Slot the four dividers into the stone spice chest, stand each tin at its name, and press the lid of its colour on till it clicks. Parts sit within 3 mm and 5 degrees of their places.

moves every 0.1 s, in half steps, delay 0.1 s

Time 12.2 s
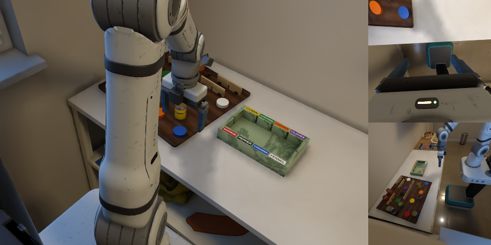C544 R507664421500600499579499439110e488547352

hold
B500500502
B500500507
B499500515
B498500526
B498500537
R497500501 B499501547
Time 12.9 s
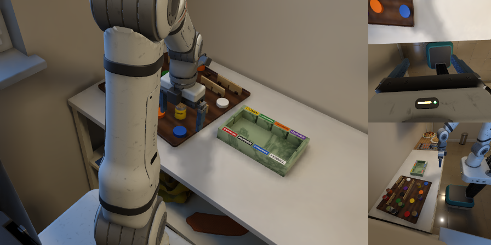C544 R505664421500600499580499440110e488547352

B498501557
B497501567
B497501576
R498500499 B497502583
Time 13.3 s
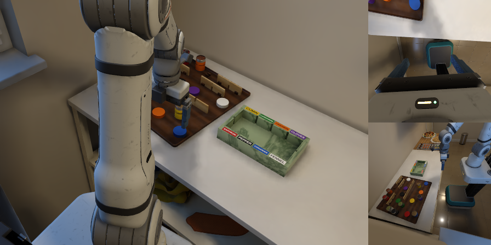C544 R494664423500600499586499449110e484547352

B496502590
B495502597
B496504604
R498500503 B497504610
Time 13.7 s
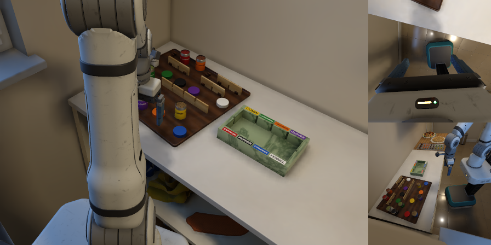C544 R475664422501600500594499465110e478547352

R498502503500498500500 B495503615
R500498496 B495504619
B496507619
B496507622
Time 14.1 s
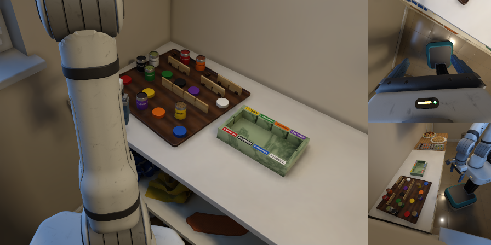C544 R452664418500600500599500488110e470547350

B494505626
B498510623
B498510618
B495505611
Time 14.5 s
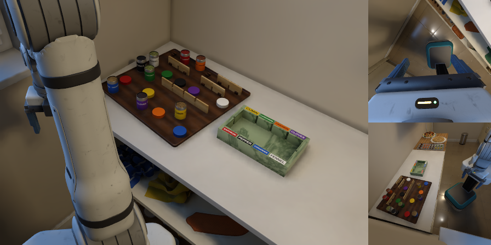C544 R425664406500600500599500515110e461547346

B496507611
B499512602
B496508594
B495506592
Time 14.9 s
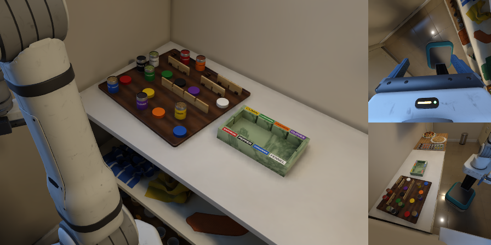C544 R401664390501600500592499539110e453547340

R513494498 B497511585
B496510577
B494507572
B496510569
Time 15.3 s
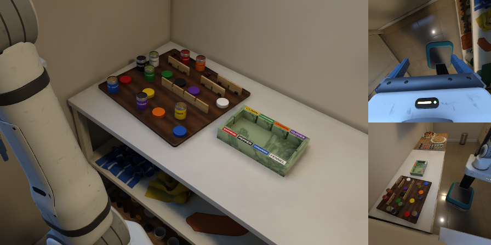C544 R388665374502600500582499557110e449547335

B496511559
B494509550
B495510546
R502498501500502500500 B496511537
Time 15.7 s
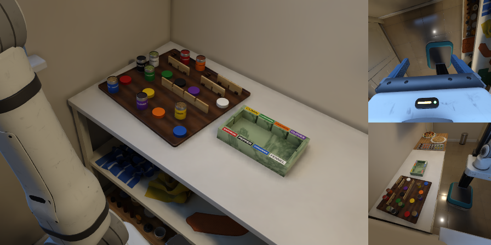C544 R382664361501600500573499568110e447547331

B496511529
B497511521
B501512517
B510512521
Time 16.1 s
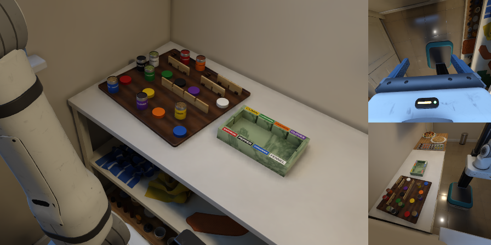C544 R380664355501600500570499572110e446547329

B522512527
B534512530
B540510530
B541509530
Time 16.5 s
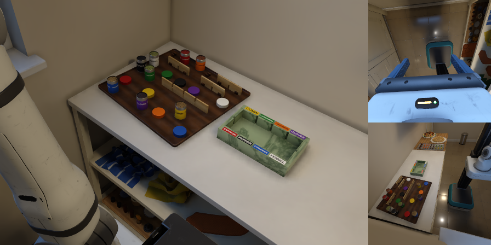C544 R370664351501600501563499578110e437547331

B537508528
B529509523
R500500500 B517509513
B506510499
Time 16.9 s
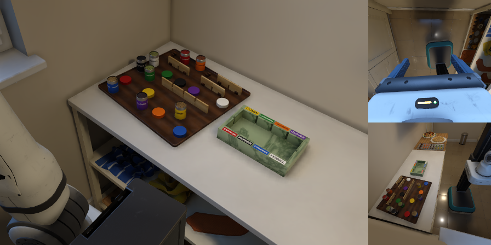C544 R354664351501600500555499584110e424547337

B501511490
R503498499 B502511485
B504511479
B505511469
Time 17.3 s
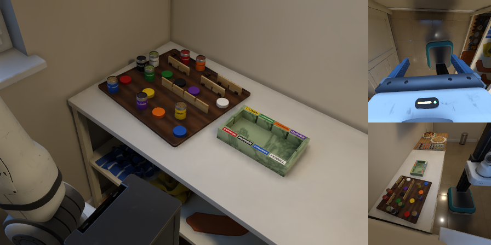C544 R353664352501600501555499584110e422547339

R499502502 B506511459
B508510450
B509510441
B510510431
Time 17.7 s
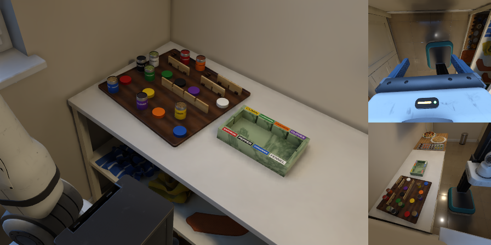C544 R352664359501600501560499580110e421547342

B512509422
R502500501 B513508414
R501500503 B514508404
B515507396
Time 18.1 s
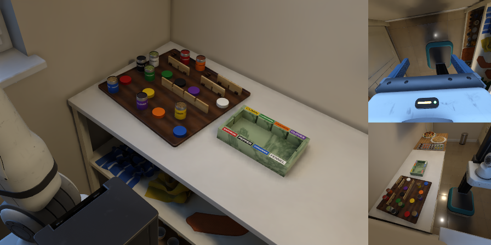C544 R354664374501600500569499572110e420547348

R500500500500502500500 B516506389
B517505382
R501500503 B516505375
B517502373
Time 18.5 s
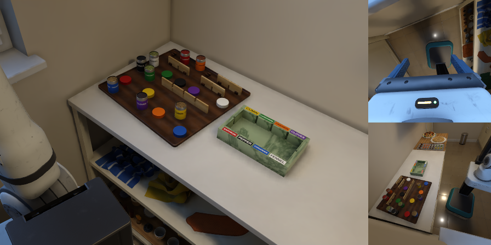C544 R359664396501600500582499557110e419547358

B518499371
R502502508 B517501367
B517499367
B521492380
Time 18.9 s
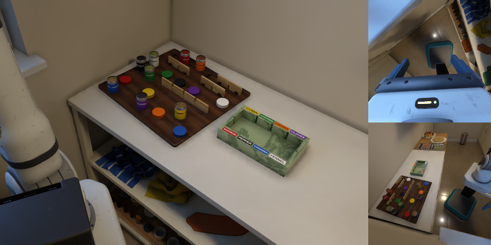C544 R374664422501600500594499534110e421547369

B519494380
B516496379
B520488392
B521487400
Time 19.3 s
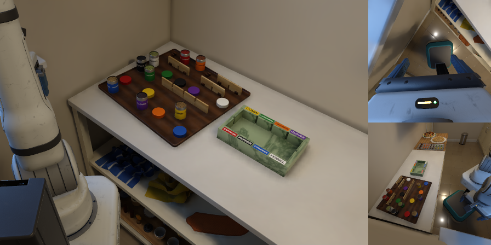C544 R396664445501600500600499505110e428547382

B516492404
B519487410
B520482426
R515504506 B515487429
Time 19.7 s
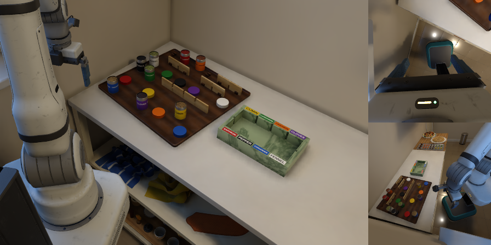C544 R426664462501600500597499476110e439547393

R482496492 B514485428
B515480437
B512481433
B509482431
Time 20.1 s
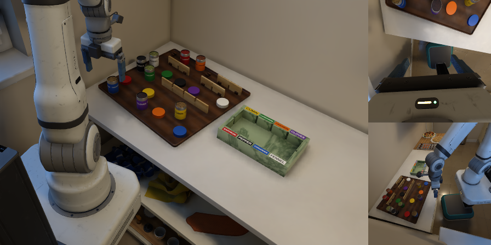C544 R451664471500600499590499457110e447547400

B510477442
B509476446
B505478448
R488498497501498498500 B506475455
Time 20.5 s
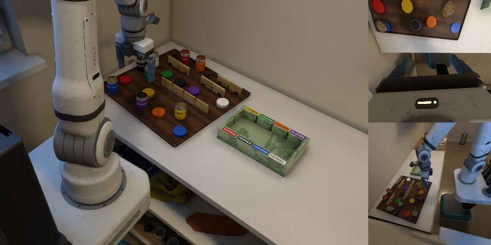C544 R473664474500600499581500441110e455547405

B506472465
B503473467
B502473470
B502471473
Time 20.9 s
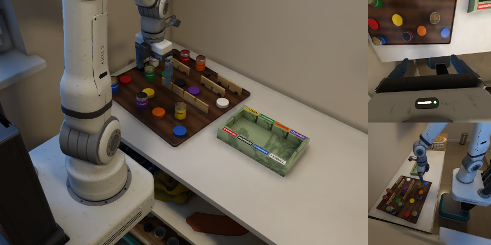C544 R485664473500600500575500433110e460547406

B502471476
B502472483
hold
R500500500
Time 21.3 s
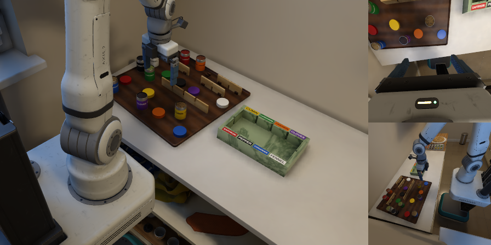C544 R489664472501600499571499430110e462547406

hold
hold
hold
hold
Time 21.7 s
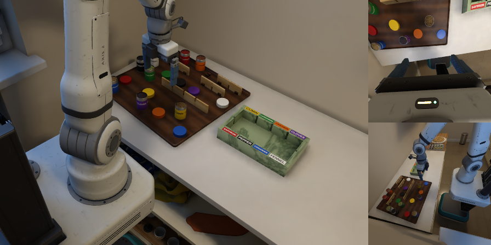C544 R489664472501600499571499430110e462547406

R502480504 B500500500
R505466512500502500460
R516484535500512500460
R526520557500524500460
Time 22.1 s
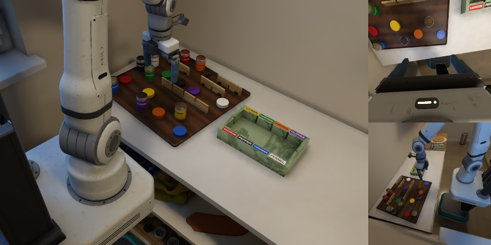C544 R490661472501600499571499429110e462547404

R531540562500538500460
R523540548500546500460
R517536538502550501460
R518538541502552501460
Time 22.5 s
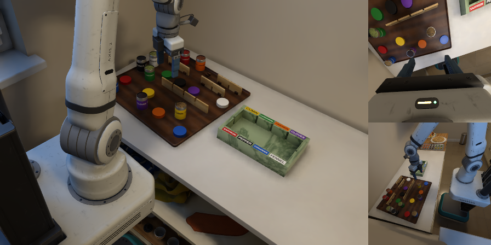C544 R495666484500600499551499414073e467550417

R520538542500552500460
R519538539500552500467
R519538539501552498500
R521538540501552498500
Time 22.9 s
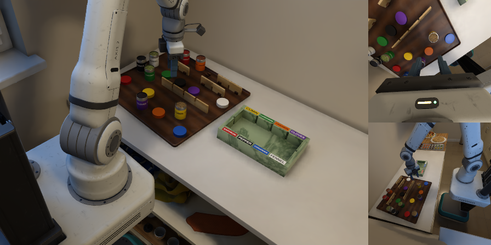C544 R499674492500600499516499401037e472555428

R518538541500552500500
R519538539502552501500
R519538539502550501500
R519536539500550500500
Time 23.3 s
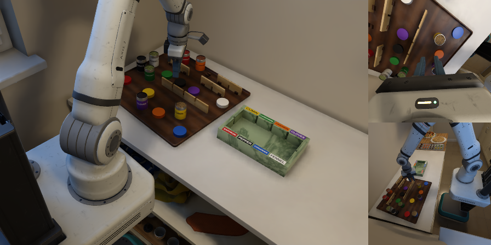C544 R503682501500600499478499402022e477562438

R519538539500552500500
R519542539501552498500
R521550540501544498500
R520556542500536500500
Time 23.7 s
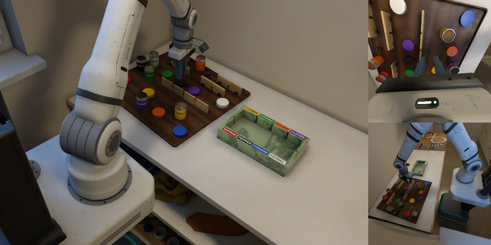C544 R507690509500600499444499417022e481569447

R516552532502522501500
R509542519
R503522506
hold
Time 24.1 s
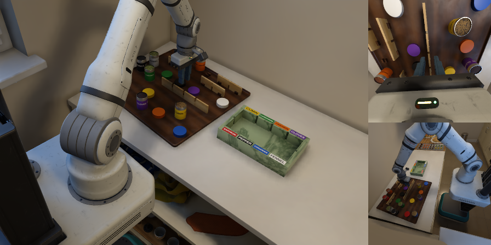C544 R511701516500600500431500428022e484578455

R500500500
hold
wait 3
R501512498
R501526498
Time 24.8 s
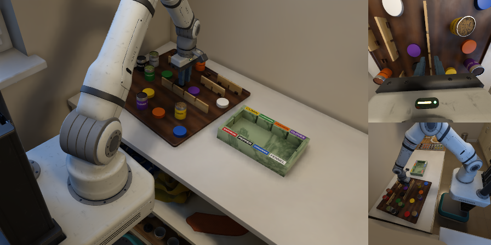C544 R511702516500600500431500428022e485579456

R503544499
R503552499500502500500
R503550499
R500542500
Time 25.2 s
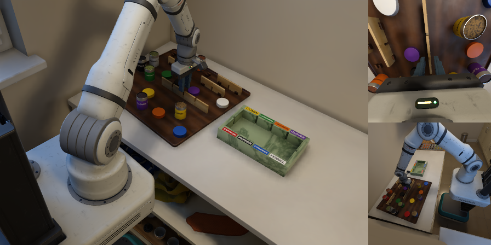C544 R511711516500600500430500428022e486583459

R500532500
R500524500
R500512500
R500504500
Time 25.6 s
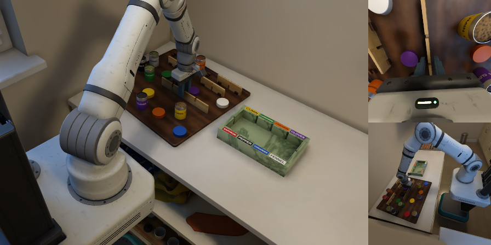C544 R511718516500600500430500428022e488588462

R500500500
R500500500500500500478
hold
hold
hold
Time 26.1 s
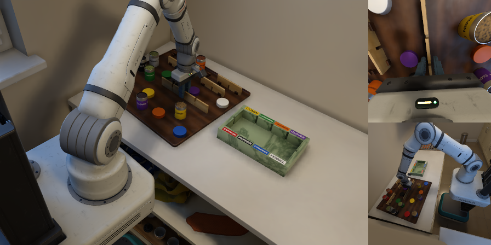C544 R511718516500600500430500428014e488588462

hold
hold
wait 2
R500478500
R500452500
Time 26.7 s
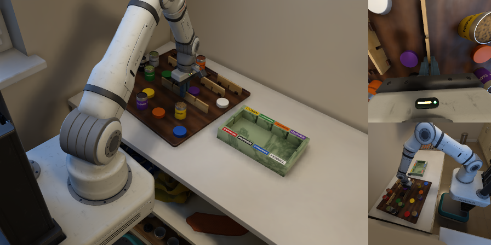C544 R511718516500600500430500428005e488588462

R500418500
R505398496
R532404473
R562430446
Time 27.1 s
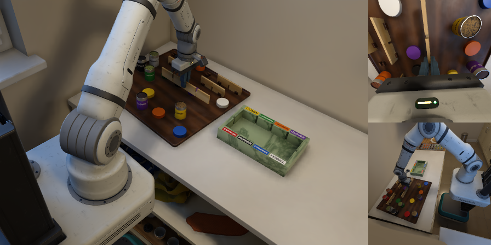C544 R511703516500600500430500428005e485579456

R585464427500498500500
R596488420498496499500
R599500415498496499500
R601502416498496499500
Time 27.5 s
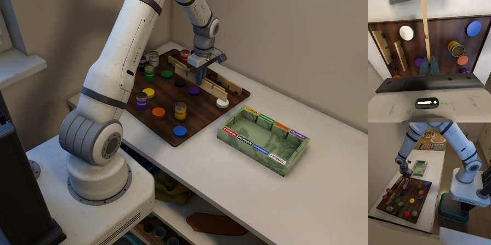C544 R527694502500600500431500427005e492572445

R599502415500496500500
R598502416500496500500
R599502415499496497500
R601502416499496497500
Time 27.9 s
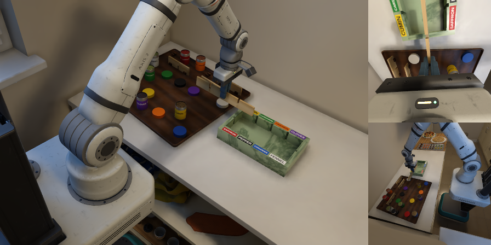C544 R548694485499600500433500425005e502572436

R598504416
R597508418500496500500
R590520423
R578532435
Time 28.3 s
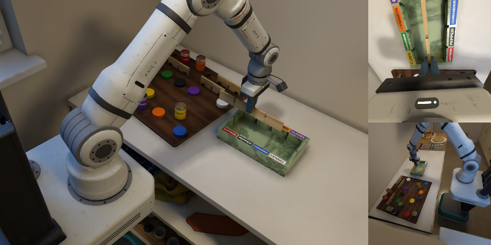C544 R568695467500600500435500424005e513575428

R549540457498500499500
R521538480
R505522496
R500508500
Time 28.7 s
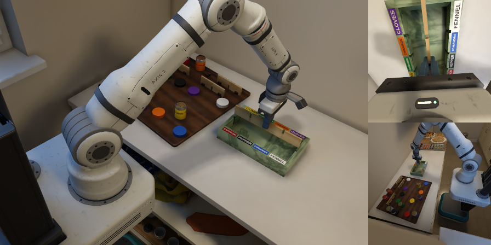C544 R580703458499600500436500423005e522581424

hold
hold
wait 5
R499500502
R500504504
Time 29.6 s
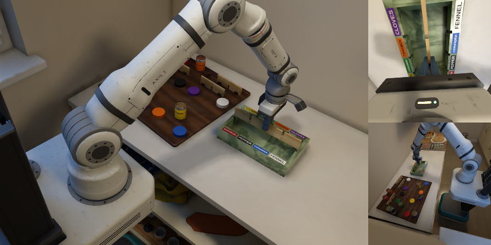C544 R580704458500600500436500423005e522581425

R500508504
R501510503
R500512500
R498512499
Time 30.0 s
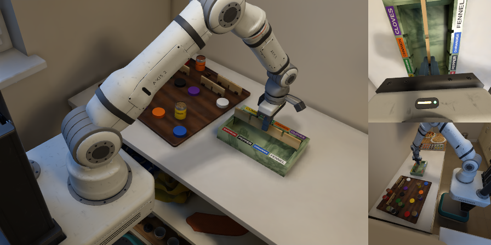C544 R580705459500600500436500423005e523582425

R498512499
R500510500
R500510500
R500510500
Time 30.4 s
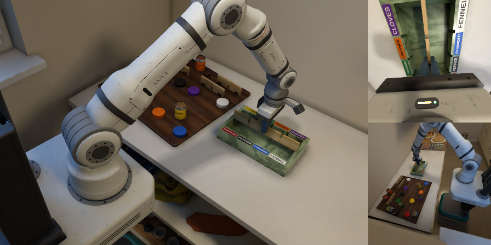C544 R580708459500600500436500423005e524584426

R500510500
R500510500
R500510500
R500512500
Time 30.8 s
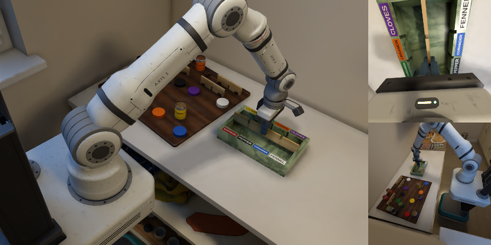C544 R580710459500600500436500423005e524585427

R500510500
R500510500
R500510500
R500512500
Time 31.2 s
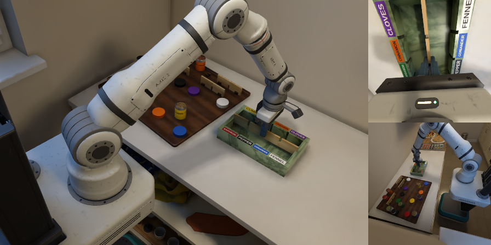C544 R580712459500600500436500423005e525586427

R500510500
R498510499
R498510499
R500512500
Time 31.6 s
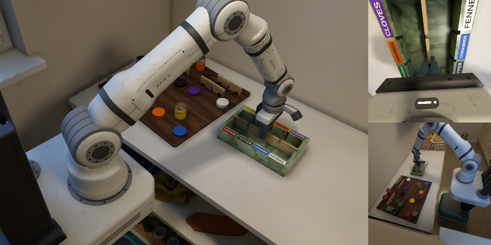C544 R580715459500600500436500423005e526588428

R500508500
hold
hold
R500500500498500499515
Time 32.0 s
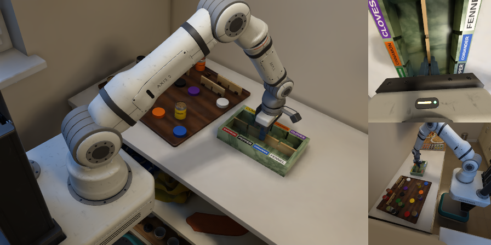C544 R580716459500600500436500423005e527589428

hold
R500500500500500500500
hold
hold
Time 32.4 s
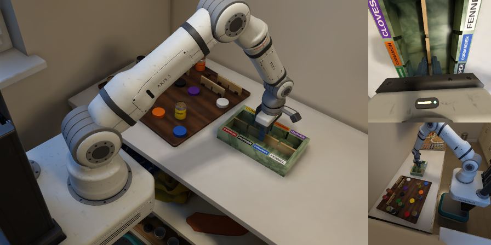C544 R580716459500600500436500423019e527589428

hold
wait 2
R500476500
R498450503500500500503
R489428531
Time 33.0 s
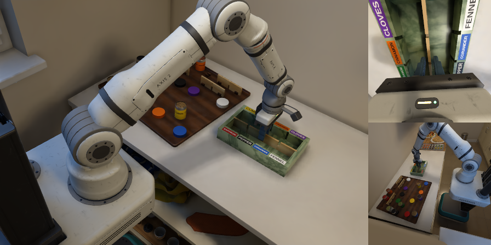C544 R580713459500600500436500423020e526588428

R479426564
R469446600500502500500
R463474622500506500500
R458492633500506500500
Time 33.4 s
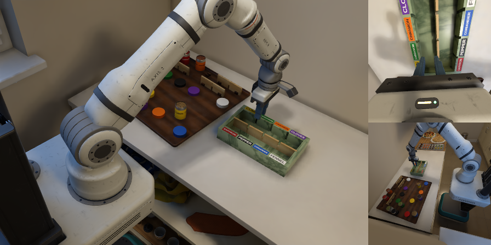C544 R575701474500600500435500424023e519582431

R457496635502506501500
R458494633502506501500
R458496633502506501500
R457496635500506500500
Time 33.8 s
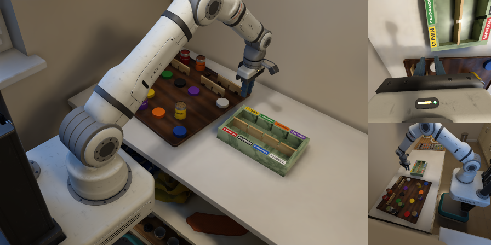C544 R566699502500600499432500427023e514589445

R457498632500506500500
R459502624
R463512613503504499500
R476522581
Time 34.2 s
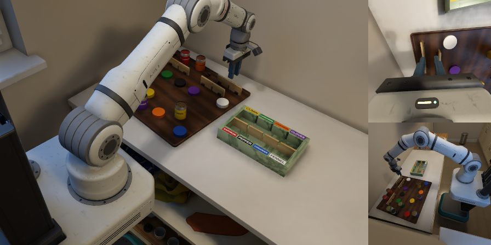C544 R558699529500600499429499429023e509602459

R485528545
R494518518
hold
hold
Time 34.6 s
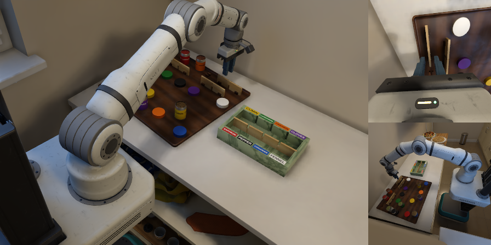C544 R555704538500600500428500430023e507612466

hold
hold
hold
hold
R502518501
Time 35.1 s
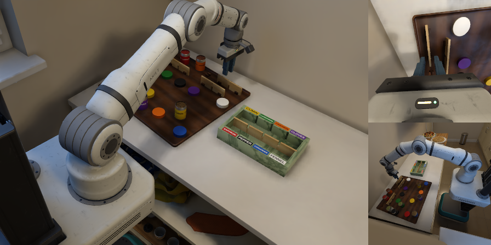C544 R555704538501600500428500430023e507612465

R502538501
R502554501
R502554501
R500546500
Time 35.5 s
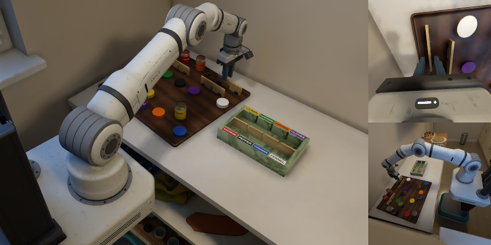C544 R555712538500600500428500430023e508616467

R500534500
R498518499
hold
R500498500
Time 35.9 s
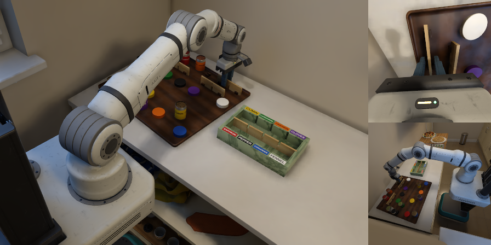C544 R555718538500600500428500430023e509621468

R500498500500500500477
hold
hold
hold
hold
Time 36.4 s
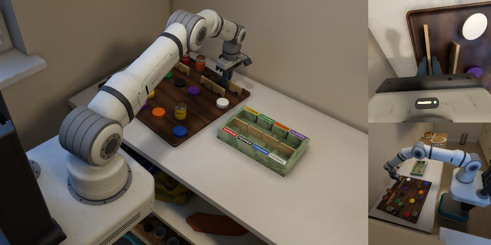C544 R555718538500600500428500430008e509621468

hold
hold
hold
R500476500
R502448497
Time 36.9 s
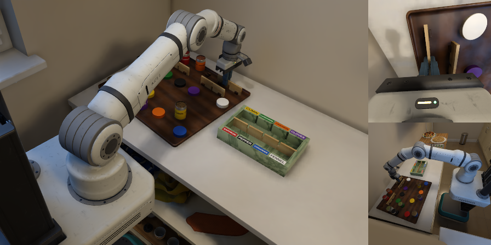C544 R555718538500600500428500430005e509621468

R506412485
R510400467499498502500
R523422437499482502500
R533464408500466500500
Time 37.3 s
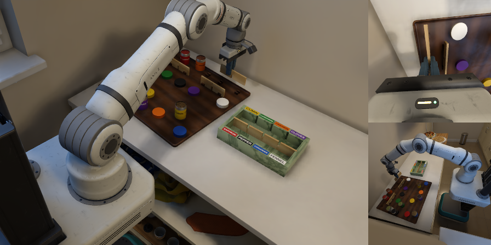C544 R557700533500600500430500429005e508609464

R537492399500454500500
R533498405498448499500
R531500412498444499500
R533500413498444499500
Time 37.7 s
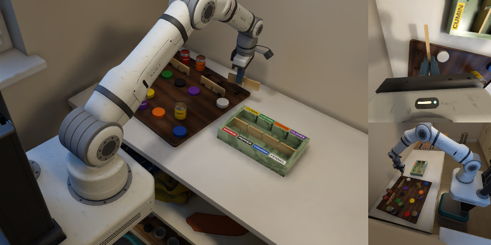C544 R564698513500600500458500409005e511596453

R533500413500446500500
R531500412500446500500
R531500412498444499500
R531500412498444499500
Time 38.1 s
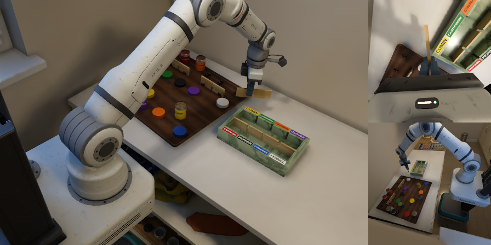C544 R571698495500600500496500400005e515589444

R531502412498446499500
R531500412500446500500
R533500413500444500500
R532500414498444499500
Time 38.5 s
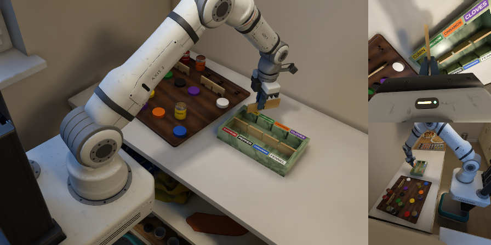C544 R577699477500600500535500406005e518584435

R530502413498446499500
R531502412498446499500
R534508404500454500500
R534516404500464500500
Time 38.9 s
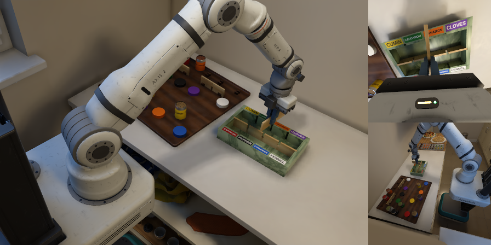C544 R584699458500600500568500427005e522582425

R527526427500480500500
R515530458
R506520482
R501508494498500499500
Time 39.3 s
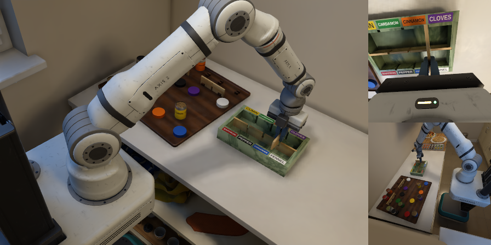C544 R589705445499600500577500436005e527583418

hold
R499498502
hold
hold
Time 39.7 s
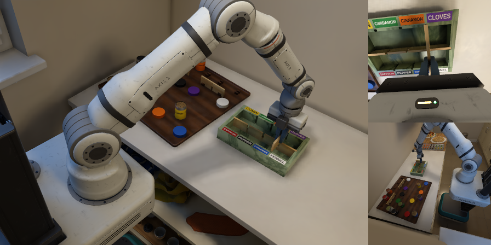C544 R589705445500600499577500436005e527583418

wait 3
R500502500
R499506502
R499510502
R499510502
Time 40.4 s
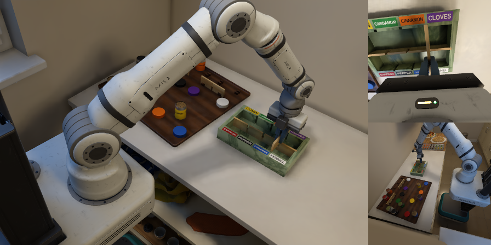C544 R589706445500600499577500436005e527584418

R499510502
R500510500
R500512500
R500512500
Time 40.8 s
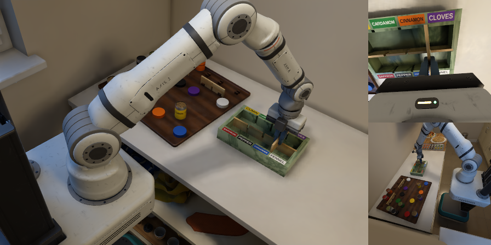C544 R589708446500600499577500436005e528585419

R500510500
R500510500
R498510499
R498510499
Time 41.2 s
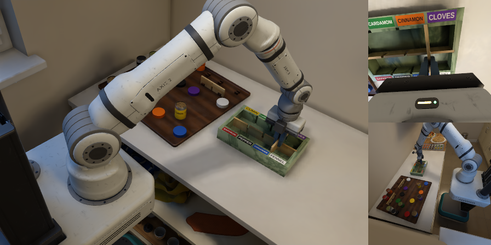C544 R589710446500600499577500436005e529586419

R500510500
R500512500500498500500
R500512500
R498510499
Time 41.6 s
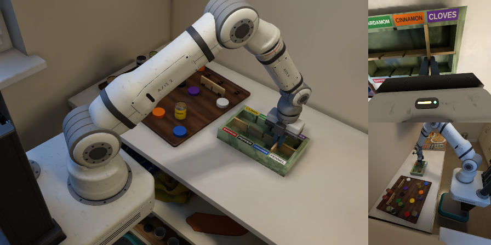C544 R589713446500600499577500436005e530588420

R498510499
R498510499
R498512499499500502500
R498512499
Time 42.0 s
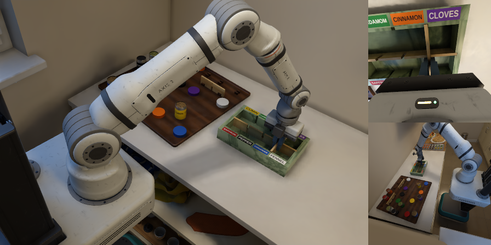C544 R589715445500600499577500436005e531589420

hold
R500504500
hold
hold
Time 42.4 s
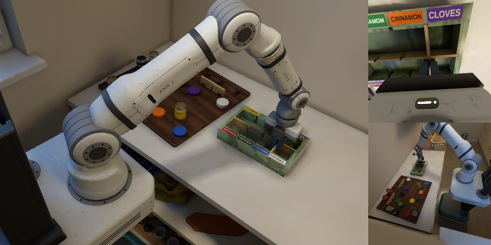C544 R589716445499600499577500436005e531590420

hold
R500498500500500500515
hold
hold
hold
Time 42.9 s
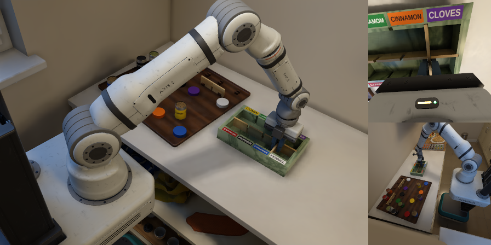C544 R589716445499600499577500436014e531590420

hold
hold
R498500499
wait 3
R500478500
R498452503500500500503
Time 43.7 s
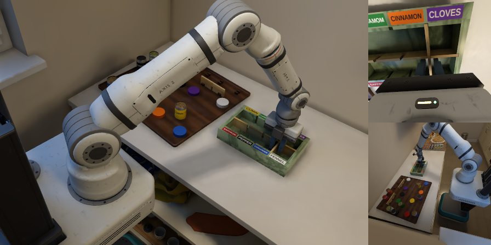C544 R588716445499600499577500436020e531590420

R486430527500496500500
R471424553500492500500
R460446576500476500500
R451474587500460500500
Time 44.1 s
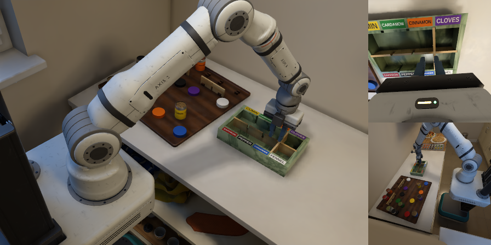C544 R586704451500600499579500438023e525583421

R452494590500450500500
R453496588502448501500
R452496585502446501500
R453496584500446500500
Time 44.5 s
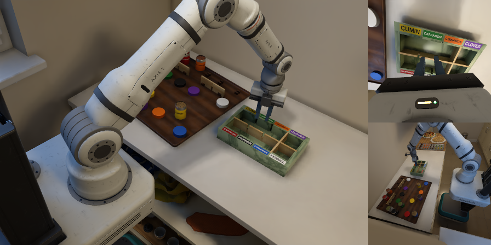C544 R576701469500600499594500467023e519581430

R454496586500448500500
R454496586502448501500
R453498584502448501500
R455498585503448499500
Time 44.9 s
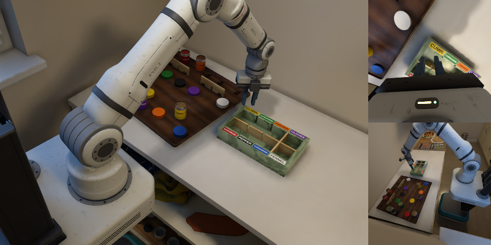C544 R566700487500600499600500505023e513583439

R454496586501448498500
R452496585500448500500
R453498584500448500500
R454498586502448501500
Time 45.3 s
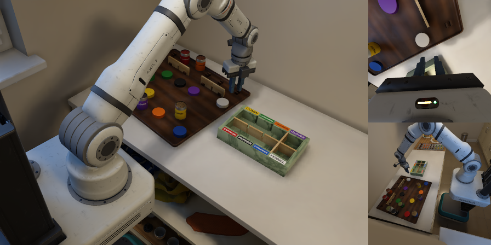C544 R556699504500600499591500542023e508586448

R452504590502456501500
R451512587502468501500
R462522564500484500500
R479526536
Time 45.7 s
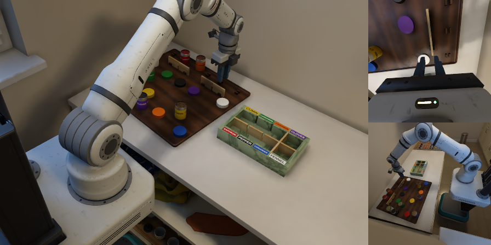C544 R546700523500600500573500568023e503593458

R494518515
hold
hold
hold
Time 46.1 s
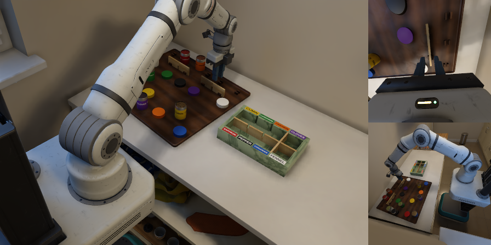C544 R544704528500600499572500570023e502597461

hold
R500500500
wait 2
R499518502
R497536501
R497554501
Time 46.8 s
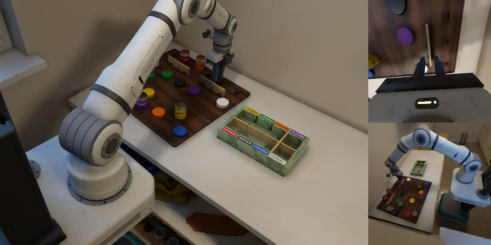C544 R544705528500600500572500569023e502598462

R500556500
R500548500
R500534500
R498518499
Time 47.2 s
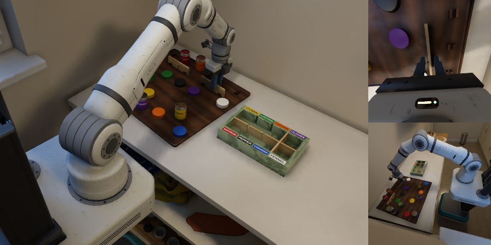C544 R544716528500600499572500569023e504604464

hold
hold
R500498500500500500477
hold
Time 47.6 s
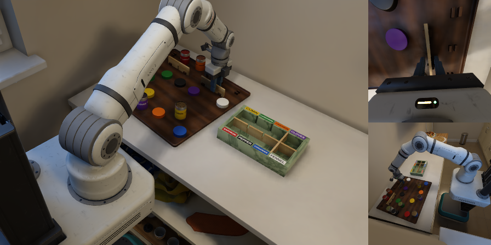C544 R543718528500600500572500569023e504606465

hold
hold
hold
hold
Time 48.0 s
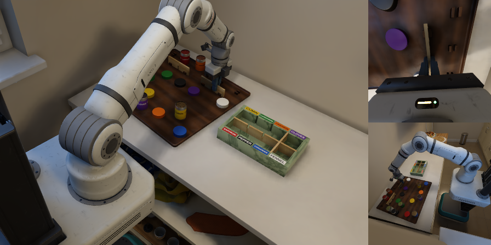C544 R544718528500600500572500569005e504606465

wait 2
R500476500
R502448497
R505414487
R513400470500502500500
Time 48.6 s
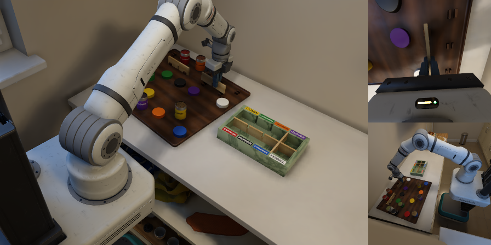C544 R544711528500600500572500569005e503602463

R526424444500518500500
R538462420500536500500
R539490414500546500500
R538498420500552500500
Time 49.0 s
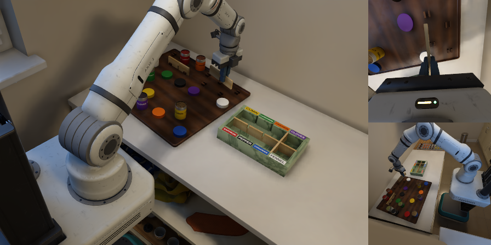C544 R550698515500600500583500556005e503590454

R534502423499554502500
R536502424497554501500
R535500425498554499500
R533500424500554500500
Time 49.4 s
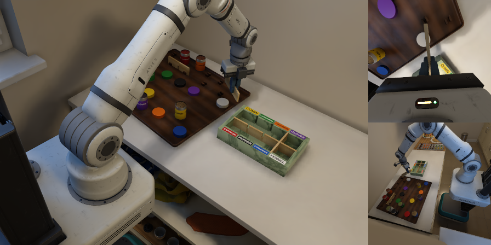C544 R557699499500600500598500521005e508584446

R533500424500554500500
R536502424499554502500
R536502424497554501500
R536502424498554499500
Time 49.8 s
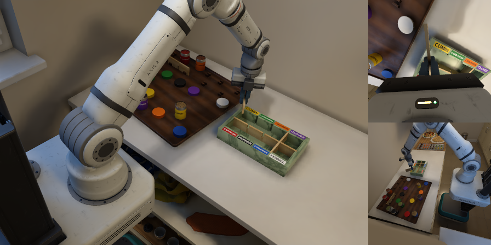C544 R564699483500600500598500482005e511580438

R536502424498552499500
R534502423500552500500
R537508417500546500500
R537516417500536500500
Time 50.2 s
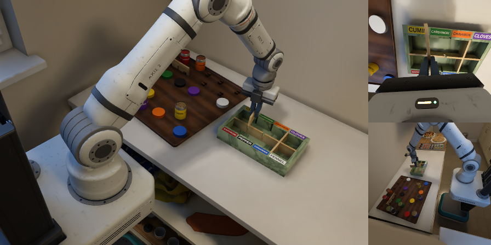C544 R571700467500600500584500446005e516578430

R529526436500520500500
R518528462
R506520485
R500508496498500499500
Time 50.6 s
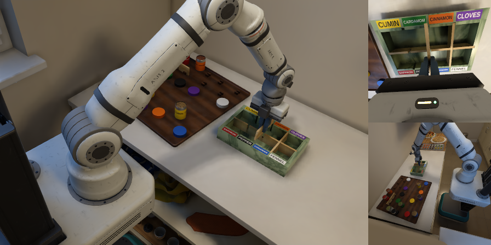C544 R577705456499600500577500436005e521580424

hold
R500498500
hold
hold
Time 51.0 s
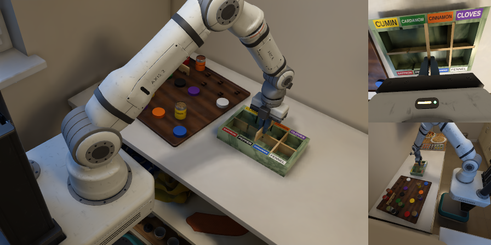C544 R577705455500600499577499436005e521580424

hold
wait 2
R500494500508500495500
R500488500514500488500
R498484499519500483500
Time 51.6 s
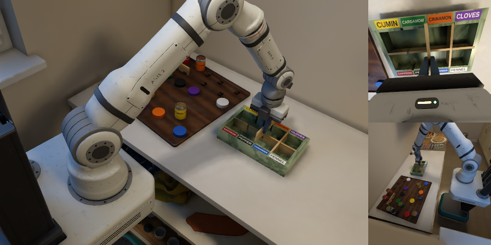C544 R577705456502600502577500436005e521579424

R498486499519498483500
R499496497519498483500
R499502495517500487500
R499502495510500492500
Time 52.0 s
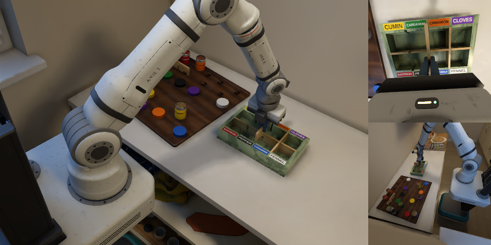C544 R576703455514598516577500437005e517574419

hold
hold
hold
R500500500
hold
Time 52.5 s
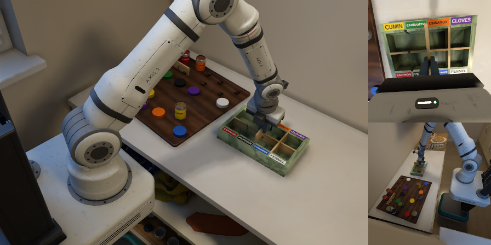C544 R576703455516597519577500437005e517573418

hold
R501498503493500508500
R500498504485500514500
R501504505480500518500
R501510503481500517500
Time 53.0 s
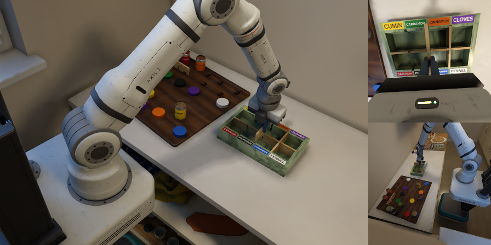C544 R576703455510599512577500437005e518575420

R500508500488500509500
hold
hold
hold
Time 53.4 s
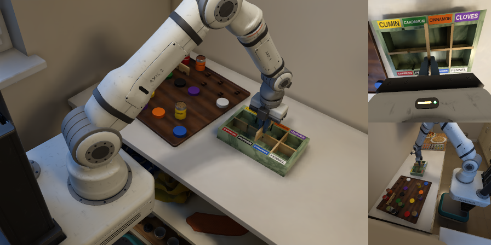C544 R576704456504600504577500437005e520578423

hold
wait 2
R501502498
R501506498
R499510497
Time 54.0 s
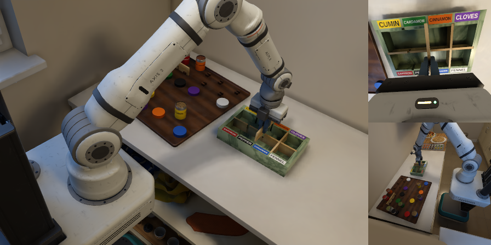C544 R577705455504600504577500437005e520578423

R499510497
R500510500
R500510500
R500510500
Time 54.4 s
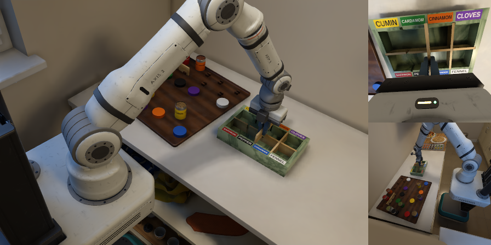C544 R577707455504600505577500437005e521579423

R498510499
R500510500499500502500
R500512500
R500512500
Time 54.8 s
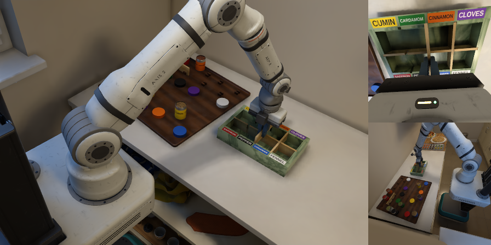C544 R577709455503600504577500437005e522580423

R500510500
R500508500
R500510500
R500512500500502500500
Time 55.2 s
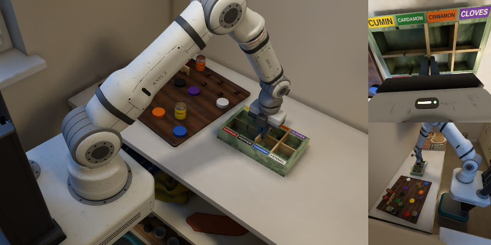C544 R577711455503600504577500437005e523582424

R498512499
R498510499
R498510499
R501510498
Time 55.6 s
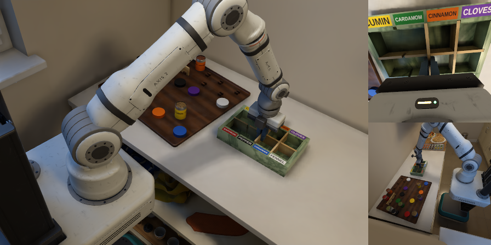C544 R577714455503600504577500436005e524583425

R501510498
R498508499
R498504499
hold
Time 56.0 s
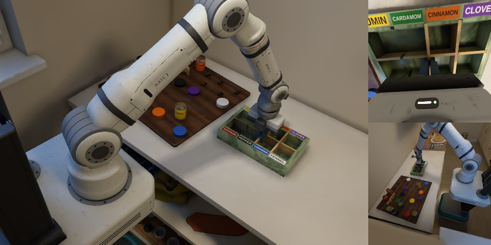C544 R577716455503600504577500436005e525585425

hold
R498500499500500500515
hold
R499500497
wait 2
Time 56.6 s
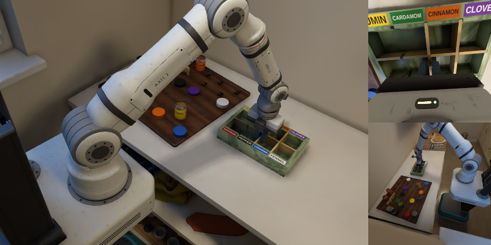C544 R576716455503600504577500436015e525585425

hold
hold
hold
hold
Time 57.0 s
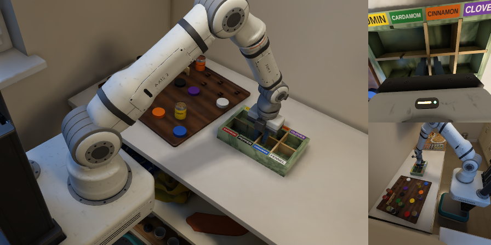C544 R577716455503600504577500436020e525585425

hold
hold
hold
hold
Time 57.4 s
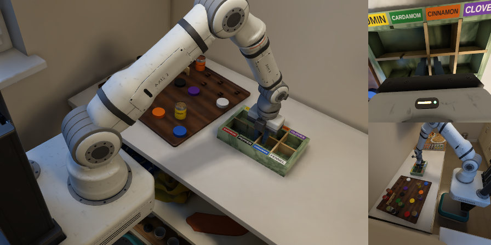C544 R577716455503600504577500436020e525585425

hold
hold
R500496500
R500476500
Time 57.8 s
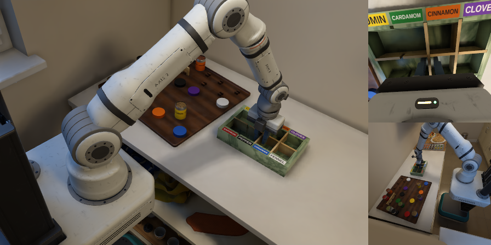C544 R577716455503600504577500436020e525585425

R497452505500500500503
R482432531500498500500
R461430563500492500500
R442450594498476499500
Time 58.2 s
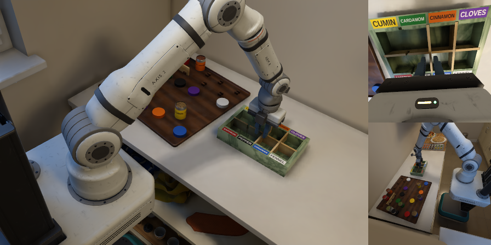C544 R575707457503600504577500436020e521580424

R430478610497460501500
R427494620497450501500
R427496620497446501500
R426496617500446500500
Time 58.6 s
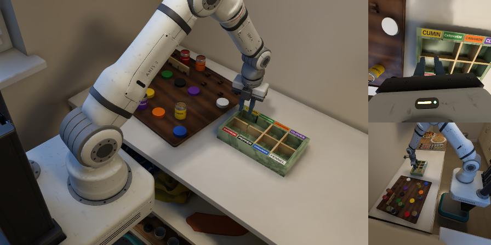C544 R562701479503600503590499457023e511577434

R425496616500446500500
R426496617500446500500
R426496617497446501500
R427498615497446501500
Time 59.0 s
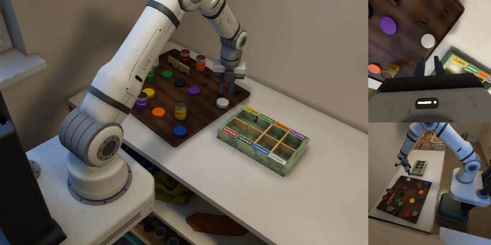C544 R547700503502600503600498495023e503581447

R427498615499444502500
R426496617500444500500
R426496617500446500500
R426496617500446500500
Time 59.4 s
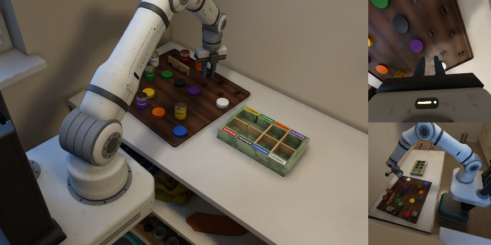C544 R532699527500600501594499535023e495589460

R427498615499448502500
R430504610500460500500
R436514601500474500500
R455524573500486500500
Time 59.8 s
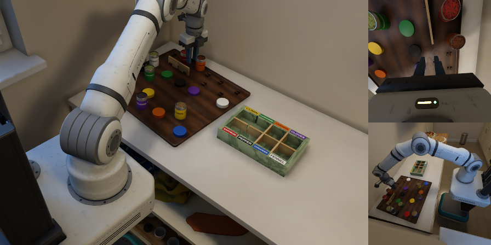C544 R517699551500600500576500565023e487603472

R476528541
R494518515
hold
hold
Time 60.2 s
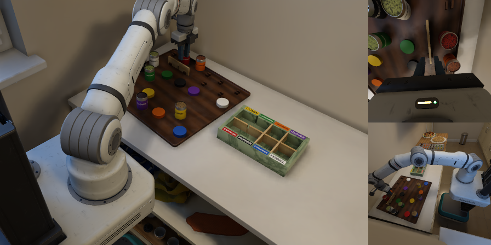C544 R510704562500600499571500570023e484616478

R500498500
hold
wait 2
R500518500
R499538502
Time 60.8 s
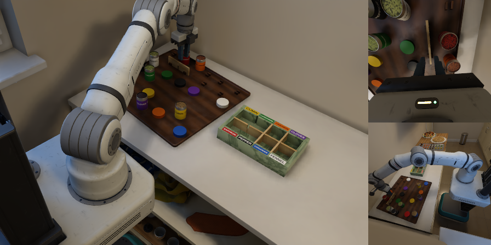C544 R510704562500600500572500570023e484616478

R499554502
R500554500
R501546498
R500532500
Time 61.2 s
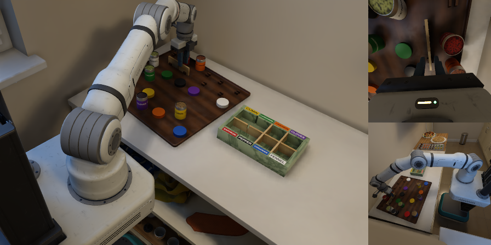C544 R510713562500600500572500570023e484622480

R500516500
R498506499
hold
R500500500500500500477
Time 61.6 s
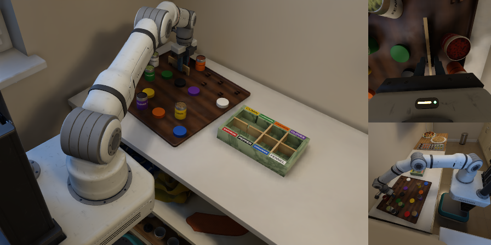C544 R510718562500600500572500570023e484625480

hold
hold
hold
hold
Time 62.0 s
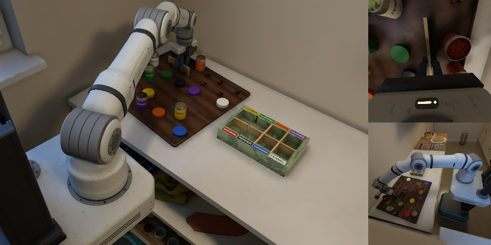C544 R510718562500600500572500570009e484625480

hold
hold
hold
R500476500
R500448500
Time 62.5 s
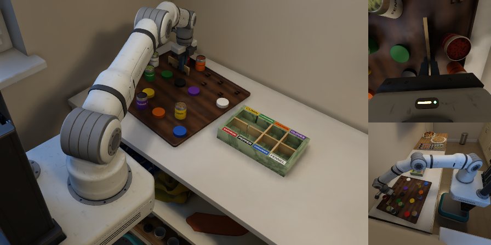C544 R510718562500600500572500570005e484625480

R501408498
R504388489500502500500
R525404454500508500500
R546440414500518500500
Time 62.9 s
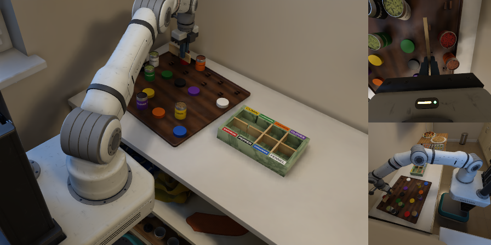C544 R511699561500600500572500569005e484614478

R559472393499534502500
R559490393497546501500
R557502396497552501500
R557502396498554499500
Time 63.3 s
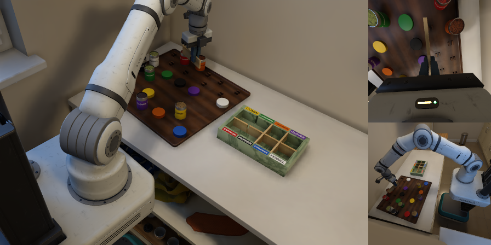C544 R522694539500600500588500548005e489594466

R558500395498554499500
R558500395498554499500
R557502396500554500500
R557500396500554500500
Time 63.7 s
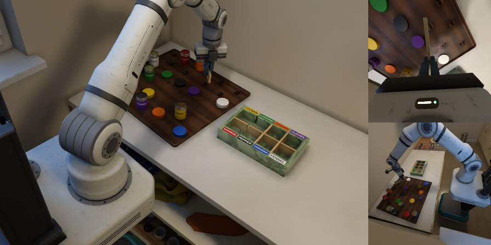C544 R534695517500600500599500511005e495583455

R557500396499554502500
R557500396497552501500
R558502395497552501500
R556502394498554499500
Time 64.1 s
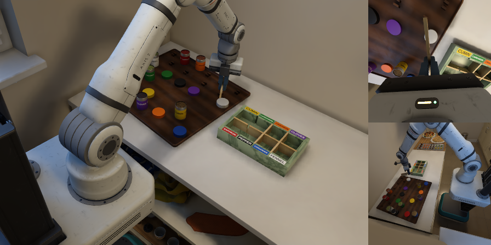C544 R546695496499600499596500472005e501577444

R557502392498554499500
R559506393500548500500
R556522398500534500500
R548538410498518499500
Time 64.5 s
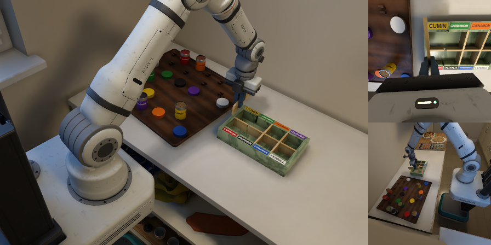C544 R558696474499600500580501440005e507573433

R529546443498506499500
R511542477
R502526497
R500510500
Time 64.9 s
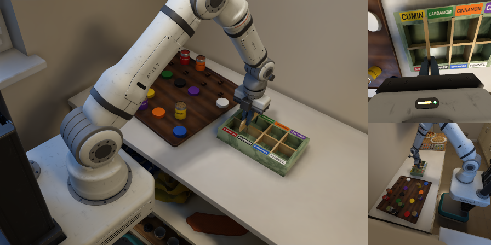C544 R563705463499600499577500436005e514576429

hold
hold
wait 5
R500502500
R501506498
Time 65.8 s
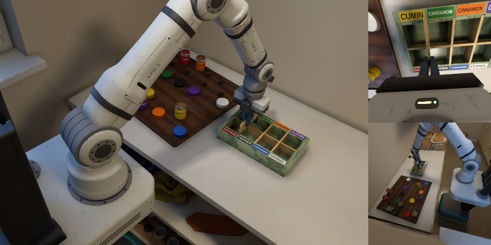C544 R563705464500600499577500436005e515577429

R501508498
R499510497
R498510499
R498512499
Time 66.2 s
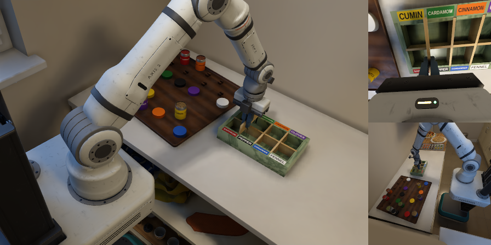C544 R563707463500600499577500436005e515578429

R500510500
R500510500
R500510500
R500510500
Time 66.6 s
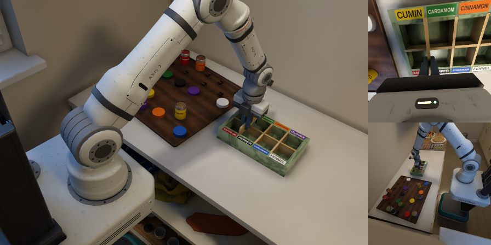C544 R563709463500600499577500436005e516579430

R500510500
R500510500
R500510500
R500510500
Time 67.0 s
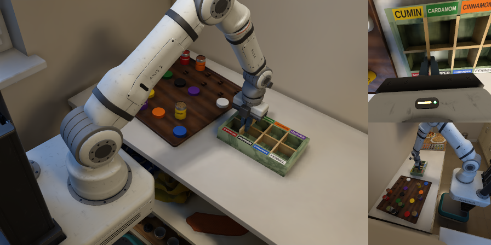C544 R563711463500600499577500436005e517580431

R498510499
R498510499
R500510500
R500510500
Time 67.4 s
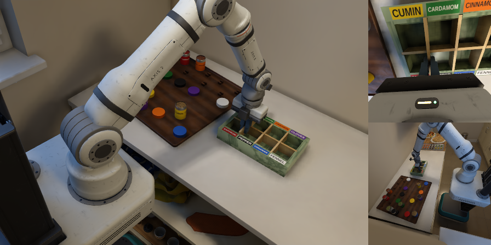C544 R563714463500600499577500436005e518582431

R500510500
R499510497
R501508498
R500504500
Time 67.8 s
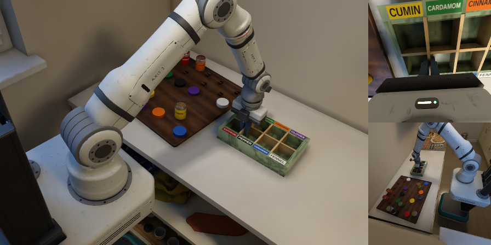C544 R563716463500600499577500436005e519583432

hold
hold
hold
R498500499500500500515
hold
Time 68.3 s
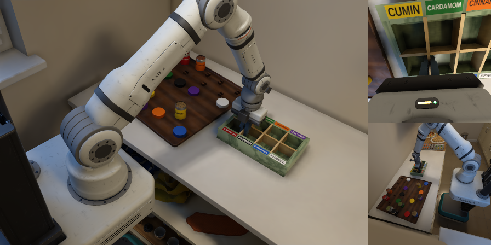C544 R563716463500600500577500436005e519583432

hold
hold
hold
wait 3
R500476500
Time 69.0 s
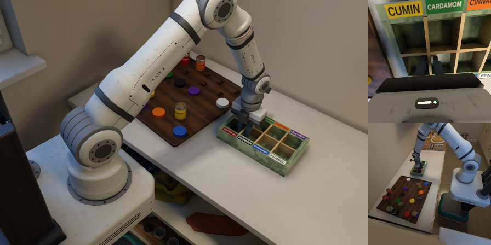C544 R563716463500600500577500436020e519583432

R499448502500500500540
R489414514
R476402532
R450426566
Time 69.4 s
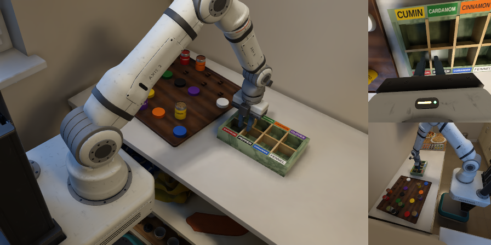C544 R562707464500600500577500436027e515577430

R426464593
R413490611503500499500
R414496614504500498500
R413496611504500498500
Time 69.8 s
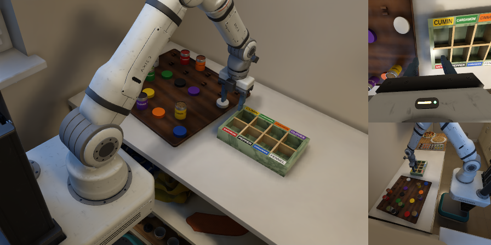C544 R549697481501600500577499436060e503572436

R411498612504500498500
R412500613505500499500
R413498611505500499500
R413496611
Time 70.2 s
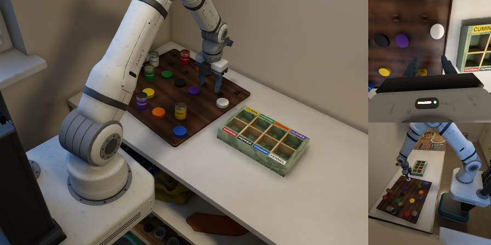C544 R531696505503600502577499436060e493575447

R412498610504500498500
R412498613
R413498611505500499500
R413498611505500499500
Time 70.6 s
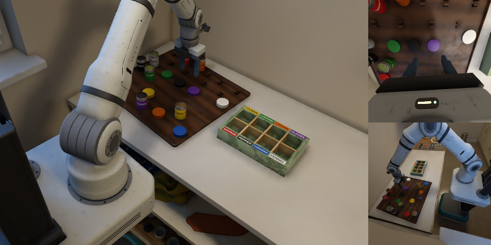C544 R513696528505600504577499436060e483580458

R413498611504500498500
R413498611504498498500
R414500610505498499500
R417506605505500499500
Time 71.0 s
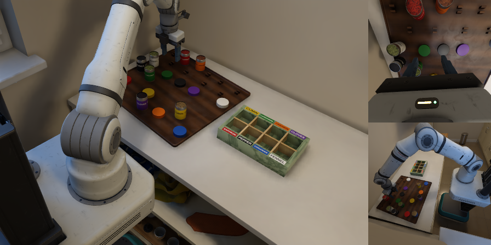C544 R495695552507600507577499436060e473591469

R423514594
R447524566
R471528537
R489518514
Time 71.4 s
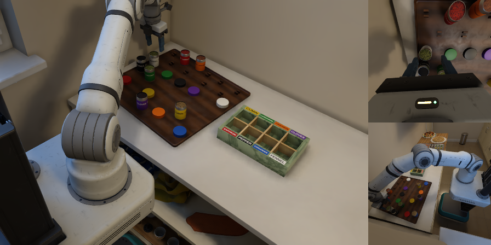C544 R480698571508599509577500436060e466608479

hold
R500500500
hold
hold
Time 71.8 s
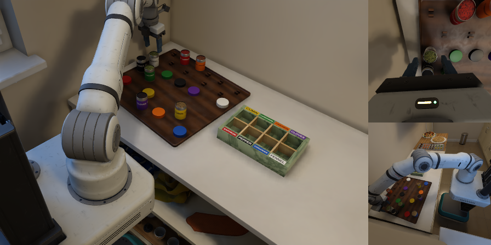C544 R478700573508599509577500436060e465611481

hold
R502512501
R504526500
R503538499
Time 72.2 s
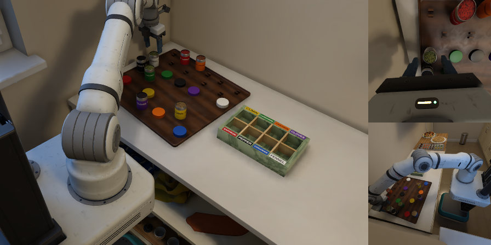C544 R479702573507599509577500436060e465611481

R501538498500500500478
R498534499
R500526500
hold
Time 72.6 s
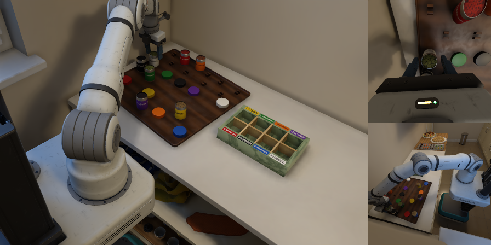C544 R479709573507599509577500436055e465615482

R500504500
hold
hold
R500498500500500500497
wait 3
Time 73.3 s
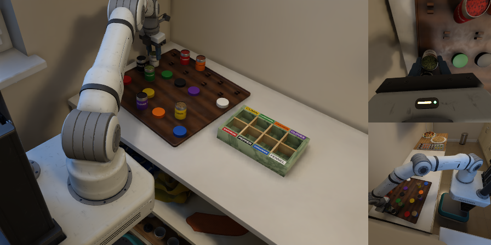C544 R479711573507599509577500436041e465617482

R501476498
R501446498
R501406498
R508388491
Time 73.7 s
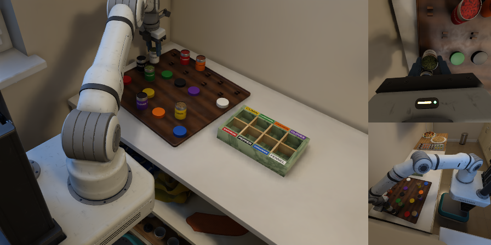C544 R479704572507599509577500436041e465614481

R536404459
R567440421
R585472399
R590490395
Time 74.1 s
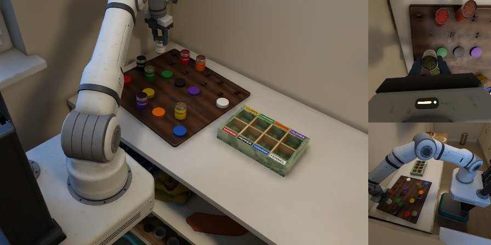C544 R488687562507599510577500436041e468596473

R591498393498500499500
R592500392
R591500393
R591500393
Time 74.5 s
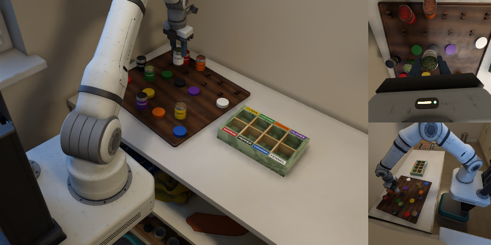C544 R507687539507599509577500436041e477581461

R591498393
R592498392
R591498393
R591500393
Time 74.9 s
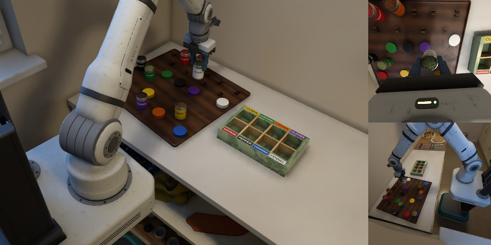C544 R526687517507599509577500436041e486573449

R591500393
R592500392
R592498392
R592500392
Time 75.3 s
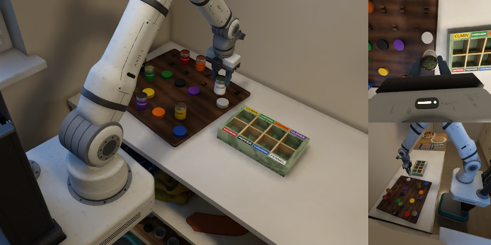C544 R545687495507599509577501436041e495568437

R591500393
R591500393
R591498393
R592498392
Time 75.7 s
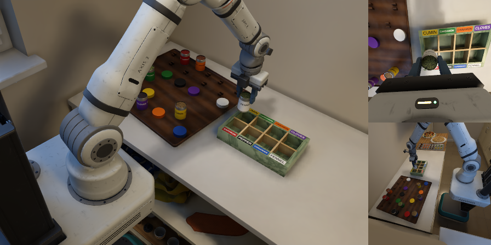C544 R564687472507599509577501436041e504567426

R590500391
R589502392498500499500
R585508399
R577516409
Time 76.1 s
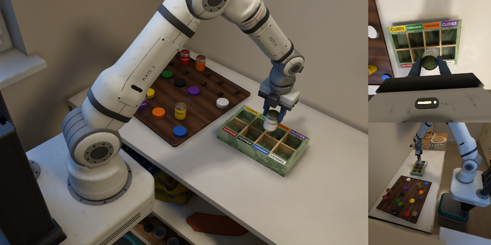C544 R583687450507599509577501436041e513569416

R555524435
R530528464
R512520488
hold
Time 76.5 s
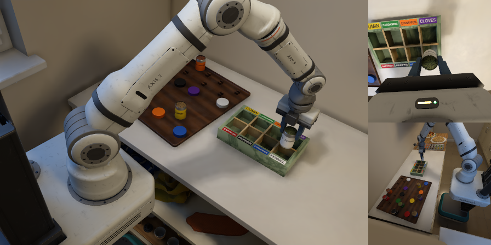C544 R593692438507599509577501436041e522574410

hold
R498498499
hold
hold
hold
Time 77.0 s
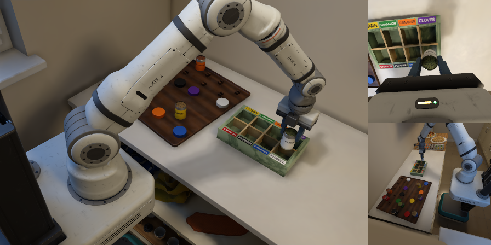C544 R593692438507599509577500436041e522575410

R499514502
R497532501
R498548499
R498554499
R498552499
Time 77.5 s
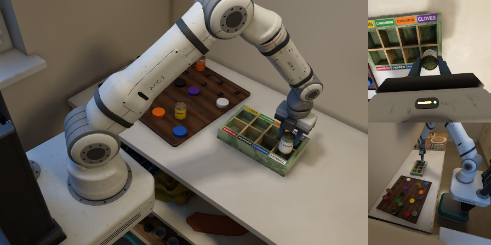C544 R593698438507599508577500436041e525577411

R498546499
R500534500
R501522498
R500512500
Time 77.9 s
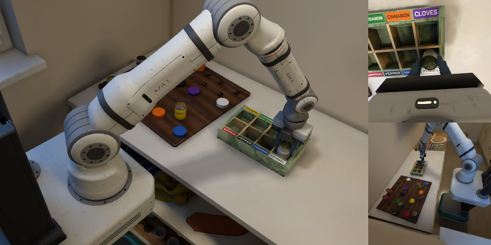C544 R592708438507599509577500436041e529583412

hold
hold
R500500500500500500512
hold
hold
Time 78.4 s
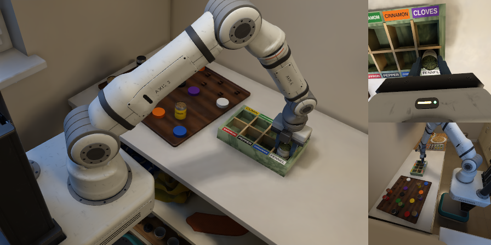C544 R592709438507599509577500436041e529583412

hold
hold
hold
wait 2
R500476500
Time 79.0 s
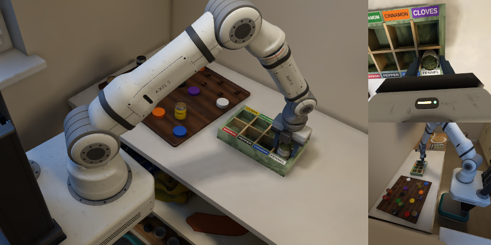C544 R593710438507599509577500436053e529584412

R495452501500500500507
R470432515
R441432530
R409452548
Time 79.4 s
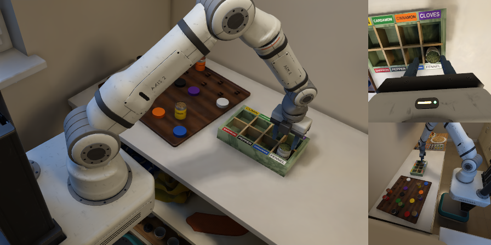C544 R589699440507599509577500436060e525578412

R389480558496500502500
R380496562
R379500563498500503500
R377498562498500503500
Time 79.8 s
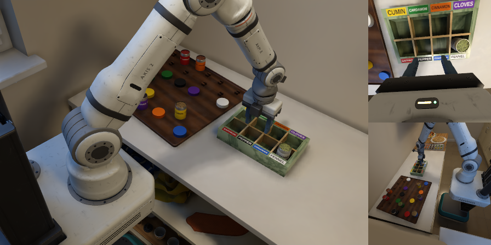C544 R566695452506600507577499436060e511568417

R378500561498500503500
R378500561498500503500
R377500562498500503500
R377500562497500505500
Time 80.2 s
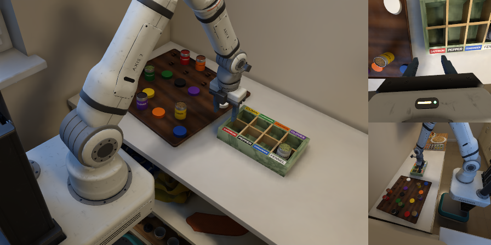C544 R541695464505600505577499436060e499563424

R379500563
R379500563498500503500
R377500562498500503500
R377500562497500505500
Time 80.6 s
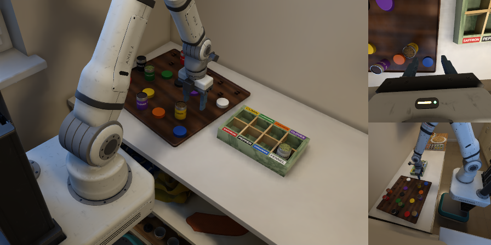C544 R515695477503600503577499436060e486561431

R379500563
R378500565498500503500
R379500563498500503500
R384508559
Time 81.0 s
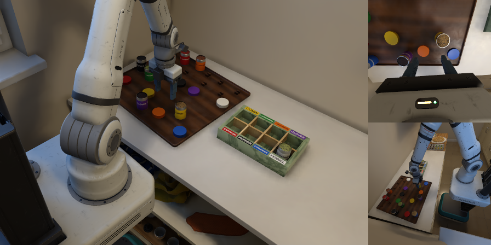C544 R490695490502600501577499436060e474561438

R397516553500500504500
R428524539
R461528523
R485520510
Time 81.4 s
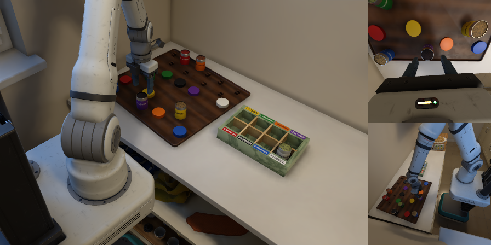C544 R472699499500600500577500436060e464564445

hold
hold
hold
hold
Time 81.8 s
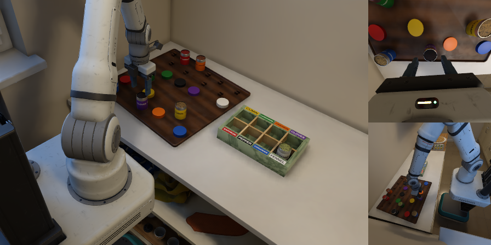C544 R471701499500600500577500436060e463566448

R502514501
R503528499
R503538499
R501540498500500500478
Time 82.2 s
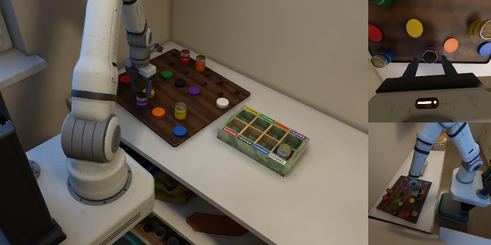C544 R471704500500600500577500436060e464567450

R500536500
R500528500
R500514500
hold
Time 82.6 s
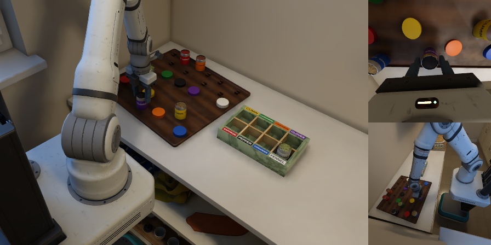C544 R471711499500600500577500436045e465572455

hold
hold
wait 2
R500476500
R500450500
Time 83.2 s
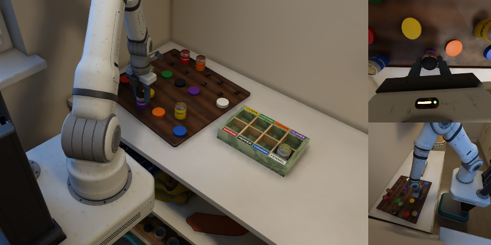C544 R471711499500600500577500436041e465572455

R500412500
R508392495
R545402483
R588434466
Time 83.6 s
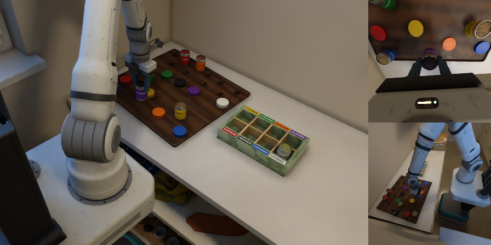C544 R472695499500600500577500436041e463563444

R618468458
R625490453
R628500452
R629502451
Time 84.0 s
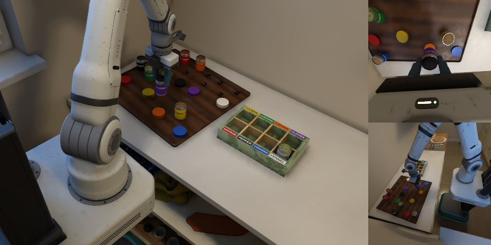C544 R493686491499600500577501436041e472558434

R632502450
R630502449
R629500451499500497500
R629502451
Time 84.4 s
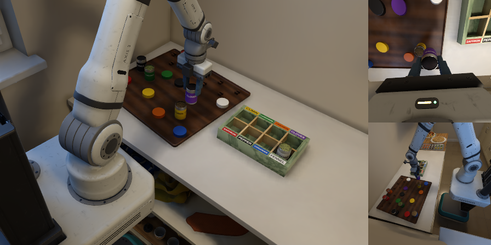C544 R519686481499600500577501436041e485560430

R631502452
R631502452
R629500451
R629502451
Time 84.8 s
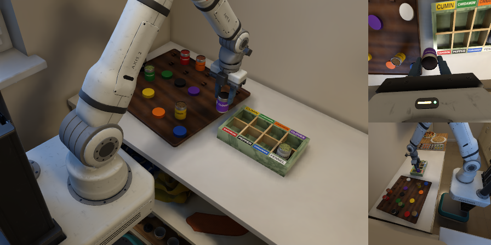C544 R546686471499600500577501436041e498564426

R629502451498500499500
R628502452
R628502452
R626502451
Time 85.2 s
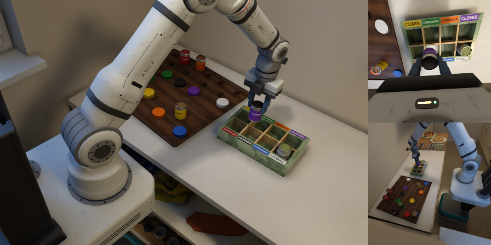C544 R572686461499600499577500436041e512571423

R621510453
R606520458
R572530473
R538532487
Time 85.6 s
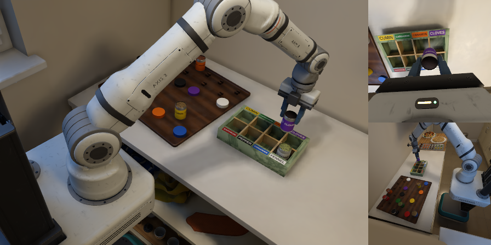C544 R597688452499600499577500436041e526582419

R514522496
hold
hold
hold
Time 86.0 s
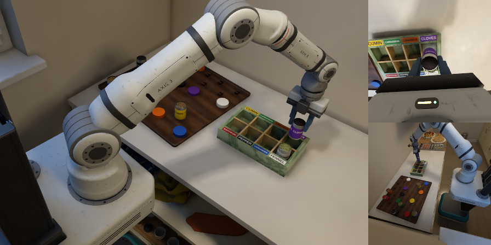C544 R603693450500600499577500436041e530587419

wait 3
R498514499
R498530499
R498546499
R500552500
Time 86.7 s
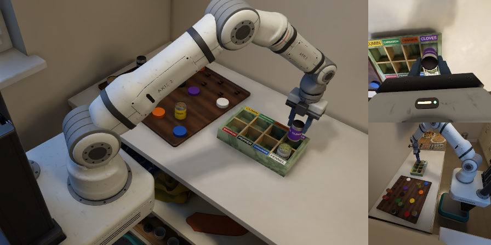C544 R602696450499600499577500436041e531589419

R498552499
R498546499
R498534499
R500522500
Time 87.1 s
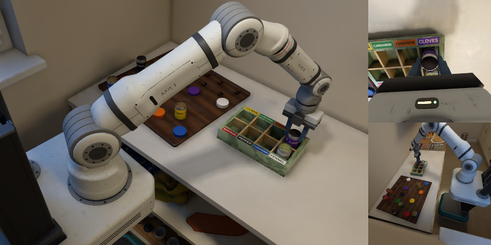C544 R602707450499600499577500436041e534594421

R500510500
hold
hold
R500500500500500500512
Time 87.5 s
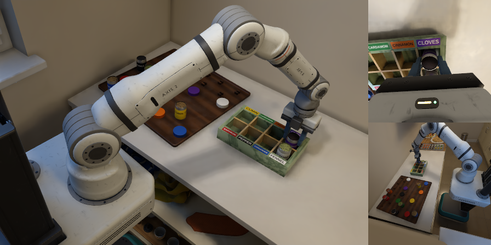C544 R602710450500600499577500436041e535596421

hold
hold
hold
hold
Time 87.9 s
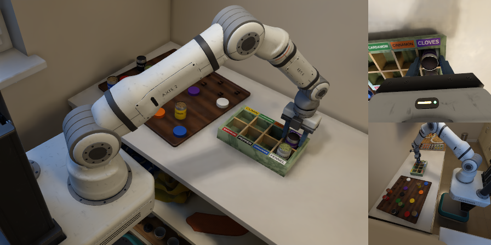C544 R602710450500600499577500436053e535596421

hold
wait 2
R500478500
R495452501500500500507
R471430513
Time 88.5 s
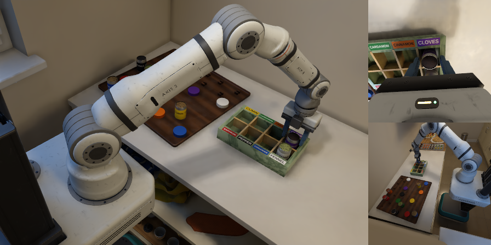C544 R602707450500600499577500436053e534595421

R441428525
R410450542
R388478552500502500500
R378496558
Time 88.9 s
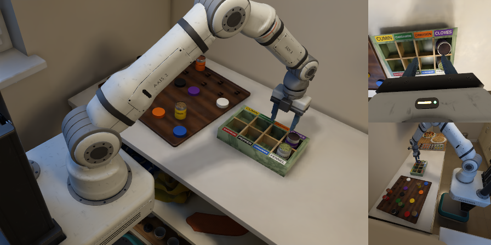C544 R588695456500600499577500436060e525583422

R376498557499504502500
R376498557
R376498557502504501500
R376500557
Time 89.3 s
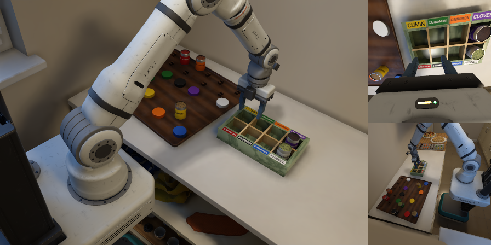C544 R562695468500600499575499434060e511573428

R377500555502504501500
R378500558
R378500558499504502500
R376498557
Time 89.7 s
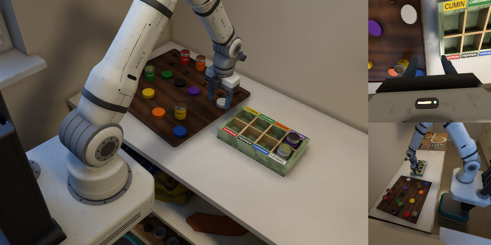C544 R537695480500600500573500432060e498568433

R376498557502504501500
R376500557
R376500557502504501500
R375500559
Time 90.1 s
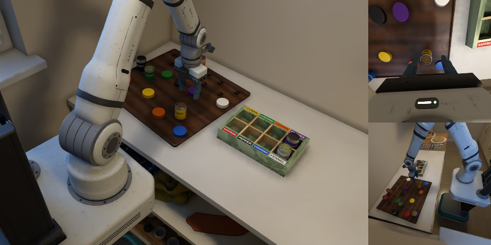C544 R511695491501600500572499430060e485565439

R375500559499504502500
R376500557
R378500558501504503500
R378500558
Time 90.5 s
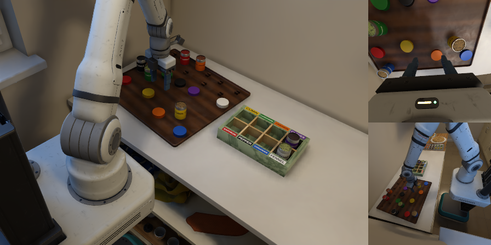C544 R485695503501600499570499428060e472565445

R375500559502502501500
R375500559500502500500
R376502557500504500500
R384508555
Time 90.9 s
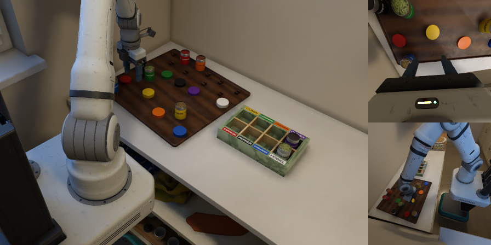C544 R459695515501600500568499427060e459568451

R395516547
R427524533501500503500
R461528519
R487520506
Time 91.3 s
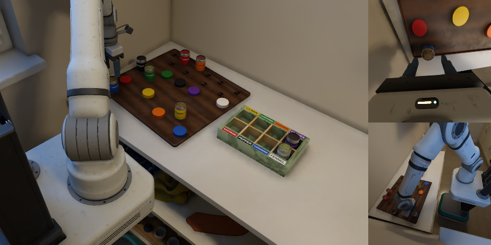C544 R441699523501600500568499426060e448575458

hold
hold
hold
hold
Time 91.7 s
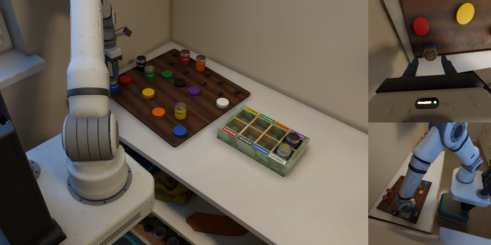C544 R440701524500600500568500426060e447576460

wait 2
R502512501
R504526500
R504538500
R503540499500500500477
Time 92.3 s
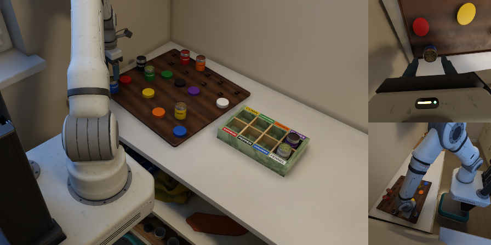C544 R440703524500600500568500426060e447578461

R501534498
R501526498
R500514500
hold
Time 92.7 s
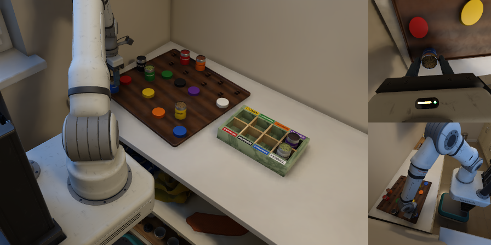C544 R441710524500600500568500426045e447582464

R500502500
hold
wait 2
R500478500
R500450500
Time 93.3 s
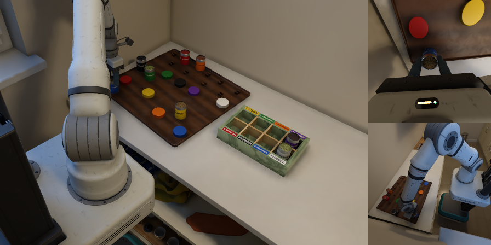C544 R441711524500600500568500426041e447582464

R500408500
R509386493
R545402475
R587436454500504500500
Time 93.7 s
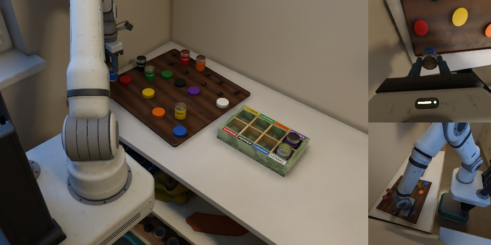C544 R442692523500600501568500426041e448573456

R614470440500508500500
R622488435498512499500
R623498433498514499500
R625500434498516499500
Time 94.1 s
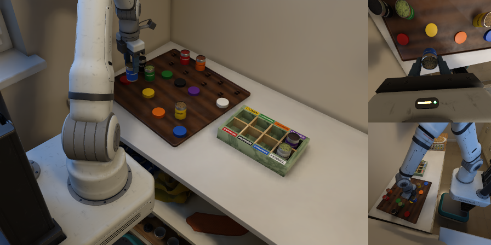C544 R465686510500600500563500422041e458564445

R626500433498516499500
R624500432498516499500
R624502432499516497500
R625500434499516497500
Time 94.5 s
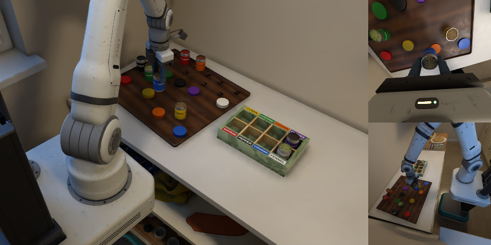C544 R491686497499600500554500416041e470560438

R625500434500516500500
R626500433500516500500
R626500433498516499500
R625500434498516499500
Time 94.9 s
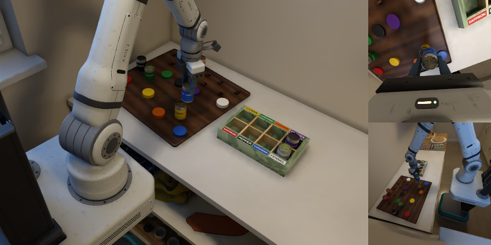C544 R516686483499600500544501410041e481559431

R623502433498516499500
R626502433499516497500
R626500433499514497500
R626500433498514499500
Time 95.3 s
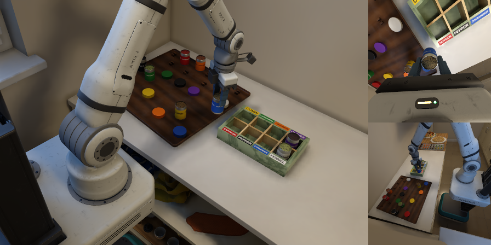C544 R541686469499600500533500406041e493561425

R626502433498516499500
R623504433498514499500
R617510436499510497500
R606518442501506498500
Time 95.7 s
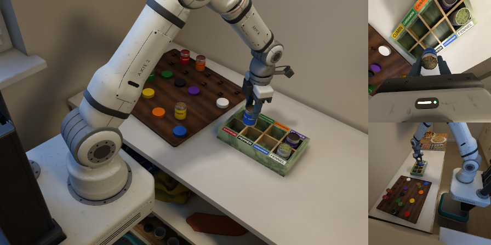C544 R567686455499600499524499403041e507566420

R574528460
R543532479
R516522493498500499500
hold
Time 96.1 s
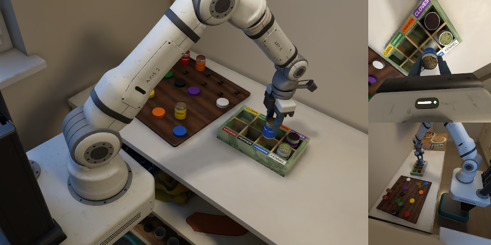C544 R580692448499600500522500402041e517573417

hold
hold
hold
R500500500
hold
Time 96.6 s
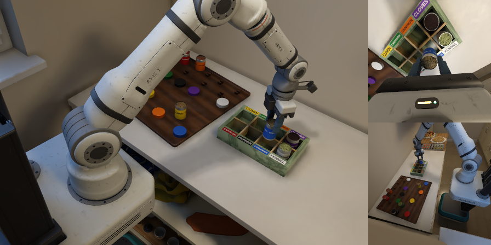C544 R580692448499600499522499402041e518574418

hold
R501514498
R501532498
R499548497
R498554499
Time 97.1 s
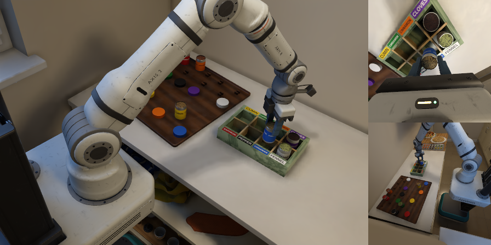C544 R581697448499600499522499402041e519575418

R498552499
R500548500
R500536500
R500524500
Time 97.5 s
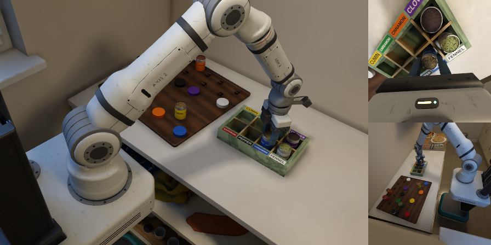C544 R581707448499600499522499402041e524581420

R498510499
hold
hold
R498502499500500500512
hold
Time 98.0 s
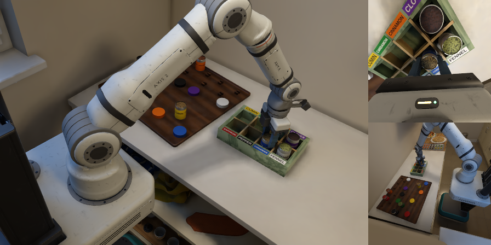C544 R581709448499600499522500402041e525583421

hold
hold
hold
hold
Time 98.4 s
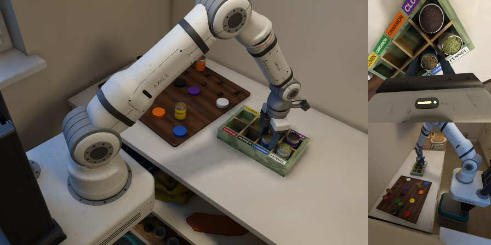C544 R580710448499600499522500402053e525583421

R502474501
R499448506500500500507
R484430535
R468434570501496498500
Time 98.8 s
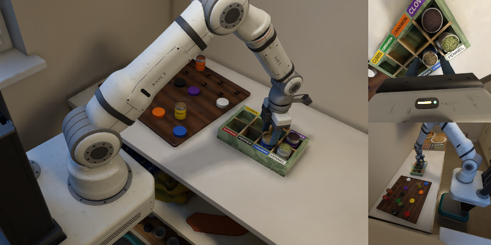C544 R580703449500600500522500402054e523580420

R457456605502490497500
R448482623502482497500
R445496632503478495500
R445500632506476494500
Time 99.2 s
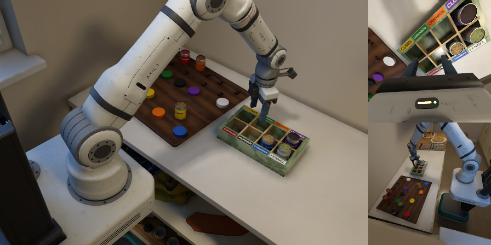C544 R571695471502600500530500405060e514576428

R443498631506476494500
R446498631506476494500
R445500632506476494500
R445500632506476494500
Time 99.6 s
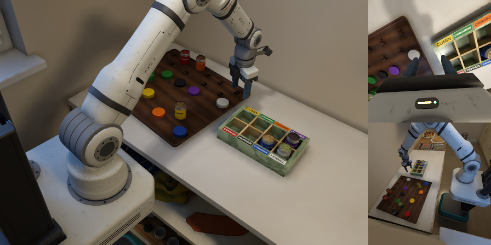C544 R559695498506600505546501411060e507579441

R443500631504474493500
R445498632504474493500
R443498631506476494500
R444498630506476494500
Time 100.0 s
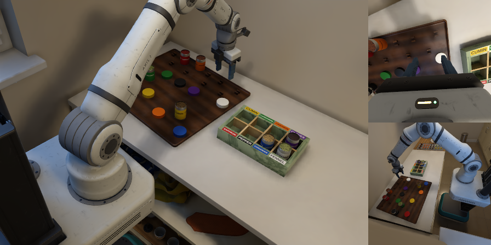C544 R548695526510599509562501421060e500586454

R444500630506476494500
R446502631506476494500
R447508625506482494500
R450514612503488495500
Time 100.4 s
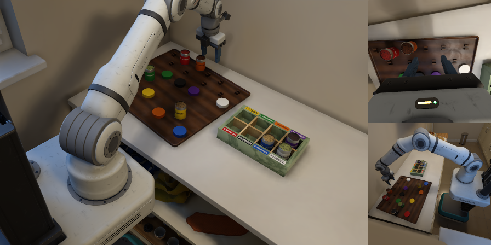C544 R536695553512598514574500433060e494599467

R465524579
R481528544502498501500
R495518516
hold
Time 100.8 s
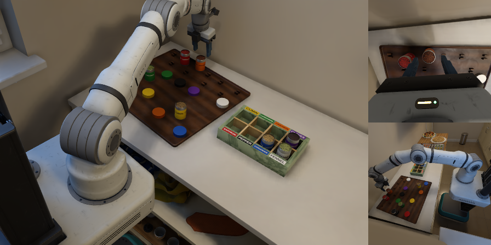C544 R530700568513598515577500436060e490616476

R500500500
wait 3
R500498500
hold
R500498500
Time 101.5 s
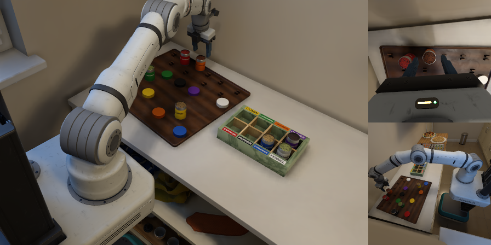C544 R530700568512598515577500436060e490617476

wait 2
R500512500
R501526503
R501538503
R499538502500500500478
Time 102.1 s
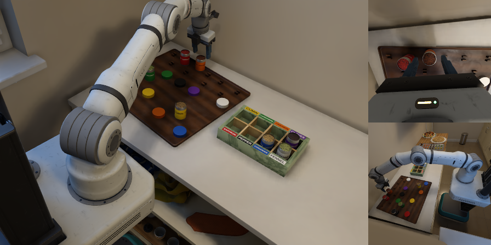C544 R530703568512598515577500436060e490618477

R498534499
R498524499
R500514500
R500504500
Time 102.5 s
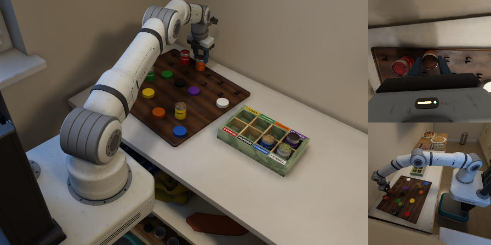C544 R530710568512598515577500436042e491623478

hold
R500504500500500500496
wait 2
R500482500
R500456500
R500412500
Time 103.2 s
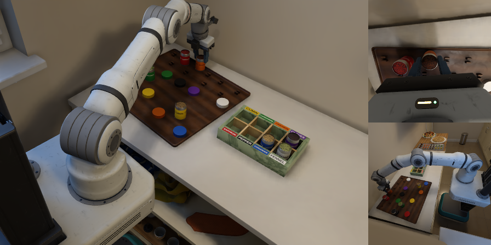C544 R530708569512598515577500436041e491622478

R503390490
R523398460500502500500
R545430424500506500500
R561462397500514500500
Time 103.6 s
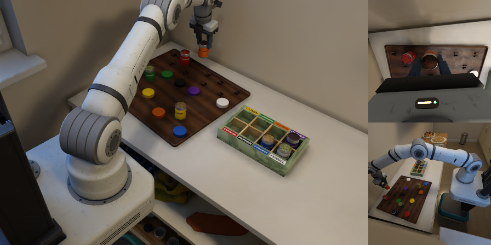C544 R533688563513598515576500435041e490609473

R563486386498522499500
R565498383497528501500
R567500382497530501500
R568498380498530499500
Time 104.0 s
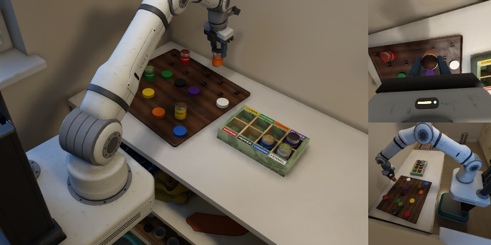C544 R546685540515598513564500423041e495591461

R566498381498530499500
R565498383500530500500
R567500382500530500500
R568500380497528501500
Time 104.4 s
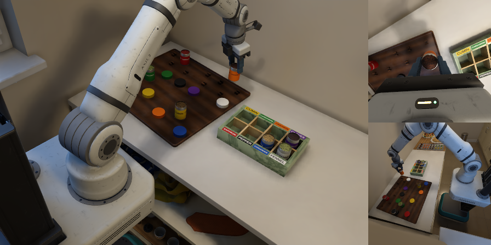C544 R560685515517598509546500411041e501581448

R567498382497528501500
R567498382500530500500
R566500381500530500500
R566500381498528499500
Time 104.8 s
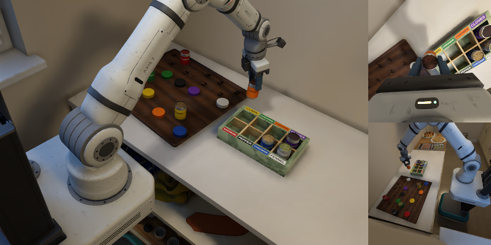C544 R574685490519598505527500404041e507576437

R565502383498526499500
R561508389498520499500
R553518402500514500500
R537528434
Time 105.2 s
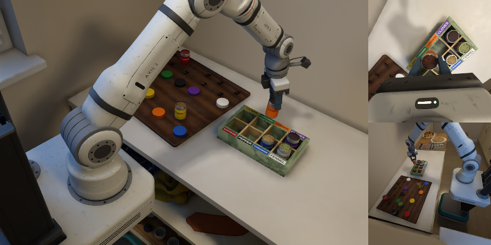C544 R587687466519598502510500401041e513574426

R520530466
R507520488498500499500
hold
hold
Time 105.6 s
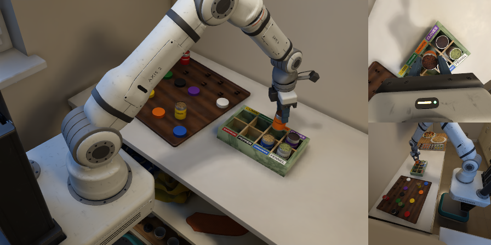C544 R591692460519598501509499400041e518576423

hold
hold
R500500500
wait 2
R500514500
R498530499
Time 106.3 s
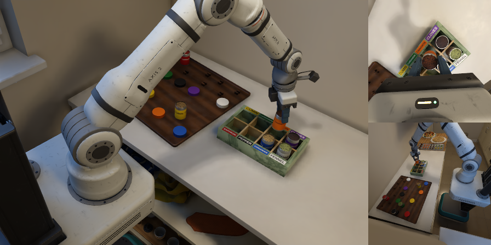C544 R591692460520598501509499400041e518576423

R498546499
R498554499
R500552500
R500546500
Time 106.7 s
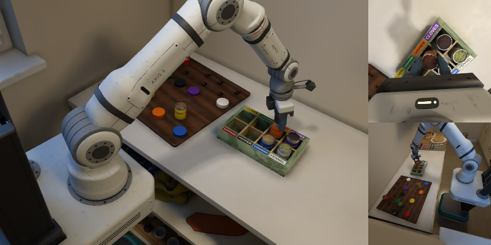C544 R591702459519598501509499400041e521580425

R500532500
R498522499
R498510499
hold
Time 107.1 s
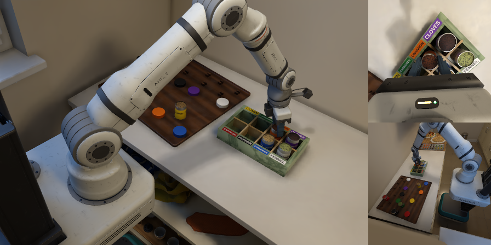C544 R591708460519598501509499400041e524585426

hold
R500500500500500500512
hold
hold
hold
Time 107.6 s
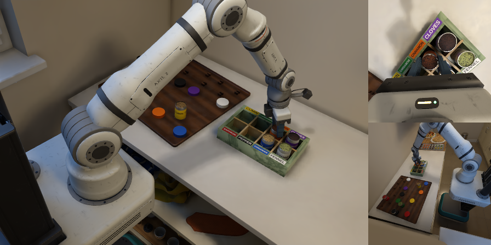C544 R591708460520598501509500400047e524585427

hold
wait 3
R500478500
R495456504500500500507
R473436521
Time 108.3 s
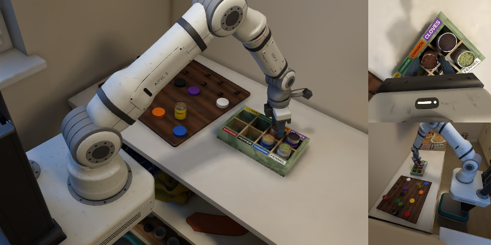C544 R591707460520598501509500400053e524584426

R446436545502498501500
R421454567501498503500
R405482579500498504500
R396498585499498506500
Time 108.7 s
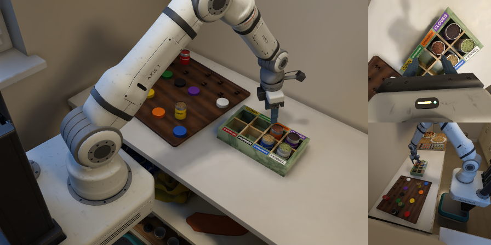C544 R581695468519598502510500400060e514576428

R395500587499496506500
R396498585499496506500
R396500585499496506500
R396500585500496507500
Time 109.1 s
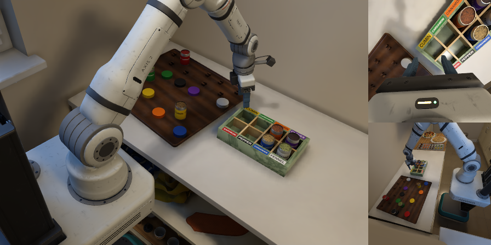C544 R560695485516599501512499401060e504574437

R396500585501496505500
R396500582501496505500
R395500584499496506500
R396500585499496506500
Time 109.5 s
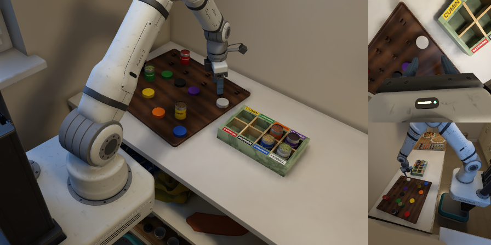C544 R538695503512599501514500401060e494574446

R396500585500498507500
R397500583500498507500
R396500585500496507500
R396500585500496507500
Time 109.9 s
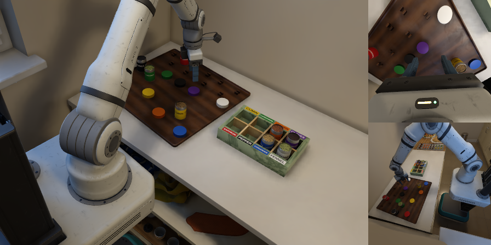C544 R517695520508600501516499401060e484578455

R395500584499496506500
R396500582500496504500
R397500583501496505500
R397500583500496507500
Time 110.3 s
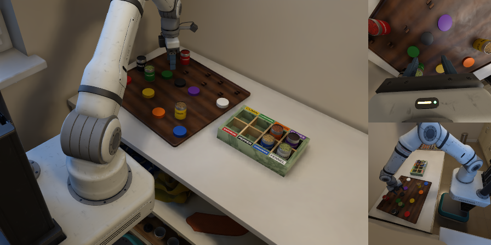C544 R495695538504600500519499402060e474585464

R397502583
R402508579500498504500
R413516569
R442524547
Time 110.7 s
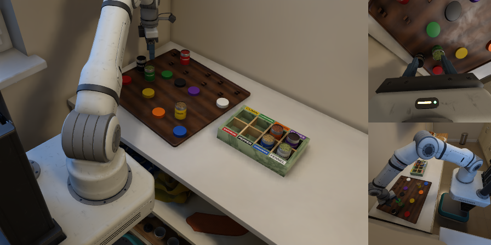C544 R474696556501600499521499402060e464596474

R469528526
R489518510
hold
R500500500
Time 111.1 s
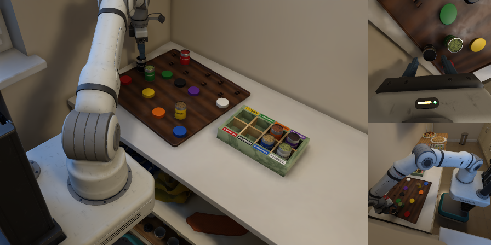C544 R465700562500600499521499402060e460604478

hold
hold
R503514499
R503528499
R503540499
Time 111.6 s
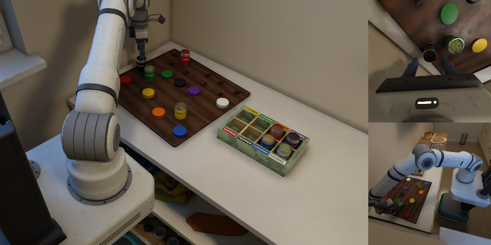C544 R466702562500600500521500402060e460605479

R502540501500500500478
R500536500
R500526500
R500514500
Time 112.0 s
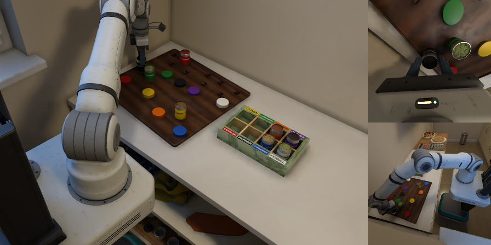C544 R466710563500600500521500402043e461609480

hold
hold
R501506498500500500497
R501506498500500500497
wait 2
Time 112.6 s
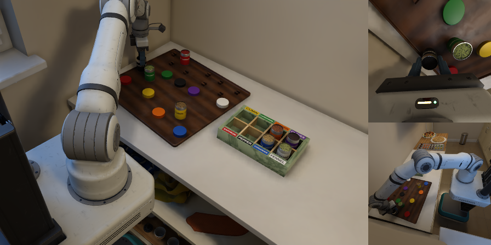C544 R466711563500600500521500402041e461610481

R500482500
R500454500
R500408500
R505382491
R535394465
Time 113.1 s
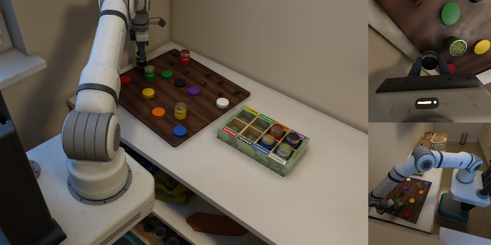C544 R466702563500600500521500402041e461605479

R568430431
R593466409
R597486402
R598498400
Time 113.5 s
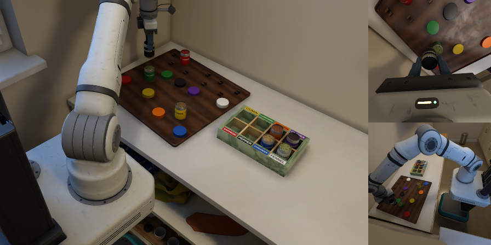C544 R478686550500600500521500402041e466587468

R599500398
R600500397
R599498398
R601498399
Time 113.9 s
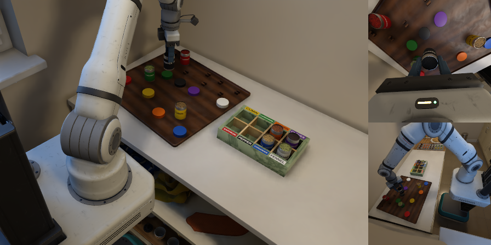C544 R498686529499600500521500402041e476576456

R601498399
R599500398
R599498398
R601498399
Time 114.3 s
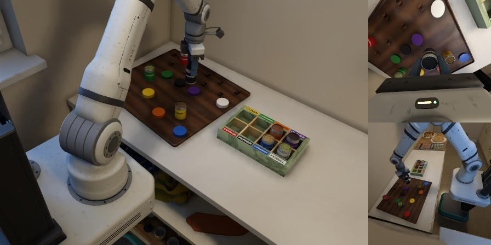C544 R519686508499600500521500402041e486569445

R599498398
R599500398
R599500398
R599500398
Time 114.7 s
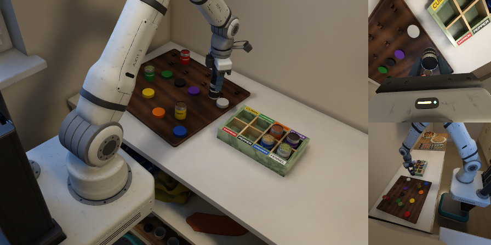C544 R540685487499600500521500402041e495566434

R598500400
R595508405
R589518413
R562528439
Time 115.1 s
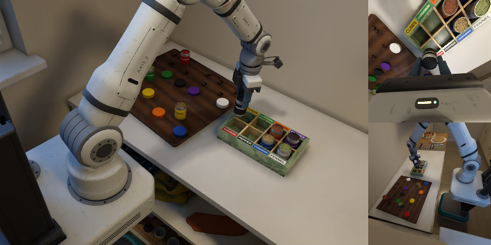C544 R560686466499600500521500402041e505567425

R534530466
R511522490
hold
R500500500498500499500
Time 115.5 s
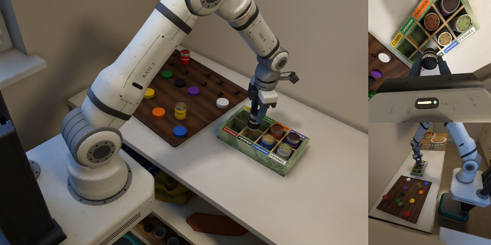C544 R569692458499600500522500402041e512571422

hold
hold
hold
hold
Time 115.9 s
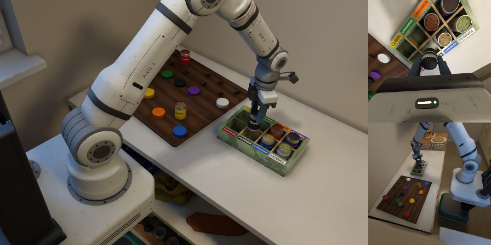C544 R569692458499600499522499402041e512571422

R498516499
R498532499
R499548497
R501554498
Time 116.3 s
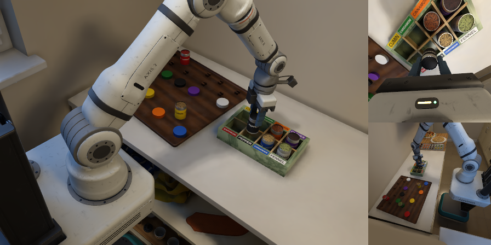C544 R569696458499600499522499402041e513572423

R499556497
R500548500
R500536500
R500524500
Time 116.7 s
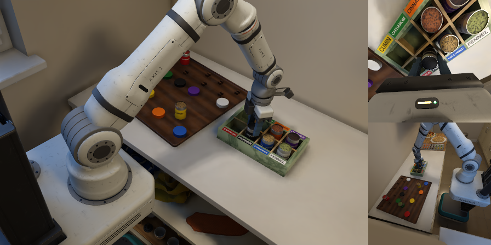C544 R569707457499600499522499402041e518578426

R500510500
hold
hold
R498500499500500500512
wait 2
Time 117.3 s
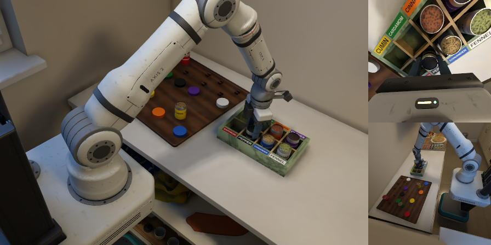C544 R569709457499600499522499402041e519580427

R500500500
hold
hold
hold
R500500500
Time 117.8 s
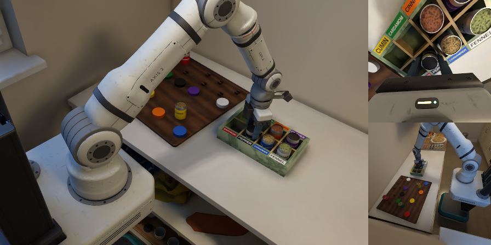C544 R569709457499600499522499402049e519580427

hold
hold
R500476500
R495450504500500500507
R473432526
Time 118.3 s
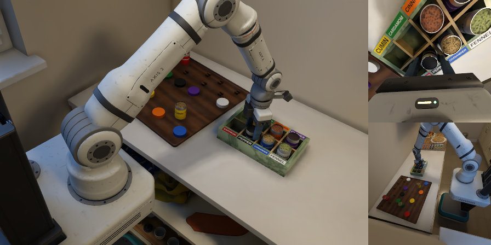C544 R569708457499600499522499402053e519579426

R443434553
R418456579
R404480592
R396496597
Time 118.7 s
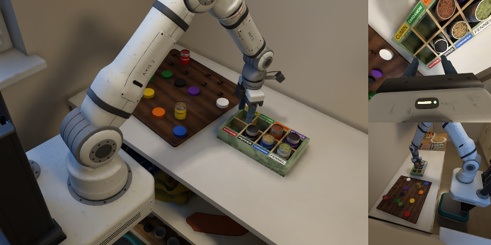C544 R559696467500600499522499402060e508571428

R396500597
R396500597502500501500
R398500598
R395500599
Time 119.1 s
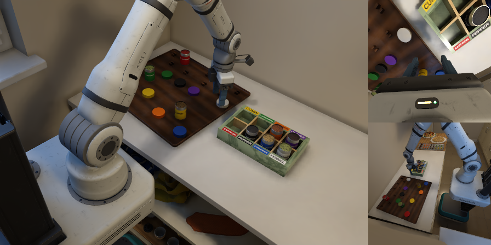C544 R537695487500600499522499402060e497570438

R395500599
R396500597
R398500598
R398500598
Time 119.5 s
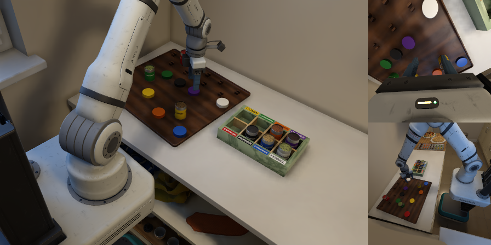C544 R516695507500600499521499402060e486573449

R396500597
R396500597
R397500595
R402508591
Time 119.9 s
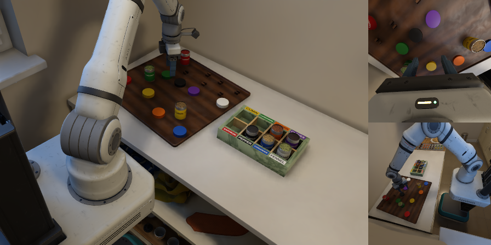C544 R495695528500600499521499402060e475579459

R412516583
R438524558
R465528532
R488520512
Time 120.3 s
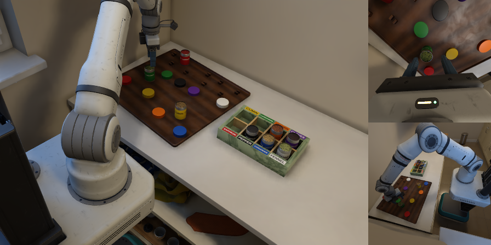C544 R477698544500600499521499402060e466588469

hold
hold
hold
hold
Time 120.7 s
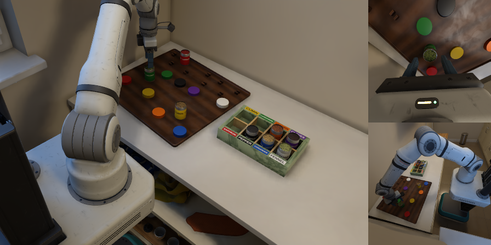C544 R475701546500600499521500402060e466591470

R501512498
R502526497
R502538497
R502538501501500498478
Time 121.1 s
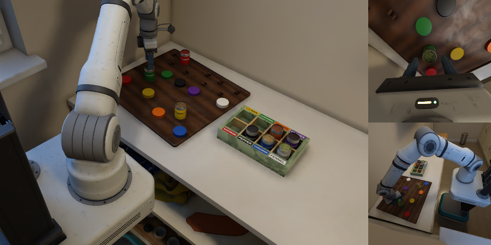C544 R475703546500600499521499402060e466592471

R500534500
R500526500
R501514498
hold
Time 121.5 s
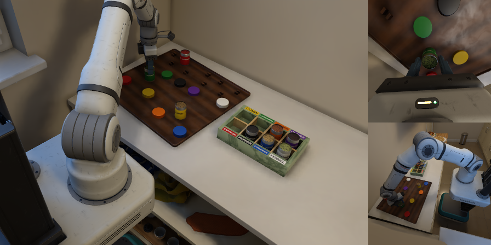C544 R476710546501600500521500402042e466595473

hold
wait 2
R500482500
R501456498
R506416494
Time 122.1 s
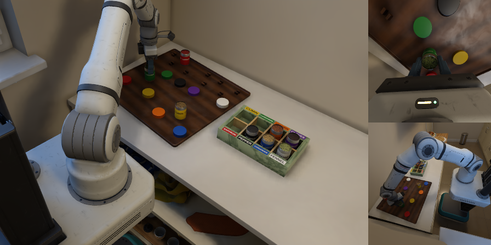C544 R476708546501600500521500402041e466595473

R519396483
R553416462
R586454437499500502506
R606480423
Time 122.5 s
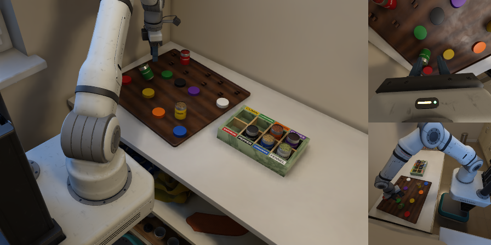C544 R483691540501600500521500402038e468584465

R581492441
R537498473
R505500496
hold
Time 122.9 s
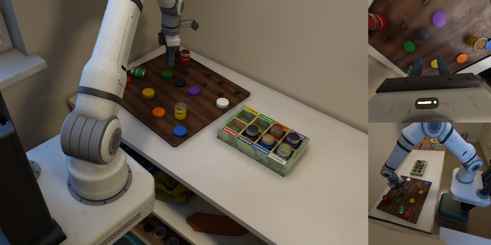C544 R496689530500600500521500402038e476578458

hold
R482504510501506503521
R462508522500512507500
R445512530500522512500
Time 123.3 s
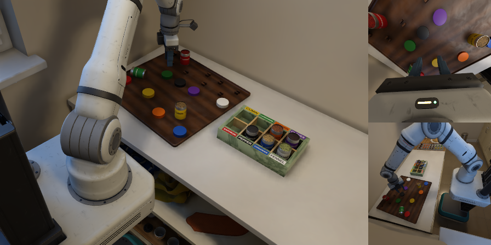C544 R494690532498600500519500402044e475578458

R439512536500530516500
R434514538500532519500
R433514539500532519500
R433516539500534519500
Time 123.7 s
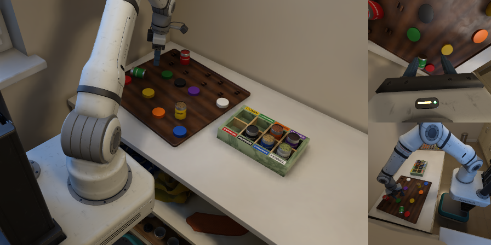C544 R481693539487599501498501400059e472582463

R434520540502532520500
R435534539503526515500
R439546536501518510500
R457552526
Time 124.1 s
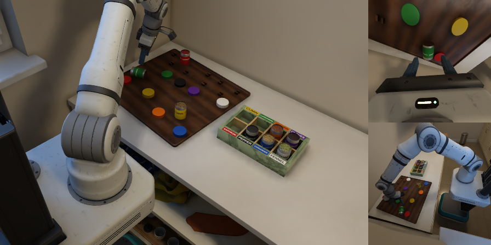C544 R467698547477597506477500403059e469588468

R481548512501502503500
R495528501
R498510499
hold
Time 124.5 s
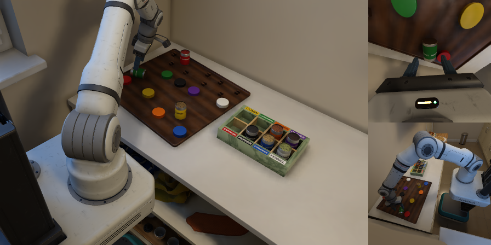C544 R463706550475597506475500403059e467595473

hold
hold
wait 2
R501516498500510500500
R505532496500520500500
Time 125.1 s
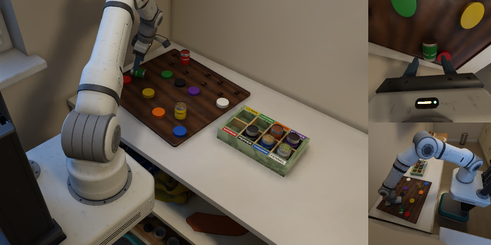C544 R463706550475597506475500403059e467595473

R503546495500516500500
R502548497
R498544499
R500532500
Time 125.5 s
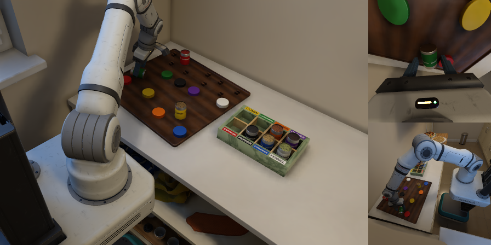C544 R464715549476597509466500406059e468598475

R500516500
hold
hold
R500500500500500500478
hold
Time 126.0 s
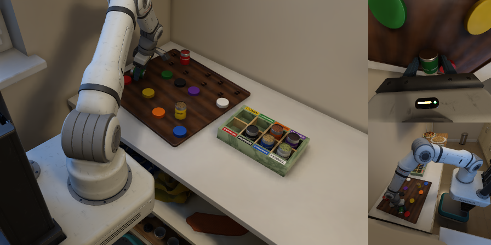C544 R464719549476597509466500406059e468601476

hold
hold
hold
hold
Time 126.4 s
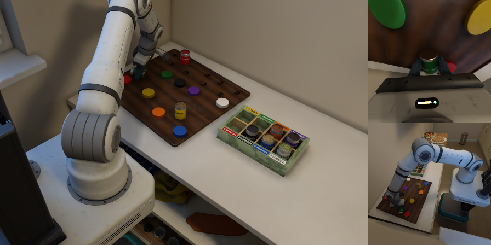C544 R464719549476597509466500406041e468601476

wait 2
R500478500
R505456496
R529446475
R556454452
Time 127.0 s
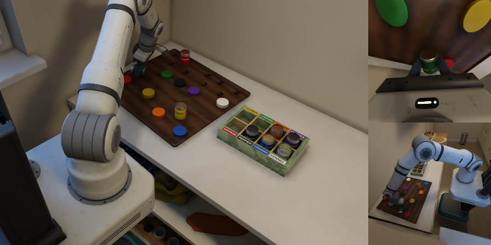C544 R464714549476597509466500406041e468598475

R576472438
R582488432
R583498430498500499500
R584498429
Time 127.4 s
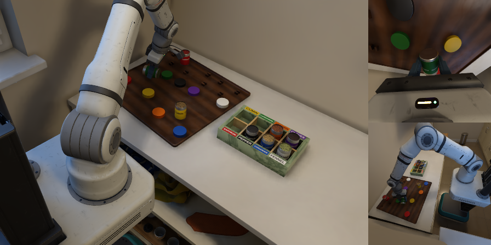C544 R480709536475597509466500406041e476589467

R584500429
R581508434
R563530449
R539548465
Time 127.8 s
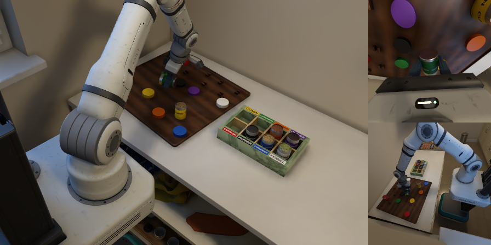C544 R497710522476597509466500406041e486585461

R516546484
R505530496
R500514500
R500504500
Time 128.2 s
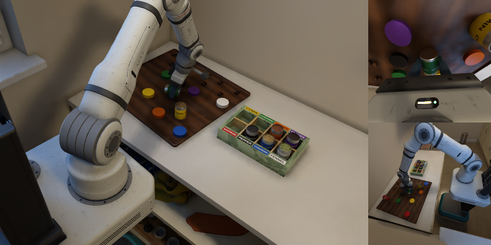C544 R500718518476597508466500406041e490589462

R500500500
hold
R500500500500500500513
hold
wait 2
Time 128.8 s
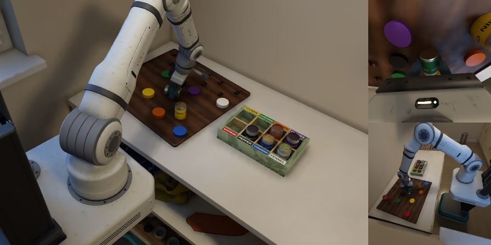C544 R500719519476597509466500406044e490589462

hold
hold
hold
R500498500499500495500
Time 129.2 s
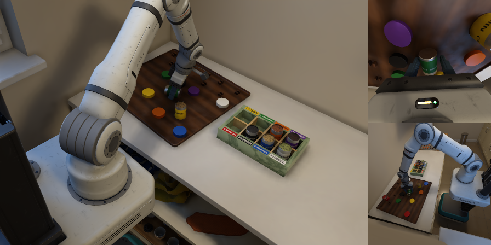C544 R500719519476597509466500406054e490589462

R499500502497500489500
R496500500492500482500
R496502500490500473500
R496500500486500464500
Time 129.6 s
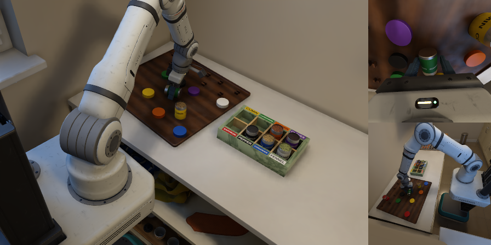C544 R500719519485599505466500406054e488589463

R496500500485500459500
R495500501483500455500
R496502500482502452500
R497502501481502449500
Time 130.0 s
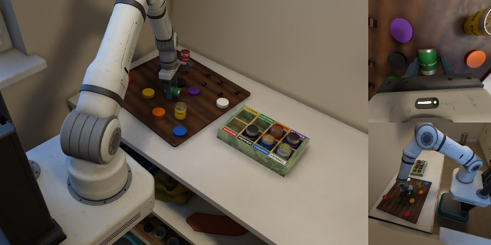C544 R499719519515599494466499406054e477588466

R497500501483500450500
R500500500482500452500
R500498500484500456500
R499498502487500460500
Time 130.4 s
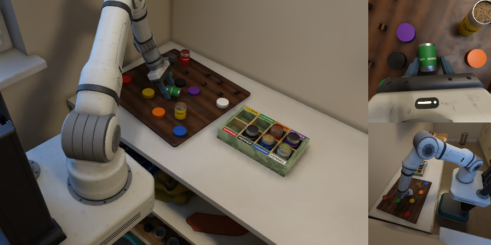C544 R499719519548586482466499406054e466594473

R497498501490500466500
R498498499491500476500
R501498498493500484500
R501500498
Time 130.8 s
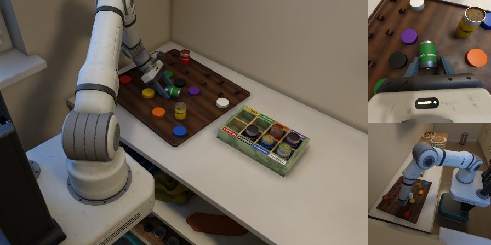C544 R499718519565572476466500406054e459602477

hold
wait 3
R498500499
R498502499
hold
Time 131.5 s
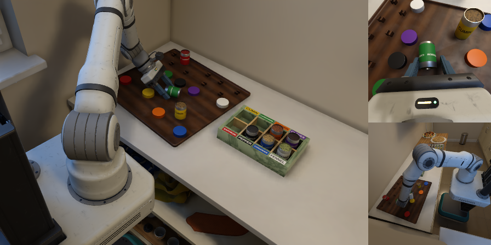C544 R499719519566571476466500406054e458603478

hold
hold
R500500500500500500483
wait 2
R501498498
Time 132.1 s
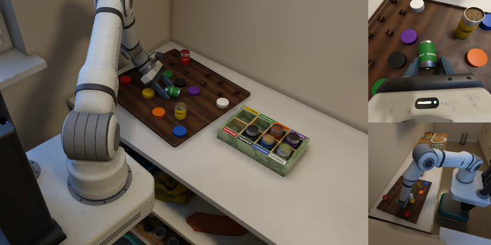C544 R499719519566571476466500406049e458604478

hold
hold
R500500500500500500495
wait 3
R500488500501500503500
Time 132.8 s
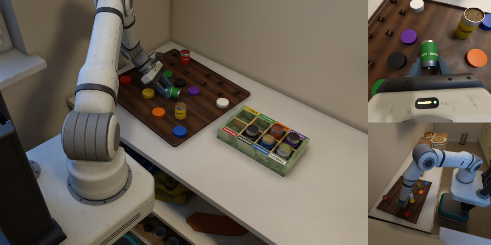C544 R499719519566571476466500406041e458603478

R499478502502500508500
R499476502507500516500
R497480501510500522500
R497482501512500530500
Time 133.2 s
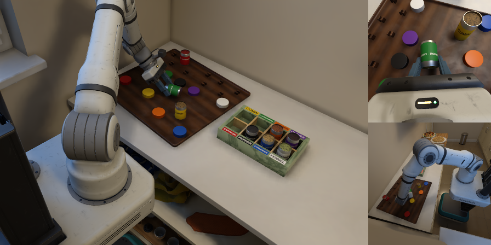C544 R499715519561577478466500406041e459599476

R497482501513500538500
R497484501514500543500
R496484502516500547500
R496484502519500551500
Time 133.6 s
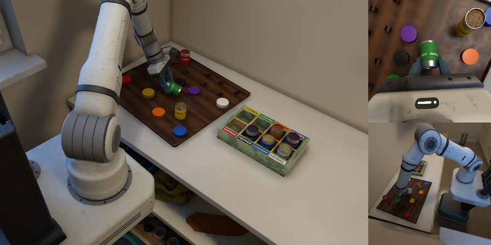C544 R498712519537592486466500406041e466589469

R496484502521500552500
R496486502520500553500
R496488502520500553500
R496490502520500556500
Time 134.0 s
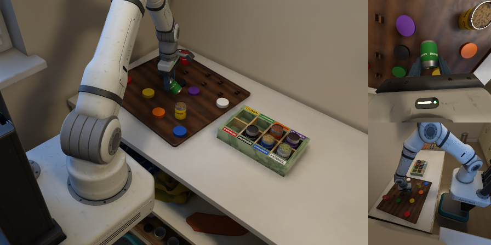C544 R497709520500600499466500406041e477582462

R496492502521500554500
R496494502521500552500
R495494501517500550500
R496494502516500547500
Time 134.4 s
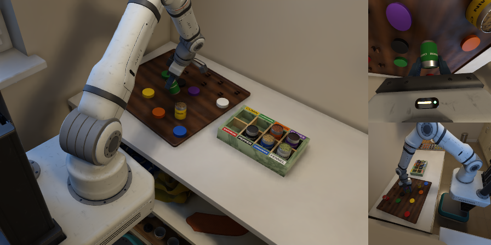C544 R496708520464592513466500406041e489584458

R496498502515500541500
R496502502515500534500
R496506500512500528500
R498512499508500518500
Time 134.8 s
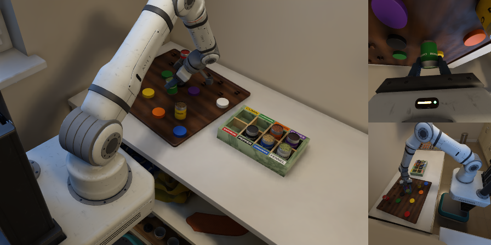C544 R495708521440577522466500406041e499590458

R498518499505500512500
R498516499
R500512500501500503500
R500508500
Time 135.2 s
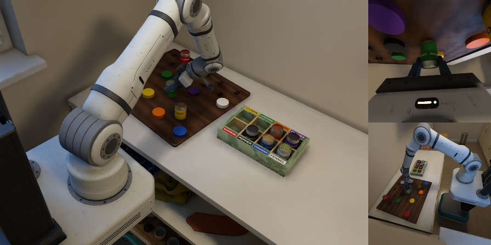C544 R495711521434571524466500406041e503596459

R500508500
hold
hold
R498502499500500500513
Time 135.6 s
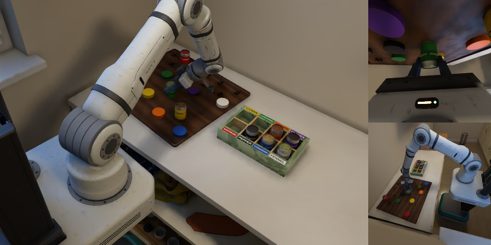C544 R495712521433570524466500406041e504597460

hold
hold
R500498500
R500498500499498497500
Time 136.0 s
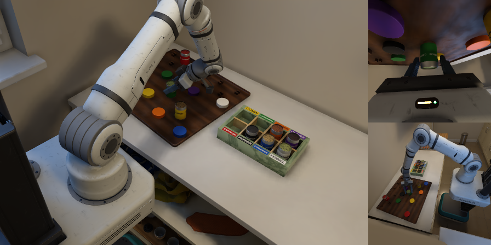C544 R495712520433570524466500406054e504597460

R503498499498498492500
R503498499496500486500
R504496498491500476500
R504498498487500467500
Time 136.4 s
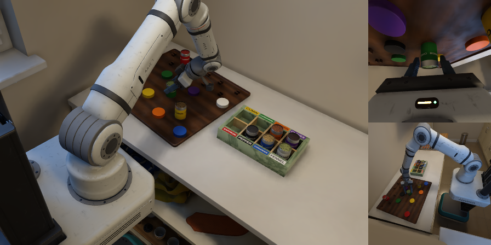C544 R495712520438575523466500406054e502595460

R505496499485500459500
R506494497483500455500
R506492497482500452500
R504492498482500452500
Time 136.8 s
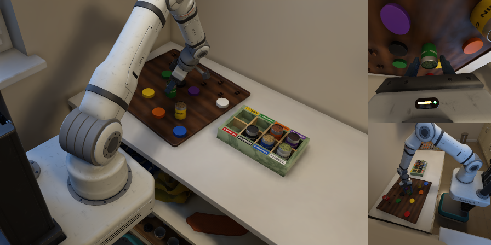C544 R497711520464592513466500406054e493587459

R503492499483500455500
R501494498487500460500
R503494499489500471500
R501496498493500480500
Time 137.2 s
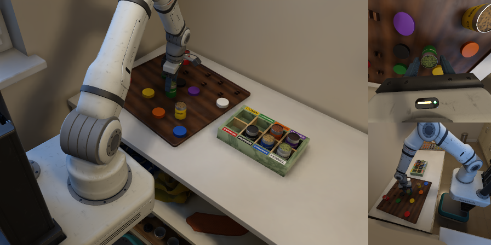C544 R497710520494600503466500406054e482583460

hold
R500500500498500496500
hold
hold
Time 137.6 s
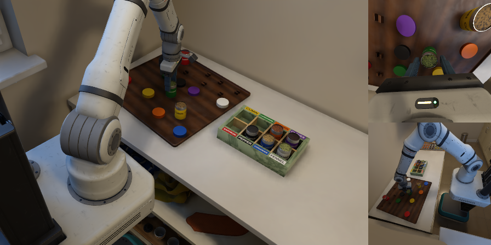C544 R498709520500600500466500406054e479582461

hold
R503506499
R505512499500500500483
hold
R503504499
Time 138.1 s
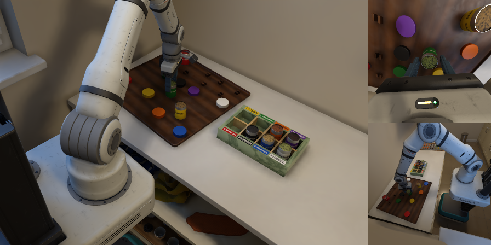C544 R498711520500600500466500406050e479583462

R500500500
hold
R500500500500500500495
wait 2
R500480500
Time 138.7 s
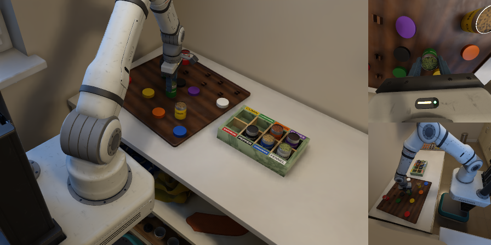C544 R498711520500600500466500406041e479583462

R500454500
R505420496
R516402489
R551418469500498500500
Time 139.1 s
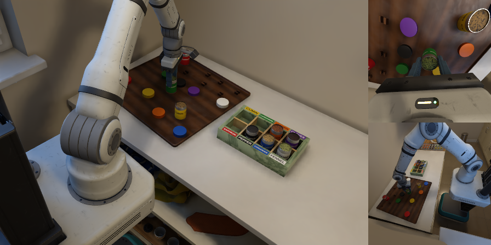C544 R499703519500600500466500406041e478578458

R584448448500494500500
R606476435499490502500
R611488431500488500500
R611494431498486499500
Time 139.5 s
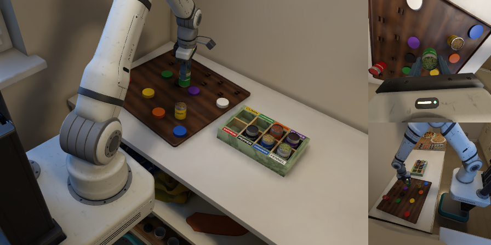C544 R514690510500600500470500405041e484571447

R611494431498486499500
R610494432498486499500
R608494431498486499500
R608494431498484499500
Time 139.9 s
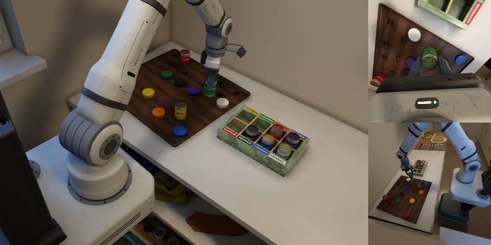C544 R537689496499600500480499402041e495570440

R609494430500484500500
R611494431501486498500
R608496431499488497500
R600504436498490499500
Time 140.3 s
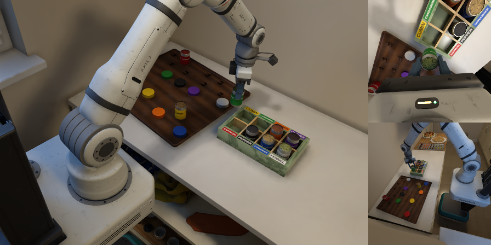C544 R559688481499600500491500400041e506572433

R589516443
R560526461500498500500
R530528481
R510518494
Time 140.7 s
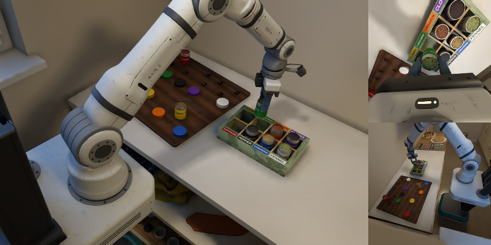C544 R577691470499600499495499400041e516578428

R503506499
hold
hold
hold
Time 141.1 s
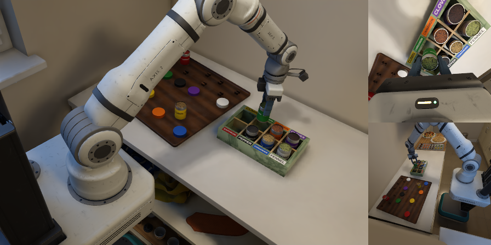C544 R579693469499600499495499400041e518580429

hold
hold
R500514500
R500530500
R500546500
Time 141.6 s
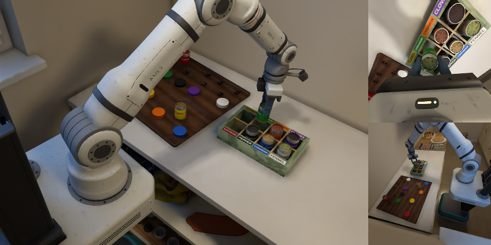C544 R579694469499600499495499400041e518580429

R500552500501500498500
R498552499
R498546499
R500534500
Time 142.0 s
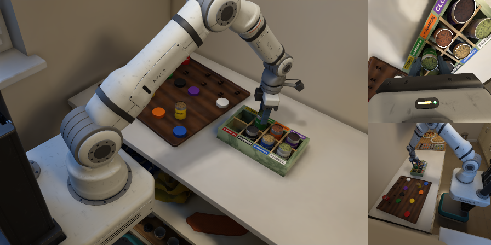C544 R579705469500600499495499400041e521585431

R500522500
R500510500
hold
hold
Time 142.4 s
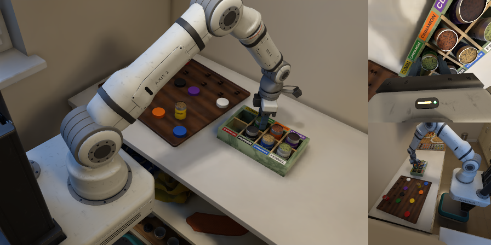C544 R579710469500600500495500400041e523588432

R500500500500500500512
hold
hold
hold
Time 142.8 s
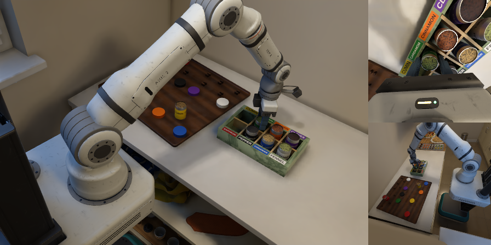C544 R579710469500600500495500400051e523588432

hold
hold
R500476500
R498452503500498500507
R481430528
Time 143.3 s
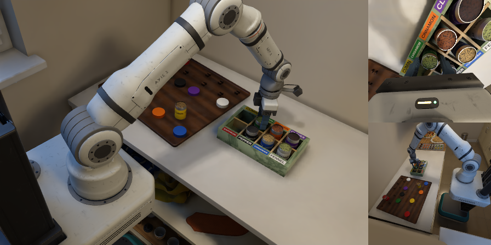C544 R579707470500600500496500400053e523587432

R463428559501494498500
R443450592502480497500
R432480611503466495500
R429496621507458492500
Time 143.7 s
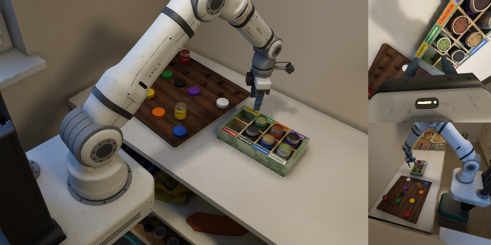C544 R570695483502600501505500400060e514580434

R428500622507452492500
R427498620507450492500
R429500621508450491500
R429500621508452491500
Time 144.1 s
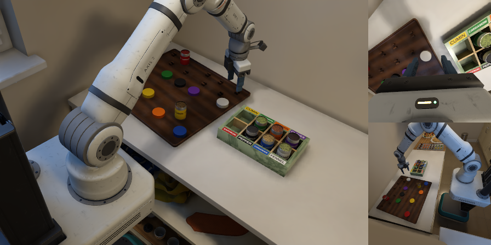C544 R555695509506600506539503408060e505582446

R426500621508452491500
R426498621508452491500
R426498621508450491500
R427498620508450491500
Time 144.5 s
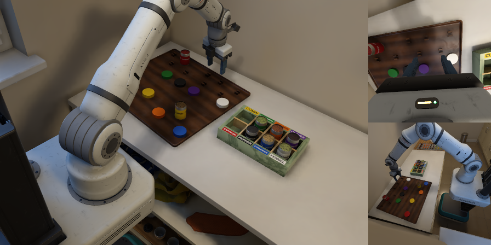C544 R540695534510599514569504427060e497587457

R427500620507452492500
R426500621507452492500
R427500620507454492500
R428506613507464492500
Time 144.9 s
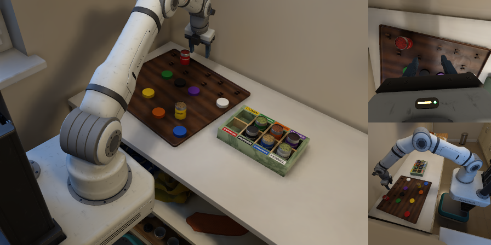C544 R525695559509597522590501456060e489597468

R436514601505476496500
R456524571504488498500
R477530540
R492518514
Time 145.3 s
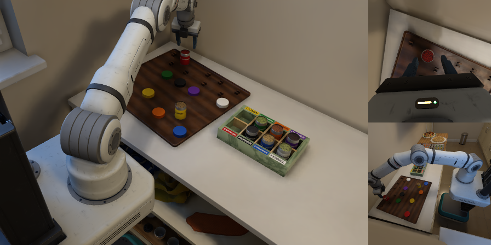C544 R513698578508596525595499470060e483613478

R498506503
hold
hold
hold
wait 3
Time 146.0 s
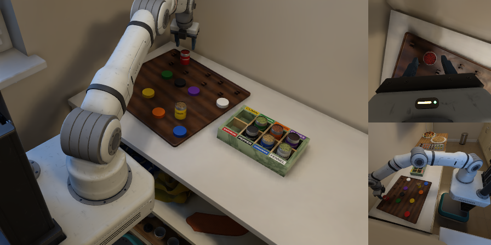C544 R513700579508596526595500470060e482616479

R500498500
hold
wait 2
R500512500
R501526503
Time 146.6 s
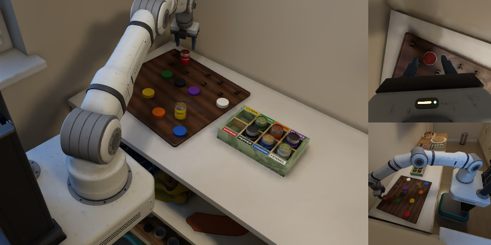C544 R513700579508596526595500470060e482616479

R501538503
R500538500499500502477
R498532499
R500524500500500500500
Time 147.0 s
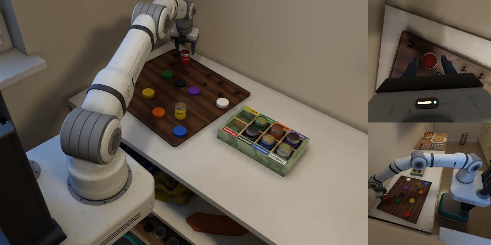C544 R513707579508596525595500470058e483621480

R500514500
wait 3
R500500500500500500496
hold
hold
R500478500
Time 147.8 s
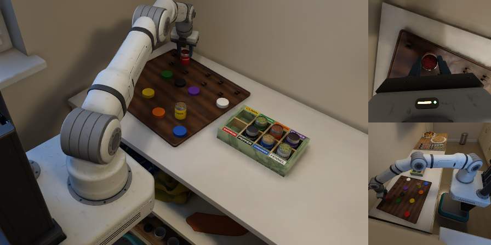C544 R513710579508596525595500470041e483623480

R501450498
R505414487
R512398468
R528418433500496500500
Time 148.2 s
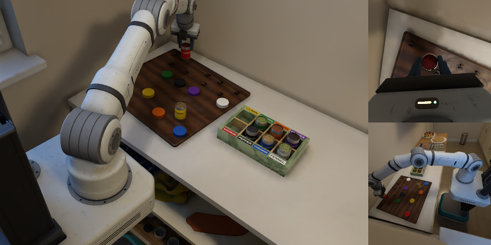C544 R514698577508596526595500470041e483617479

R542454397500492500500
R551482374500488500500
R551490370498486499500
R550494372497486501500
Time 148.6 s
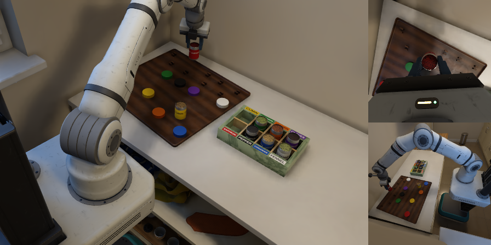C544 R522689556506596527597500476041e486593466

R550494372497484501500
R551494370498484499500
R551494370498484499500
R552494373498484499500
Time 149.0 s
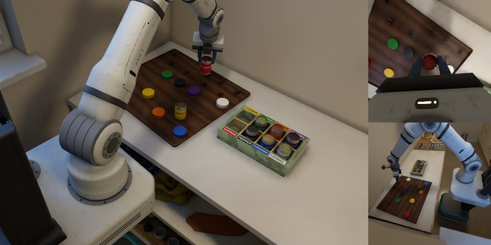C544 R533688529504596527599500487041e492578452

R552496373497484501500
R552496373497486501500
R550494372500486500500
R550494372500484500500
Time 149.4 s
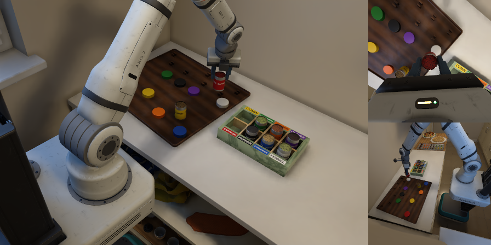C544 R543687503500597526600500498041e497570437

R550496372498484499500
R549504378498488499500
R544514389498492499500
R531526423
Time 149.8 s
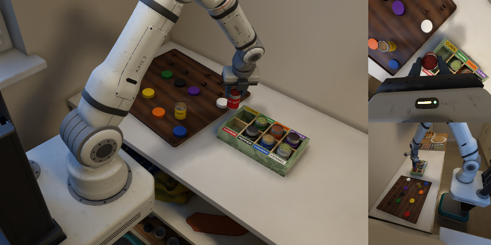C544 R553687477498596526600500508041e502565424

R517530459
R506522485
hold
hold
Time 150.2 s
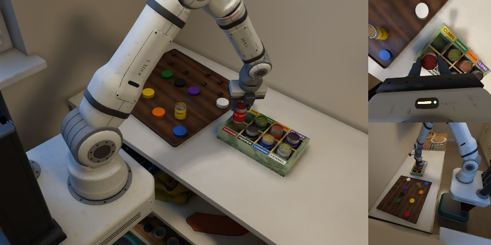C544 R557692468498597526600500509041e507566420

hold
hold
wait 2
R500514500
R498532499
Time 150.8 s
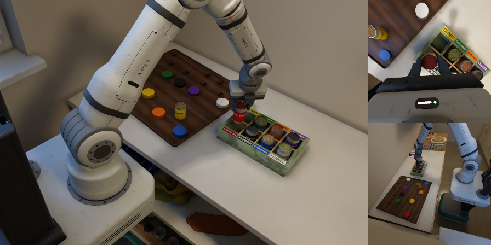C544 R557692468498597526600500509041e507566420

R498548499
R498554499
R498552499501500503500
R498546499
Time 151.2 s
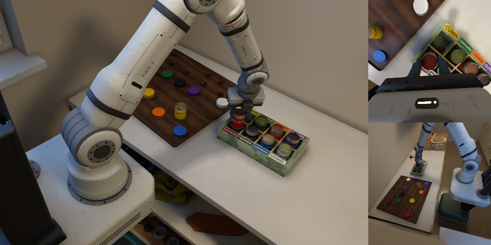C544 R556701468497597526600500509041e511571423

R499534497500500500500
R499522497
R500510500
hold
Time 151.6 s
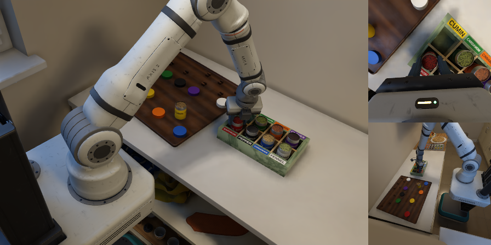C544 R556708468497597526600501509041e515575425

hold
R500502500500500500513
hold
hold
hold
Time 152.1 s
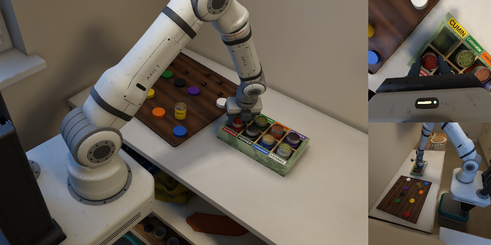C544 R556709468497597526600501509048e515575425

hold
hold
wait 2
R500476500
R494452503500500500506
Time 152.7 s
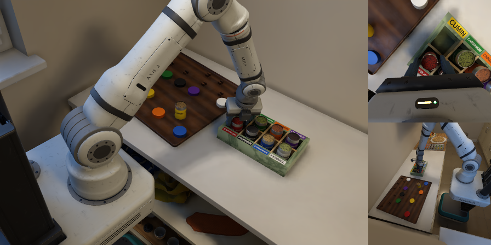C544 R556709468497597526600501509054e515575425

R466434515497502501500
R432434529493504500500
R401456542487506499500
R381482548479510499500
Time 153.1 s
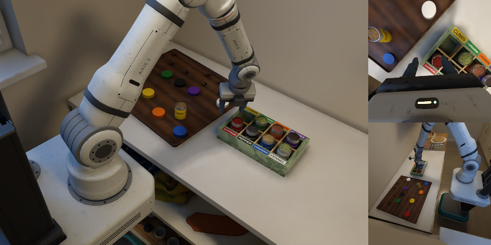C544 R547696472497597523600501507060e506567424

R374498551475512499500
R374502551475512499500
R379506547479512499500
R391514543484510500500
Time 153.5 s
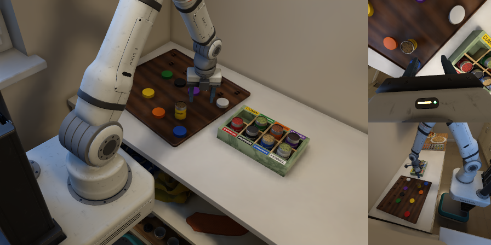C544 R521695482500600506600500499060e490563433

R424524530490506501500
R459528518
R485520505
hold
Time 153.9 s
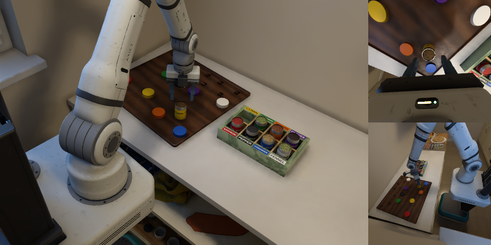C544 R508700488501600499600499496060e483566441

R500500500
hold
hold
R498514499
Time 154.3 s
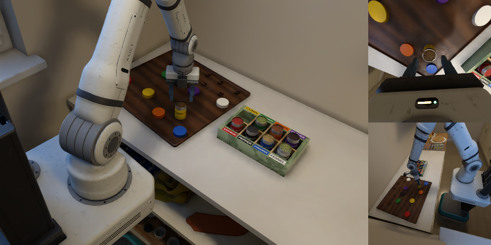C544 R508701488500600500600500496060e483566441

R498528499
R498538499
R500538500500500500477
R498534499
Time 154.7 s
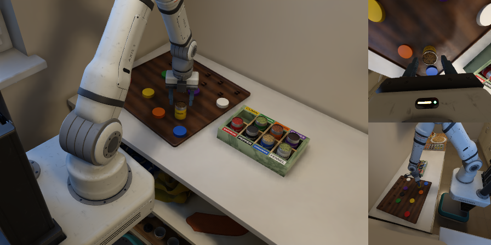C544 R507706488500600500600500496060e485569444

R500526500
R500514500
hold
hold
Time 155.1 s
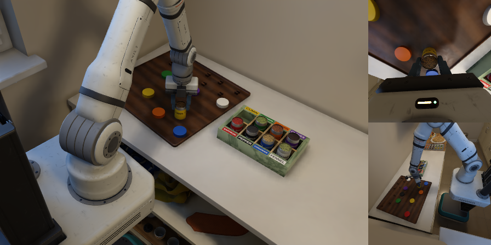C544 R507711488500600500600500496041e486572448

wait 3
R500476500
R502450501
R511416497
R528400496
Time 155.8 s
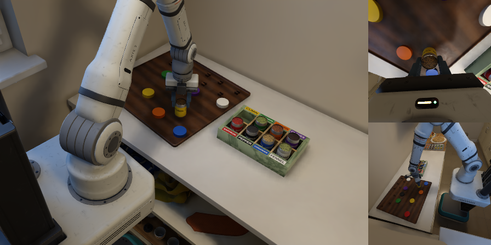C544 R507706488500600500600500496041e485569445

R571418491
R609454485
R632480481499500502500
R635488480
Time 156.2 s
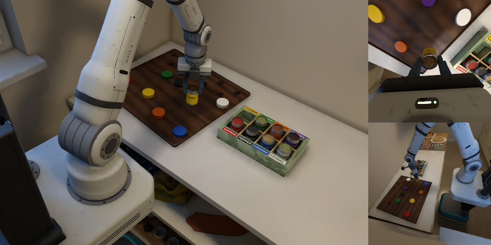C544 R521690486500600500600500496041e487563435

R633490479
R632494481
R628502480
R615510482
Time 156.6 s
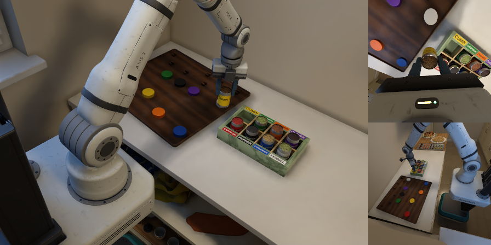C544 R548688482499600500600501496041e500569433

R579522488
R542530495
R513522498
hold
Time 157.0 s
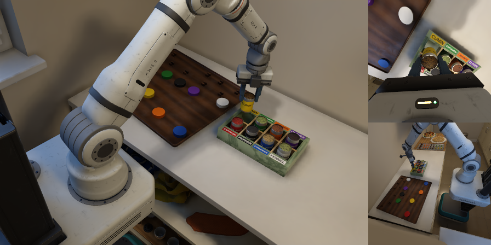C544 R566692479499600499600501496041e511576433

hold
hold
hold
hold
hold
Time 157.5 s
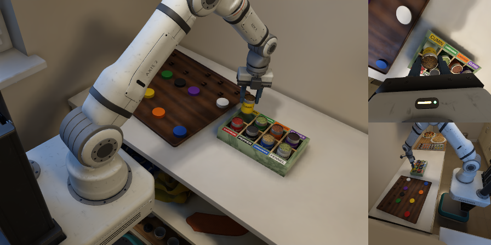C544 R566693479500600500600500496041e511577434

R501514498
R503530495
R503546495
R501552498
R500550500
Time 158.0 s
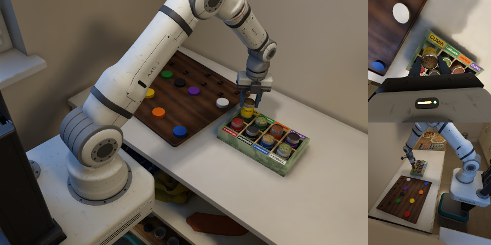C544 R567699479499600500600500496041e513580435

R500544500
R499534497
R498522499
R500510500
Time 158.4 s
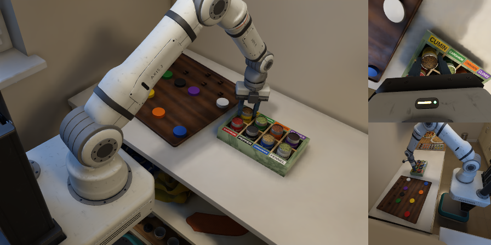C544 R567708479500600500600500496041e517585437

R500502500
hold
hold
R500502500498500499512
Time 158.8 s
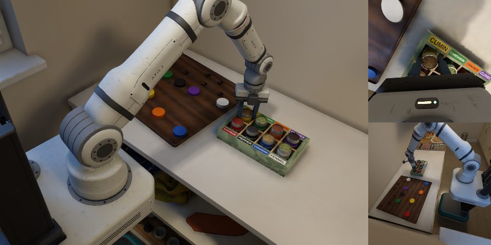C544 R567709479500600500600500496041e517585438

hold
hold
hold
hold
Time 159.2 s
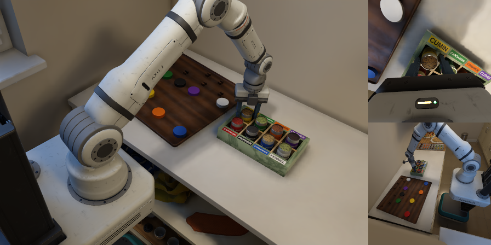C544 R567710479500600499600500496053e517586438

hold
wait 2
R500478500
R498458503500500500514
R489438519500496500500
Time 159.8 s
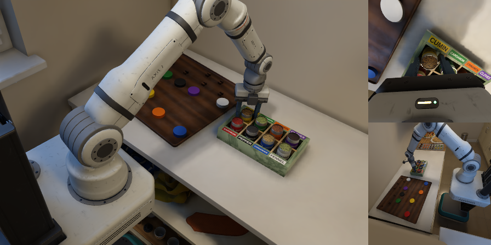C544 R567709479500600499600500496053e516585438

R478434538500492500500
R467452555502476501500
R461478563502460501500
R460498567500452500500
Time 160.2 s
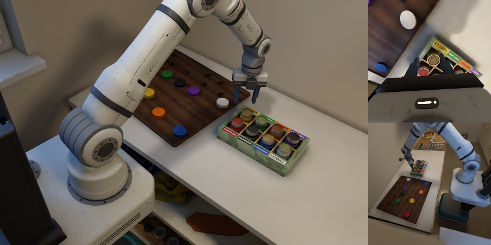C544 R563697486500600499600500504053e510579438

R459506569500452500500
R457514570500456500500
R460524567502462501500
R468550553502476501500
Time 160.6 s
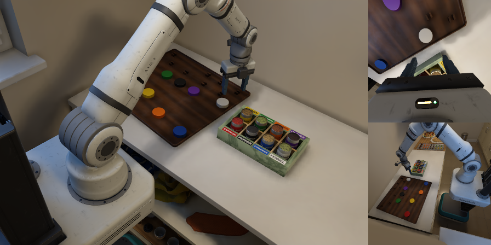C544 R554697500500600499593500537067e506582445

R480572534
R490570517
R497548505
R498522499
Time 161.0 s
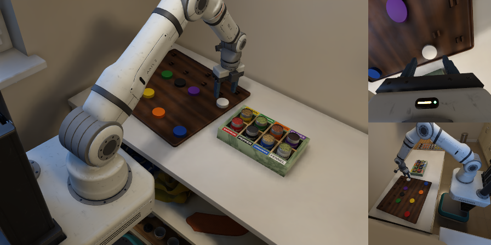C544 R549710508500600500589501547067e507591453

R499506497
hold
hold
hold
R500510500
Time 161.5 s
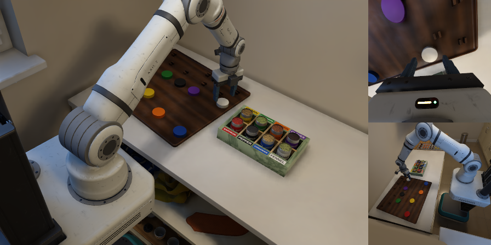C544 R549713508500600500589500546067e507592454

R499522502
R499530502
R497530501500500500460
R498526499500500500460
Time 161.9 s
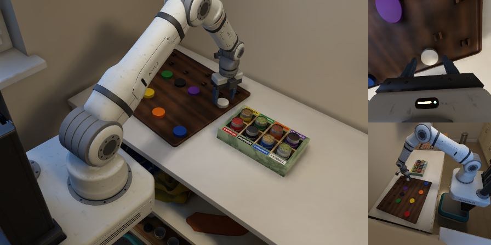C544 R549717508500600500589500546067e508595455

R500522500500500500460
hold
R500502500501500498460
R498498499501500498460
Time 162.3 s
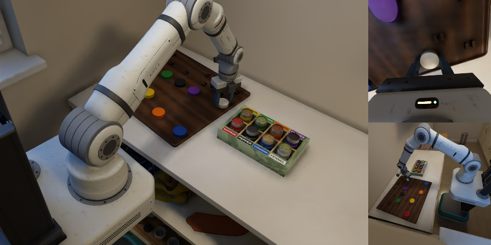C544 R549721509500600500589500546048e509598456

R498500499500500500490
R500500500500500500490
R500500500500500500490
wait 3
R500476500
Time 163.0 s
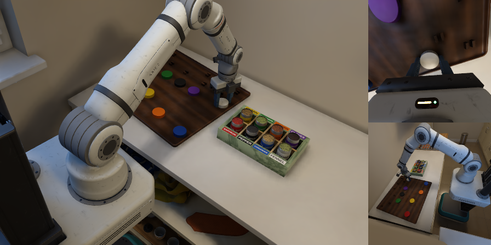C544 R549721508500600500589500546048e509598456

R500448500
R500410500
R504390493
R521396464499502502500
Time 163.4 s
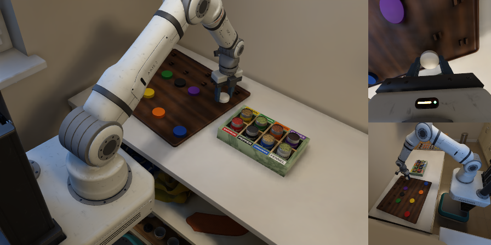C544 R549711509500600500589500546048e507591454

R544422429499506502500
R562458402500514500500
R569484387498518499500
R569498383498522499500
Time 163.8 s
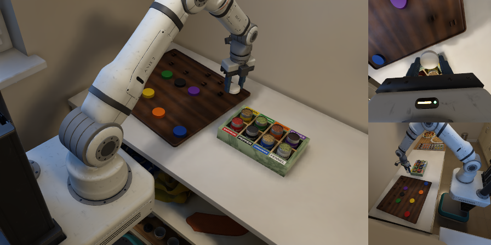C544 R557695496500600501591500542048e507580442

R572500382498522499500
R572498382497522501500
R572498382497522501500
R572498382498524499500
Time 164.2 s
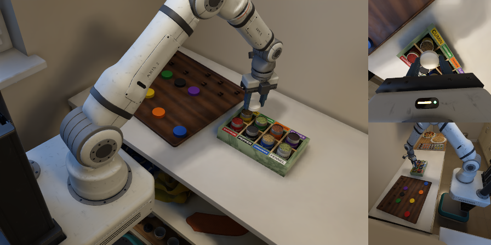C544 R572694472500600500596500527048e514577430

R571500384498522499500
R566506388498518499500
R559516400500514500500
R543524430
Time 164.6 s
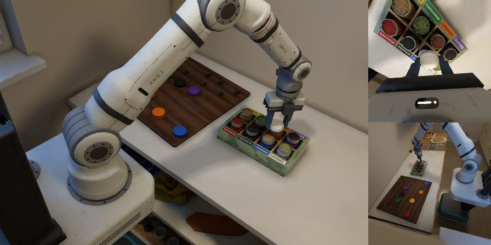C544 R586694447500600499599501512048e522578418

R523528460
R508518486498500499500
hold
hold
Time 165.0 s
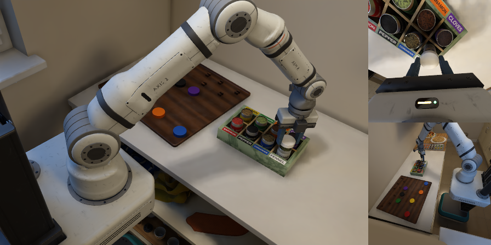C544 R592699437499600499600501509048e527581413

R500500500
R500500500
hold
hold
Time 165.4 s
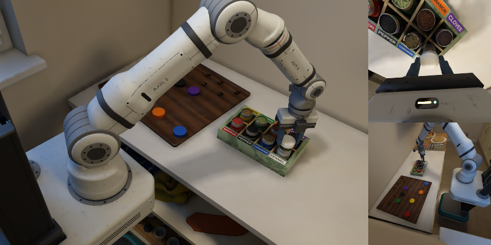C544 R592699437500600499600500509048e527581413

hold
R500512500
R500526500
R500532500
R500528500
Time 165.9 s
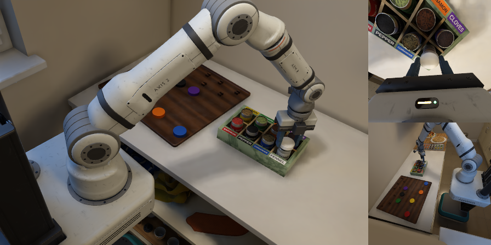C544 R592703437500600499600500509048e528582414

R498524499
R498524499
R498524499
R498532499
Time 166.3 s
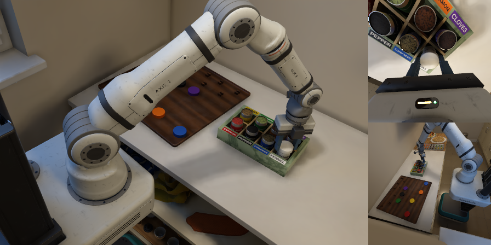C544 R592706437500600499600500509048e530585414

R498532499
hold
hold
hold
R500516500
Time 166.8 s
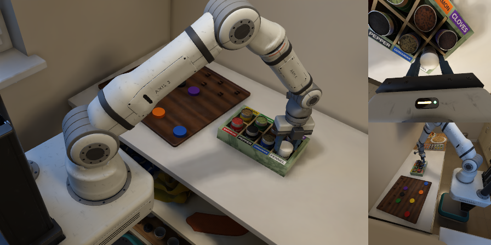C544 R592707437500600499600500509048e530585415

R500504500499500502512
R500502500
hold
hold
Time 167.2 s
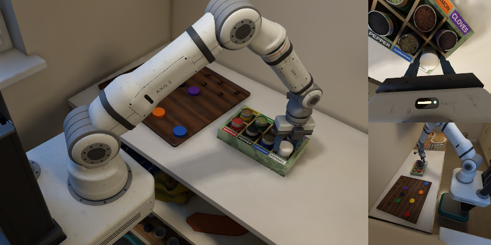C544 R592707437500600499600501509058e530585414

hold
hold
R498476499
R495454504500500500507
R476438530
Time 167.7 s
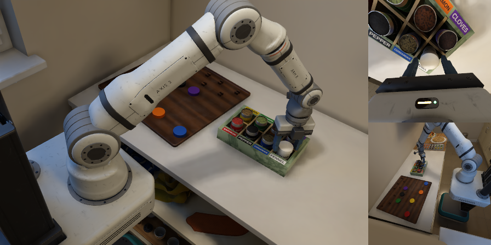C544 R592706437500600499600501509060e529584414

R454440559
R431460585
R420484599
R415502605
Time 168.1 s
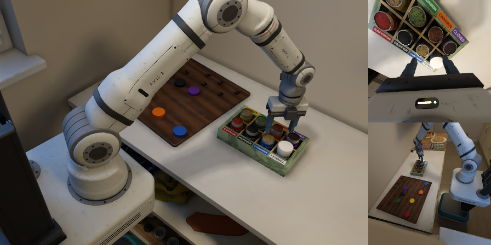C544 R584694448500600499600500509067e520576418

R415504605
R415504605502500501500
R415504605
R415504605
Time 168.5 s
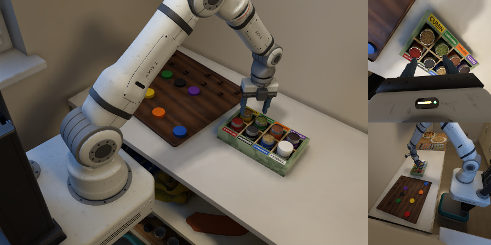C544 R566695470500600499600500509067e512574429

R415504605
R415502605
R415504605
R415504605502500501500
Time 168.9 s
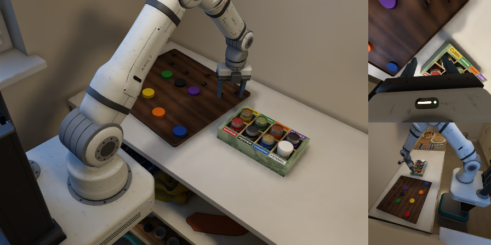C544 R548696492500600499600500509067e503576441

R416504604
R416510604
R419520598
R436550576
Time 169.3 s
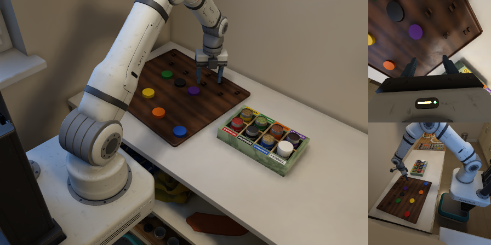C544 R531697513500600499600500509067e494580452

R459574550
R482572522
R496552507
R501526498
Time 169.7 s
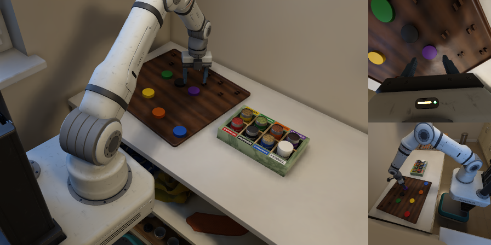C544 R521709525500600499600500509067e491590463

hold
hold
hold
hold
R500510500
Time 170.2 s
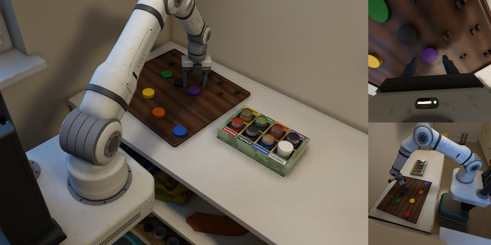C544 R521713525500600500600500509067e492592464

R499522502
R499530502
R499530502500500500460
R498526499500500500460
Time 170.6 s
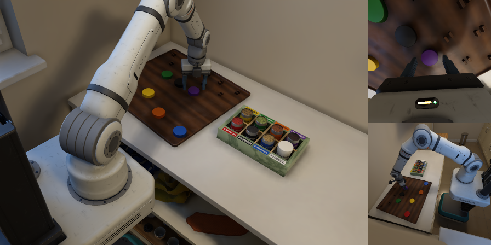C544 R521717526500600500600500509067e492595465

R498522499500500500460
R500512500500500500460
R500502500500500500460
R500498500500500500460
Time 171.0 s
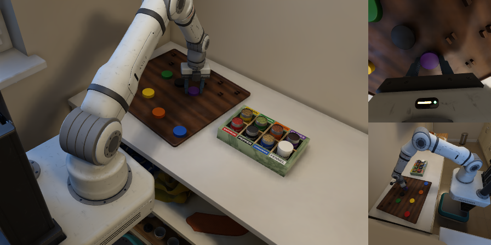C544 R521721526500600500600500509048e493598466

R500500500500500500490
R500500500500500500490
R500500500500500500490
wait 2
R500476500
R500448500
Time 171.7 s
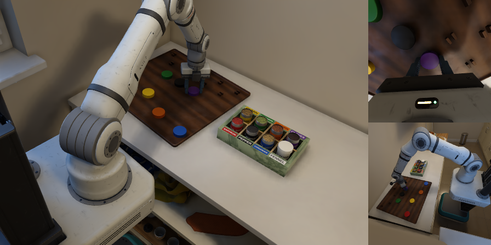C544 R521721526500600500600500509048e493598467

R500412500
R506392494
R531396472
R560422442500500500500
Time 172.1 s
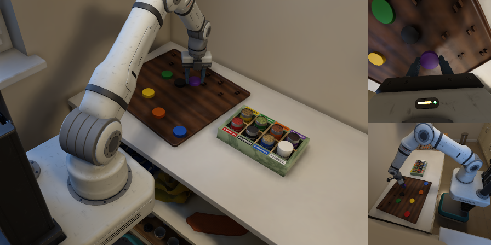C544 R521705525500600500600500509048e491588461

R586458421
R597486411
R599498407
R600500406
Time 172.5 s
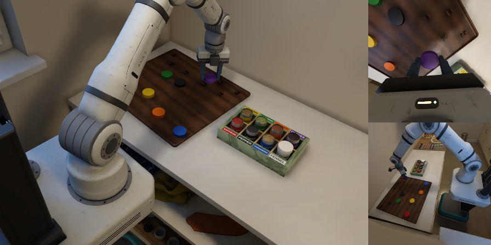C544 R537695511500600500600500509048e497580450

R600498406
R602498407
R601498408498500499500
R599500407
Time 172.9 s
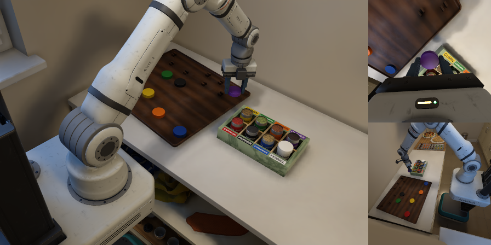C544 R558694491499600500600501509048e507579440

R599500407
R600500406
R600500406
R597500406
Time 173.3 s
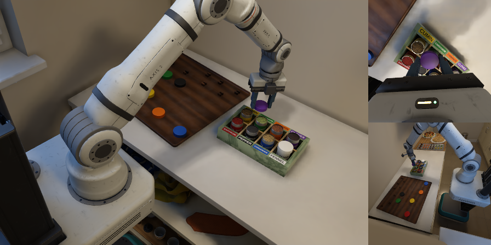C544 R579694472499600500600501509048e518581430

R591506412498500499500
R583516422
R559524444
R533528468
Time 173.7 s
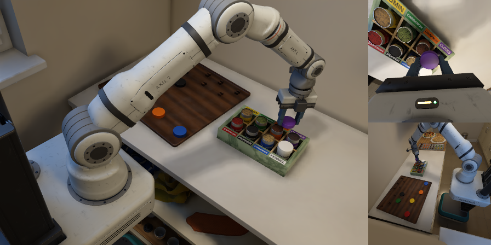C544 R598696454499600499600501509048e529587421

R512518488
hold
hold
hold
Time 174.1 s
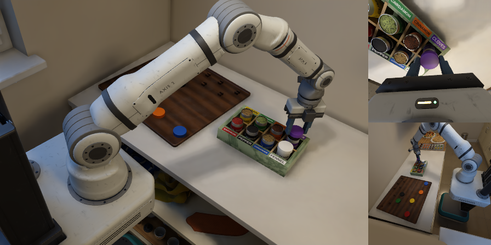C544 R602700450500600499600500509048e532590420

R499500502
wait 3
R500512500
R499524497
R499530497
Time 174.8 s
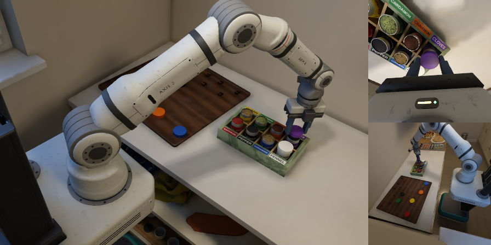C544 R602701450500600499600500509048e532591420

R498526499
R500524500
R500524500
R500524500
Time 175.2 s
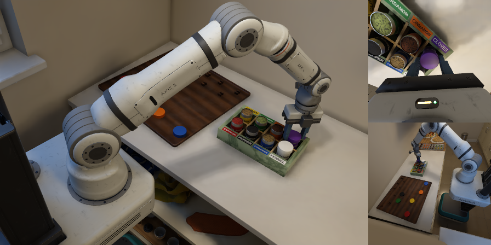C544 R602706450500600499600501509048e534594421

R500532500
hold
R500532500
hold
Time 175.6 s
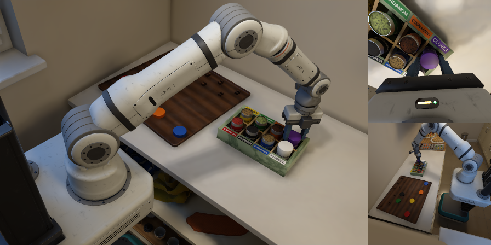C544 R602707450500600499600500509048e534594421

hold
R500516500
R500504500499500502512
R500502500
hold
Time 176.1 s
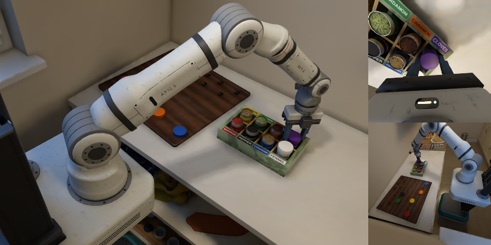C544 R602707450500600499600500509048e534594421

hold
hold
hold
hold
hold
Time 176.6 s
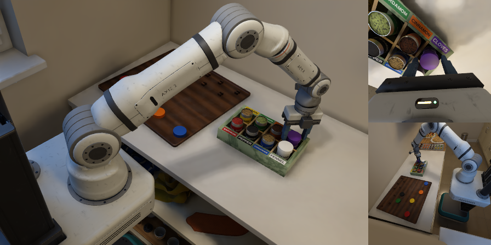C544 R602707450499600499600501509060e534594421

R500478500
R495454501500500500507
R464438506
R428440511500498500500
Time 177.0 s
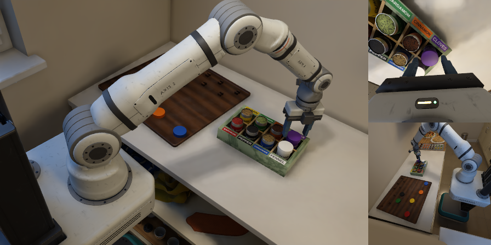C544 R601701450500600499600501509063e532592420

R397460518500490500500
R380486522500486500500
R372502524500482500500
R370504523502482501500
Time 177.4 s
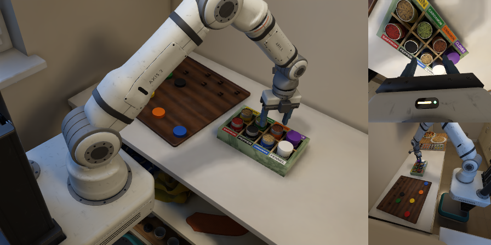C544 R579695454500600499599500516067e520577421

R368502522502482501500
R368502522500482500500
R369504525499480502500
R369504525501480503500
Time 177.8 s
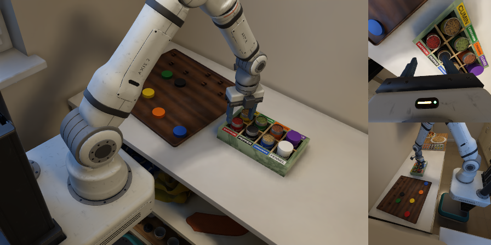C544 R552695458501600499596499529067e506567423

R370504523502482501500
R368504522502482501500
R370510523499484502500
R377522523499486502500
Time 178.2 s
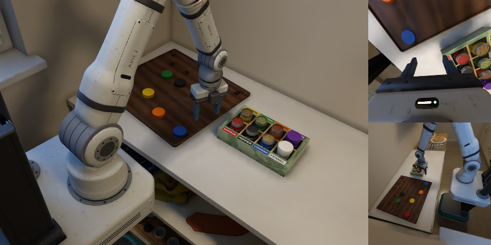C544 R525696463501600500591499542067e492561426

R406550517
R440574511
R474574505
R492554502
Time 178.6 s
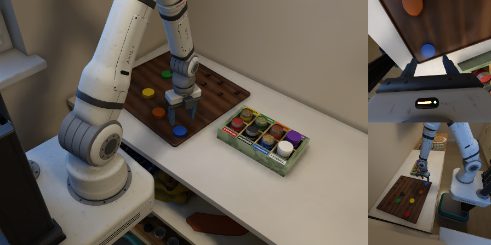C544 R508708466500600499589500546067e487563434

R498526499
hold
hold
hold
hold
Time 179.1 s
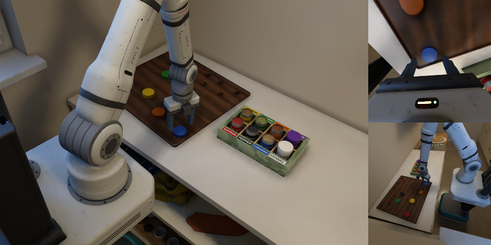C544 R507713466500600500589500546067e490567440

R499510502
R499522502
R499530502
R500530500500500500460
R498526499500500500460
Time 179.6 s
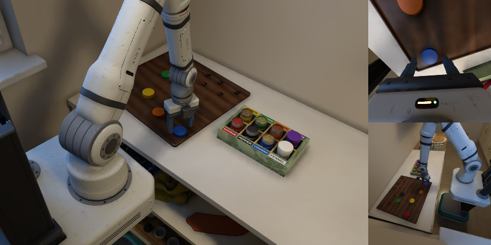C544 R507716466500600500589500546067e491570442

R498522499500500500460
R500514500
R500506500500500500460
R500500500501500498460
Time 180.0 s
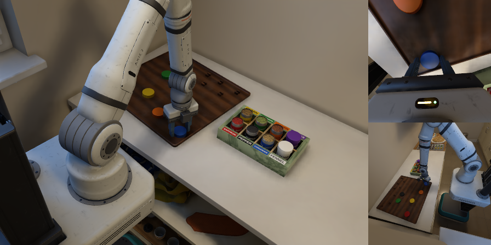C544 R507721466500600500589500546049e493574445

R500500500501500498490
R500500500500500500490
R500500500500500500490
hold
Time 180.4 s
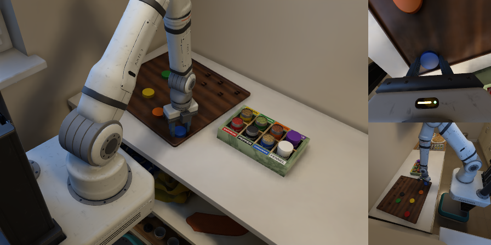C544 R507721466500600500589500546048e493574445

hold
R500480500
R500454500
R500418500
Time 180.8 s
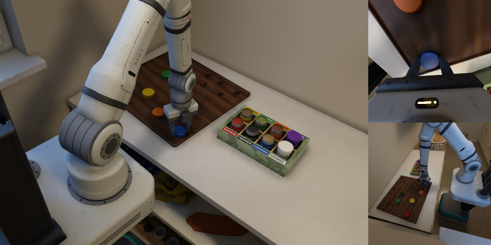C544 R507720466500600500589500546048e493573445

R505396499
R533398492499502502500
R566416483499504502500
R598452476499512502500
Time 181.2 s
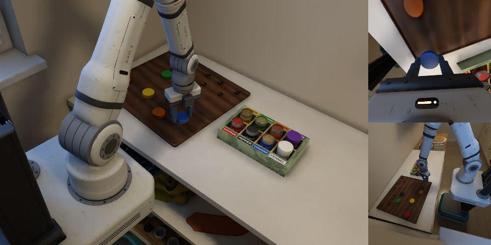C544 R509701466501600500589499546048e485560431

R617480471500518500500
R625496469498522499500
R628500469498524499500
R626502468498524499500
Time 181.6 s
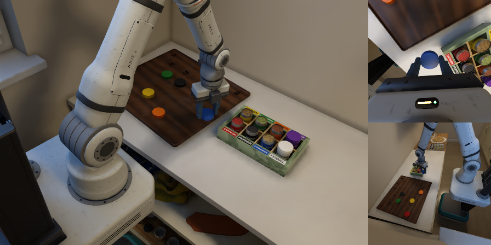C544 R532694460499600500594501535048e493560424

R626502468499524497500
R626500468499524497500
R623502468498522499500
R618508470500518500500
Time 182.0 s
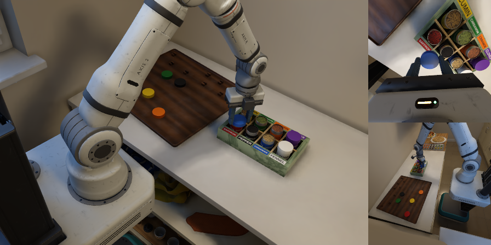C544 R558694454500600499598501519048e507567421

R604518473500512500500
R571524482499506497500
R537528492499502497500
R513518498
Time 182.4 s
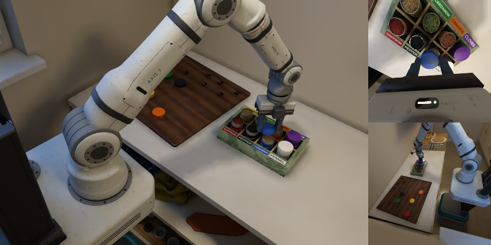C544 R579697448499600499600501509048e519575419

hold
hold
R498500499
hold
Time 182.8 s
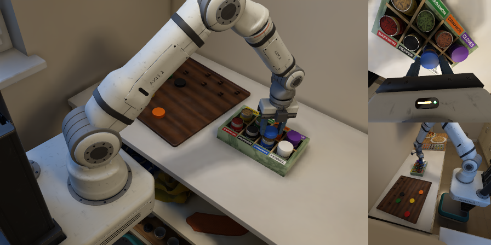C544 R580700448500600499600500509048e521577419

hold
hold
R499512497
R500524496
R500530496
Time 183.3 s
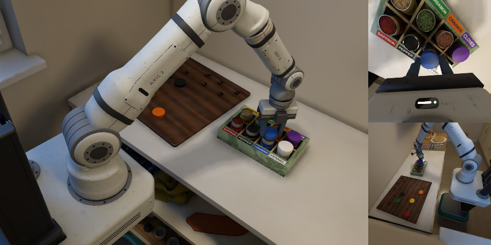C544 R580701448500600499600500509048e521578419

R500526500
R500524500
R500524500
R498524499
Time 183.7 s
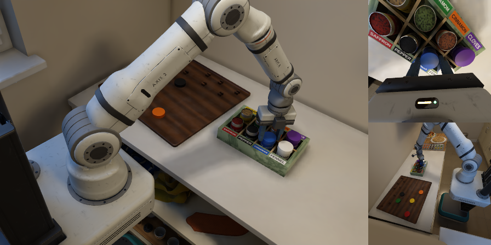C544 R581706447500600499600500509048e524581420

R500530500
R500532500
R498532499
R498528499499500502500
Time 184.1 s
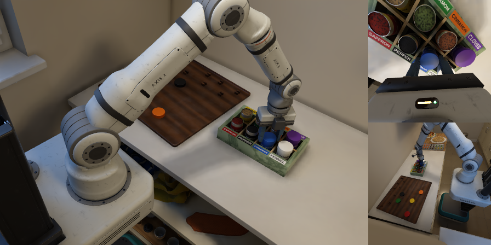C544 R581707447500600499600500509048e524581420

hold
R498524499
R498514499
R498504499499500502512
R498502499
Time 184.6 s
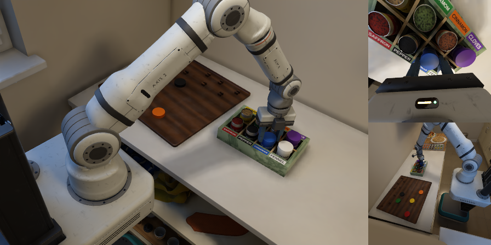C544 R581707447500600499600500509048e524581420

hold
hold
hold
hold
R500476500
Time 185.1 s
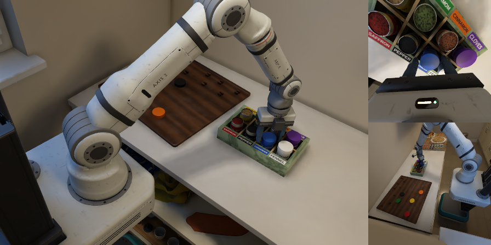C544 R580708447500600499600501509060e524581420

R495452504500500500507
R465436516
R429438534
R397460548
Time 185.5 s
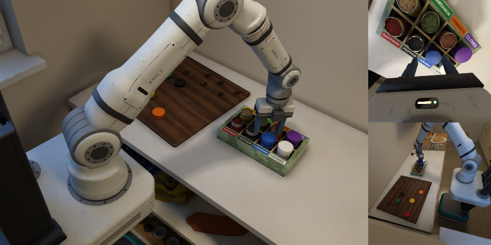C544 R576698449500600499600500509067e520576419

R381486555
R375502559
R374504560
R372504559502500501500
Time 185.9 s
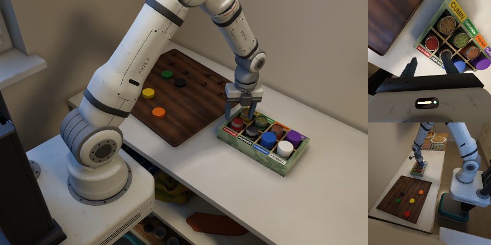C544 R551695461500600499600500509067e505567424

R372504559
R374506560
R374504560
R372504559
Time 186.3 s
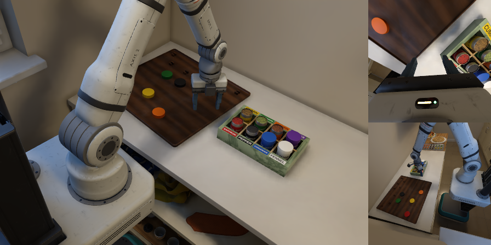C544 R525696473500600499600500509067e492563430

R372506559
R374510560502500501500
R379520559
R404548545
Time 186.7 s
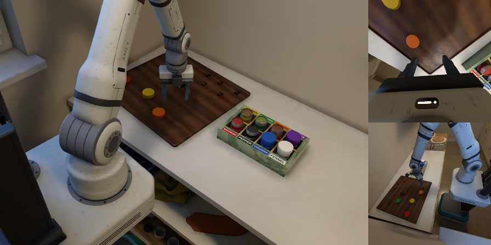C544 R499697485501600500600499509067e479562437

R432572532
R467574517
R490554506
R500528500
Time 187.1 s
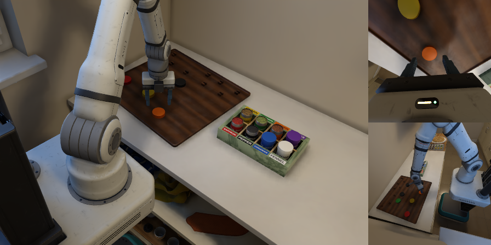C544 R487710491500600499600500509067e474569449

hold
hold
hold
hold
R500512500
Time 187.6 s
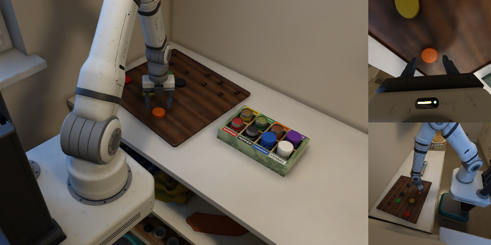C544 R487713491500600500600500509067e475571452

R500524500
R500530500
R500530500500500500460
R498526499500500500460
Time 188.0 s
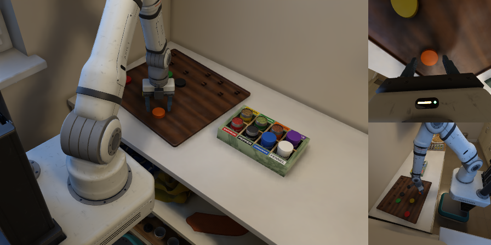C544 R487717491500600500600500509067e476574454

R498522499500500500460
R500512500500500500460
R500506500500500500490
R500506500500500500490
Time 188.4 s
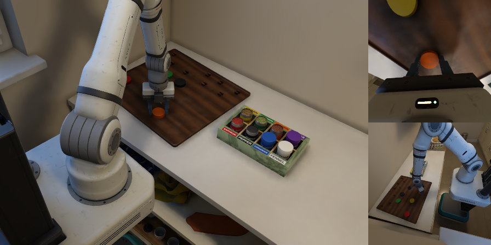C544 R487720491500600500600500509048e477577457

R500506500500500500490
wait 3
R500484500
R500456500
R500416500
R506390497
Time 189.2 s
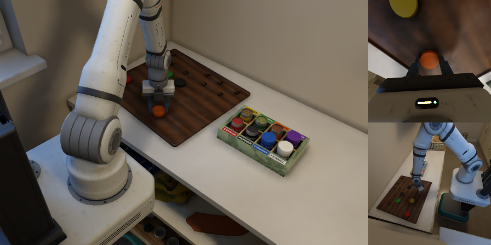C544 R487717491500600500600500509048e476574454

R537394489
R571418479
R604454469
R622482463
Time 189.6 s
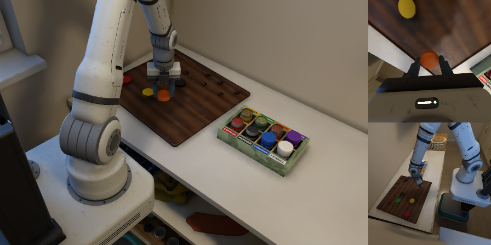C544 R494696489500600500600500509048e475562439

R630498461
R630500461
R631500459
R631502459
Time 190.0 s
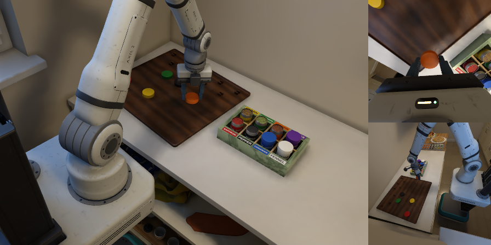C544 R520694481499600500600501509048e487563434

R630502461
R630502461
R630500461498500499500
R631502459
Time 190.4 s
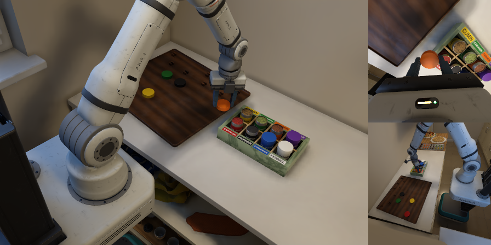C544 R546694473499600500600501509048e501568430

R628502460
R626502460
R620508462
R608516466
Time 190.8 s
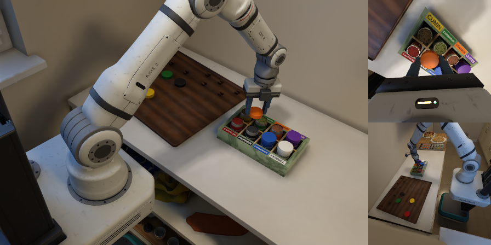C544 R573694465499600499600501509048e515576426

R576526478
R542528488
R514518496
hold
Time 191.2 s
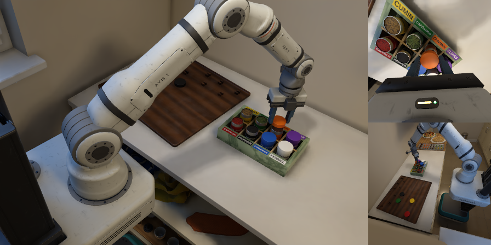C544 R590698460499600499600501509048e525585425

hold
hold
R500500500
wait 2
R498512499
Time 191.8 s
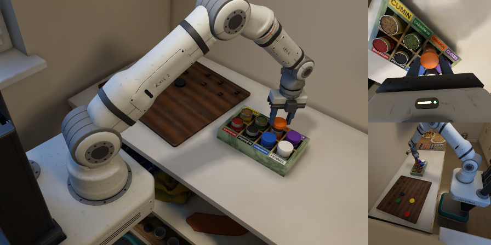C544 R591699460499600499600501509048e526586425

R498524499
R498528499
R500524500
R499524497
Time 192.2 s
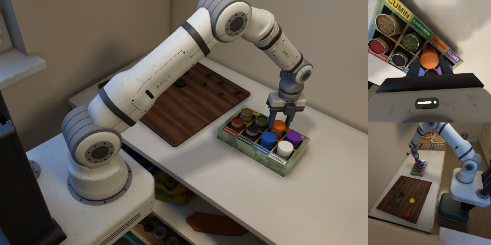C544 R590703460499600499600501508048e527587425

R501524498
R500526500
R500532500
R500534500
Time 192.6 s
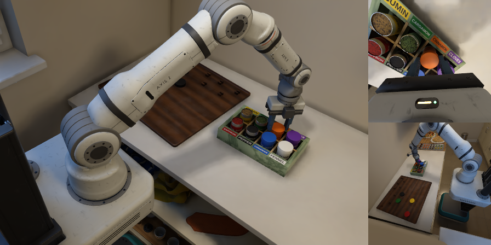C544 R590706459500600500600500509048e528589426

hold
hold
hold
R500516500
R500504500499500502512
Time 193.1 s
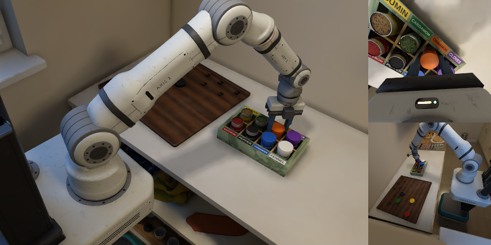C544 R590706459500600500600500509048e528590426

R500502500
hold
hold
hold
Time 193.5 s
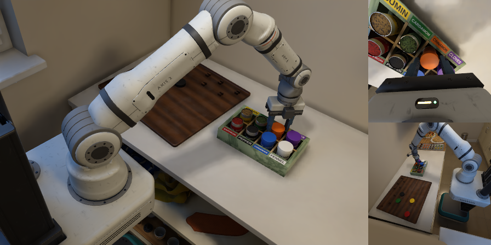C544 R590706459499600499600501509056e528589426

hold
hold
hold
R500476500
R495454504500500500507
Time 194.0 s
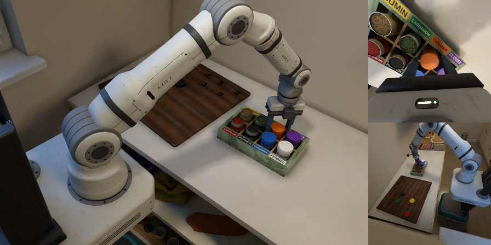C544 R590706459499600499600501509060e528589426

R472438528
R441444556
R417464581
R405488590
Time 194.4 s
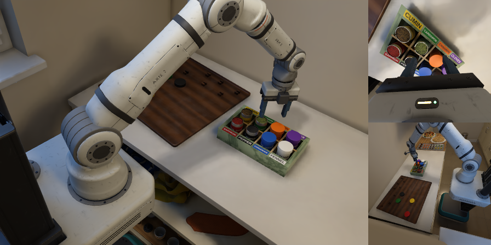C544 R583695467500600499600500509067e522582427

R403502594
R402504595
R400504594
R400504594
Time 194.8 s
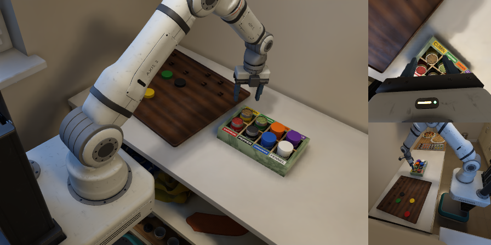C544 R562695487500600499600500509067e511579437

R402504595
R402504595
R400504594
R401504593502500501500
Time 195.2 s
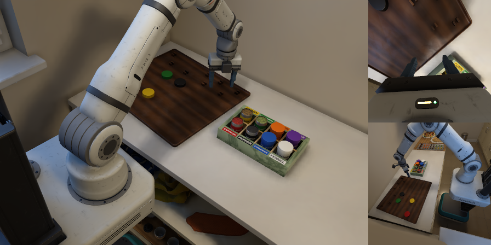C544 R542696506500600499600500509067e501580447

R401504593
R402504595
R402510595
R406520588
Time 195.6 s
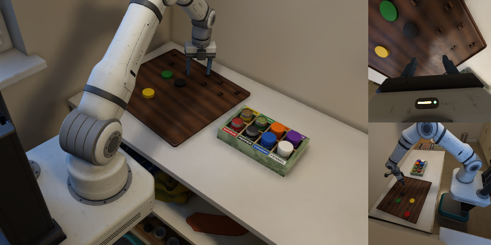C544 R521697526500600499600500509067e490584457

R427548568
R452572546
R478574522
R494554506
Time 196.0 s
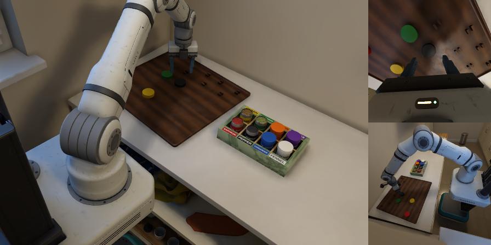C544 R508708539500600499600500508067e483594468

R499526497
hold
R500500500
hold
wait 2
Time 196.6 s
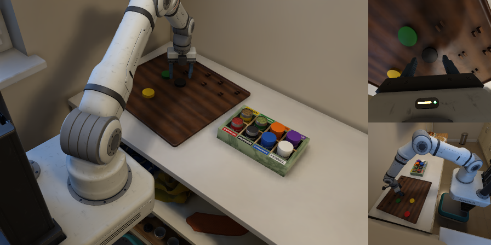C544 R507713539500600500600500509067e484598470

R500510500
R500522500
R500530500
R501528503501500498460
R500524500501500498460
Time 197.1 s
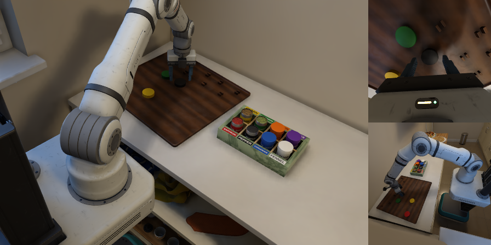C544 R507717539500600499600500509067e484600472

R498522499500500500460
R500514500500500500460
R500504500500500500460
R500504500500500500490
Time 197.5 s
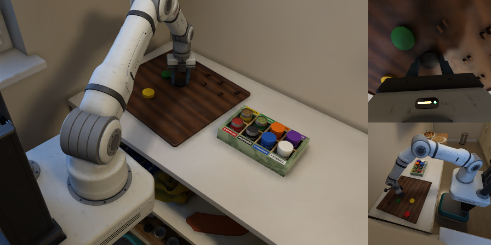C544 R507720539500600500600500509048e484603473

R500504500500500500490
R500504500500500500490
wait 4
R500480500
R500450500
R500406500
R504384493
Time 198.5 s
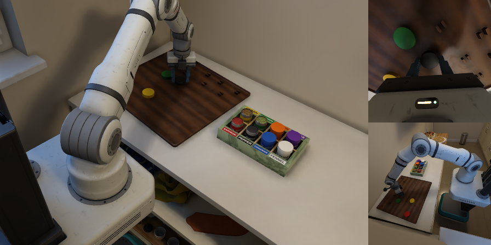C544 R507716540500600500600500509047e484600471

R529394463
R555426426
R576462399
R584486389
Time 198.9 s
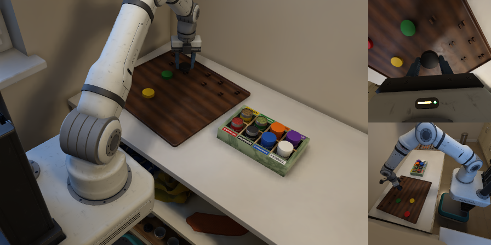C544 R513696532500600500600500509047e485585461

R585498388
R586498386
R586498386
R586498386
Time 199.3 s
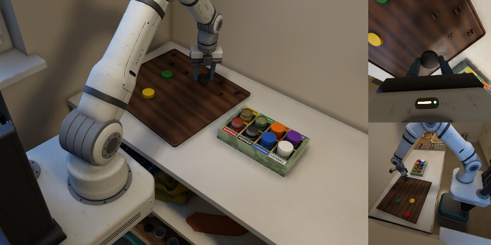C544 R530694509500600500600500509047e493576449

R586500386
R586498386498500499500
R584498385
R585500388
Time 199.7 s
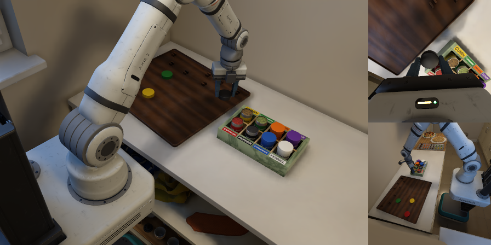C544 R548694485500600500600500509047e502572436

R582506393
R574514402
R551524430
R528528461498500499500
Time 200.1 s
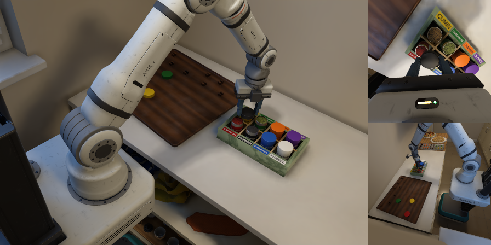C544 R565695463499600500600501509047e511572426

R511520486
hold
hold
hold
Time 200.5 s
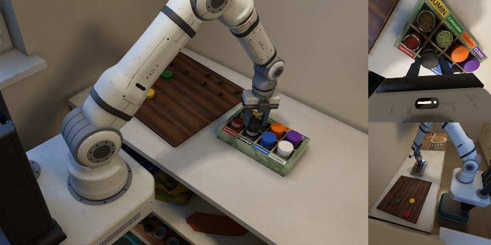C544 R569699458500600499600500509047e515574424

R500500500
hold
hold
R498512499
R499524497
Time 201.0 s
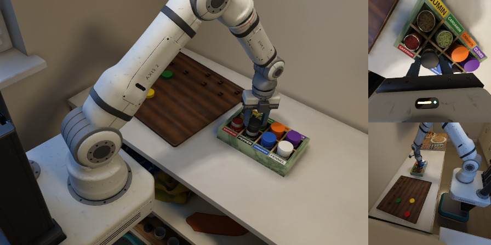C544 R569699458500600499600500509047e515574424

R499530497
R499526497
R498524499
R500524500
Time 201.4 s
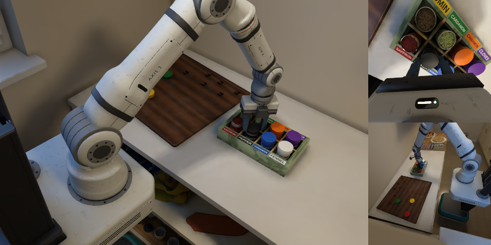C544 R569705457500600499600500509047e517577425

R500524500
R500530500
R500532500
hold
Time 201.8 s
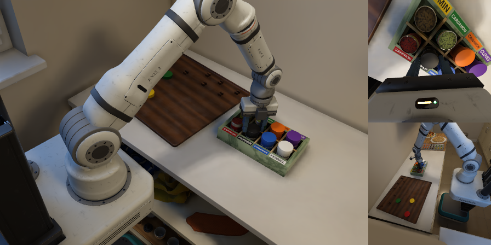C544 R569706457500600499600500508048e518578426

hold
hold
R500514500
R500504500499500502513
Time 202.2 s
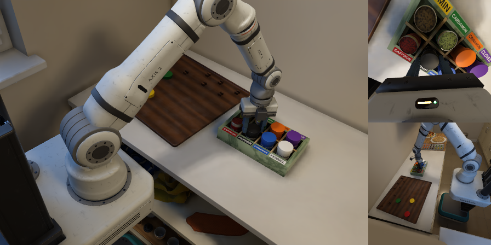C544 R569707457500600499600500509047e518578426

R500502500
hold
hold
hold
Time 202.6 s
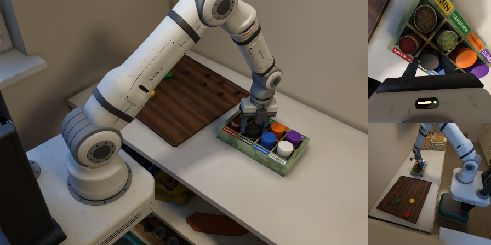C544 R569707457499600499600501508060e518579426

R500498500
hold
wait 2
R500476500
R494450506500500500507
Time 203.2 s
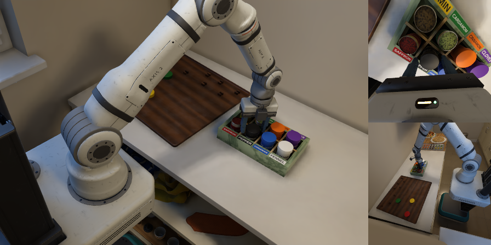C544 R568707457499600499600501509060e518578426

R472436532
R447442566
R425466595
R415490608
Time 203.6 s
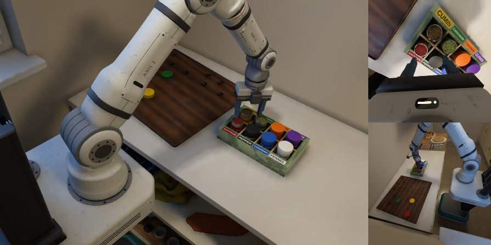C544 R561695466500600499600500508067e511572427

R412502610
R411504612
R411504612
R411504612
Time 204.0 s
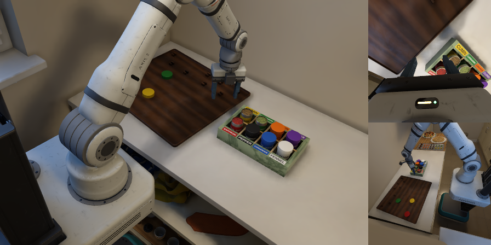C544 R543695489500600498600500508067e501572438

R412506610
R412504610
R411504612502500501500
R411504612
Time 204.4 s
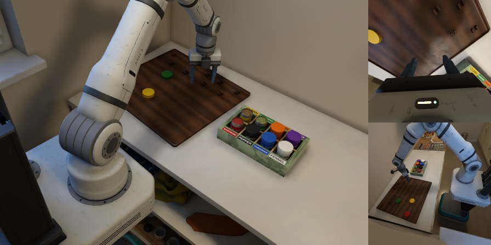C544 R525696513500600498600500508067e492577450

R412504610
R412504610
R412508610
R415518605503498499500
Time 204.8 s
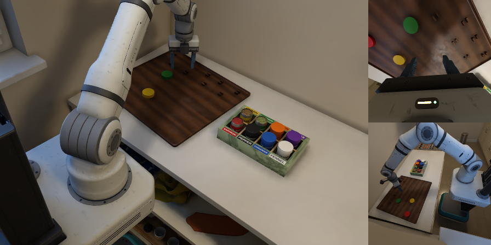C544 R506697536500600499600500508067e483585462

R431546585
R453572560502500501500
R477574531
R494556510
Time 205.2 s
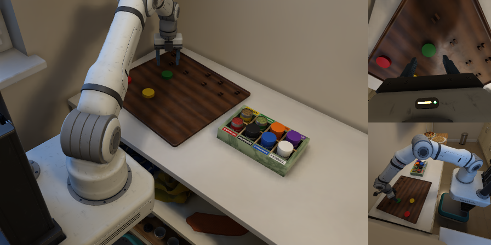C544 R493707552500600499600500509067e475600474

R501528498
hold
hold
hold
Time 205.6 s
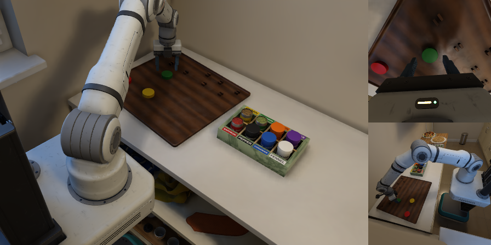C544 R493713552500600500600500509067e476605476

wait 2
R500510500
R502522501
R502530501
R500528500500500500460
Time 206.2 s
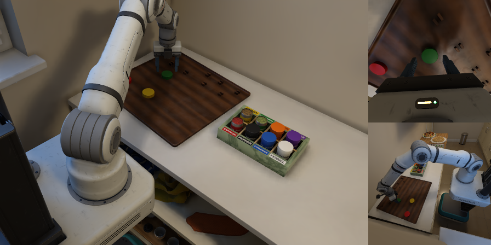C544 R493715552500600500600500509067e476606477

R500526500500500500460
R500520500500500500460
R500512500500500500460
R500504500502500501460
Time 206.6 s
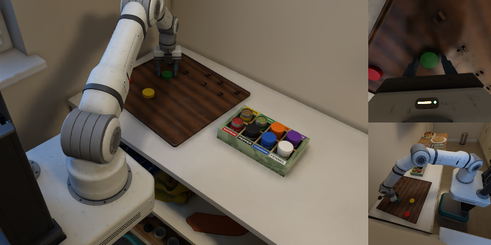C544 R493720553500600499600500509056e476610478

R500500500502500501460
R500500500500500500490
R500500500500500500490
R500500500500500500490
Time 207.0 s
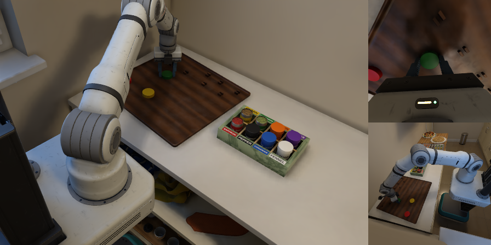C544 R493721553500600500600500509048e476610478

hold
hold
R500478500
R500452500
R500416500
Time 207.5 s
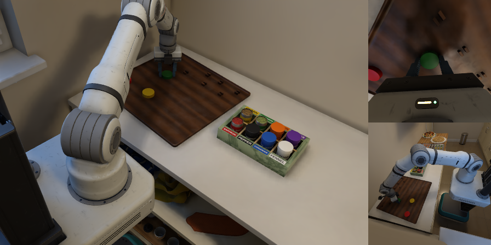C544 R493720553500600500600500509048e476609478

R503396495
R525398473
R554420448
R576454426
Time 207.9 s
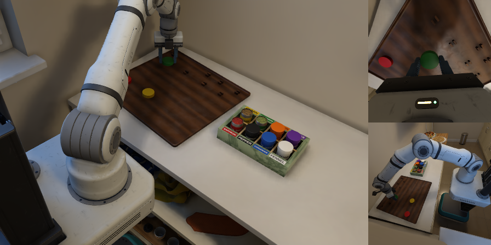C544 R495701551500600500600500509048e476597472

R589482416
R593498409498500499500
R596498408
R594498407
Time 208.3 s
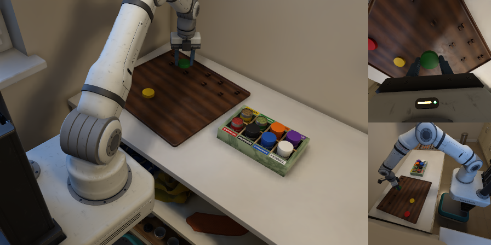C544 R513695534499600500600501509048e485586462

R593498409
R593500409
R593500409
R594498407498500499500
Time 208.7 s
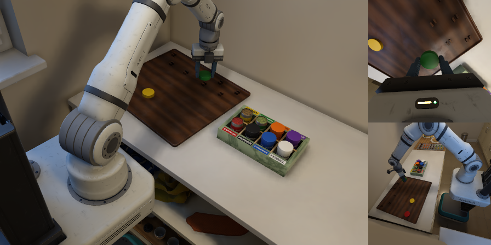C544 R532695515499600500600501509048e495580452

R594498407
R593498409
R593498409
R594500407
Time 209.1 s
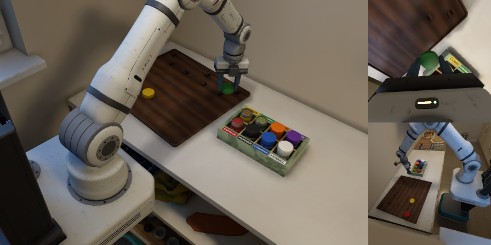C544 R552695496499600500600501509048e504578442

R593502409
R588508415
R577514425
R552524447
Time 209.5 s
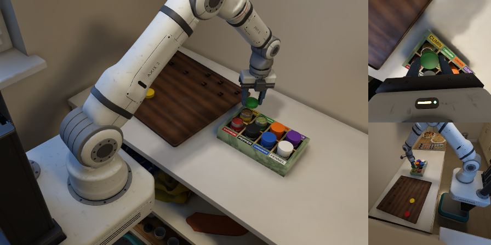C544 R571695477499600500600501509048e514579433

R529528471
R511518490
hold
hold
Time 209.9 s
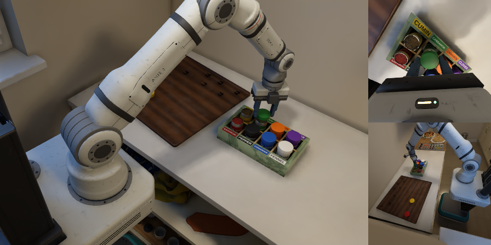C544 R579700470499600499600501509048e520583430

hold
R500500500
R500500500
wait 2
R501512498
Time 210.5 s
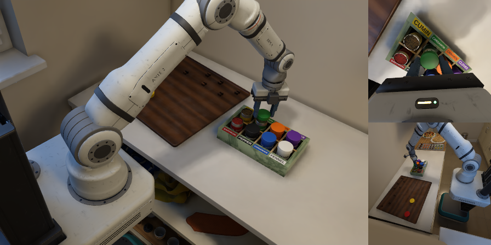C544 R579700469499600499600501509048e520583430

R499522497
R499528497
R500524500
R500524500
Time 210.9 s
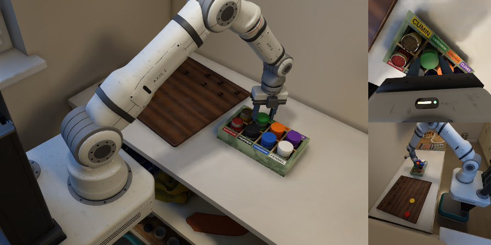C544 R579704469499600499600501509048e521584431

R500524500
R500524500
R501530498
R501532498
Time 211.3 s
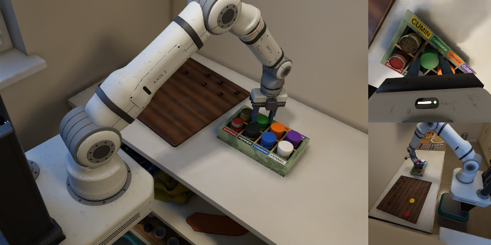C544 R579706469500600500600500509048e522586432

hold
hold
hold
R501516498
R501504498498500499512
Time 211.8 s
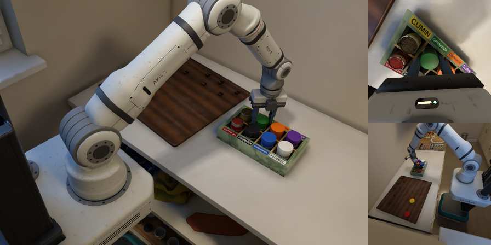C544 R579707469500600500600500509048e522587432

R501502498
hold
hold
hold
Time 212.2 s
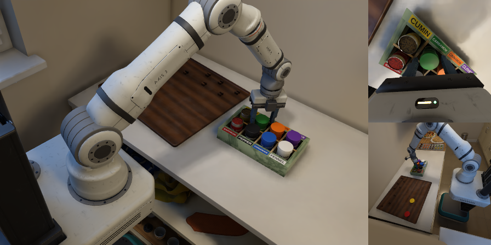C544 R579707469500600499600500509060e522586432

hold
R500474500
R494450503500500500507
R464436521
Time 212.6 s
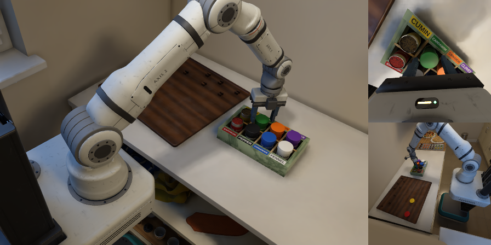C544 R579704469500600499600500509060e522585431

R428442539500498500500
R399464557500492500500
R385486565499488502500
R379500568501486503500
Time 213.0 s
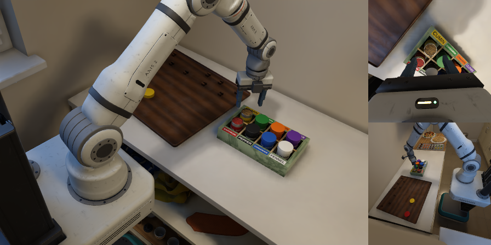C544 R563694478501600499599499512067e511576432

R378504569502484501500
R378502569502482501500
R379502568500482500500
R379502568500484500500
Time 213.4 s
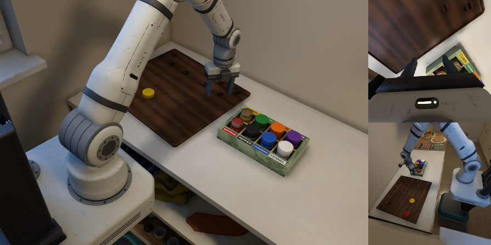C544 R538695492500600500597500524067e498572440

R377504567501484503500
R377504567501482503500
R379504568502482501500
R378502569500484500500
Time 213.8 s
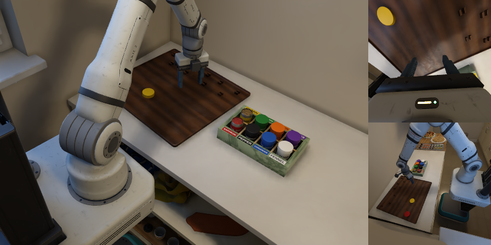C544 R512696506500600499593500536067e486571447

R378502569500484500500
R379504568501482503500
R379504568501482503500
R377504567502484501500
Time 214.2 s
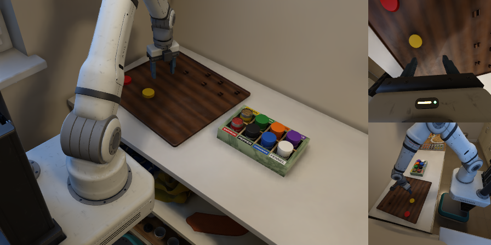C544 R487696520500600499588500547067e473573455

R377504567502484501500
R378508565502486501500
R385516565500490500500
R408546553500494500500
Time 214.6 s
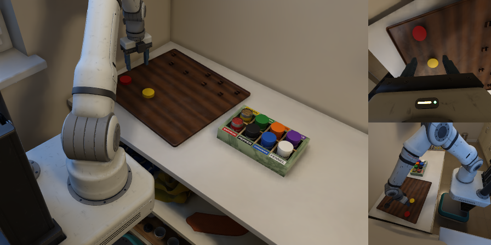C544 R462697534501600500583499556067e460579462

R437574535
R469574517
R491554504
R501526498
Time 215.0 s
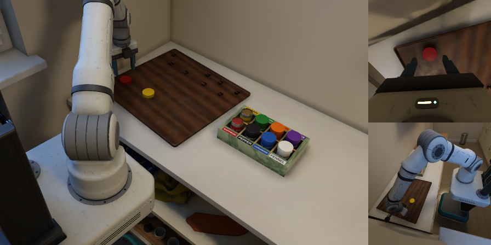C544 R450710541501600500582500558067e452590471

hold
hold
R500500500
hold
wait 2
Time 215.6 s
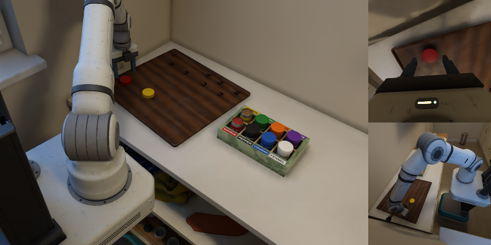C544 R450713541500600500582500558067e452592472

R501510498
R503522499
R503530499
R500530500500500500460
R500526500500500500460
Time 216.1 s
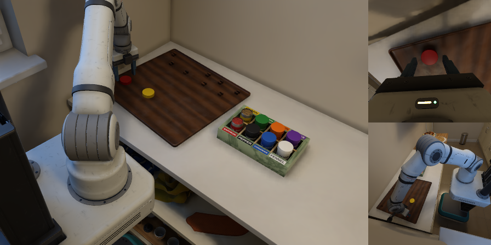C544 R451717541500600500582500558067e452595474

R500522500500500500460
R500512500500500500460
R500504500502500501460
R500500500502500501460
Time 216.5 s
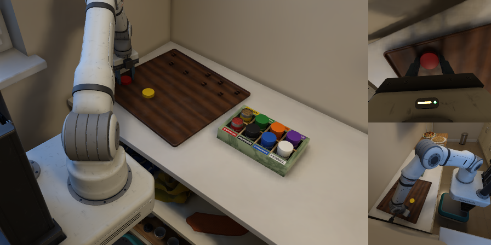C544 R451721541500600500582500558048e452598475

R500500500500500500490
R500500500500500500490
R500500500500500500490
hold
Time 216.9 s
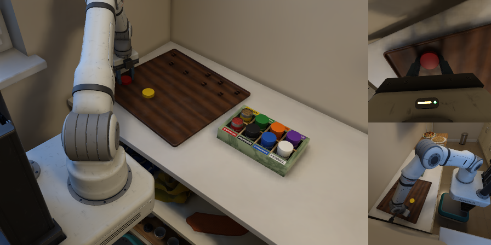C544 R451721541500600500582500558047e452597475

hold
R500476500
R505450496
R533432475500502500500
R567432454500504500500
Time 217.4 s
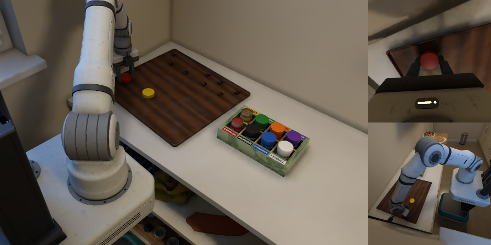C544 R451716541500600500582500558047e453594473

R596448436500510500500
R609470425498514499500
R614484421498518499500
R617484420498518499500
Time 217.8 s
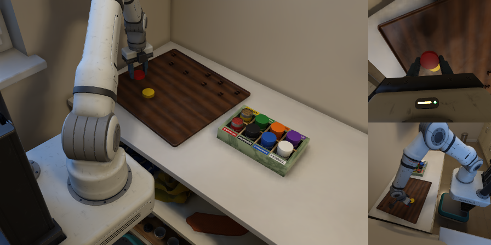C544 R468706528500600501585500552047e462581464

R617484420498520499500
R617484420498520499500
R616484422498520499500
R617484420498518499500
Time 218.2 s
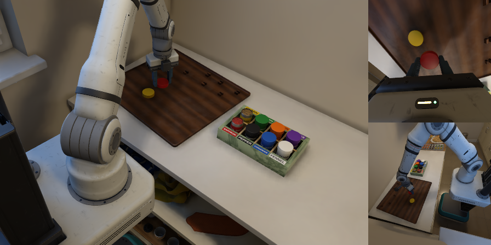C544 R492703512500600500592500540047e475574454

R615486419498518499500
R615484419500520500500
R617484420500520500500
R617484420498520499500
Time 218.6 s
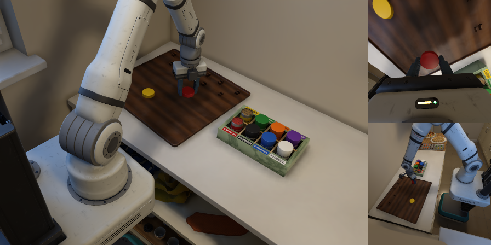C544 R516700495499600500596501527047e488570444

R616486422498520499500
R616486422498518499500
R610492423498514499500
R602502430498508499500
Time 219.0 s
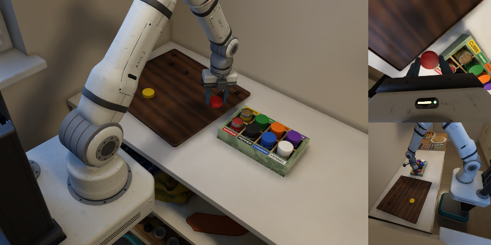C544 R540696479499600500599501513047e499569434

R573516450499504497500
R542524472
R515518490
R504506498
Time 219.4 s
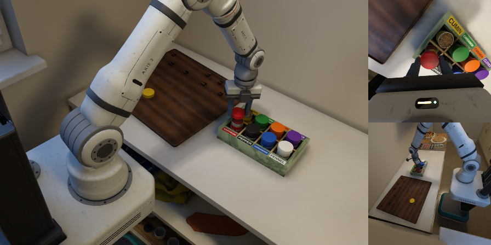C544 R556699468500600499600500509047e508572429

R500500500500500500500
hold
hold
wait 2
R500512500
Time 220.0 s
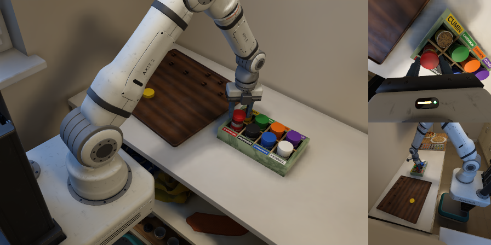C544 R557700467500600499600500509047e509572430

R498524499
R498530499
R498526499
R500524500
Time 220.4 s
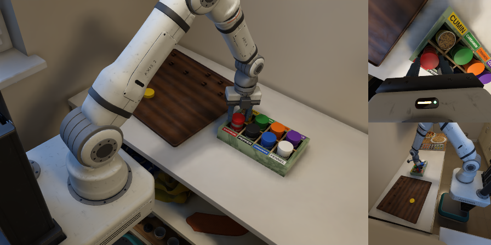C544 R557705467500600499600500509047e510574431

R501524498
R500524500
R500530500
R500532500
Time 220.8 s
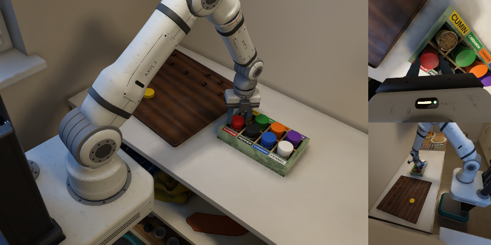C544 R557707467500600500600500509047e512576432

hold
hold
R500514500
R500504500499500502513
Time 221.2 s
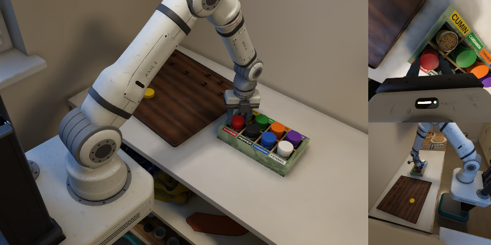C544 R557707467500600500600500509047e512577432

R500502500
hold
hold
hold
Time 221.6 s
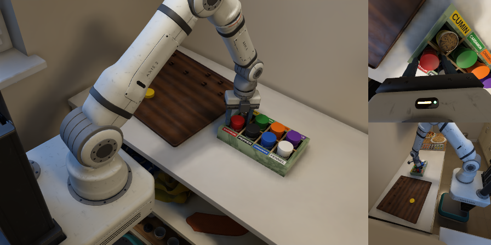C544 R557708467500600499600500509060e512577432

hold
R500476500
R494452503500500500507
R466438522
R432446544
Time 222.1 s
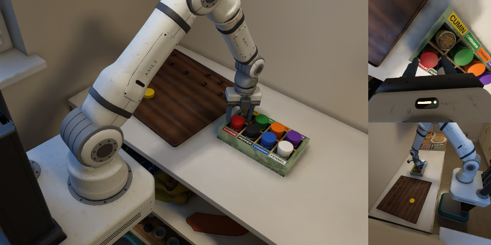C544 R556703467500600499600500509060e510574431

R404474564
R390502572
R384518575
R384518575
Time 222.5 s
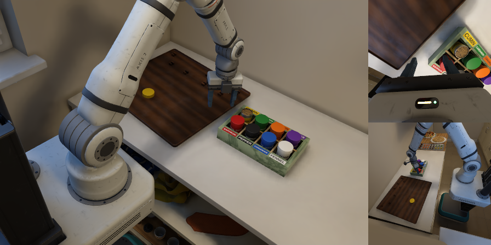C544 R539697479500600499600500509067e498569435

R384518575
R384518575502500501500
R384520575
R384520575
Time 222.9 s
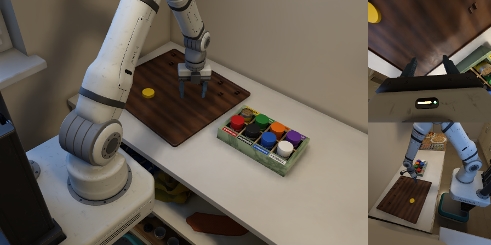C544 R515701495500600499600500509067e487570445

R384520575
R384520575
R390524572
R404530564
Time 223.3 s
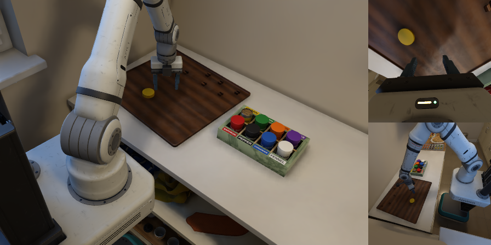C544 R491705510501600499600500508067e474574455

R435536543
R463534523
R486522508
hold
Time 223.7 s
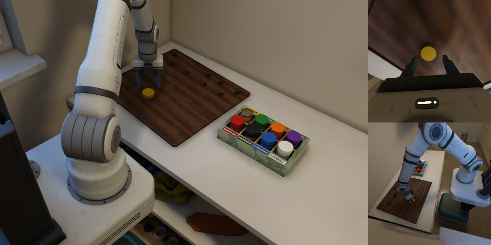C544 R476712520500600499600500508067e467581463

hold
hold
hold
R500512500
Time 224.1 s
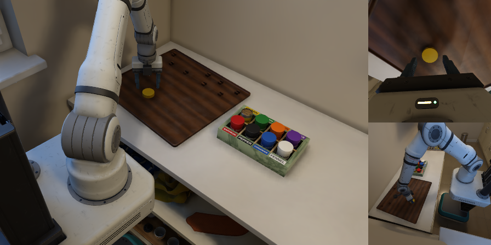C544 R475713520500600500600500508067e467582464

R501522498
R503530499
R502528501500500500460
R500526500500500500460
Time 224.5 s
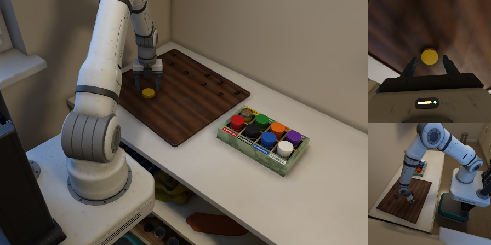C544 R475716520500600500600500509067e467584465

R498522499500500500460
R500512500500500500460
R500504500502500501460
R501502498500500500490
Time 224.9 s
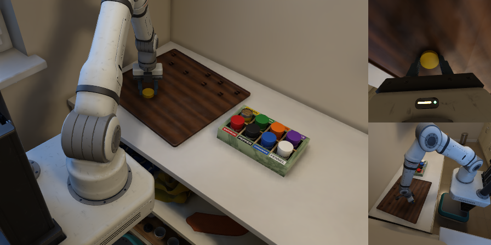C544 R475721520500600500600500509048e467587468

R501502498500500500490
R500502500500500500490
hold
hold
hold
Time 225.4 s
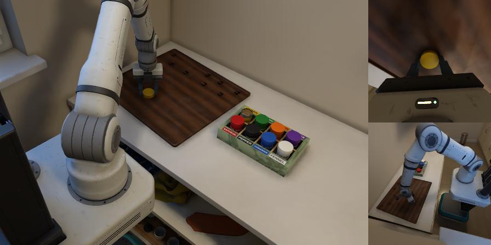C544 R476721520500600500600500508047e467587468

R500478500
R506452497
R538432483
R573430467
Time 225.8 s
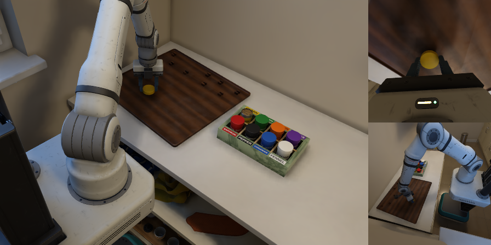C544 R477714520500600500600500509047e467584465

R605446453
R620466446
R627478442
R629480444
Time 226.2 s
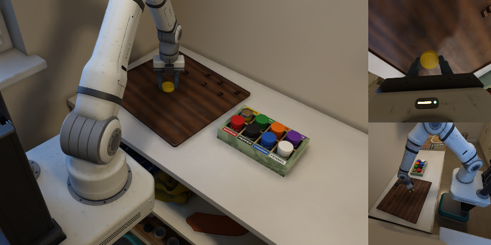C544 R498704510499600500600501509047e477575455

R630480442
R630480442
R630480442
R629482444
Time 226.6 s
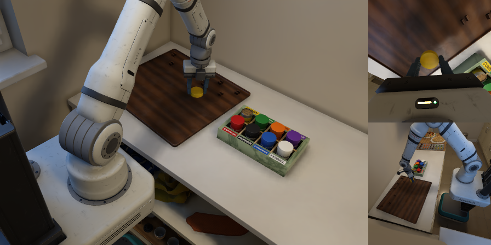C544 R525700498499600500600501509047e491573447

R627482442
R627482442
R624488443
R614498449
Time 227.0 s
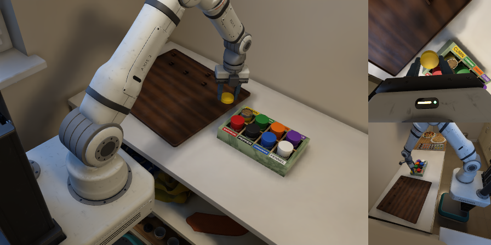C544 R552697486499600500600501508047e504575439

R580512463498500499500
R544522480
R517518491
R505506499
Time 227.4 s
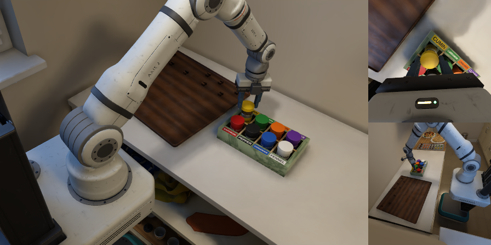C544 R566699479499600499600501509047e513580435

R500500500
hold
hold
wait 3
R500510500
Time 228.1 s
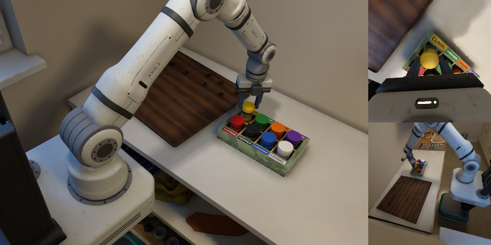C544 R567700479499600499600501508047e514580435

R499522497
R499528497
R500524500
R500522500
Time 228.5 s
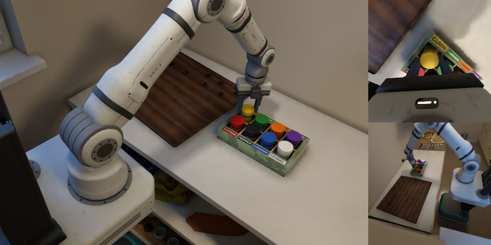C544 R567703479499600499600501508047e515582436

R500522500
R498524499
R500530500
R500532500
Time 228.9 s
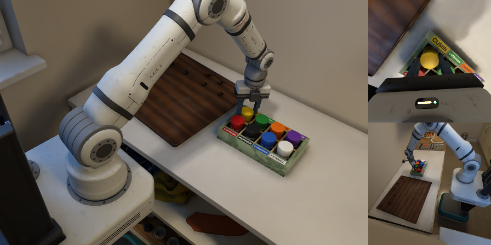C544 R567706479500600500600500508047e516584437

hold
R500530500498500499500
hold
hold
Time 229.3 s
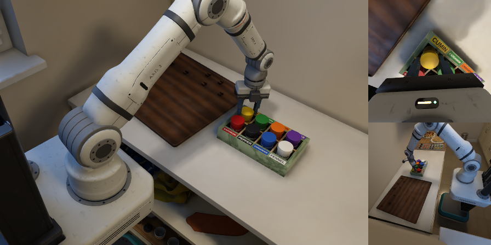C544 R567706479500600500600500509047e516584437

R500516500499500502500
R500504500499500502513
R500502500
hold
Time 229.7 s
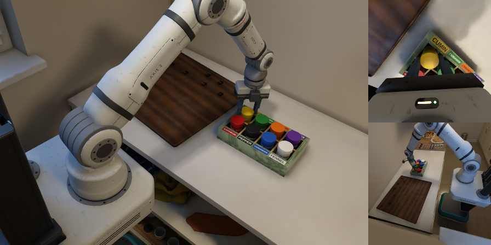C544 R567706479500600499600500509047e516584437

hold
hold
hold
hold
hold
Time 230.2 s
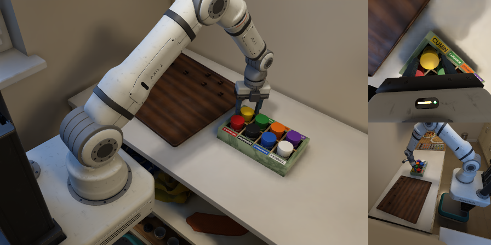C544 R567706479500600499600500509060e516584437

R500480500
R498458499
R491428492
R480412483
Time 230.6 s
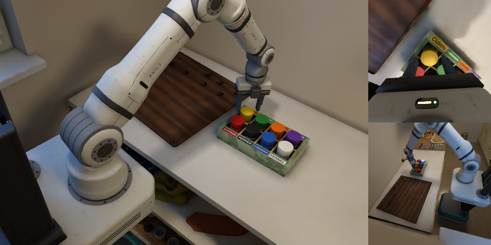C544 R566701479500600499600500509060e514581436

R458416466
R434432447
R420450434
R416460430
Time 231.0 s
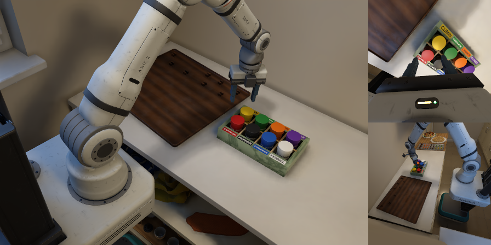C544 R556685471500600499600500509060e504568428

R416468430
R420470434
R437476449
R458484466
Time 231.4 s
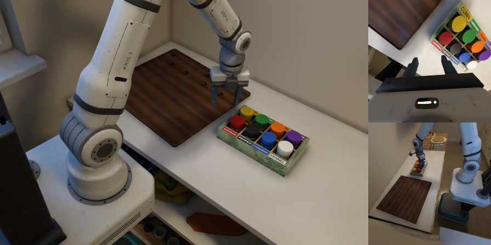C544 R539678457500600499600500509060e490556416

R480494483
hold
hold
hold
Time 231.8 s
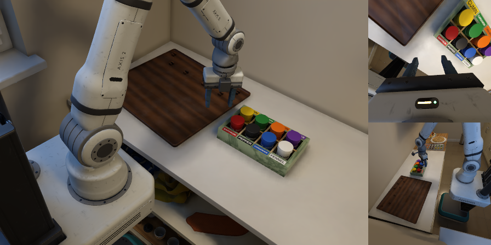C544 R536677453500600499600500509060e485553412

hold
hold
hold
hold
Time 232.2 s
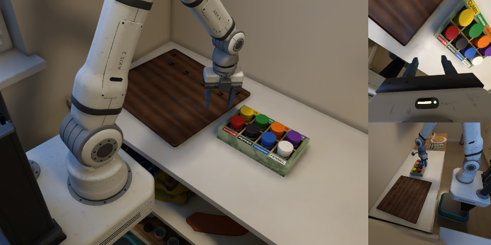C544 R536677453500600499600500509060e485553412

hold
hold
hold
hold
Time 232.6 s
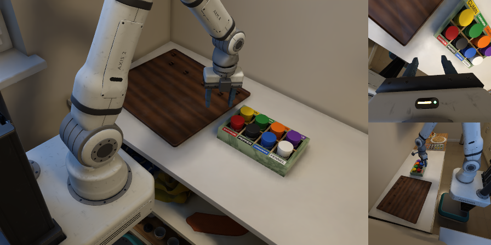C544 R536677453500600499600500509060e485553412

done
